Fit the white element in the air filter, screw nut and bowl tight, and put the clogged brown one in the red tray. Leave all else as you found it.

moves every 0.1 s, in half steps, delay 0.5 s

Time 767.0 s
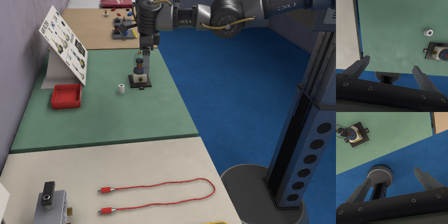C533 R513589603500600500494500600110e554498642 L485609491500600500494500600110e547553467

hold
B501500503
B504500511
B509500522
R496500496 L498502496 B513500533
L496504493 B517501543
L496504493 B521501553
B524501560
R500500496 L501500497 B527502567
B529502574
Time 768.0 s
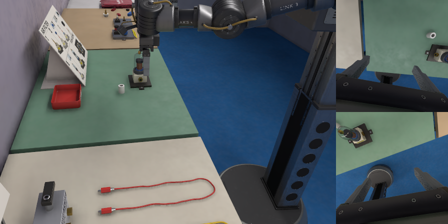C533 R508589598500600500490500599110e549498639 L485608484500600500490500599110e547553464

L500500496 B531502578
B532502581
B532503582
B533503583
B533503581
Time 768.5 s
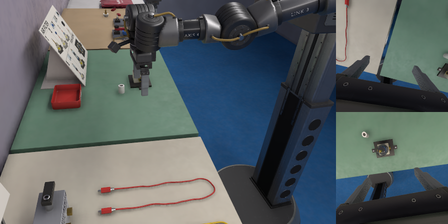C533 R481589564500600500469500595110e516498615 L484608448500600500469500595110e548554443

B531502577
B528502572
B527502567
B524502559
B520501550
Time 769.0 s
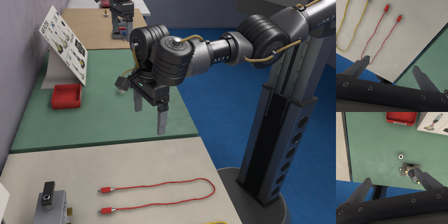C533 R459589509500600500443500582110e477498569 L495609400500600500442500582110e558554414

R502498504 B516501540
L501498506 B512501531
L499496507 B508501521
R499498507
L497498504
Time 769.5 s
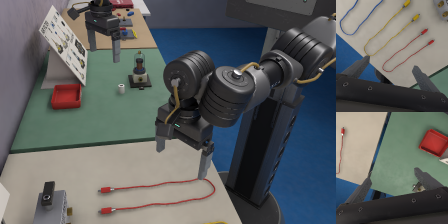C533 R453589461500600500424500565110e455498522 L514609363500600500424500565110e573553393

L498498505
hold
hold
hold
hold
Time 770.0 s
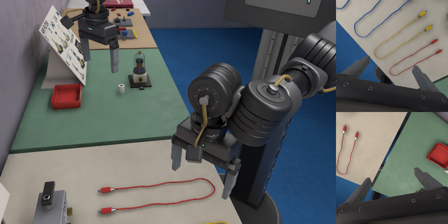C533 R453589446500600500420500559110e450498502 L522609353500600500419500559110e580553385

hold
hold
R504502518500492500462
R506508535500484500500
R510512555500476500500
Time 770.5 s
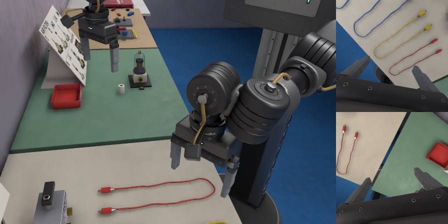C533 R453589446500600500420500559110e450498503 L522609354500600500419500559110e580553386

R512516570500468500500
R517518588500460500500
R519522600500456500500
R519524606500452500500e498518599
R519524606500450500500e504520598
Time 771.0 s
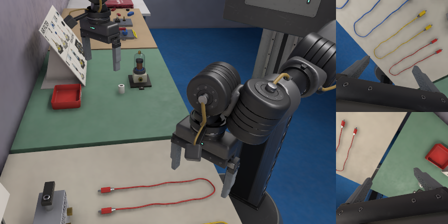C533 R454590451500600500416500554101e450498506 L522609354500600500419500559110e580553386

R520524608502450499500
R521524610502450499500
R518524609500450500500
R518524609500450500500
R518524609500450500500
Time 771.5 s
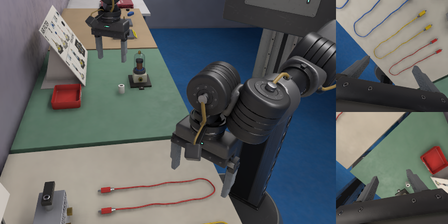C533 R458595473500600499402500520072e448502526 L522608354500600500419500559110e580553386

R521524610502450499500
R521524610502450499500
R520524608500450500500e574544613
R519524606500450500500e582524607
R519524606501452502500e582496593
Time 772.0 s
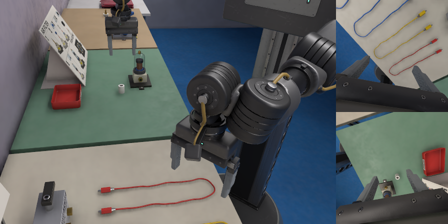C533 R463601500500600499403500478072e453511553 L522608354500600500419500559110e580553386

R518522598501454502500e579484579
R516520590501458502500e573472566
R514516578500464500500e564470553
R511514566500470500500
R510512555500474500500
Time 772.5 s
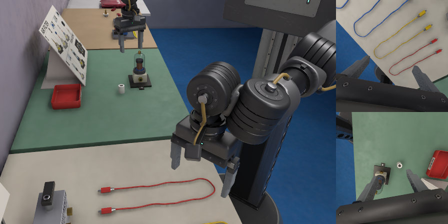C533 R468607527501600499421500439072e470522582 L522608354500600500419500559110e580554386

R508510547501478502500
R508508543501480502500
R508508538500482500500
R505504524
R503502510500496500500
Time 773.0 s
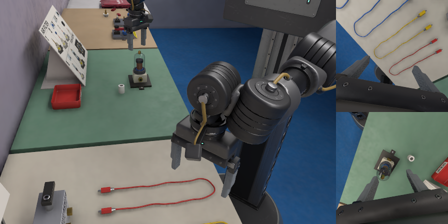C533 R472612547500600500443500417072e487517598 L522608354500600500419500559110e580554386

hold
hold
hold
R502518499
R502536499e488518495 Le500498500
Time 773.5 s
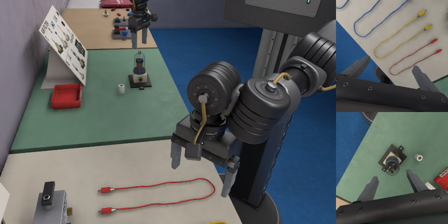C533 R473613556500600500455500411072e497516603 L522608354500600500419500559110e580554386

R501558497e483528488
R499568498e479530486
R500568500e478524487
R501560502e483524488
R502546499
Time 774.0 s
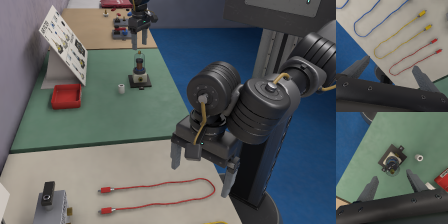C533 R474616555500600500455500410072e497516603 L522608354500600500419500559110e580554386

R502534499
R502528499
R500526500
R500516500
hold
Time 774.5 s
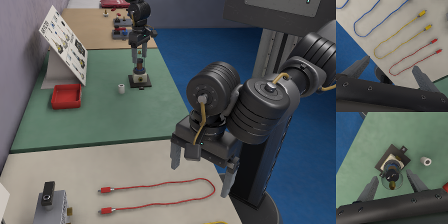C533 R473631555500600500455500410072e491522600 L522609354500600500419500559110e580553386

hold
hold
R500500500500500500467
R500500500
hold
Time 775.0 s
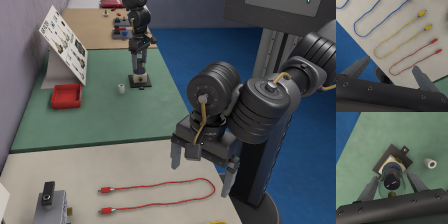C533 R473637555500600500455500410072e488525598 L522609354500600500419500559110e580553386

hold
hold
hold
hold
hold
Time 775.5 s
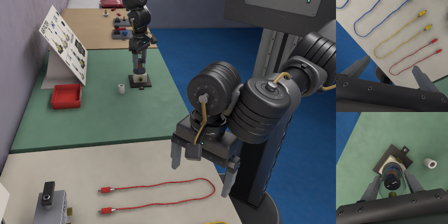C533 R474637555500600500455500410054e488525598 L522608354500600500419500559110e580553386

R502500499500458500500e497498499
R502500499500416500500
R502500499500388500500e489492492
R502500499500386500500
R502500499500386500500e491490496
R502500499500386500500
R502500499500388500500e473476482
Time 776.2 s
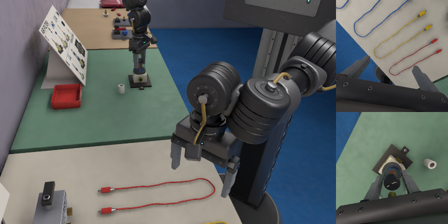C533 R473637555500600500462500408050e488525598 L522609354500600500419500559110e580553386

R502498499500388500500e454460467
R502500499500388500500e448456454
R502500499500388500500e455464460 Le501498497
R504500498500388500500
R504500498500388500500
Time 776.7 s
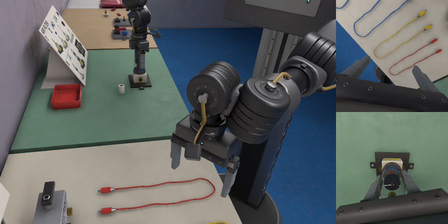C533 R473637555500600500553500415050e486522596 L522608354500600500419500559110e580553386

R504500498500386500500
R504500498500394500500
R504500498500430500500
R504500498500470500500
hold
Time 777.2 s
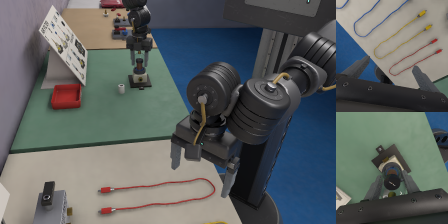C533 R473637555500600500600500493050e476514589 L522609354500600500419500559110e580553386

hold
R502498499 B500500500
hold
hold
hold
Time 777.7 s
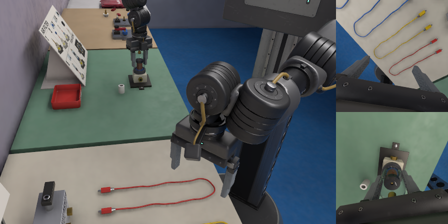C533 R473637555500600500581500558050e475513587 L522609354500600500419500559110e580553386

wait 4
R502498499500500500510
hold
hold
hold
R500500500
R498502501500510500500
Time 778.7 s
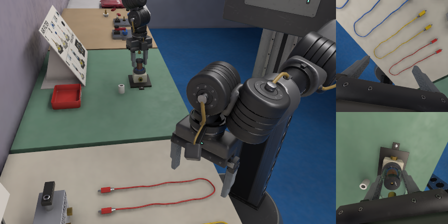C533 R473637555500600500581500559050e475513587 L522608354500600500419500559110e580553385

R497502499500526500500
R499500498500554500500
R502498499500584500500
R502498499500606500500
R500500500500614500500e505504506
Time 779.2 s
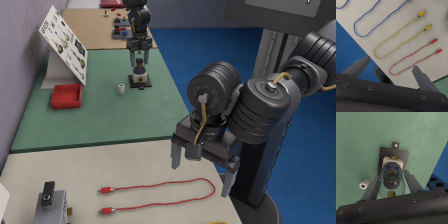C533 R473637555500600500581500559060e475513587 L522608354500600500419500559110e580553386

R500500500500616500500
R500500500500616500500
R501500502500614500500
R500500500500614500500e504504504
R500500500500616500500
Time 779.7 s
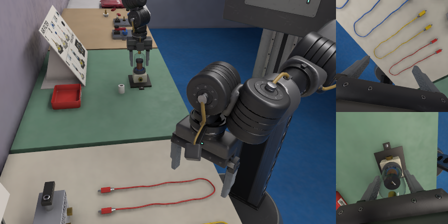C533 R473637555500600500600500510060e475513587 L522608354500600500419500559110e580553386

R502498499500616500500
R502498499502616499500e505504506
R500500500502616499500
R500500500500616500500
R501500502500616500500
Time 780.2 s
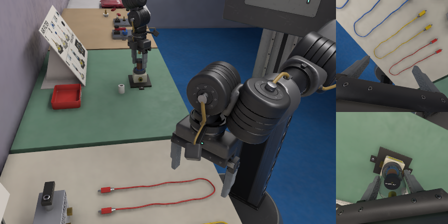C533 R473637555500600500563500423060e476514588 L522609354500600500419500559110e580553385

R502500499500616500500
R499500498500614500500
R499500498500614500500
R500498500500614500500
R500500500500616500500
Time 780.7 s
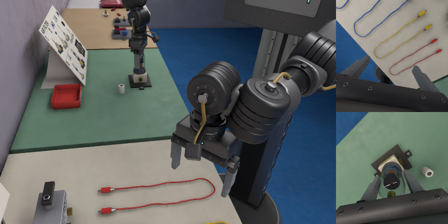C533 R473637555500600500471500404060e477515589 L522608354500600500419500559110e580553386

R502500499500616500500
R502500499500614500500
R502498499500616500500
R500500500500616500500
R500500500500616500500
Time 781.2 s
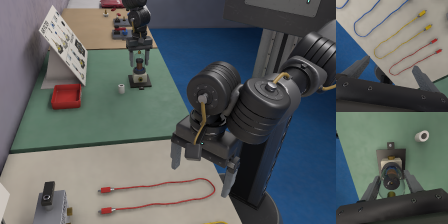C533 R473637555500600500404500471060e477514589 L522608354500600500419500559110e580553386

R500500500499616498500
R500498500499616498500
R501500502500614500500
R501500502500614500500e505504506
R502500499500588500500
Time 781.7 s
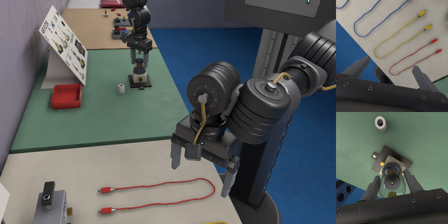C533 R473637555500600500423500564060e477514589 L522608354500600500419500559110e580553386

R499498498500548500500
hold
R500500500500500500479
hold
hold
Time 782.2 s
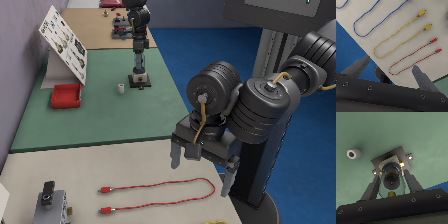C533 R473637555500600500510500600060e477515589 L522608354500600500419500559110e580553386

hold
hold
hold
R502500499500456500500
R502500499500410500500
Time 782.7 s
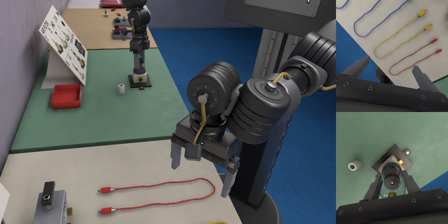C533 R473637555500600500530500595051e477515589 L522608354500600500419500559110e580553386

R502498499500382500500e500496500
R500498500500382500500
R500498500500380500500
R500498500500382500500
R500498500500382500500e496498497
R500500500500382500500
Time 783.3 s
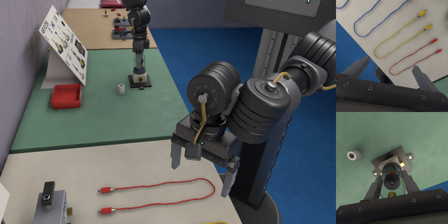C533 R473637555500600500493500600051e476514589 L522608354500600500419500559110e580553386

R500500500500380500500
R500500500500382500500e500498500
R500500500500382500500
R500498500500382500500
R500498500500380500500
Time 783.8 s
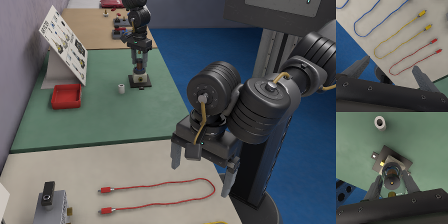C533 R473637555500600500412500547051e476514588 L522608354500600500419500559110e580553386

R500500500500380500500
R500500500500382500500e501500502
R500500500500384500500
R500500500500382500500
R500498500500382500500
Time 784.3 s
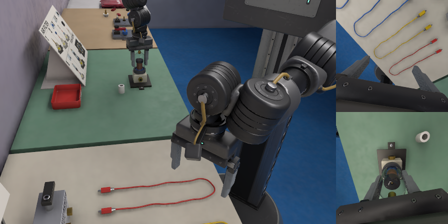C533 R473637555500600500413500451051e475513587 L522608354500600500419500559110e580553385

R499498498500380500500
R499500498500380500500e501502502
R499500498500382500500
R499500498500382500500
R499500498500382500500
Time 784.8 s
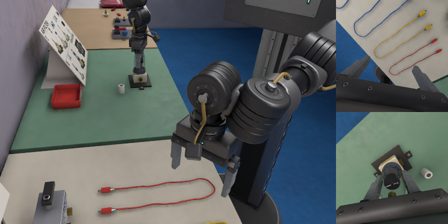C533 R473637555500600500495500400051e475513587 L522608354500600500419500559110e580553386

R499500498500380500500
R499500498500380500500
R499500498500380500500
R499500498500382500500e501502502
R499500498500388500500
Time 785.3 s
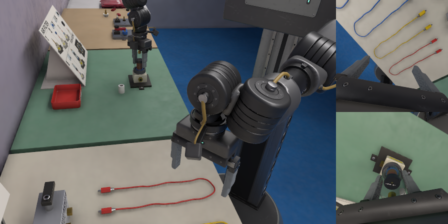C533 R473637555500600500582500442051e474512586 L522608354500600500419500559110e580553386

R499500498500426500500
R501500497500468500500
hold
hold
R500500500
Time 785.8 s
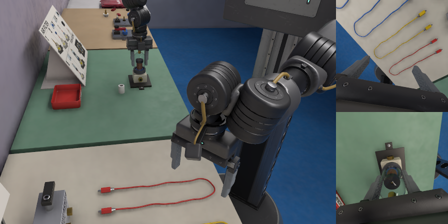C533 R473637555500600500592500538051e473512585 L522608354500600500419500559110e580553386

hold
hold
hold
hold
hold
hold
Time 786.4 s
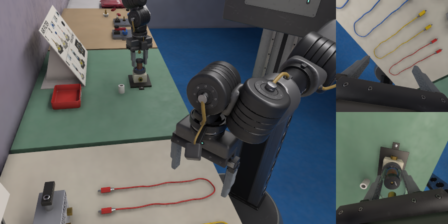C533 R473637555500600500581500558051e473512586 L522608354500600500419500559110e580553386

hold
R500500500500500500510
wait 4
R502500499500528500500
R502498499500572500500
R502498499500604500500
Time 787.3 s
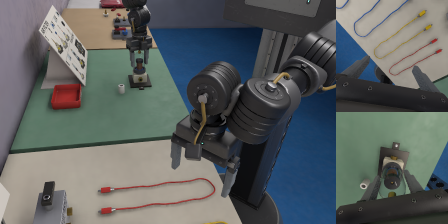C533 R473637555500600500581500558061e473512586 L522608354500600500419500559110e580553386

R500500500500616500500
R500500500500620500500e505504506
R500500500500618500500
R500498500500618500500
R502500499500618500500
R500500500500618500500
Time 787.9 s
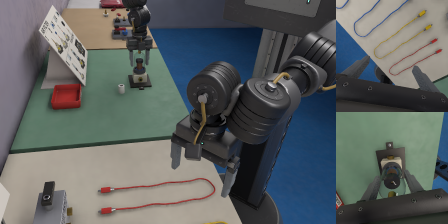C533 R473636555500600500597500523061e473511586 L522608354500600500419500559110e580553386

R500500500500620500500e505502506
R500500500500618500500
R502500499500618500500
R503500501502618499500
R500498500500618500500e504504504
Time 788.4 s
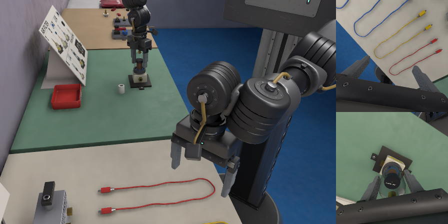C533 R473637555500600500571500430061e474512586 L522608354500600500419500559110e580553386

R500498500500618500500
R500500500500618500500
R500500500500618500500
R500500500500620500500e505504506
R500498500500618500500
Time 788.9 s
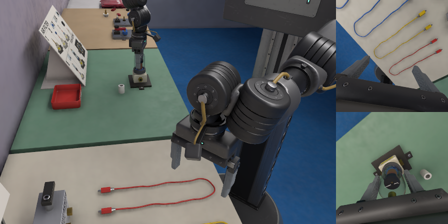C533 R473637555500600500479500402061e474512587 L522608354500600500419500559110e580553386

R500500500500620500500
R502500499500618500500
R502500499499618498500e504504504
R500498500499620498500
R500498500500618500500
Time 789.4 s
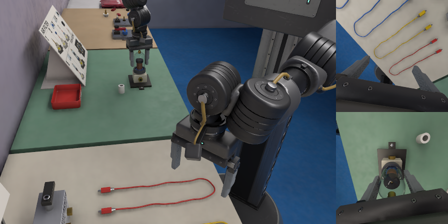C533 R473637555500600500406500466061e475513588 L522608354500600500419500559110e580553385

R500500500500618500500e505504506
R502500499500618500500
R500500500500620500500
R502500499500618500500
R500500500500590500500
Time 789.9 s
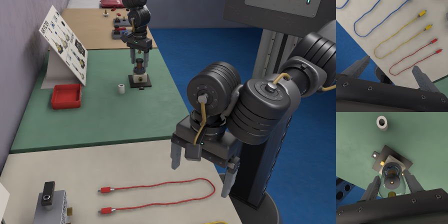C533 R473637555500600500421500561061e476514589 L522609354500600500419500559110e580553385

R500500500500546500500e504504504
hold
R500498500500502500478
hold
hold
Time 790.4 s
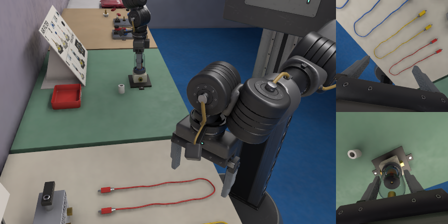C533 R473637555500600500510500600061e477514589 L522608354500600500419500559110e580553386

R502500499
hold
hold
R502500499500498500500
R502500499500470500500
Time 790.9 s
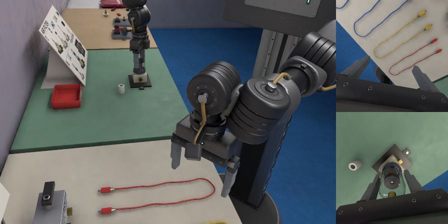C533 R473636555500600500531500595060e478515590 L522608354500600500419500559110e580553385

R502500499500428500500
R502500499500396500500
R502500499500384500500e496498497
R502500499500380500500
R502500499500382500500
R500500500500380500500e496498497
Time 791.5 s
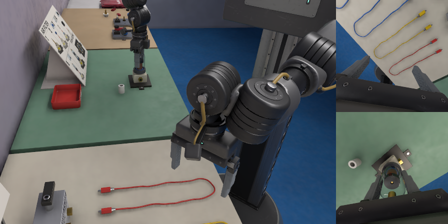C533 R473636555500600500518500598050e478515590 L522608354500600500419500559110e580553386

R500500500500382500500
R500500500500382500500
R500500500500382500500
R500500500500382500500e500502500
R500500500500382500500
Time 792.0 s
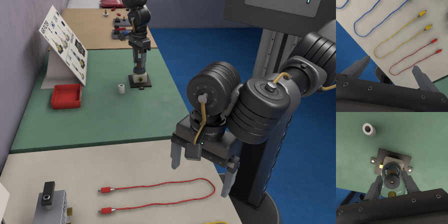C533 R473636555500600500429500570050e476514589 L522608354500600500419500559110e580553386

R500500500500382500500
R500500500500382500500
R500500500500380500500
R500500500500380500500e496500497
R500500500500382500500
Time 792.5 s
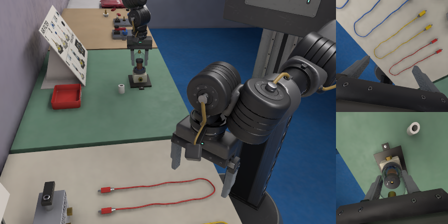C533 R473636555500600500403500477050e476513588 L522609354500600500419500559110e580553386

R500500500500382500500
R500500500500380500500e500500500
R500500500500382500500
R500500500500380500500
R499500498500382500500
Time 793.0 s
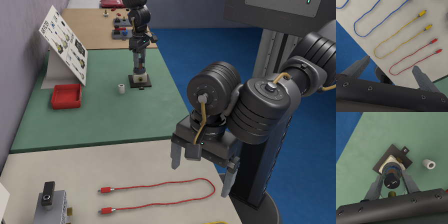C533 R473636555500600500468500405050e475512587 L522608354500600500419500559110e580553386

R499500498500382500500
R499500498500380500500e501500502
R499500498500380500500
R499500498500380500500
R499500498500382500500
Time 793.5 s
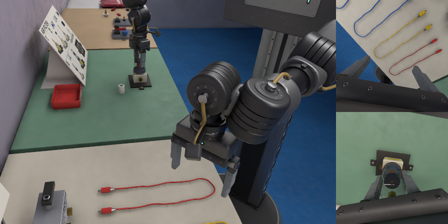C533 R473636555500600500563500422050e474512587 L522608354500600500419500559110e580553386

R499500498500384500500
R501500497500408500500
R501500497500454500500
R502500499500486500500
hold
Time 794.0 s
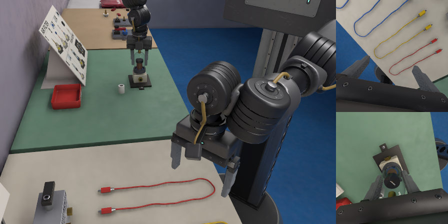C533 R473636555500600500599500512050e474511586 L522608354500600500419500559110e580553386

hold
R502500499500500500511
hold
hold
R500500500
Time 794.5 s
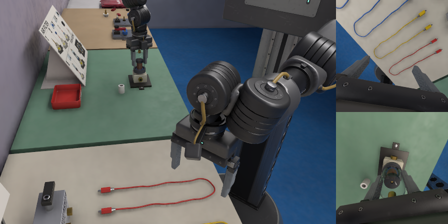C533 R473636555500600500581500559050e473511585 L522608354500600500419500559110e580553386

R500500500500512500500
R500500500500552500500e505504506
R500500500500592500500
R500500500500618500500
R501500502500622500500
R500500500500624500500
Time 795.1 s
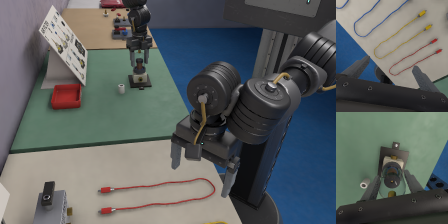C533 R473636555500600500581500559061e473511585 L522608354500600500419500559110e580553386

R500500500500622500500e505504506
R500500500500622500500
R500500500500624500500
R501500502500624500500
R502498499500624500500
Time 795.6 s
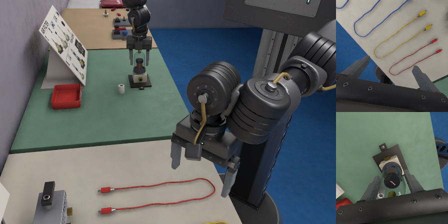C533 R473636555500600500599500490061e474511586 L522608354500600500419500559110e580553386

R502498499500624500500e504504504
R500500500500622500500
R500500500500622500500
R501500502502622499500e505504506
R500500500502622499500
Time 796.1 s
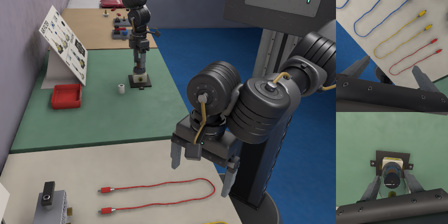C533 R473636555500600500542500409061e474512587 L522608354500600500419500559110e580553386

R499500498500624500500
R502500499500622500500
R503500501500622500500
R500500500500622500500e505504506
R500498500500624500500
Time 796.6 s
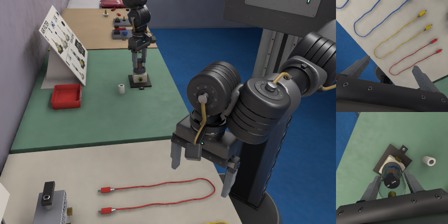C533 R473636555500600500442500418061e475512588 L522608354500600500419500559110e580553386

R500498500500624500500
R503500501499622498500
R500500500500622500500e504504504
R499500498500624500500
R499500498500622500500
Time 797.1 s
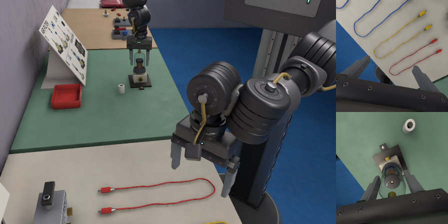C533 R473636555500600500400500509061e476513588 L522608354500600500419500559110e580553386

R502500499500612500500e505506506
R500500500500572500500
hold
hold
R502498499500500500478
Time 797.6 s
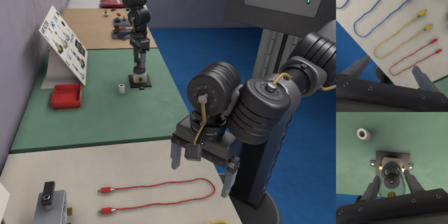C533 R473636555500600500468500595061e477514589 L522609354500600500419500559110e580553386

hold
hold
R500500500
R500500500500490500500
R500500500500450500500
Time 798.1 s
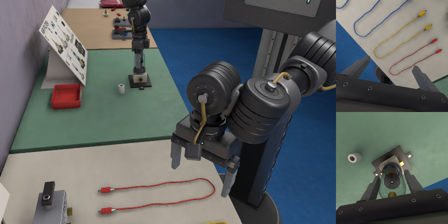C533 R473636555500600500510500600061e478515590 L522608354500600500419500559110e580553386

R500498500500408500500
R500498500500384500500
R500498500500380500500e500494500
R500496500500380500500
R500496500500380500500
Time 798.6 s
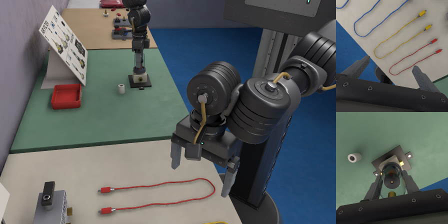C533 R473636555500600500508500600050e478514590 L522608354500600500419500559110e580553386

R500496500500380500500
R500494500500382500500e500496500
R500494500500380500500
R500494500500382500500
R500494500500380500500e500494500
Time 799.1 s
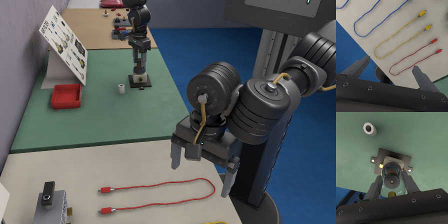C533 R473636555500600500427500569050e477514589 L522609354500600500419500559110e580553386

R500494500500380500500
R500494500500380500500
R500494500500380500500e500494500
R500494500500382500500
R500494500500380500500e504498504
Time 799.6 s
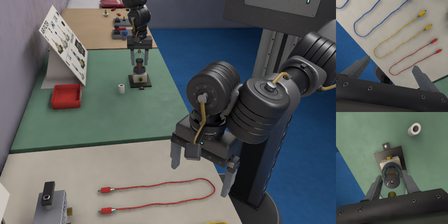C533 R473636555500600500403500474050e476513588 L522608354500600500419500559110e580553386

R500494500500380500500
R500496500500380500500
R500496500500382500500
R500496500500380500500
R500496500500380500500e500496500
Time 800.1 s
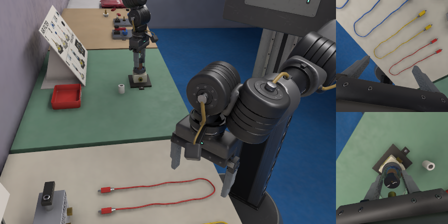C533 R473636555500600500471500404050e475512587 L522608354500600500419500559110e580553386

R499494498500380500500
R499494498500380500500
R499496498500380500500e500498500
R499496498500380500500
R500494500500388500500
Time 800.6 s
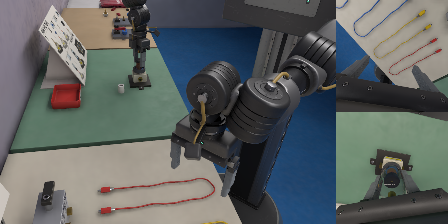C533 R473636555500600500566500425050e474511586 L522608354500600500419500559110e580553386

R502492499500414500500
R502492499500444500500
R500494500500472500500
hold
hold
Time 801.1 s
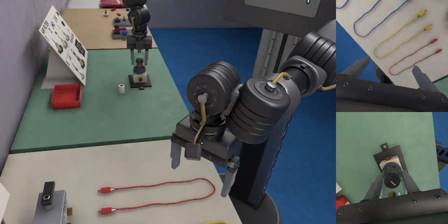C533 R473636555500600500598500518050e474511586 L522608354500600500419500559110e580553386

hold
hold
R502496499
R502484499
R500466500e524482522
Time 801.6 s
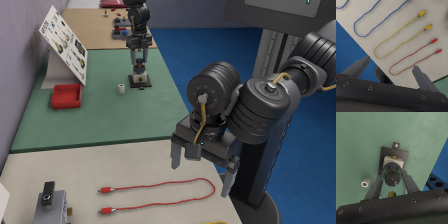C533 R473634555500600500581500559050e474510586 L522608354500600500419500559110e580553386

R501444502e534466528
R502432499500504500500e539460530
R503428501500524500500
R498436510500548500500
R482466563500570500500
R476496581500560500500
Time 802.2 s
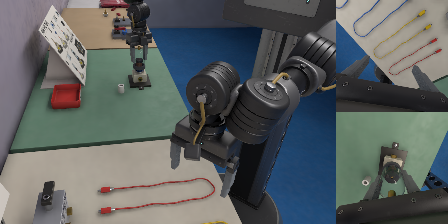C533 R473630555500600500581500559051e476508588 L522609354500600500419500559110e580553386

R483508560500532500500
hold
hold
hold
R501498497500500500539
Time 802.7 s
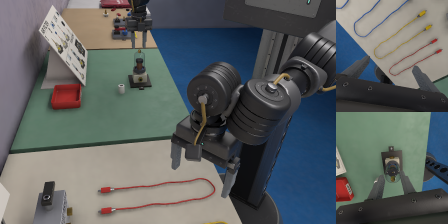C533 R471617562500600501596500528039e486498594 L522609354500600500419500559110e580553386

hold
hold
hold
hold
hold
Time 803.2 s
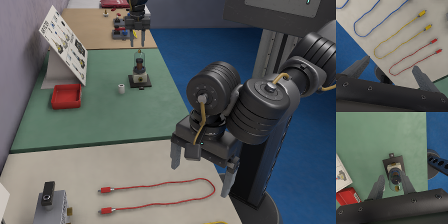C533 R470618566500600500598500521039e489496596 L522609354500600500419500559110e580553386

R502498499500502500500
R504490491500518500500
R507482479500540500500
R514486455500566500500
R520500437500586500500
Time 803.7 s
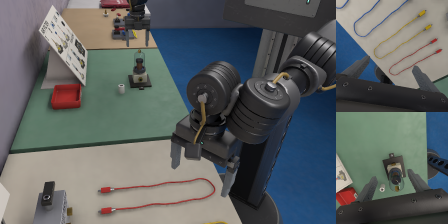C533 R470618567500600500598500520078e489496596 L522608354500600500419500559110e580553386

R516532443500598500500
R509560469502598499500e455552478
R502570490500588500500
R502564499500576500500
R502548504500558500500
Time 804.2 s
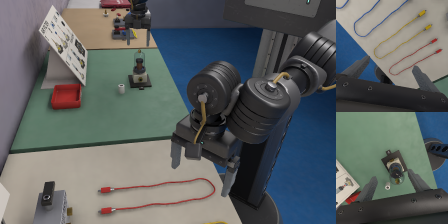C533 R472615561500600500599500488078e488496595 L522608354500600500419500559110e580553386

R503538501500544500500
R502530499500526500500
R502526499500512500500
R498516501
R498506501500500500461
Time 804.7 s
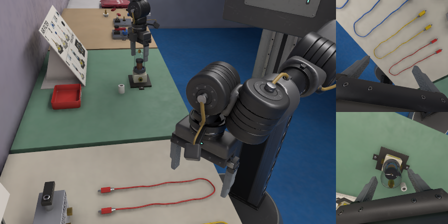C533 R473629555500600500565500424078e478506590 L522608354500600500419500559110e580553386

R500500500
hold
hold
hold
hold
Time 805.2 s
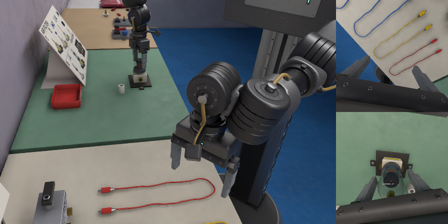C533 R473635555500600500552500415078e474511586 L522609354500600500419500559110e580553386

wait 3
R503496496
hold
R503494496500498500500
R503494496500484500500
R503494496498470501500
R503494496498460501500
R501494497500456500500
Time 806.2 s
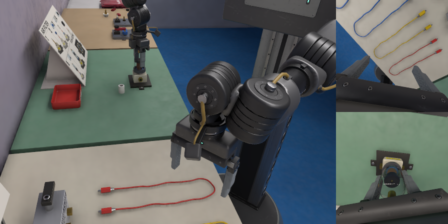C533 R473635555500600500552500415050e474511586 L522608354500600500419500559110e580553386

R501494497500458500500
R501492502500462500500e508498507
R501494502500474500500
hold
R500498500
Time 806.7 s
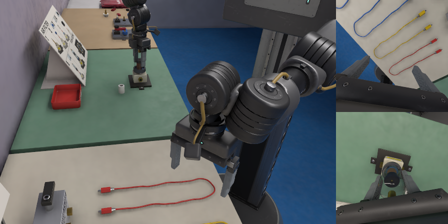C533 R473635555500600500565500424050e474511586 L522608354500600500419500559110e580553386

hold
hold
R500484500
R500466500
R501444502
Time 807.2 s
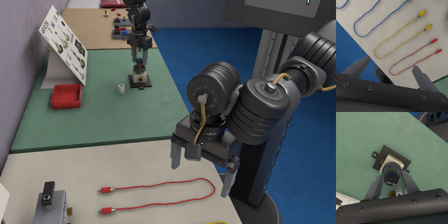C533 R473634555500600500583500444050e475510587 L522608354500600500419500559110e580553386

R503432501
R502428499500506500500
R498436510500512500500
R482468563500516500500e551468531
R466504620500518500500e551476531
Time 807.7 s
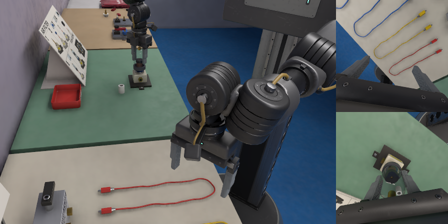C533 R473631555500600500583500444050e477508588 L522609354500600500419500559110e580553386

R459526639500520500500e539490525
R466532624500518500500e521504514
R472548592501518502500e502528508
R480564568501518502500
R488576539501518502500
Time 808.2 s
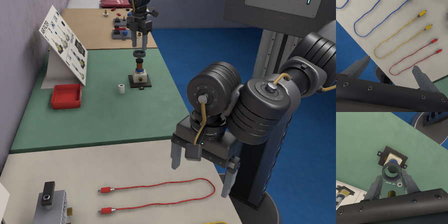C533 R472616559500600500579500438050e486498595 L522609354500600500419500559110e580553386

R494578519500516500500
R499572503500512500500
R500564500500510500500
R500550500503508501500
R500540500503506501500
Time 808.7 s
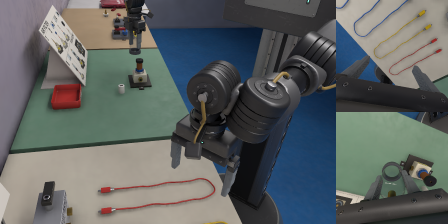C533 R465627586500600500568500426050e490501598 L522608354500600500419500559110e580553386

R502528499500504500500
R502520499e479514479
R500516500e474510475
R501514502e469510473
R502508499e478506482
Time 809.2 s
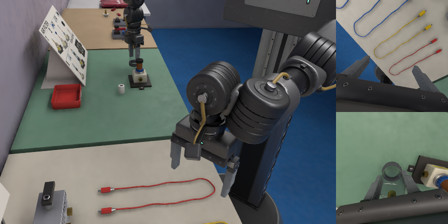C533 R464644588500600500560500420050e481513592 L522608354500600500419500559110e580553386

hold
hold
hold
hold
R500502500500500500522
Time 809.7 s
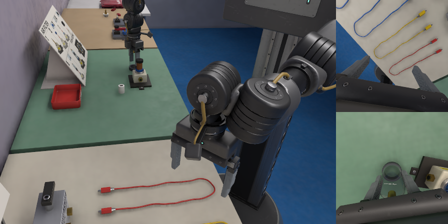C533 R464650588500600500558500419050e474518586 L522608354500600500419500559110e580553386

R500502500
hold
hold
hold
hold
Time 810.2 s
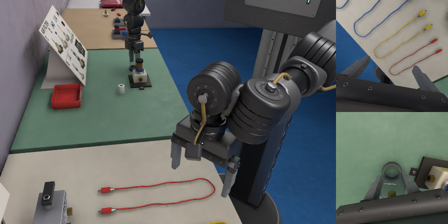C533 R464650588500600500558500419050e473518585 L522608354500600500419500559110e580553386

R502488499
R500472500e516476514
R501450502e524456522
R501430502e529438523
R502412499500510500480
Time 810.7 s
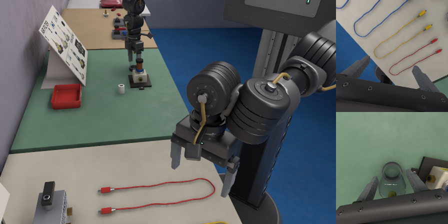C533 R464650588500600500558500419072e473518585 L522608354500600500419500559110e580553386

R499400498500528500500
R507408474500558500500
R521432429500586500500
R531458395500604500500e519488511
R533474386500610500500e502508504
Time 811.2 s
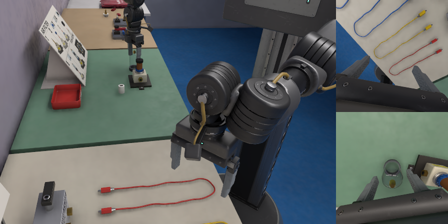C533 R464640588500600500558500419072e477510589 L522609354500600500419500559110e580553386

R530488398500604500500e486520494
R526498409499596498500e477528489
R523514429499584498500e470536484
R515528450500568500500e466536481
R510538471500546500500e463532476
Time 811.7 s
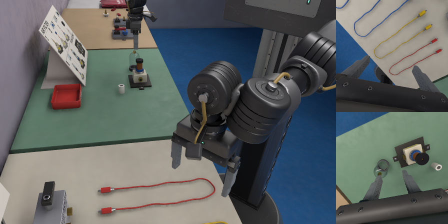C533 R468622574500600500499500400052e487497595 L522608354500600500419500559110e580553386

R505536487500522500500e472526480
R503532496
R502528499
R502522499
hold
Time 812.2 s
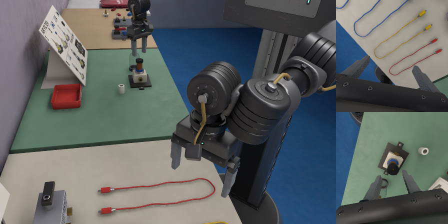C533 R473625556500600500434500425052e482503592 L522608354500600500419500559110e580553386

R500502500500500500470
hold
hold
hold
hold
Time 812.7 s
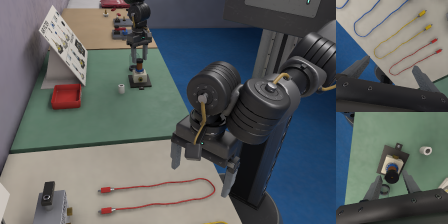C533 R473632555500600501430500429052e476509588 L522608354500600500419500559110e580553386

hold
hold
hold
hold
hold
R502500499500458500500
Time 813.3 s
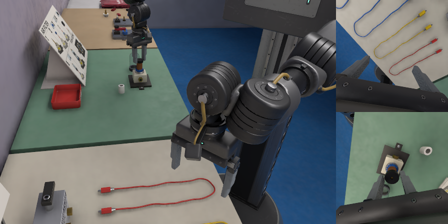C533 R473632555500600500430500429035e476509588 L522608354500600500419500559110e580553386

R502500499500414500500
R502500499499390498500
R502500499499388498500e500502500
R502500499500386500500
R502500499500386500500
R502500499500388500500
R502500499500386500500
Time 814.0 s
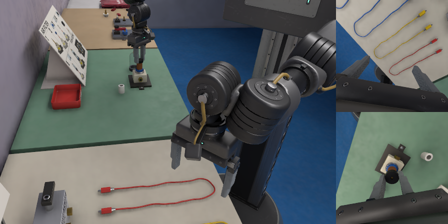C533 R473632555500600501451500413033e476509588 L522608354500600500419500559110e580553386

R502500499500388500500e500500500
R502500499500388500500
R502500499500386500500
R502500499500388500500
R502500499500386500500
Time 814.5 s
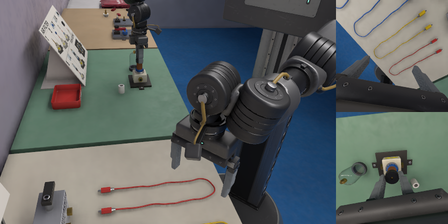C533 R473632555500600500543500410033e475508587 L522608354500600500419500559110e580553386

R502500499500386500500e500502500
R502500499500386500500
R502500499500396500500
R502500499500428500500
hold
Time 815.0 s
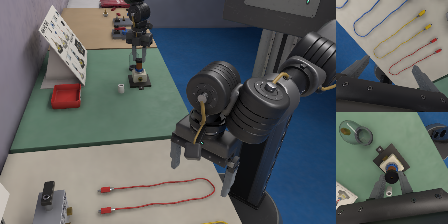C533 R473632555500600500599500483033e475507586 L522608354500600500419500559110e580553386

hold
hold
R502500499502500499510
hold
hold
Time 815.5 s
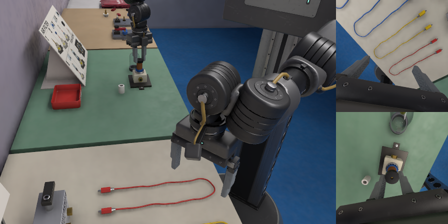C533 R473632555500600500577500564033e474507586 L522608354500600500419500559110e580553386

R500500500500502500500
R500500500500508500500
R500500500500546500500
R500500500500588500500
R500500500500614500500e505502506
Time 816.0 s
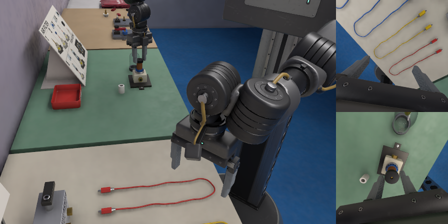C533 R473632555500600500574500567043e474507586 L522608354500600500419500559110e580553386

R500498500500618500500
R500498500500620500500
R501498502500620500500
R500500500500620500500e504506504
R500500500501618502500
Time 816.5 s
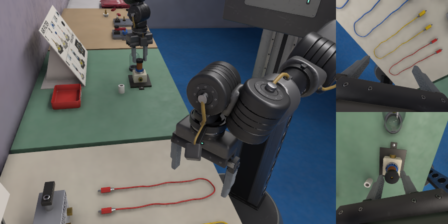C533 R473632555500600500590500543043e474507586 L522608354500600500419500559110e580553386

R500500500501620502500
R503500501500620500500
R502500499500620500500
R500500500500618500500e504506504
R500498500500618500500
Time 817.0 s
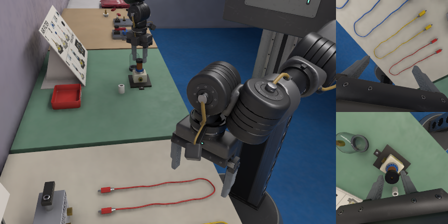C533 R473632555500600500584500446043e475508587 L522608354500600500419500559110e580553386

R500498500500620500500
R501500502500620500500
R500500500500620500500
R500500500500618500500e504506504
R502498499500620500500
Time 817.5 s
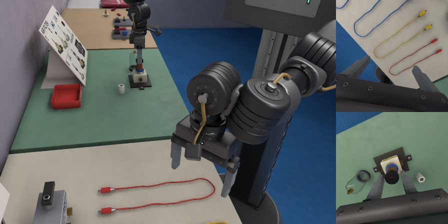C533 R473632555500600500498500400043e476508587 L522608354500600500419500559110e580553386

R502500499500620500500
R500500500500620500500
R499500498500620500500e505506506
R500500500500620500500
R500500500500620500500
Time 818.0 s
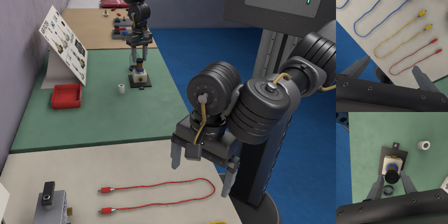C533 R473632555500600500414500448043e476508588 L522608354500600500419500559110e580553386

R501500502499618498500
R502498499499618498500
R500498500500620500500e504502504
R500500500500618500500
R500500500500612500500
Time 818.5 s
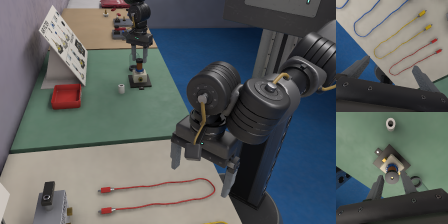C533 R473632555500600500412500547043e477510589 L522608354500600500419500559110e580553386

R502500499500574500500
R502500499500532500500
hold
R500500500500500500479
R500498500
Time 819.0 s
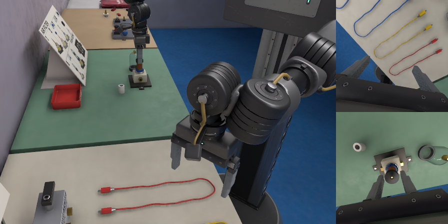C533 R473632555500600500493500600043e478510590 L522609354500600500419500559110e580553386

hold
hold
R500500500500492500500
R500498500500456500500e504502504
R500498500500414500500
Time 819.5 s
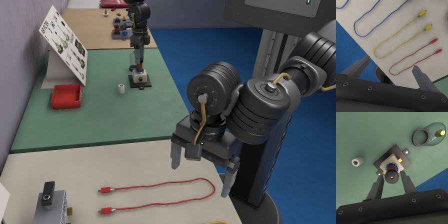C533 R473632555500600500526500597043e478510590 L522608354500600500419500559110e580553386

R500498500500386500500
R500498500500380500500
R500498500500382500500
R500498500500380500500e500500500
R502498499500380500500
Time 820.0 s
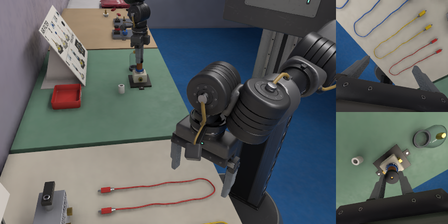C533 R473632555500600500516500599033e478510590 L522608354500600500419500559110e580553386

R502498499500380500500
R502498499500380500500
R502498499500380500500e500498500
R502498499500382500500
R502498499500380500500
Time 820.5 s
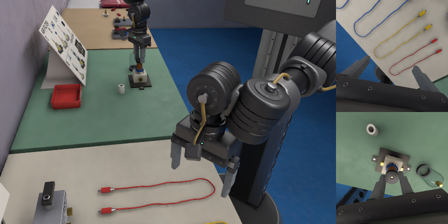C533 R473632555500600500426500567033e477509589 L522608354500600500419500559110e580553386

R502498499500380500500
R502498499500380500500e500496500
R502498499500382500500
R502498499500380500500
R502498499500380500500
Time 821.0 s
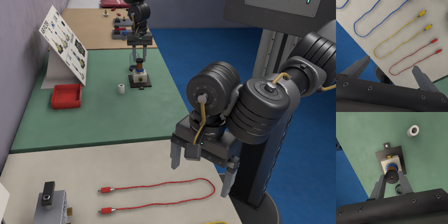C533 R473632555500600500404500472033e477509589 L522608354500600500419500559110e580553386

R502498499500380500500e500498500
R502498499500380500500
R502498499500380500500
R502498499500380500500
R502498499500380500500e500498500
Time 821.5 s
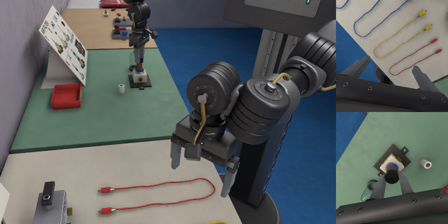C533 R473632555500600500473500404033e476508588 L522608354500600500419500559110e580553386

R502498499500380500500
R502498499500382500500
R502498499500382500500
R502498499500382500500e500498500
R502498499500380500500
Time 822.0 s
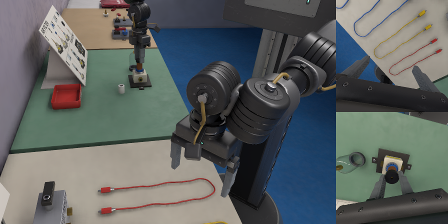C533 R473632555500600500568500426033e475507587 L522608354500600500419500559110e580553386

R502500499500388500500
R502500499500426500500
R502500499500466500500
hold
hold
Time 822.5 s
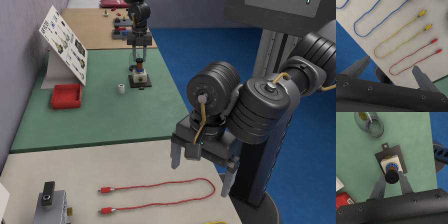C533 R473632555500600500598500519033e475507586 L522608354500600500419500559110e580553386

R500500500500500500511
hold
hold
hold
R500500500500508500500
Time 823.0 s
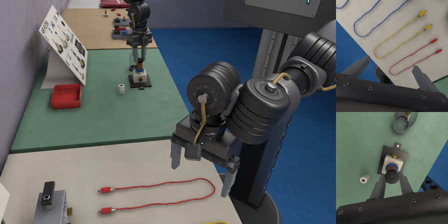C533 R473631555500600500575500567033e474507586 L522608354500600500419500559110e580553386

R500498500500546500500
R502498499500588500500e504504504
R503498501500614500500
R500500500500618500500
R501500502500618500500
R500500500500620500500e504504504
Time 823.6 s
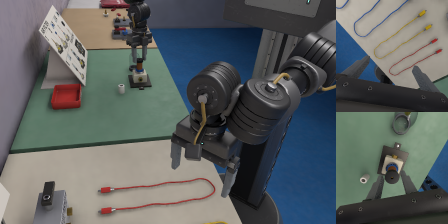C533 R473632555500600500575500566044e474507586 L522608354500600500419500559110e580553386

R500500500500620500500
R500498500500618500500
R500498500500620500500
R502498499500620500500e504504504
R501500497502620499500
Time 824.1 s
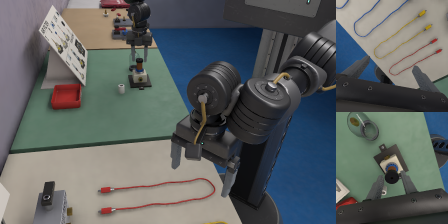C533 R473631555500600500599500484044e475507586 L522608354500600500419500559110e580553386

R500500500502618499500
R500500500500618500500
R500500500500618500500e504504504
R500500500500620500500
R500500500500620500500
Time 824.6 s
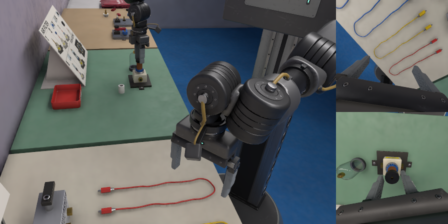C533 R473631555500600500538500407044e476508587 L522608354500600500419500559110e580553386

R501498502500618500500
R502498499502618499500e505504506
R500500500502620499500
R499500498500620500500
R501500502500620500500
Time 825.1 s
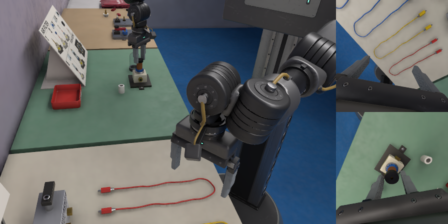C533 R473631555500600500441500419044e476508588 L522608354500600500419500559110e580553386

R502500499500620500500
R502500499500618500500e504506504
R502500499500618500500
R500498500500620500500
R500498500500620500500
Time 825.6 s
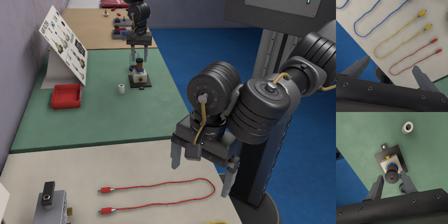C533 R473631555500600500400500507044e477509589 L522608354500600500419500559110e580553386

R500500500500620500500e504504504
R500500500500612500500
R500500500500574500500
R500498500500532500500
hold
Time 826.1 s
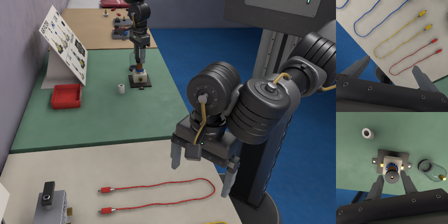C533 R473631555500600500454500589044e478509590 L522608354500600500419500559110e580553386

R500500500500500500478
hold
hold
hold
R502500499500492500500
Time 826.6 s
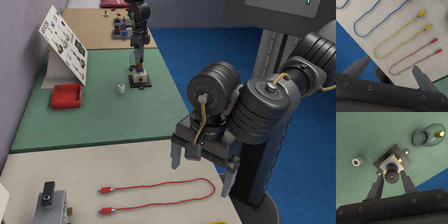C533 R473631555500600500526500597044e478510590 L522608354500600500419500559110e580553386

R502500499500454500500
R502500499500412500500
R502500499500388500500e500502500
R502500499500382500500
R502500499500380500500
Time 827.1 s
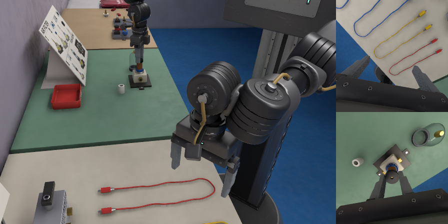C533 R473631555500600500526500597033e478510590 L522608354500600500419500559110e580553386

R502500499500380500500
R502500499500380500500
R502500499500380500500e500502500
R502500499500380500500
R502500499500380500500
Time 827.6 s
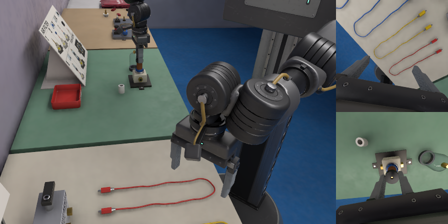C533 R473631555500600500459500591033e478510590 L522609354500600500419500559110e580553386

R502500499500380500500
R500500500500380500500
R500500500500380500500e500502500
R500500500500380500500
R500500500500380500500
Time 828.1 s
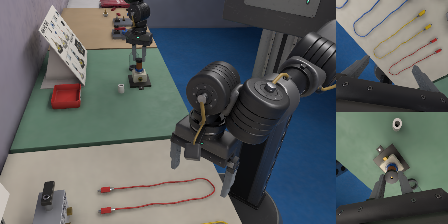C533 R473631555500600500401500513033e477509589 L522608354500600500419500559110e580553386

R500500500500380500500
R500500500500380500500
R500500500500382500500e500500500
R500500500500380500500
R500500500500380500500
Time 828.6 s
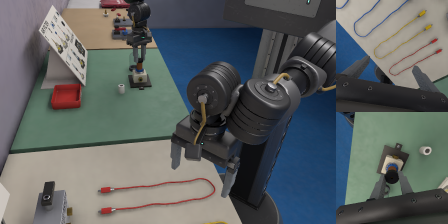C533 R473631555500600500437500422033e477508589 L522608354500600500419500559110e580553386

R500500500500380500500
R502500499500380500500
R502500499500382500500e501500502
R502500499500380500500
R502500499500380500500
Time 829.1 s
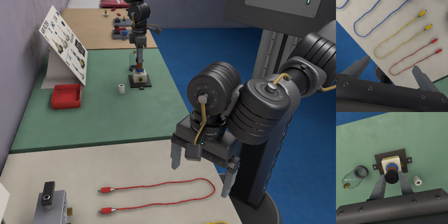C533 R473631555500600500533500406033e476508588 L522609354500600500419500559110e580554386

R502500499500378500500
R502500499500380500500
R502500499500388500500
R502500499500426500500e500502500
R502500499500466500500
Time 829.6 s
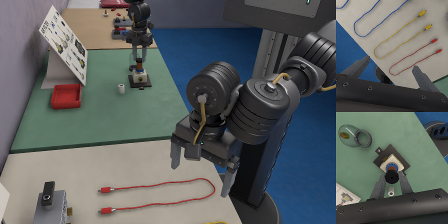C533 R473631555500600500597500478033e475507587 L522608354500600500419500559110e580553386

hold
hold
R502500499500502500511
hold
hold
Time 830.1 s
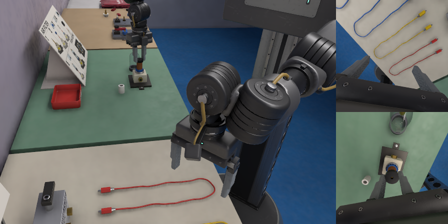C533 R473631555500600500577500564033e474507586 L522608354500600500419500559110e580553386

hold
R500500500500508500500
R500500500500544500500
R500500500500588500500
R500498500500614500500
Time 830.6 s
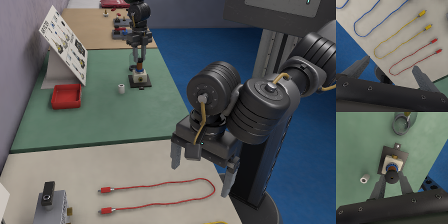C533 R473631555500600500575500566039e475507586 L522608354500600500419500559110e580553386

R500498500500620500500e505500506
R500498500500618500500
R500500500500618500500
R501500502500618500500
R500500500500620500500e504504504
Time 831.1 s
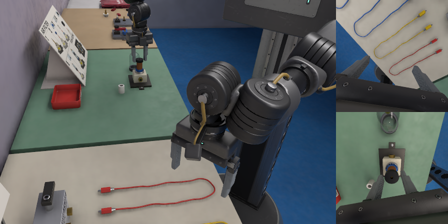C533 R473631555500600500594500534044e475507586 L522608354500600500419500559110e580553386

R500500500500620500500
R502500499500618500500
R503500501500620500500
R502500499500620500500e504506504
R500500500502620499500
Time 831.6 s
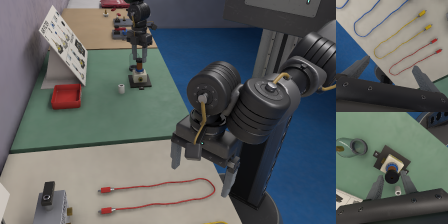C533 R473631555500600500578500438044e475507587 L522608354500600500419500559110e580553386

R500498500502620499500
R500498500500620500500
R500500500501620502500e504506504
R500500500500620500500
R499500498500620500500
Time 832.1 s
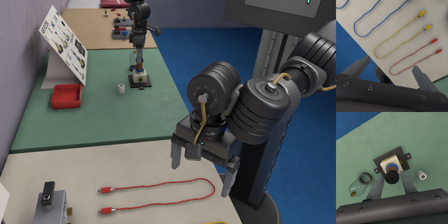C533 R473631555500600500488500401044e476508588 L522608354500600500419500559110e580553386

R500500500500618500500
R502500499500618500500
R502500499500620500500e504506504
R500500500500620500500
R500498500500618500500
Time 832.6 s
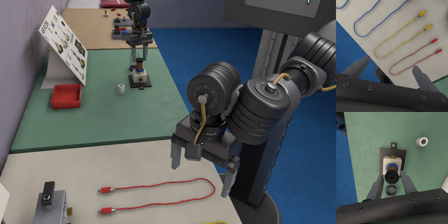C533 R473631555500600500409500458044e477508589 L522609354500600500419500559110e580553386

R501498502500618500500
R500500500500618500500e505502506
R500500500500620500500
R500500500500620500500
R503500501500612500500
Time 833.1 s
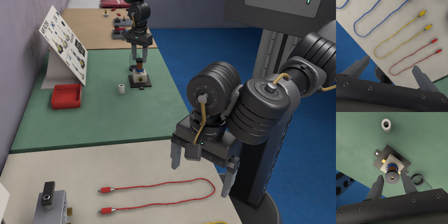C533 R473631555500600500417500555044e478509589 L522608354500600500419500559110e580553386

R502500499500574500500
hold
hold
R500500500500500500478
hold
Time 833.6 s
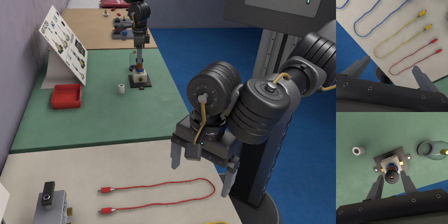C533 R473631555500600500503500600044e478509590 L522608354500600500419500559110e580553386

hold
hold
R500498500500492500500e504502504
R500498500500454500500e504502504
R500498500500412500500
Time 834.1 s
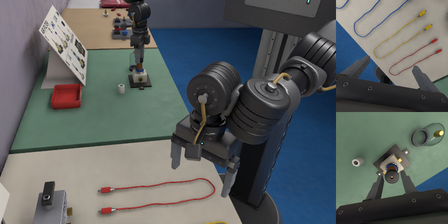C533 R473631555500600500526500597040e478509590 L522608354500600500419500559110e580553386

R500498500500386500500
R500498500500382500500
R500498500500382500500e500496500
R500498500500380500500
R500498500500380500500
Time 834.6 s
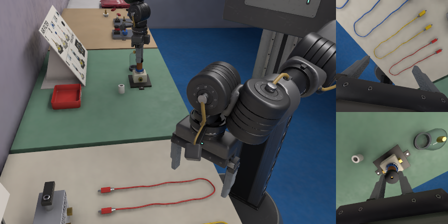C533 R473631555500600500507500600032e478510590 L522608354500600500419500559110e580553386

R502498499500380500500
R502498499500380500500e500498500
R502498499500380500500
R502498499500380500500
R502498499500380500500
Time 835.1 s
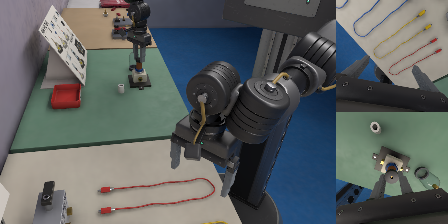C533 R473631555500600500420500560032e478509590 L522608354500600500419500559110e580553386

R502498499500380500500e499502498
R502498499500378500500
R502498499500380500500
R502498499500380500500
R502498499500380500500e500500500
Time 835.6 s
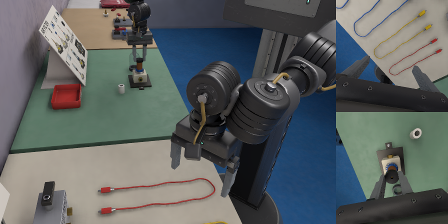C533 R473631555500600500407500463032e477508589 L522608354500600500419500559110e580553386

R502498499500380500500
R502498499500380500500
R502498499500380500500
R502498499500380500500
R502498499500380500500e499500498
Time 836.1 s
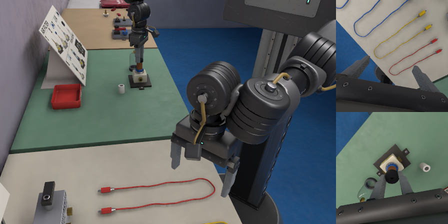C533 R473631555500600500483500402032e476508588 L522608354500600500419500559110e580553386

R502498499500380500500
R502498499500380500500
R502498499500380500500
R502498499500380500500e500498500
R502498499500380500500
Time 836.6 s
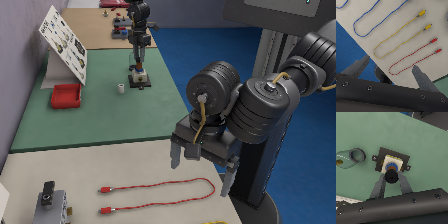C533 R473631555500600500575500433032e475507587 L522608354500600500419500559110e580553386

R500498500500388500500
R500498500500424500500
hold
hold
hold
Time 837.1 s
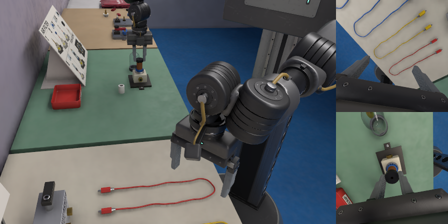C533 R473631555500600500596500529032e475507586 L522608354500600500419500559110e580553386

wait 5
R500498500500500500511
hold
hold
hold
R502498499500524500500
R502498499500564500500e504504504
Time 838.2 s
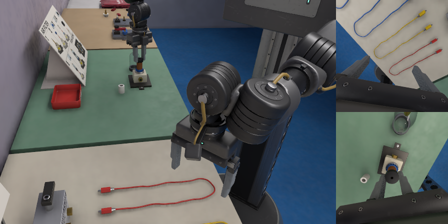C533 R473631555500600500575500566032e474506586 L522608354500600500419500559110e580553386

R501500502500600500500
R500500500500614500500
R500500500500614500500
R501500497500614500500e505506506
R500500500500614500500
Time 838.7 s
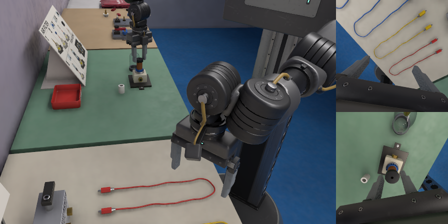C533 R473631555500600500578500563043e475506586 L522608354500600500419500559110e580553386

R500498500500616500500
R501498502500616500500
R502500499500616500500
R502500499500614500500
R500500500500614500500e505504506
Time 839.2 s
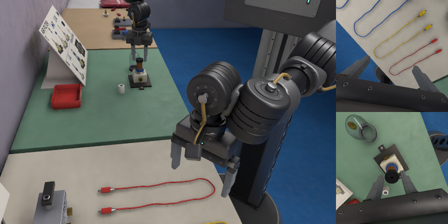C533 R473631555500600500597500477043e475507587 L522608354500600500419500559110e580553386

R500500500500614500500
R500500500500614500500
R502500499500616500500
R500500500500614500500
R500500500502614499500e505506506
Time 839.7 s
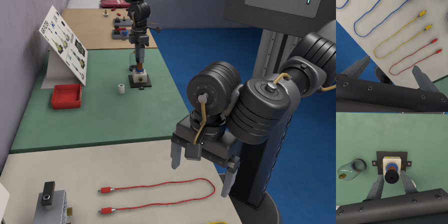C533 R473631555500600500535500406043e476507587 L522608354500600500419500559110e580553386

R500500500502614499500
R499498498500616500500
R503498501500616500500
R500500500500616500500
R500500500500614500500
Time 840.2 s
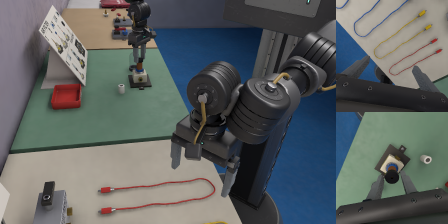C533 R473631555500600500442500419043e476508588 L522608354500600500419500559110e580553386

R500500500500614500500e504506504
R502500499500614500500
R500500500500614500500
R501500502500616500500
R500498500500616500500e504502504
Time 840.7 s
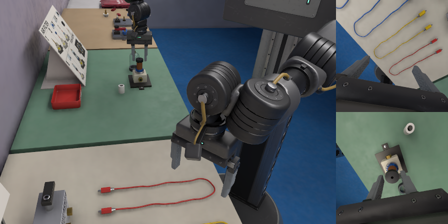C533 R473631555500600500400500503043e477508589 L522608354500600500419500559110e580553386

R502498499500614500500
R502500499500592500500
R500500500500550500500
hold
hold
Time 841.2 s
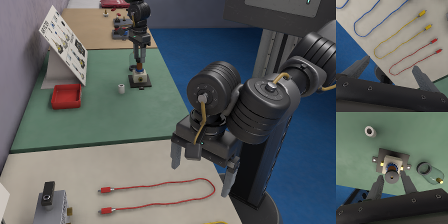C533 R473631555500600500447500585043e478509590 L522608354500600500419500559110e580553386

R500500500500500500479
hold
hold
hold
hold
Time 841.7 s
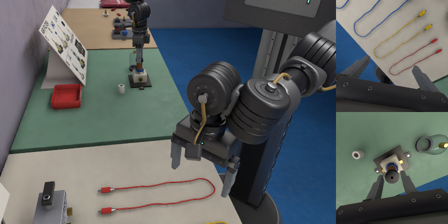C533 R473631555500600500505500600043e478509590 L522608354500600500419500559110e580553386

hold
R502498499500474500500
R502498499500432500500e504502504
R502498499500396500500
R502496499500382500500
R502496499500378500500
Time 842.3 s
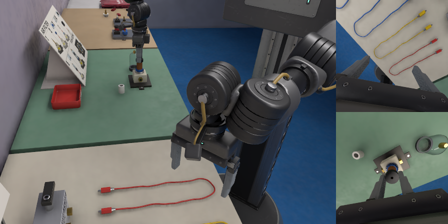C533 R473631555500600500505500600033e478509590 L522608354500600500419500559110e580553386

R502496499500378500500
R502496499500378500500e500496500
R502494499500380500500
R500494500500378500500
R500494500500378500500
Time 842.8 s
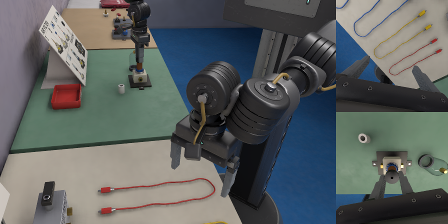C533 R473631555500600500449500586033e478509590 L522608354500600500419500559110e580553386

R500494500500378500500e504498503
R500494500500378500500
R500494500500378500500
R500494500500378500500
R500494500500380500500
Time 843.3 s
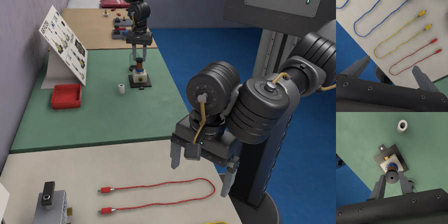C533 R473631555500600500400500501033e477508589 L522608354500600500419500559110e580553386

R500494500500380500500e504498503
R500494500500378500500
R500494500500378500500
R500494500500378500500
R500494500500380500500
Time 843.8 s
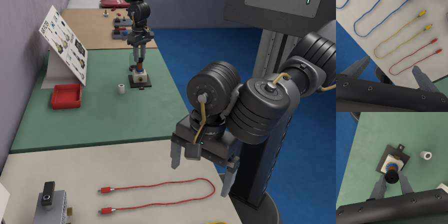C533 R473631555500600500449500414033e477508588 L522608354500600500419500559110e580553386

R500494500500380500500e500496500
R500494500498378501500
R500494500498378501500
R502494499500378500500e504496503
R502494499500378500500
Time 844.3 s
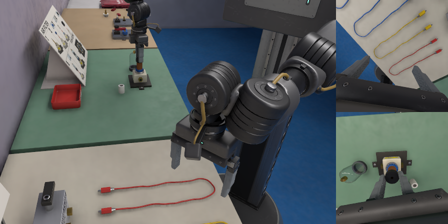C533 R473631555500600500547500412033e476507588 L522608354500600500419500559110e579554386

R502494499500380500500
R502492499500398500500
R502490499500424500500
R502494499500456500500
R500496500500482500500
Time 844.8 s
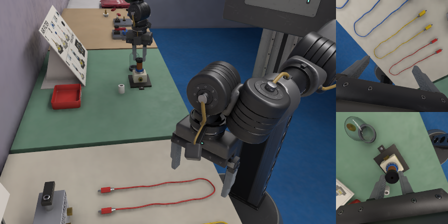C533 R473631555500600500600500494033e475507587 L522608354500600500419500559110e580553386

hold
hold
R502500499
hold
hold
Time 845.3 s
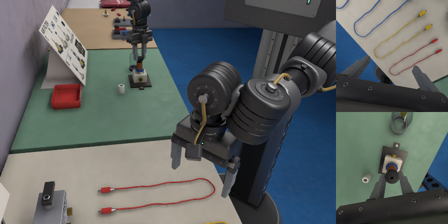C533 R473629555500600500576500565033e476505587 L522608354500600500419500559110e580553386

hold
R502502499
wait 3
R500482500500502500500
R496468500499508498500
R468468507500518500500e518482513
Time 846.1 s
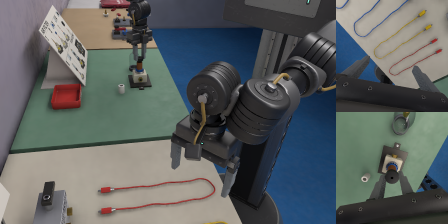C533 R473629555500600500575500566033e476505587 L522608354500600500419500559110e580554386

R435482512500526500500e508496507
R406504518500534500500e490514494
R395524519500540500500e475530481
R394546517500542500500e463544471
R405558516501542502500e461554466
R436572511501540502500
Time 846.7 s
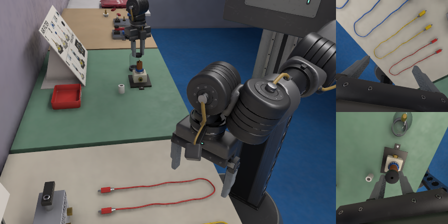C533 R470624556500600500580500560033e478502589 L522608354500600500419500559110e580553386

R466584508501536502500
R488584504501532502500
R498574501501526502500
R503560501501522502500
R502550499500518500500
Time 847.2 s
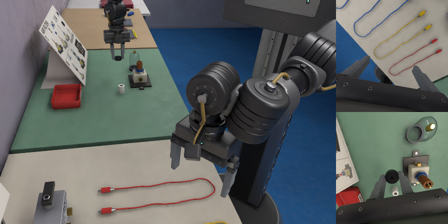C533 R446633560500600500595500530033e472510584 L522609354500600500419500559110e580553386

R503536501
R502526499500504500500
R501518502
R500516500
hold
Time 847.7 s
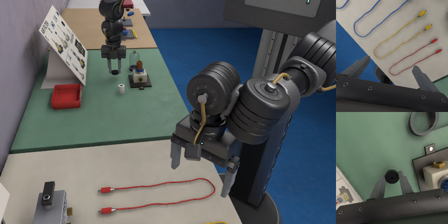C533 R443652561500600500600500506033e464523574 L522609354500600500419500559110e580553386

R502504499
hold
hold
R500500500
hold
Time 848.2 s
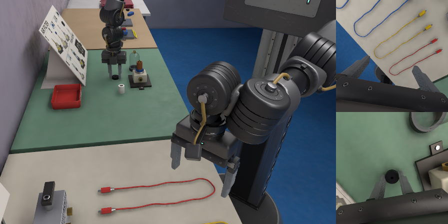C533 R443658561500600500600500503033e462529571 L522608354500600500419500559110e580553386

hold
hold
R500500500500500500519
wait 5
R500494500500500500493
R500480500
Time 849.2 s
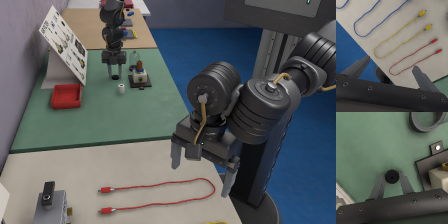C533 R443658561500600500600500503043e462529571 L522608354500600500419500559110e580553386

R502460499
R502440499
R502422499
R504406500
R516400496
R543406492
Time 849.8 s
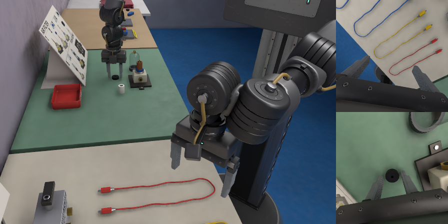C533 R443655561500600500600500503045e462528571 L522609354500600500419500559110e580553386

R570420488
R592438483e547452541
R600456481
R600474481
R589496485
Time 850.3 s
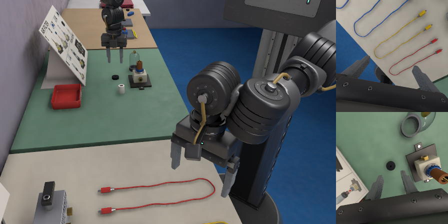C533 R445635560500600500600500503045e469514581 L522608354500600500419500559110e580553386

R562528489
R532550493
R513558498
R502550499
R500538500
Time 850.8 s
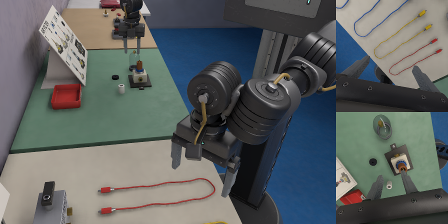C533 R467622557500600500600500503045e479502590 L522608354500600500419500559110e580554386

R502528499
R503524501
R503522501
hold
hold
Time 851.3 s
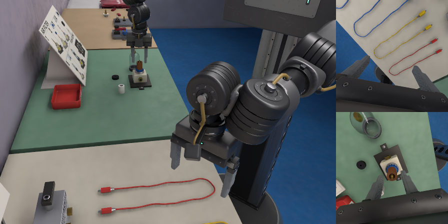C533 R473634555500600500600500503045e474508586 L522609354500600500419500559110e580554386

R500500500
R500500500500500500477
hold
hold
hold
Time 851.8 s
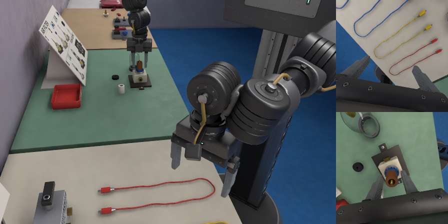C533 R473639555500600500600500503045e471512583 L522608354500600500419500559110e580554386

hold
R502498499500500500495
hold
hold
R500500500
hold
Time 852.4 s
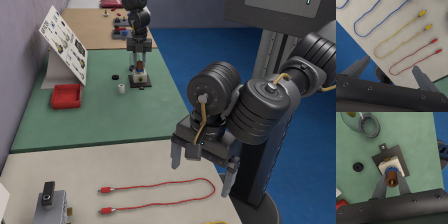C533 R473639555500600500600500503026e471513583 L522608354500600500419500559110e580554386

hold
R502484499
R500464500
R499442498
R499430498e539456534
R499434498
R492452493
R439484459500500500500
R379510419
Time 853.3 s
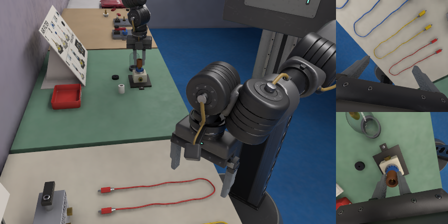C533 R473634555500600500600500503026e473510585 L522609354500600500419500559110e580554386

R363526405
R383528417
R403526430
R411524437
R411524437
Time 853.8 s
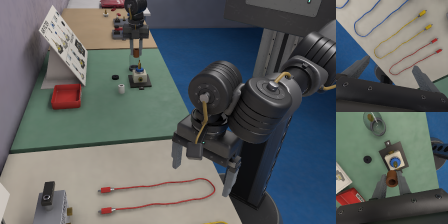C533 R466623551500600500600500503026e478504589 L523608354500600500419500559110e580553386

R408526436
R407526434
R408526436
R418524443
R425520448
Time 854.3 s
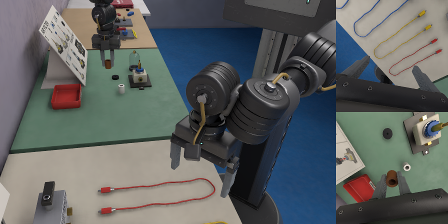C533 R439630532501600500600499503026e463519574 L522608354500600500419500559110e580553386

R436516456e477530418
R445514460
R453512468
R460512473
R463510476
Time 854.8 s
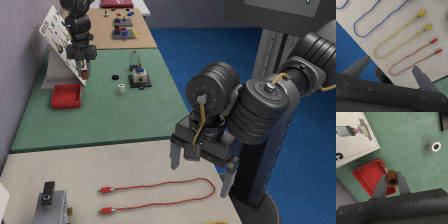C533 R417636517501600500600499503026e455533555 L522609354500600500419500559110e580553386

R469508478
R479504486
hold
hold
hold
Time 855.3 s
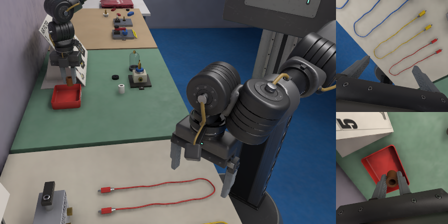C533 R405640508501600500600499503026e451539536 L522609354500600500419500559110e580554386

hold
R500500500
R500508500
R500520500
R500534500
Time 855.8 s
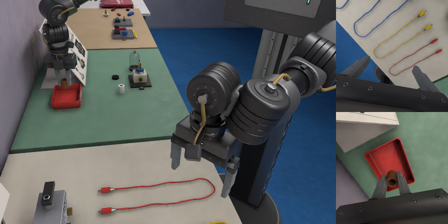C533 R401640506500600500600500503026e450542528 L522609354500600500419500559110e580554386

R500544500
R502546499
R502540499
R500530500
R500522500
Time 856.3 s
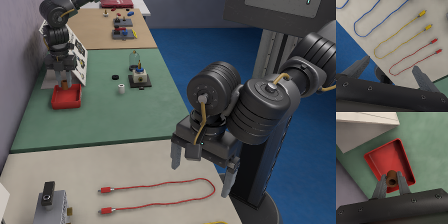C533 R401643506500600500600500503026e450543527 L522608354500600500419500559110e580553386

R500518500
R500514500
R500512500
hold
hold
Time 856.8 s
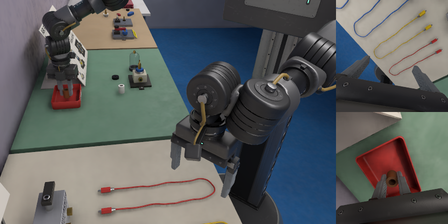C533 R401653506500600500600500503026e452550519 L522609354500600500419500559110e580553386

hold
R502502499500500500519
hold
hold
R500500500
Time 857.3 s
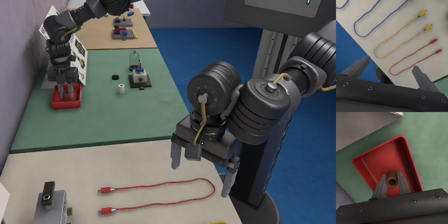C533 R401655506500600500600500503026e454554515 L522608354500600500419500559110e580553386

R500496500
R500482500
R500464500500500500505
R501444502
R506438504
R537450515e494460597
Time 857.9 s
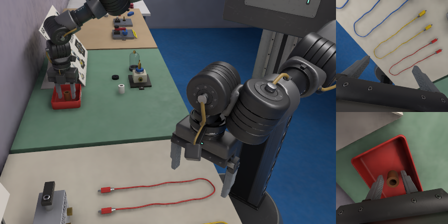C533 R401656506500600500600500503045e454554515 L522609354500600500419500559110e580554386

R569466526e509474621
R588478539
R599488542
R606498543
R607504541
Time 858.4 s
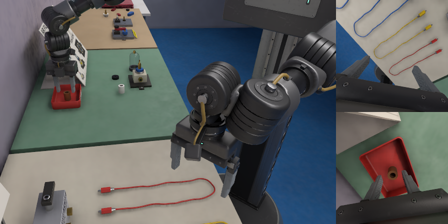C533 R401646506500600500600500503050e451546525 L522608354500600500419500559110e580553386

R605504540
R597504539
R587504535
R576504532
R563502527
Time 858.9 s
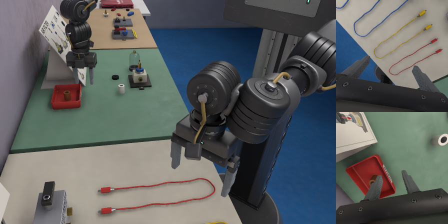C533 R422641514499600500600501503050e455538553 L522608354500600500419500559110e580553386

R551500522
R544500516
R541502515
R533502513
R518500509
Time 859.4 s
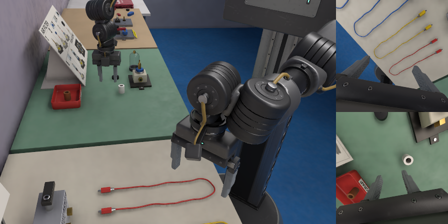C533 R444642523500600500600500503050e459531565 L522608354500600500419500559110e580553386

hold
hold
hold
hold
R500518500
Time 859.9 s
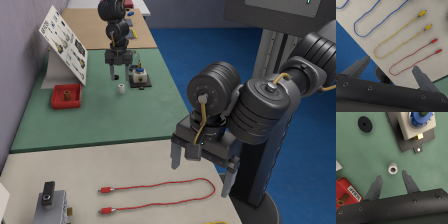C533 R455643527500600500600500503050e461527569 L522608354500600500419500559110e580553386

R501534502
R501548502
R498546501
R500540500
R501530502
R502522499
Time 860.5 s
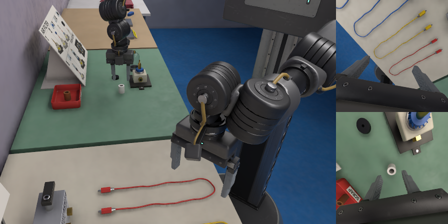C533 R455643528500600500600500503050e461528569 L522608354500600500419500559110e580553386

R502518499
R500512500
hold
hold
hold
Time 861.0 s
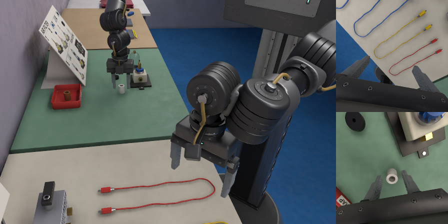C533 R455654528500600500600500503050e460535566 L522609354500600500419500559110e580553386

R502500499500500500472
hold
R500500500
hold
hold
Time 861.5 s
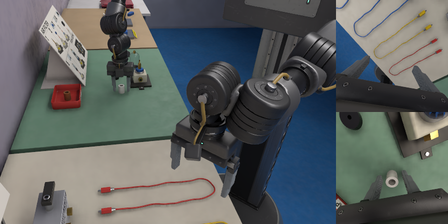C533 R455656528500600500600500503050e460537565 L522608354500600500419500559110e580553386

hold
R500498500500500500495
hold
hold
R502500499
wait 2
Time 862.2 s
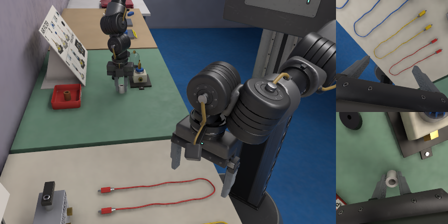C533 R455656528500600500600500503027e460537565 L522608354500600500419500559110e580553386

hold
R501484502
R501464502
R507442510
R515430522
R527422540
R535420556
R542422566
R545424567
R542430562e540416540
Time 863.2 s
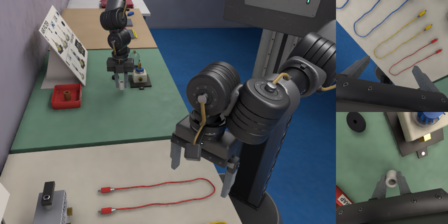C533 R456650529500600500600500503027e461532567 L522609354500600500419500559110e580553386

R538438555
R532450547
R528462542
R521484534
R516504528
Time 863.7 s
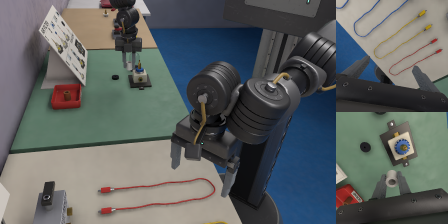C533 R464631542500600500600500503027e467511578 L522608354500600500419500559110e580553386

R511522517
R506528508
R501522502
hold
hold
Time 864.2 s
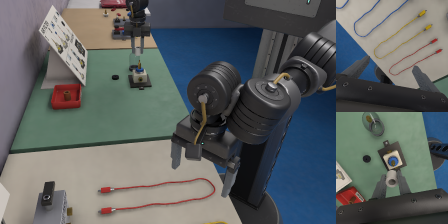C533 R472620553500600500600500503027e475496584 L522608354500600500419500559110e580553386

hold
R502514499
R501528497
R501538497
R500538500
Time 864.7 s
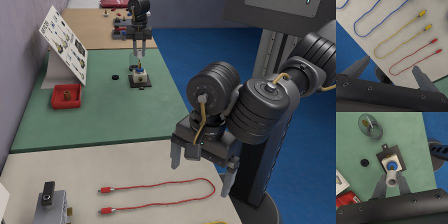C533 R473625555500600500600500503027e474499583 L522608354500600500419500559110e580553386

R500538500
R502534499
R502528499
R502522499
R502516499
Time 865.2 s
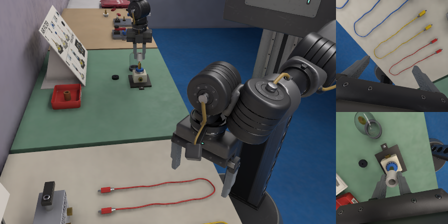C533 R473629555501600500600499503027e472503582 L522608354500600500419500559110e580553386

R502514499
hold
hold
hold
R502500499500500500524
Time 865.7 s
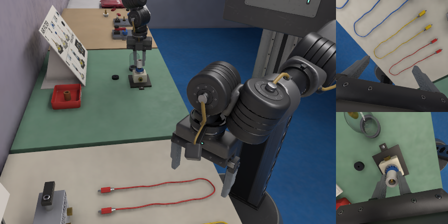C533 R473637555500600500600500503027e469509580 L522608354500600500419500559110e580553386

hold
hold
hold
R500496500
R500484500
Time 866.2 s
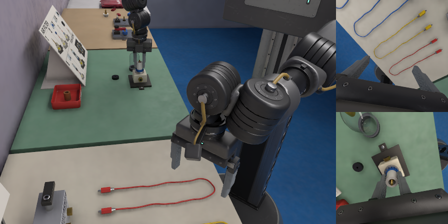C533 R473639555500600500600500503027e468511580 L522608354500600500419500559110e580553386

R500466500
R500446500
R494434501500500500503
R457446508
R419470516
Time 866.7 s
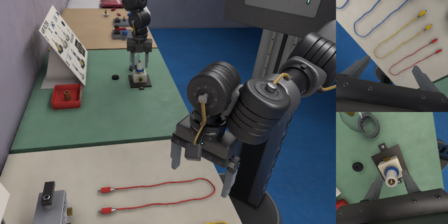C533 R473639555500600500600500503051e468511580 L522608354500600500419500559110e580553386

R394500519
R394520519
R403536517
R422544514
R449554510
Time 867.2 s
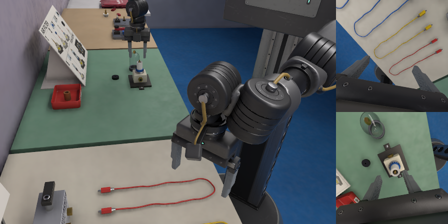C533 R469626556500600500600500503054e472501582 L522608354500600500419500559110e580553386

R473556504
R490556503
R496550502
R498544501
R500538500
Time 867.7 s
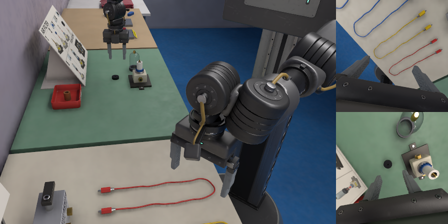C533 R446633560501600500600499503054e469507580 L522609354500600500419500559110e580553386

R502524499
hold
hold
hold
hold
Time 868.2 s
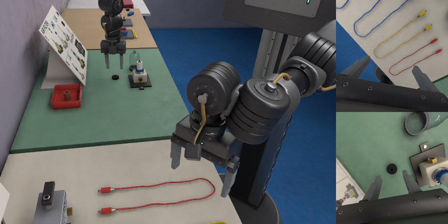C533 R443646561501600500600499503054e465518576 L522608354500600500419500559110e580553386

R501512502
R501524502
R501532502
R501530502
R501526502
R502520499
R500516500
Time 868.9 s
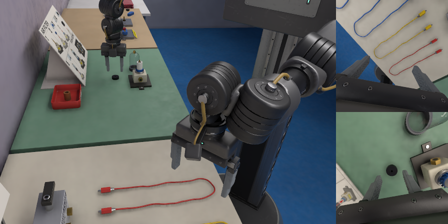C533 R443648561500600500600500503054e464521575 L522608354500600500419500559110e580553386

R500516500
hold
R500504500
hold
R502500499500500500468
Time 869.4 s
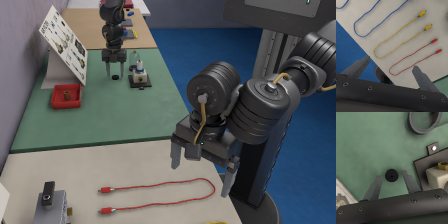C533 R443655561500600500600500503054e463527572 L522608354500600500419500559110e580553386

hold
hold
hold
hold
hold
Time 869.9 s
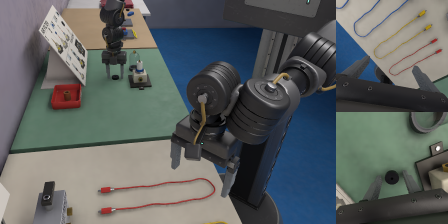C533 R443658561500600500600500503054e463529572 L522608354500600500419500559110e580553386

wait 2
R500484500
R500466500
R503444501500494500500
R511434504500488500500
R529424513500484500500
R547422519500482500500e525422532
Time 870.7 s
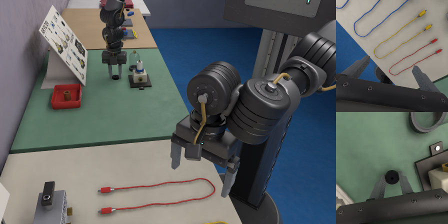C533 R443658561500600500600500503033e463529572 L522608354500600500419500559110e580553386

R567426523500480500500e534422537
R579432519500480500500e532424529
R580442505499480498500e528434520
R572446487499482498500
R558454469499484498500
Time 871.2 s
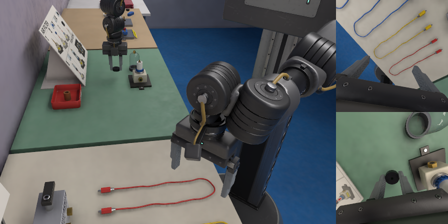C533 R445645562500600500600500509033e465517576 L522609354500600500419500559110e580553386

R548462463500486500500
R539476465500488500500
R532488471500490500500
R523504479499494498500
R516514483499494498500
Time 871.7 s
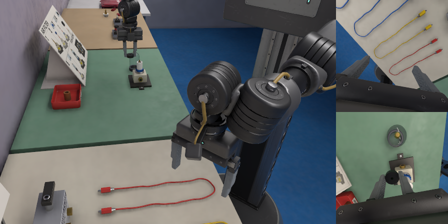C533 R463629564500600500597500526033e472500582 L522608354500600500419500559110e580553386

R507520492
R504522496
R502516499
hold
hold
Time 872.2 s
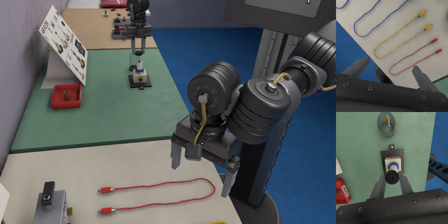C533 R472623556500600500594500535033e473497583 L522608354500600500419500559110e580553386

hold
R500500500
R500504500
R500508500
R502508499
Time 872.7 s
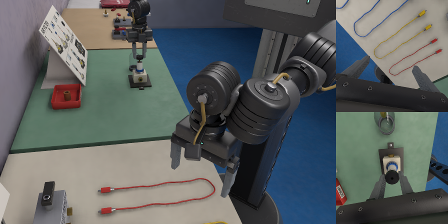C533 R473628555500600500593500536033e471501582 L522608354500600500419500559110e580553386

R500506500
R500504500
R500504500
R500504500
R500504500
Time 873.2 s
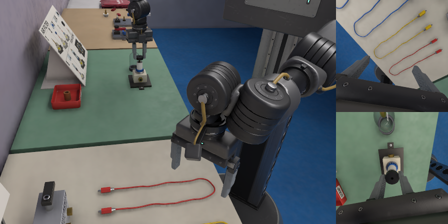C533 R473628555500600500593500536033e471501581 L522608354500600500419500559110e580553386

R500506500
R500506500
R502506499
hold
R502500499
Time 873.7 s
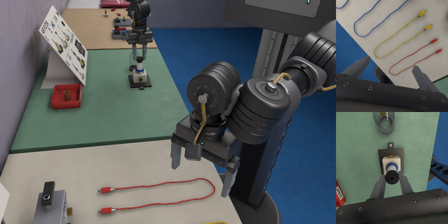C533 R473630555500600500593500536033e471502581 L522608354500600500419500559110e580553386

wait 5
R502500499500544500500
R502500499500590500500
R502500499500620500500
R502500499500622500500
R502500499500622500500
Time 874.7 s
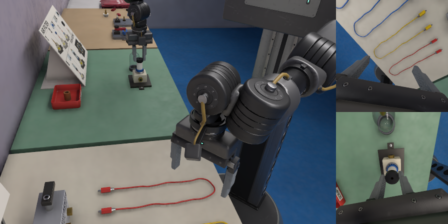C533 R473631555500600500593500536033e470503581 L522608354500600500419500559110e580553386

R500500500500620500500
R500500500500622500500
R500500500502622499500e506506508
R500500500502622499500
R500500500500622500500
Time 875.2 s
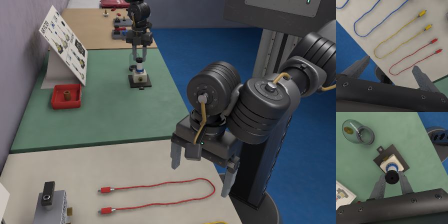C533 R473631555500600500595500468033e470503581 L522608354500600500419500559110e580553386

R498500501501622502500
R498500501503622501500
R498500501502622499500
R498500501502622499500
R499500503502620499500
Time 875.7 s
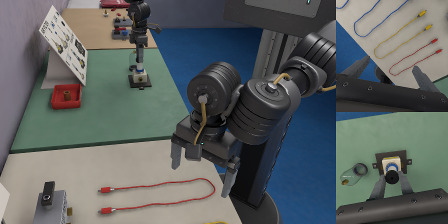C533 R473631555501600500521500402033e471504582 L522609354500600500419500559110e580554386

R499500503502622499500
R499500503502622499500
R499500503502622499500e506506508
R501500502502622499500
R501500502502622499500
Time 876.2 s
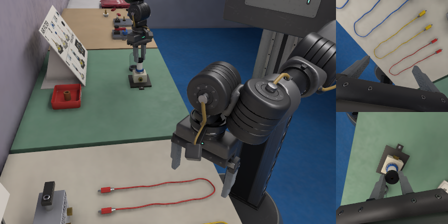C533 R473631555500600500427500431033e471504582 L522608354500600500419500559110e580553386

R502500504500622500500
R502500504500622500500
R501500502500620500500
R503500501499620498500
R503500501499624498500
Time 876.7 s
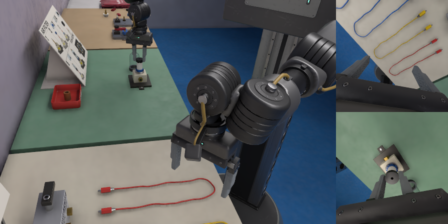C533 R473631555500600500404500528033e472505583 L522609354500600500419500559110e580553386

R503500501500616500500
R503500501500576500500
hold
hold
hold
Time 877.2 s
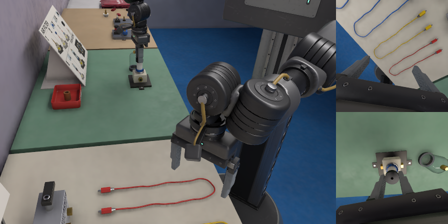C533 R473631555500600500474500597033e472505583 L522609354500600500419500559110e580553386

R503500501499500498510
hold
hold
hold
R501498497500474500500
R499498498500430500500
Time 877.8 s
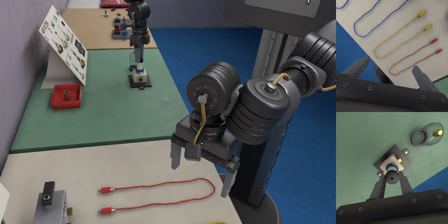C533 R473631555500600500528500596033e472505583 L522609354500600500419500559110e580553386

R500500500500396500500e501500502
R500500500500380500500
R502500499498378501500
R502500499500376500500
R500500500500378500500
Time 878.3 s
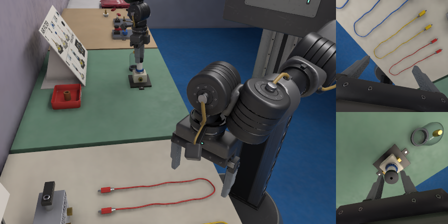C533 R473631555500600500524500597043e472505583 L522608354500600500419500559110e580553386

R499500498500378500500
R500500500500378500500e501500502
R500500500500378500500
R500498500500378500500
R503498501500378500500
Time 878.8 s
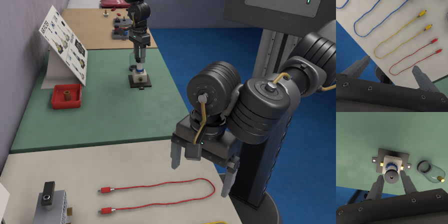C533 R473631556500600500433500574043e472505583 L522608354500600500419500559110e580553386

R502500499500378500500
R500500500498378501500
R500500500500378500500
R501498502500378500500e500498500
R502500499500378500500
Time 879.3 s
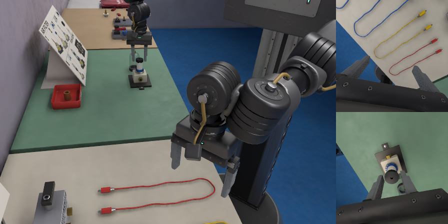C533 R473631555500600500402500481043e471505582 L522608354500600500419500559110e580553386

R500500500500378500500
R500500500500376500500
R500500500500378500500
R500500500500378500500e502498504
R500500500500378500500
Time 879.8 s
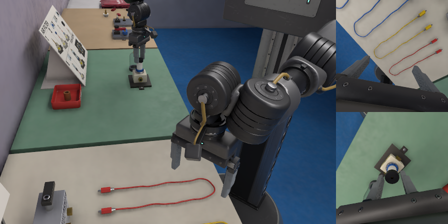C533 R473631555500600500467500405043e471504582 L522608354500600500419500559110e580553386

R500498500500378500500
R502498499499378498500
R502500499499402498500
R500500500500446500500
hold
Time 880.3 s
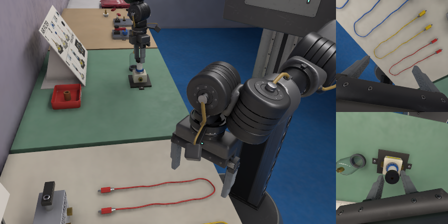C533 R473631555500600501565500424043e470504581 L522609354500600500419500559110e580553386

hold
R501500502500500500479
hold
hold
hold
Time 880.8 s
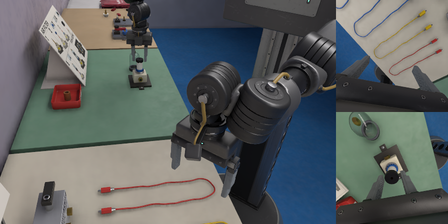C533 R473631555500600500600500499043e470504581 L522609354500600500419500559110e580553386

hold
hold
R502500499500526500500
R502500499500570500500
R502500499500606500500
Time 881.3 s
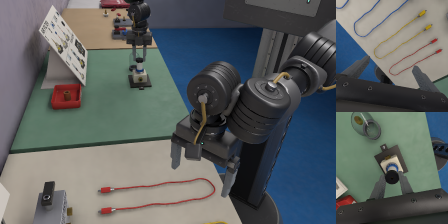C533 R473631555500600500600500500033e470504581 L522608354500600500419500559110e580553386

R500500500500620500500
R500500500500622500500e505502506
R500500500500622500500
R500500500500622500500
R500500500500624500500
R500500500500624500500
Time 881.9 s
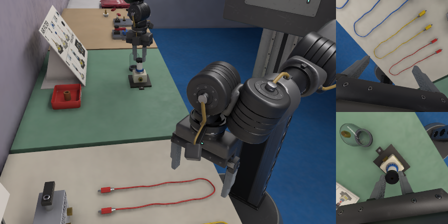C533 R473631555500600500592500462032e470504581 L522608354500600500419500559110e580553386

R498500501500622500500
R498500501500620500500
R498500501502622499500e506506508
R499500503502622499500
R499500503500622500500
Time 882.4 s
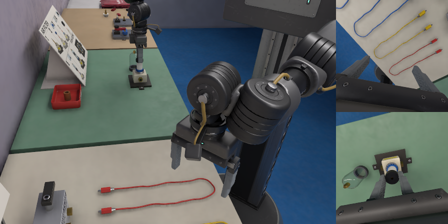C533 R473631555500600500513500401032e471504581 L522608354500600500419500559110e580553386

R499500503500624500500
R499500503502624499500
R501500502502622499500
R501500502502622499500
R501500502502624499500
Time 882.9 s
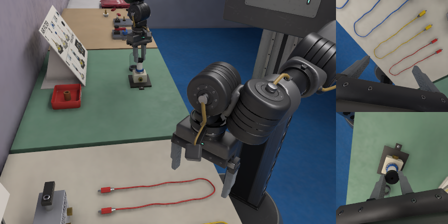C533 R473631555500600500422500438032e471505583 L522609354500600500419500559110e580554386

R501500502502622499500
R501500502500622500500
R501500502500622500500e506504508
R503500501500624500500
R503500501500622500500
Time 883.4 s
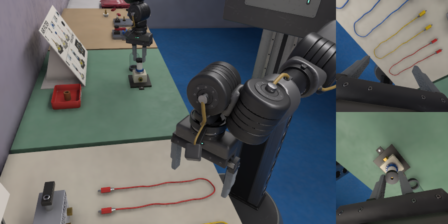C533 R473631555500600500407500537032e472505583 L522608354500600500419500559110e580554386

R503500501500598500500
R503500501500552500500
hold
hold
hold
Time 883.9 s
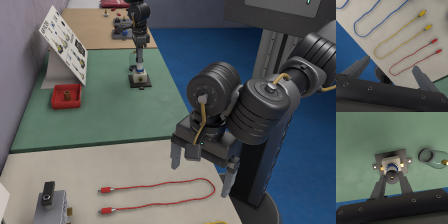C533 R473631555500600500484500599032e472505584 L522609354500600500419500559110e580553386

R503500501500500500511
hold
hold
hold
R499498498500474500500
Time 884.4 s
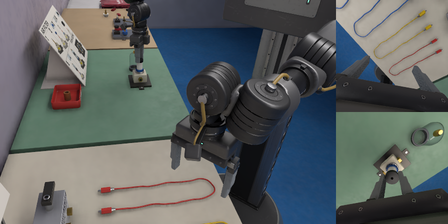C533 R473631555500600500528500596032e472505584 L522609354500600500419500559110e580554386

R499498498500430500500
R500500500500394500500
R502500499500382500500
R502500499500378500500
R500500500500378500500
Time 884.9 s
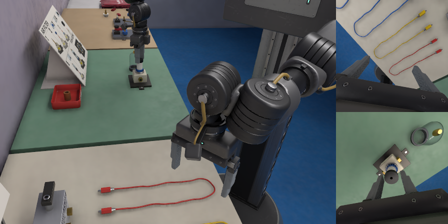C533 R473631556500600500528500596043e472505584 L522608354500600500419500559110e580554386

R500500500500376500500e501500502
R500500500500378500500
R500498500500378500500
R500498500500378500500
R502498499500378500500
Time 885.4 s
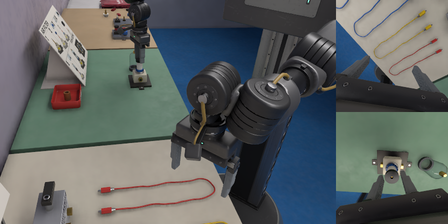C533 R473631555500600500442500581043e472505583 L522608354500600500419500559110e580553386

R503500501500378500500
R500500500500378500500
R500500500500376500500e501502502
R500500500500378500500
R500500500500380500500
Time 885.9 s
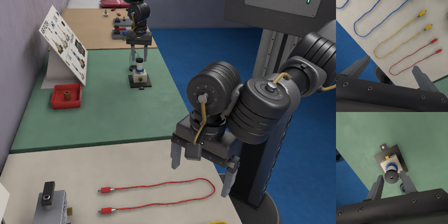C533 R473631555500600500400500490043e471504582 L522608354500600500419500559110e580553386

R500500500500378500500
R502500499498378501500
R502500499498376501500
R500498500500378500500
R500498500500378500500
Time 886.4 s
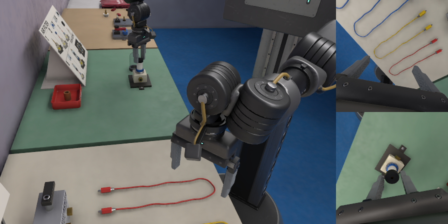C533 R473631555500600500458500409043e471504582 L522608354500600500419500559110e580553386

R501500502500380500500e500500500
R500500500500378500500
R500500500500378500500
R502500499500404500500
R500500500500446500500
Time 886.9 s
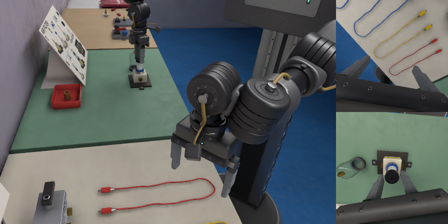C533 R473631555500600500557500418043e470504581 L522608354500600500419500559110e580553386

hold
hold
R500498500500500500479
hold
hold
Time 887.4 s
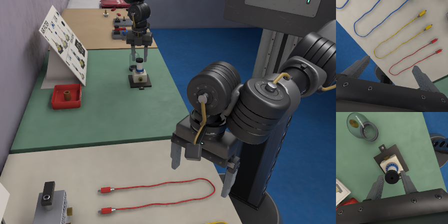C533 R473631555500600500600500496043e470504581 L522608354500600500419500559110e580553386

hold
R502500499500526500500
R502500499500570500500
R500500500500606500500e506504508
R500500500500620500500
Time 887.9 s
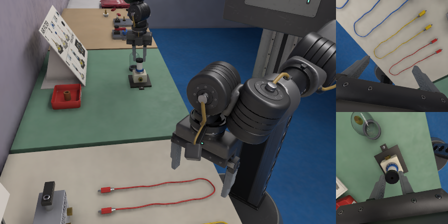C533 R473631555500600501600500500033e470504580 L522608354500600500419500559110e580553386

R500500500500622500500
R500500500500622500500
R500500500500622500500
R500500500500622500500
R500500500500622500500
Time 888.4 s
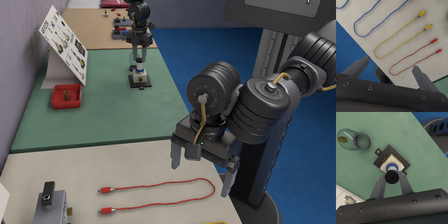C533 R473631555500600501588500452033e470504581 L522609354500600500419500559110e580553386

R500500500501622502500
R500500500501622502500
R500500500500622500500
R501500502500622500500e505504506
R501500502500622500500
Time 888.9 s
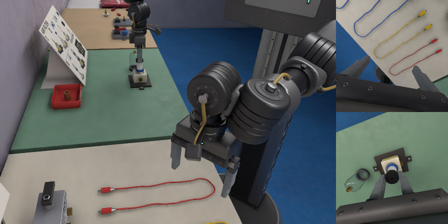C533 R473631555500600500503500400033e471504582 L522608354500600500419500559110e580553386

R501500502500622500500
R501500502500624500500
R501500502500624500500
R501500502500622500500
R501500502500622500500
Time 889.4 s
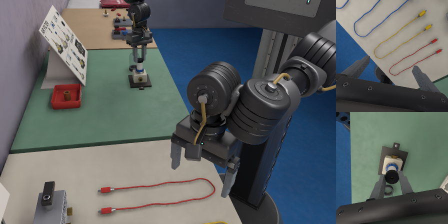C533 R473631555500600500415500447033e471504582 L522609354500600500419500559110e580553386

R501500502500624500500e505504506
R501500502500624500500
R501500502500622500500
R503500501500620500500
R503500501500622500500
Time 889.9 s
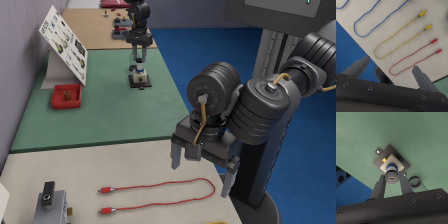C533 R473631555500600500411500545033e471505582 L522609354500600500419500559110e580553386

R503500501500598500500
R503500501500552500500
hold
R503500501500502500500
hold
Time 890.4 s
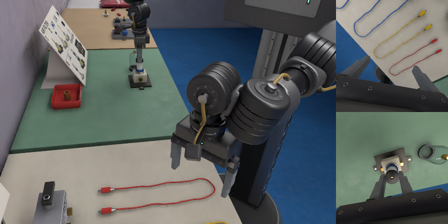C533 R473631555500600500495500600033e472505583 L522609354500600500419500559110e580554386

hold
R503500501500498500510
hold
hold
hold
R499500498500492500500
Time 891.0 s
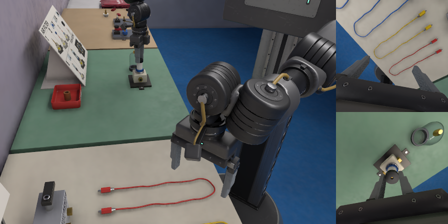C533 R473631555500600500529500596033e472505583 L522609354500600500419500559110e580554386

R499500498500454500500
R499500498500410500500
R502500499500384500500e501500502
R502498499500380500500
R500498500500380500500
R500500500500378500500
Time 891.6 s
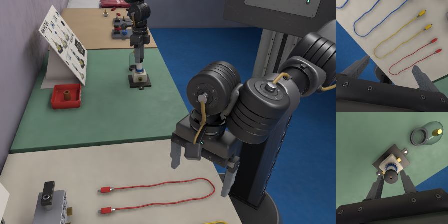C533 R473631556500600500527500596043e472505583 L522608354500600500419500559110e580554386

R500500500500378500500
R500500500500376500500
R500500500500376500500
R500500500500378500500e500502500
R502500499500380500500
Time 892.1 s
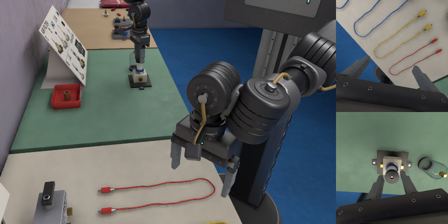C533 R473631555500600500442500581043e472505583 L522608354500600500419500559110e580553386

R500498500500376500500
R503500501500378500500
R500500500500378500500
R500500500500378500500
R500498500500378500500e500498500
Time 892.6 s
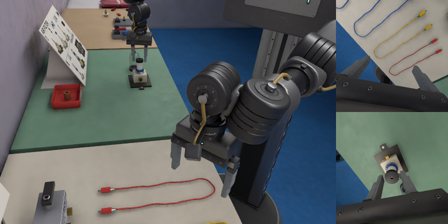C533 R473631555500600500400500491043e471505582 L522608354500600500419500559110e580553386

R500500500500378500500
R500500500500378500500
R500500500500378500500
R502498499498378501500
R502500499500378500500e502498504
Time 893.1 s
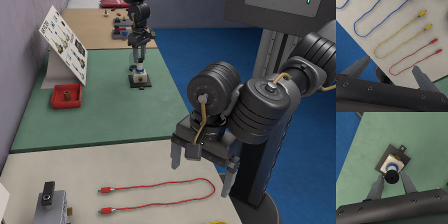C533 R473631555500600500458500409043e470504581 L522608354500600500419500559110e580553386

R500500500500378500500
R500500500500378500500
R501500502500386500500
R501500502500424500500
R500500500500468500500
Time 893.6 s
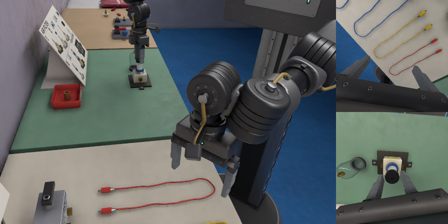C533 R473631555500600500557500418043e470504581 L522608354500600500419500559110e580553386

hold
R502498499500500500479
hold
hold
hold
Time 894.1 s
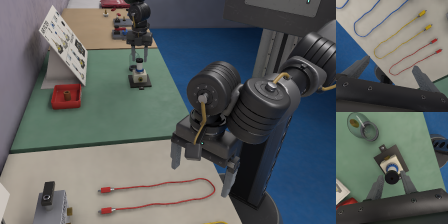C533 R473631555500600500600500497043e470504581 L522608354500600500419500559110e580553386

R502500499500508500500
R500500500500546500500
R500500500500588500500
R500500500500616500500
R500500500500622500500
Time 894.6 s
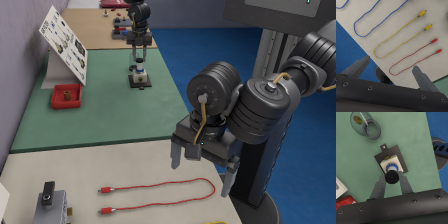C533 R473631555500600500600500500033e470504581 L522608354500600500419500559110e580553386

R500500500500622500500e506504508
R500500500500622500500
R500500500500622500500
R500500500500622500500
R500500500500622500500
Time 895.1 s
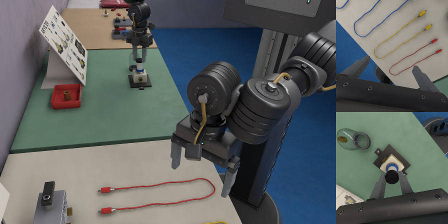C533 R473631555500600500588500452033e470504581 L522608354500600500419500559110e580553386

R500500500500622500500
R500500500500624500500
R500500500500624500500
R501500502500622500500
R501500502500622500500e505502506
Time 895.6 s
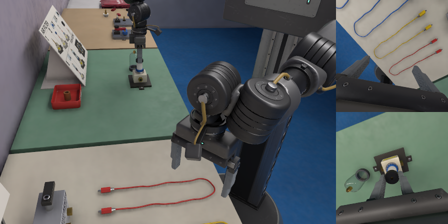C533 R473631555500600500503500400033e471505582 L522608354500600500419500559110e580553386

R501500502500624500500
R501500502501622502500
R501500502501624502500
R501500502500622500500
R501500502500620500500
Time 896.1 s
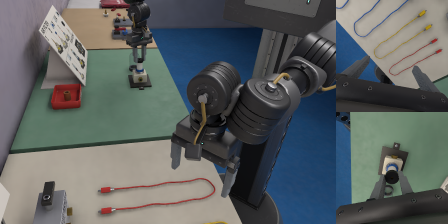C533 R473631555500600500416500446033e471505582 L522608354500600500419500559110e580553386

R501500502500622500500
R501500502500622500500e505504506
R501500502500622500500
R501500502500622500500
R503500501502614499500
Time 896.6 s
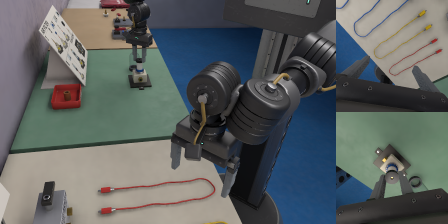C533 R473632555500600500411500546032e471505582 L522608354500600500419500559110e580554386

R503500501502576499500
hold
R503500501500506500500
hold
hold
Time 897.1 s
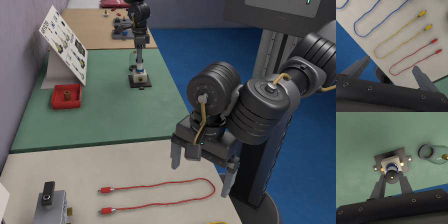C533 R473632555500600500495500600032e472505583 L522609354500600500419500559110e580554386

hold
R503500501500500500511
hold
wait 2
R499500498500474500500
R499500498500430500500
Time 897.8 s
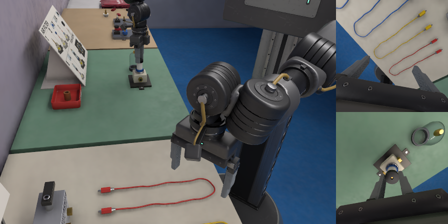C533 R473632555500600500529500596032e472505583 L522609354500600500419500559110e580554386

R499500498500394500500
R500498500500380500500
R501498502500378500500e500498500
R500498500500378500500
R500500500500378500500
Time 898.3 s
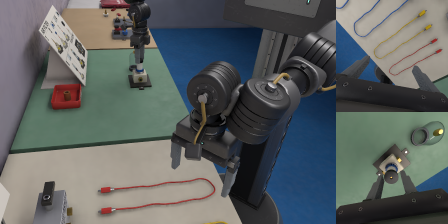C533 R473632556500600500524500597043e472505583 L522608354500600500419500559110e580554386

R502500499500378500500
R500500500500376500500
R500500500500378500500e501502502
R500500500500380500500
R502500499498380501500
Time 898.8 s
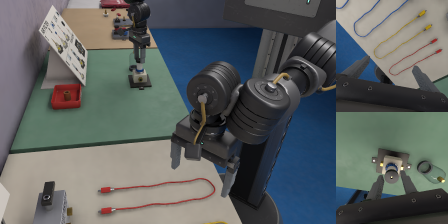C533 R473631555500600500433500574043e472505583 L522608354500600500419500559110e580553386

R503500501500378500500
R500500500500378500500
R500500500500378500500
R500500500498378501500
R500498500498378501500e504502503
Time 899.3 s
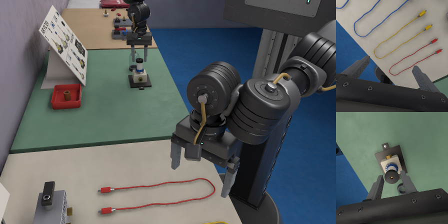C533 R473632555500600500402500480043e471505582 L522608354500600500419500559110e580553386

R500498500500378500500
R500498500500378500500
R502500499500378500500
R502500499500376500500
R502500499500376500500
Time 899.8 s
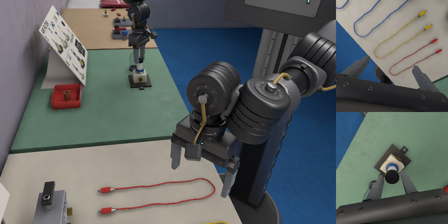C533 R473632555500600500467500405043e470505581 L522609354500600500419500559110e580553386

R500500500500378500500
R501500502500380500500
R500500500498404501500
R500500500500448500500
hold
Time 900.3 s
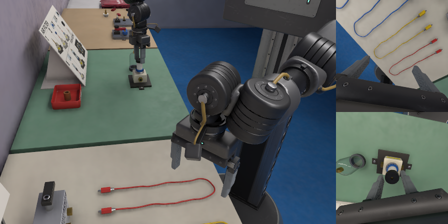C533 R473632555500600500565500424043e470504581 L522608354500600500419500559110e580553386

R500498500500498500500
R500498500500500500478
hold
hold
hold
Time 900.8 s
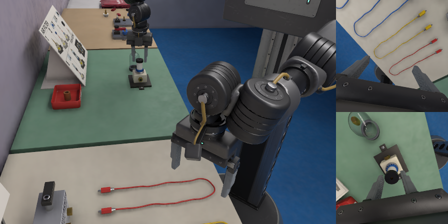C533 R473632555500600500600500499043e470504580 L522608354500600500419500559110e580553386

hold
hold
R500500500500526500500
R500500500500570500500e506504508
R500500500500604500500
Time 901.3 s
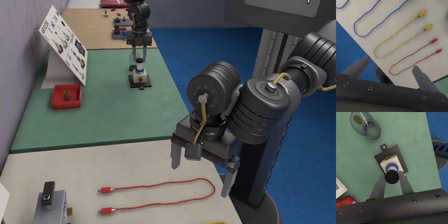C533 R473631555500600501600500500033e470504580 L522608354500600500419500559110e580553386

R500500500500618500500
R500500500500622500500
R500500500500622500500
R500500500500624500500
R500500500500622500500
R500500500500624500500
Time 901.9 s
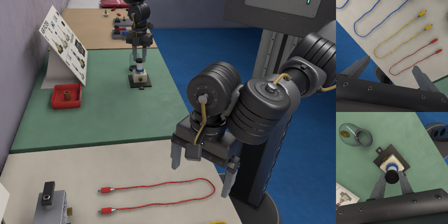C533 R473631555500600501592500461033e470504581 L522609354500600500419500559110e580554386

R500500500500622500500
R500500500500622500500
R500500500500624500500e506506508
R501500502500622500500
R501500502500622500500
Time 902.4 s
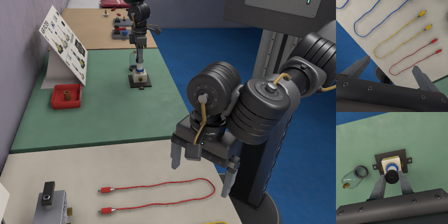C533 R473632555500600500514500401033e470504581 L522608354500600500419500559110e580554386

R501500502500622500500
R501500502502624499500
R501500502502622499500
R501500502502622499500
R501500502500622500500
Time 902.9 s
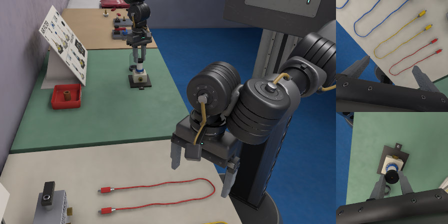C533 R473632555500600500416500446033e471505582 L522608354500600500419500559110e580553386

R501500502500624500500
R501500502500622500500
R501500502500622500500e505504506
R501500502500616500500
R501500502500602500500
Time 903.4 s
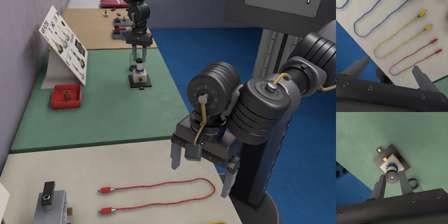C533 R473632555500600500407500536033e471505582 L522609354500600500419500559110e580553386

R501500502500580500500
R501500502500560500500
R501500502500538500500
R501500502500520500500
hold
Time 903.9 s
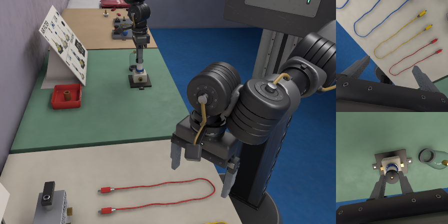C533 R473632555500600500483500599033e472505583 L522609354500600500419500559110e580553386

hold
hold
R501500502500500500520
hold
hold
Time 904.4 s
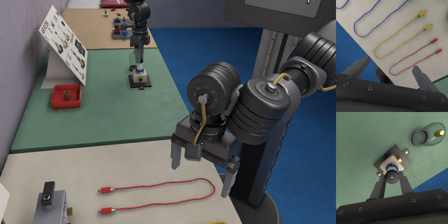C533 R473632555500600500528500596033e472505583 L522609354500600500419500559110e580553386

hold
R501500497
R501500497
R501492497500498500519
R500476500500494500500
R500464504500470500500
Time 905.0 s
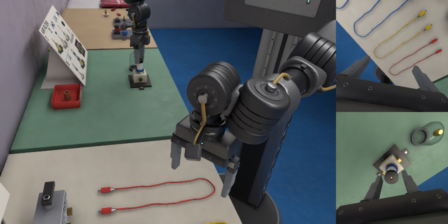C533 R473632556500600500528500596053e472505583 L522608354500600500419500559110e580553386

R499464512500432500500
R495472518500402500500e520474513
R492480524500390500500
R491486527500388500500
R491492531500390500500
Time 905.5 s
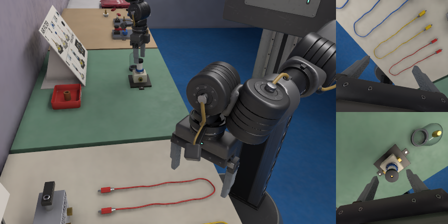C533 R473629555500600500525500597072e473504584 L522609354500600500419500559110e580553386

R491498531500390500500
R490500534500388500500
R493502530500390500500
R491504531500390500500
R491506531500390500500e500498500
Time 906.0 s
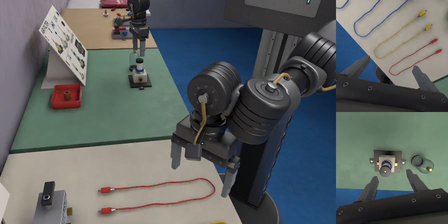C533 R472623561500600500445500584072e477497586 L522608354500600500419500559110e580554386

R491506531500388500500
R493504530500390500500
R492504533501388502500
R491504531501390502500
R491504531500390500500
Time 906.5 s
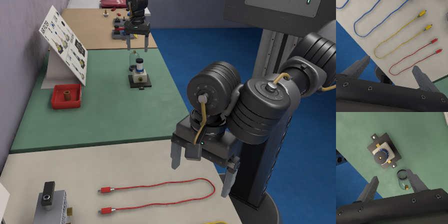C533 R469624568500600500400500505072e477494585 L522608354500600500419500559110e580553386

R491504531500390500500
R491504531500388500500
R491506531500388500500e496502497
R491504531500390500500
R491504531498392501500
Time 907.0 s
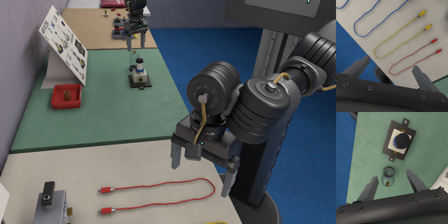C533 R467625576500600500437500422072e476494584 L522608354500600500419500559110e580553386

R494504532500390500500
R495504525500410500500
R495502513500450500500
hold
hold
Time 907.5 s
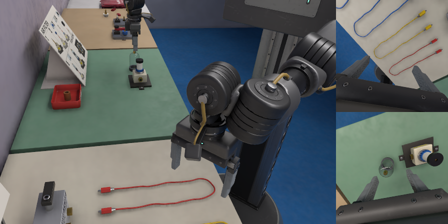C533 R465626584500600500526500403072e474494583 L522608354500600500419500559110e580554386

hold
R501514502
R501530502
R500548500
R500558500
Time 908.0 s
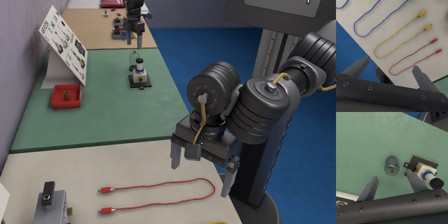C533 R464627588500600500569500428072e473495581 L522608354500600500419500559110e580553386

R500560500
R503558501
R502548499
R502540499
R500530500
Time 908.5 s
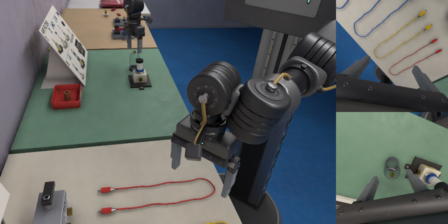C533 R464634588500600500569500428072e471500581 L522608354500600500419500559110e580553386

R500522500
R500518500
R500516500
R500512500
hold
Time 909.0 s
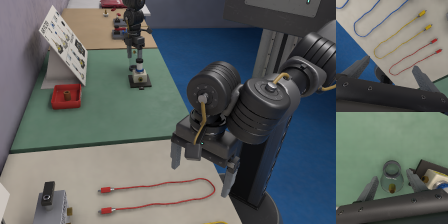C533 R464646588500600500569500427072e468513579 L522608354500600500419500559110e580553386

hold
R502498499500500500467
hold
hold
hold
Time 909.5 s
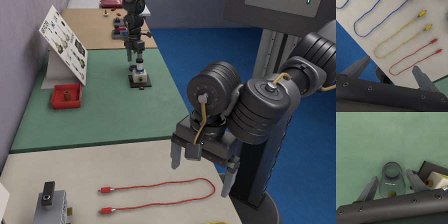C533 R464650588500600500569500428072e467518578 L522608354500600500419500559110e580553386

hold
hold
hold
hold
hold
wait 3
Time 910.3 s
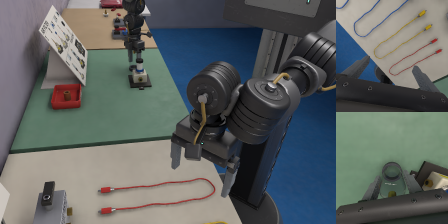C533 R464650588500600500569500428051e467518578 L522608354500600500419500559110e580553386

R500482500
R500464500500496500500
R500440500500482500500
R502422499500466500500
R503402496500452500500
R506396486500446500500e531396509
R514404460499442498500
R520422432499442498500
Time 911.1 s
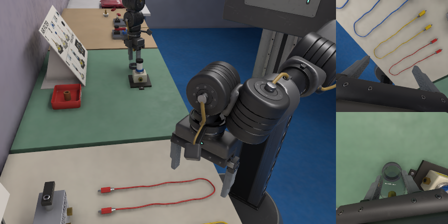C533 R464646588500600500570500429050e467515579 L522608354500600500419500559110e580553386

R525442412499442498500
R527460406500446500500
R525470412500452500500
R523476424499458498500
R520486437499466498500
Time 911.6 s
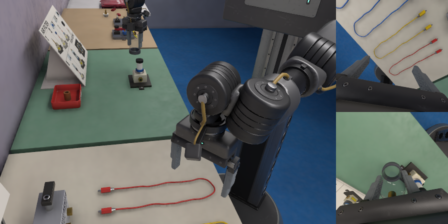C533 R465623583500600500594500465050e473493581 L522608354500600500419500559110e580554386

R516496447500472500500
R512510461498478501500
R507518474498482501500
R505524487499488498500
R502524495500492500500
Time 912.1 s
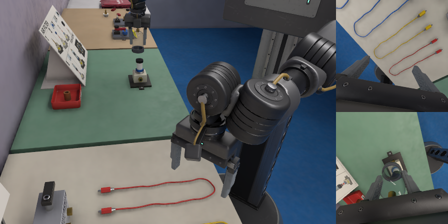C533 R471614563500600500600500506050e474483577 L522609354500600500419500559110e580554386

R502516499
hold
hold
hold
R500510500
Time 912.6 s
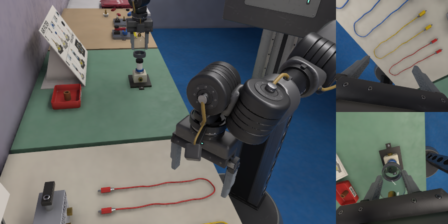C533 R473617555500600500598500522050e471488576 L522608354500600500419500559110e580554386

R500524500
R500538500
R500544500
R500546500
R502544499
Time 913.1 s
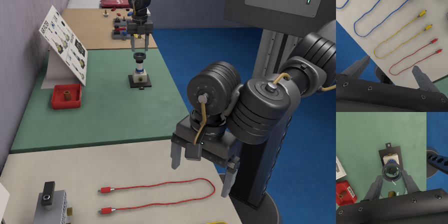C533 R473619555500600500597500523050e471490576 L522608354500600500419500559110e580554386

R500536500
R500528500
R500520500
R502514499
R502508499
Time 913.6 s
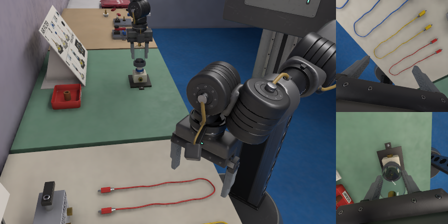C533 R473629555500600500597500523050e468499577 L522608354500600500419500559110e580554386

R500506500
R500504500
hold
hold
R502502499500544500500
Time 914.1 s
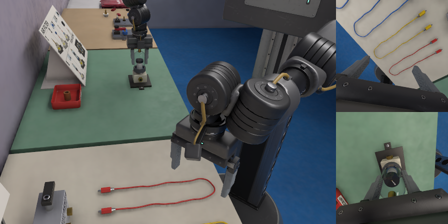C533 R473635555500600500597500523050e466506576 L522608354500600500419500559110e580554386

R502502499500588500500
R502502499500616500500
R502502499500620500500
R502502499500620500500
R500502500500620500500
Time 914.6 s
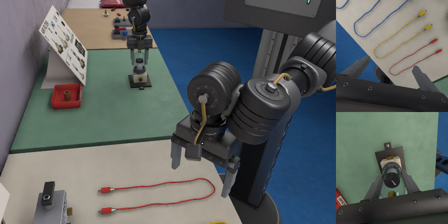C533 R473635555500600500598500522050e466506576 L522608354500600500419500559110e580554386

R500502500500620500500
R500502500500620500500
R500502500500620500500
R500502500500620500500
R500502500500620500500
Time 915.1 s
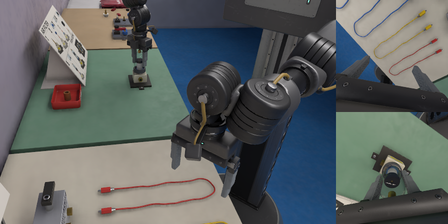C533 R473635555500600500574500433050e466507576 L522608354500600500419500559110e580554386

R500502500500620500500
R500502500500620500500e503502505
R500502500500620500500
R501502502500620500500
R501502502500618500500
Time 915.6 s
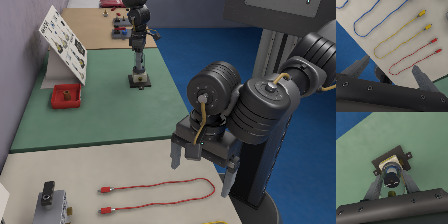C533 R473636555500600500483500401050e466507577 L522608354500600500419500559110e580554386

R501502502500620500500
R501502502500620500500
R501502502500620500500
R501502502500618500500
R501502502500618500500
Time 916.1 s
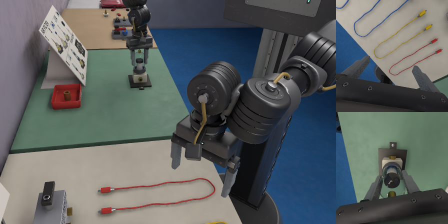C533 R473636555500600500408500462050e467507577 L522608354500600500419500559110e580553386

R503502501500618500500
R503502501500620500500e506506508
R503502501500618500500
R503502501500618500500
R503502501500610500500
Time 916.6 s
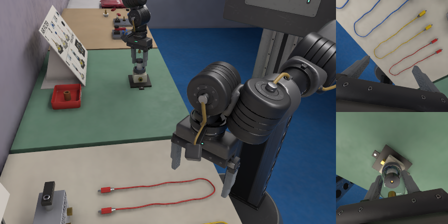C533 R473636555500600500419500558050e467507578 L522609354500600500419500559110e580553386

R503502501500572500500
R502502499500532500500
hold
hold
R500500500500500500500
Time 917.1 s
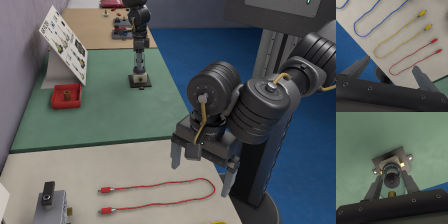C533 R473636555500600500505500600050e468508579 L522608354500600500419500559110e580554386

hold
hold
hold
R500500500500500500510
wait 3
R502500499500496500500
R502500499500462500500
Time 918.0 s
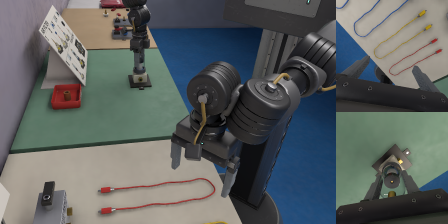C533 R473636555500600500528500596050e468508579 L522608354500600500419500559110e580554386

R502500499500418500500
R501500502500388500500
R501500502500380500500
R501500502500380500500
R502500499500378500500
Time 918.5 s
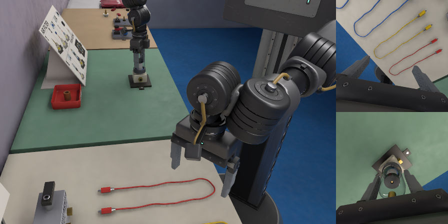C533 R473636555500600500527500596060e468508579 L522608354500600500419500559110e580554386

R502500499500378500500
R502500499500378500500
R500500500500378500500
R500500500500378500500
R500500500500378500500
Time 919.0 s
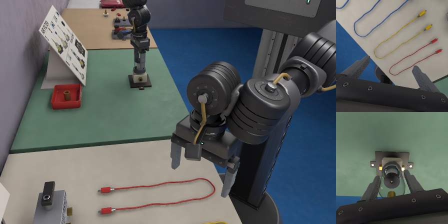C533 R473636555500600500445500584060e467508578 L522608354500600500419500559110e580554386

R500498500500378500500
R500498500500378500500
R500498500500378500500
R502500499500378500500e501500502
R500500500500378500500
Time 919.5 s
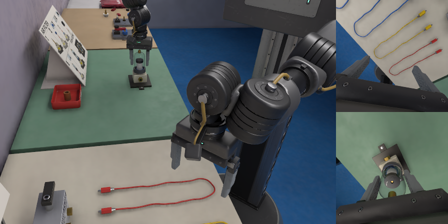C533 R473636555500600500400500495060e467507577 L522608354500600500419500559110e580554386

R500500500500378500500
R501500502500378500500
R502500499500378500500
R502498499500380500500
R500498500500380500500
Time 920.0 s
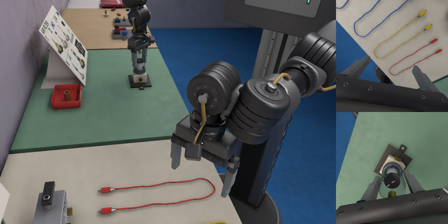C533 R473636555500600500453500412060e466507577 L522609354500600500419500559110e580554386

R501500502500380500500
R500500500499416498500
R499500498499460498500
hold
R502500499500500500479
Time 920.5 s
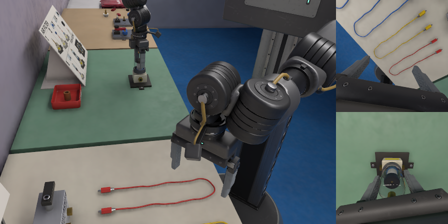C533 R473636555500600501552501415060e466507576 L522608354500600500419500559110e580554386

hold
hold
hold
R501500502500502500500
R501500502500536500500
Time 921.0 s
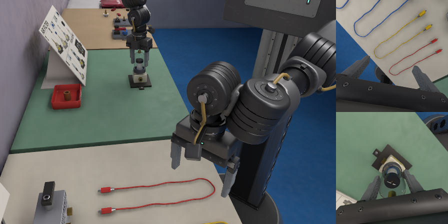C533 R473636555500600500591500458060e466507576 L522608354500600500419500559110e580554386

R501500502500582500500
R501500502500614500500
R501500502500622500500e506504508
R503500501501620502500
R502500499501622502500
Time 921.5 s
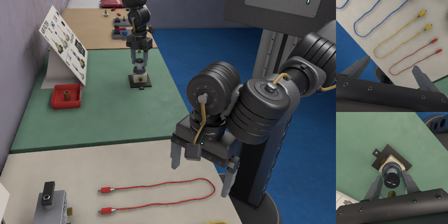C533 R473636555500600500590500456050e466507576 L522608354500600500419500559110e580554386

R503500501500622500500
R503500501500622500500
R503500501502622499500
R503500501502620499500
R503500501502622499500
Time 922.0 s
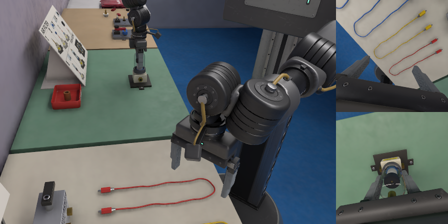C533 R473636555500600500517500401050e467507577 L522609354500600500419500559110e580554386

R503500501502622499500
R502500499502624499500
R502500499502624499500
R502500499502622499500
R502500499502622499500
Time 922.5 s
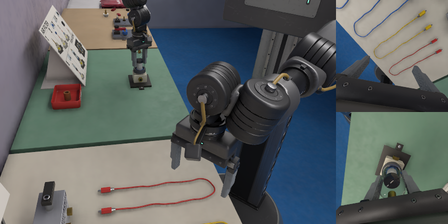C533 R473636555500600500424500435050e467507577 L522608354500600500419500559110e580554386

R502500499501622497500
R502500499499620498500
R502500499499620498500
R502500499499622498500
R500500500499622498500e506504508
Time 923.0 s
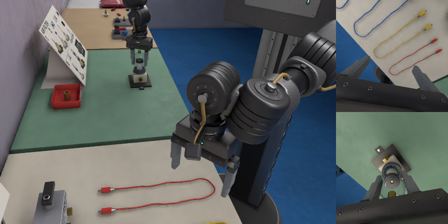C533 R473636555499600500406499533050e467508578 L522608354500600500419500559110e580554386

R500500500499620498500
R500500500499586498500
R500500500499540498500
R500500500499510498500
hold
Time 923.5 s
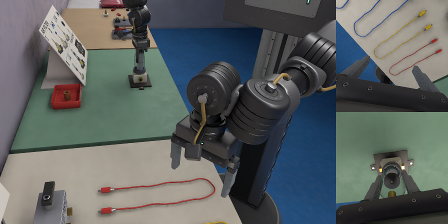C533 R473636555499600500480500598050e467508578 L522608354500600500419500559110e580554386

hold
R500500500499500498510
hold
hold
hold
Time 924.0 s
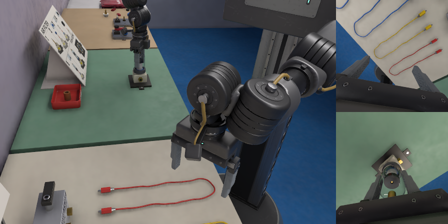C533 R473636555500600501528500596050e468508579 L522608354500600500419500559110e580554386

R500498500500484500500
R502498499500440500500
R502500499500402500500
R502500499500382500500
R501500502500378500500
R501500502500378500500
R500500500500378500500
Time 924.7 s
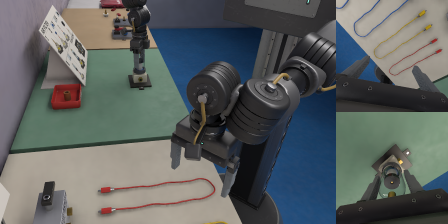C533 R473636555500600500525500597060e468508579 L522608354500600500419500559110e580554386

R502498499500378500500
R502498499500378500500
R500500500500378500500
R500500500500376500500
R500500500500378500500
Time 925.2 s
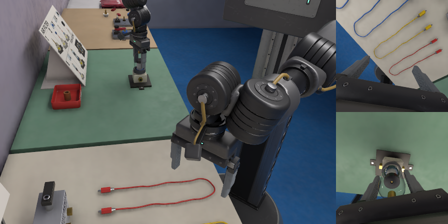C533 R473636555500600500437500578060e467508578 L522608354500600500419500559110e580554386

R500500500500378500500
R500500500500380500500
R502500499500378500500
R502498499500380500500
R500498500500378500500
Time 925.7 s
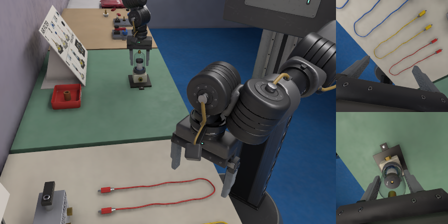C533 R473636555500600500401500485060e467508577 L522608354500600500419500559110e580554386

R500498500500378500500e501498502
R501500502500378500500
R500500500500378500500
R500500500500378500500
R500500500500378500500
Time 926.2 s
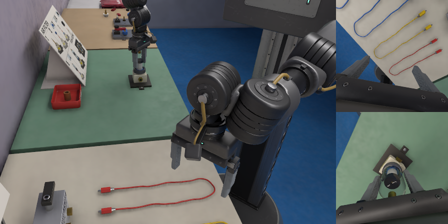C533 R473636555500600500463500407060e466507577 L522608354500600500419500559110e580554386

R502500499500396500500
R502500499500438500500
hold
hold
R500500500500500500479
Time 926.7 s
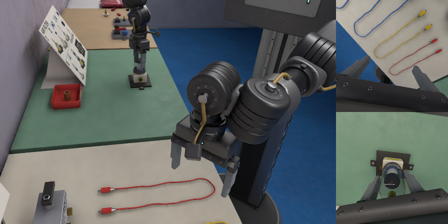C533 R473636555500600500561500421060e466507576 L522608354500600500419500559110e580553386

hold
hold
hold
hold
hold
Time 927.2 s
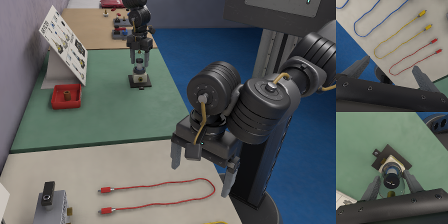C533 R473636555500600500591500458060e466507576 L522608354500600500419500559110e580553386

R502498499500518500500
R502498499500560500500
R502498499500600500500
R502498499500618500500
R502500499500620500500
R502500499500622500500e507504510
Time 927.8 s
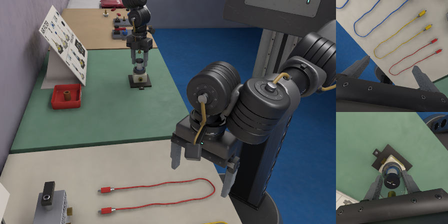C533 R473636555500600501591500458051e466507576 L522608354500600500419500559110e580553386

R500498500500622500500
R500498500500622500500
R500498500500622500500
R500500500500622500500
R500500500500622500500
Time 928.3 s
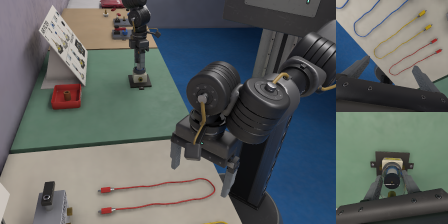C533 R473636555500600500537500407051e466507576 L522608354500600500419500559110e580553386

R500500500500622500500
R500498500500622500500
R500498500500622500500
R500498500500624500500
R500500500500624500500
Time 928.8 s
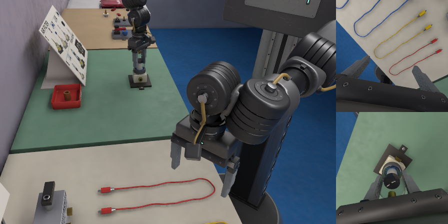C533 R473636555500600500439500421051e467508578 L522608354500600500419500559110e580554386

R501500502502624499500
R501498502502620499500
R501498502502620499500
R501498502502620499500
R503498501502622499500
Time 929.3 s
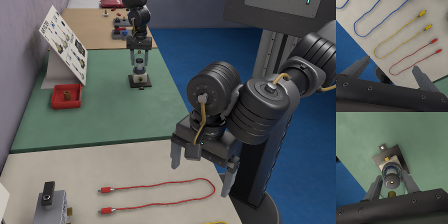C533 R473637555500600500401500512051e467508578 L522608354500600500419500559110e580554386

R503500501502624499500
R503498501502604499500
R503498501502562499500
R502498499500522500500
hold
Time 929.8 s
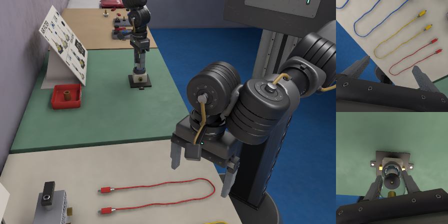C533 R473637555500600500460500592051e467508578 L522609354500600500419500559110e580554386

hold
hold
hold
hold
hold
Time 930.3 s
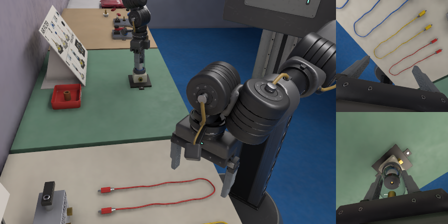C533 R473637555499600500528500596051e467508578 L522608354500600500419500559110e580554386

hold
R503496501500500500510
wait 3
R500500500500484500500
R499500498500440500500
R499500498500402500500
R500500500500382500500
R500500500500380500500e502500504
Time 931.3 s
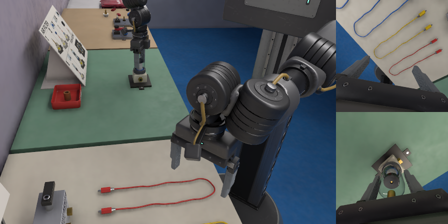C533 R473636555500600500528500596061e467508578 L522608354500600500419500559110e580554386

R501500502502376499500
R502500499500376500500
R500500500500378500500
R500498500500378500500
R500498500500380500500
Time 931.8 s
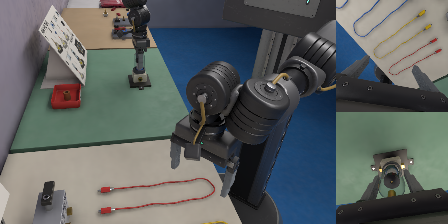C533 R473636555500600500464500593061e467508578 L522609354500600500419500559110e580554386

R502500499500380500500
R500500500500380500500
R500500500500378500500
R500500500500378500500
R500500500500378500500
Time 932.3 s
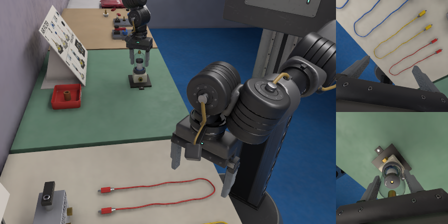C533 R473636555500600500401500515061e467508578 L522609354500600500419500559110e580553386

R500500500500378500500
R503498501500378500500
R502498499498380501500
R500498500498378501500e504502504
R500500500500378500500
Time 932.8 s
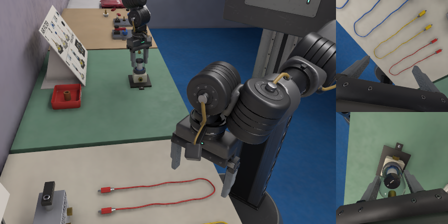C533 R473636555500600500436500423061e466508577 L522608354500600500419500559110e580553386

R500500500500376500500
R502500499500378500500
R500500500500396500500
R500500500500438500500
hold
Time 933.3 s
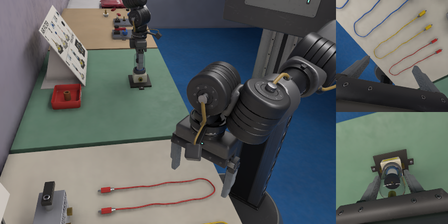C533 R473636555500600500533500406061e466507577 L522609354500600500419500559110e580553386

hold
R500500500500500500478
hold
hold
hold
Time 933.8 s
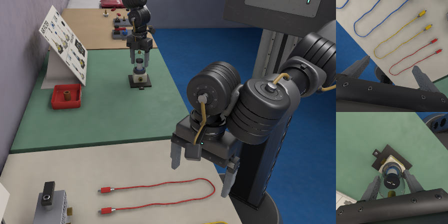C533 R473636555500600500591500458061e466507577 L522608354500600500419500559110e580554386

R502498499
hold
R502498499500518500500
R502498499500560500500
R502498499500600500500
R502498499500618500500
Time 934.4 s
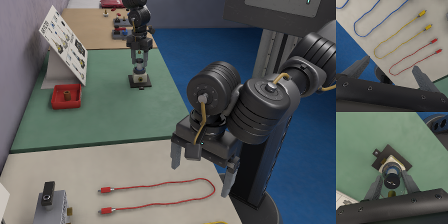C533 R473636555500600500591500458050e466508577 L522608354500600500419500559110e580554386

R502498499500622500500
R502500499500622500500
R502500499500624500500
R502498499500622500500
R500498500500620500500
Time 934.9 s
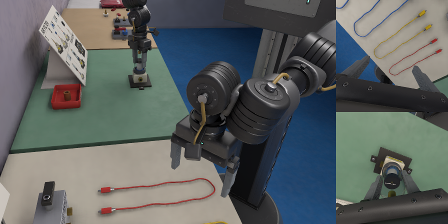C533 R473636555500600500563500423050e466508577 L522608354500600500419500559110e580554386

R500498500500620500500
R500498500500622500500
R500498500500622500500
R501498502500622500500
R503498501500622500500
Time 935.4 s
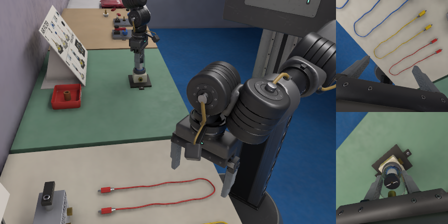C533 R473636555500600500466500406050e466508577 L522608354500600500419500559110e580554386

R503498501500624500500
R503498501500622500500e505504506
R503498501500620500500
R503498501500622500500
R503498501500624500500
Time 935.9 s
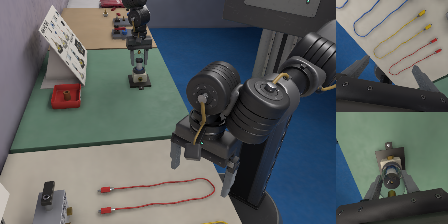C533 R473637555500600500402500481050e466508577 L522608354500600500419500559110e580554386

R503498501500622500500
R503498501500616500500
R503498501500602500500
R503498501500584500500
R502498499500564500500
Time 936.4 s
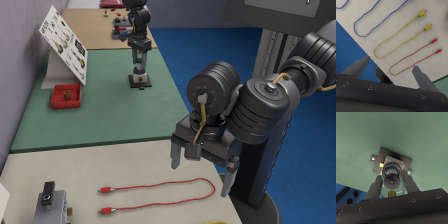C533 R473637555500600500434500575050e467508578 L522608354500600500419500559110e580553386

R502498499500544500500
R502498499500524500500
hold
hold
R502498499500504500530
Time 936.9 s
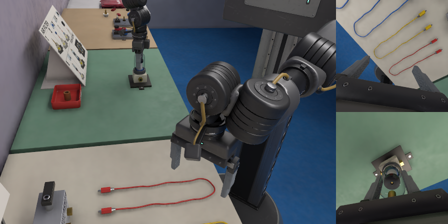C533 R473637555500600500513500599050e467508578 L522609354500600500419500559110e580554386

hold
hold
hold
hold
hold
hold
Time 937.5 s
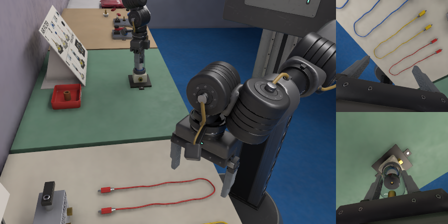C533 R473637555500600500527500596050e467508578 L522608354500600500419500559110e580554386

R501486502
R501466502
R502442499500498500500
R502424499500496500500e528432515
R502410499500480500500
R500404500500462500500
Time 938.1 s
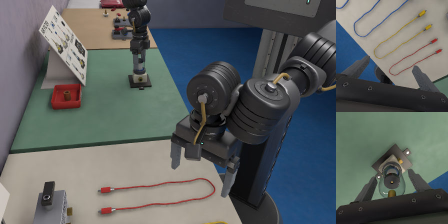C533 R473636555500600500528500596080e467508578 L522608354500600500419500559110e580554386

R500410500500452500500
R500418500499454498500
R500430500501460497500
R500442500500468500500
R502452499500472500500
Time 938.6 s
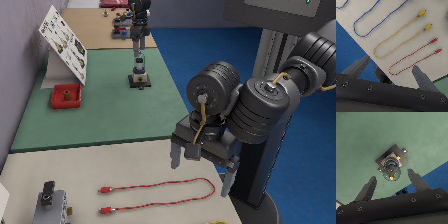C533 R473620555499600500520500598080e472495581 L522608354500600500419500559110e580553386

R500456500500476500500
R501470502499484498500
hold
R500498500500498500500
hold
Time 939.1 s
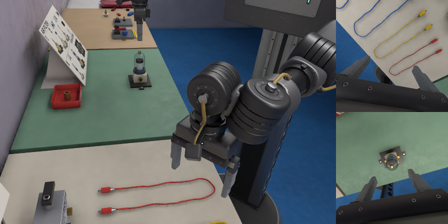C533 R473602555500600500486500599080e481477581 L522609354500600500419500559110e580553386

hold
hold
hold
hold
hold
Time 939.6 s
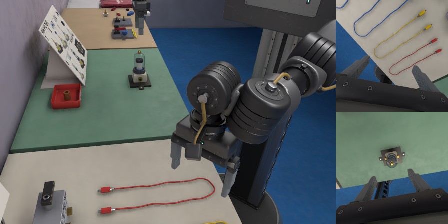C533 R473597555500600500476500597080e485471580 L522608354500600500419500559110e580553386

hold
hold
hold
hold
hold
hold
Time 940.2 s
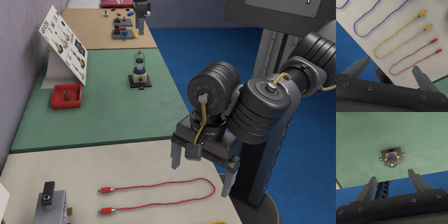C533 R473597555500600500476500597080e485471580 L522608354500600500419500559110e580553386

hold
hold
hold
hold
hold
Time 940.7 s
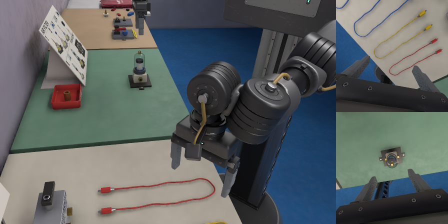C533 R473597555500600500476500597080e485471580 L522608354500600500419500559110e580553386

done
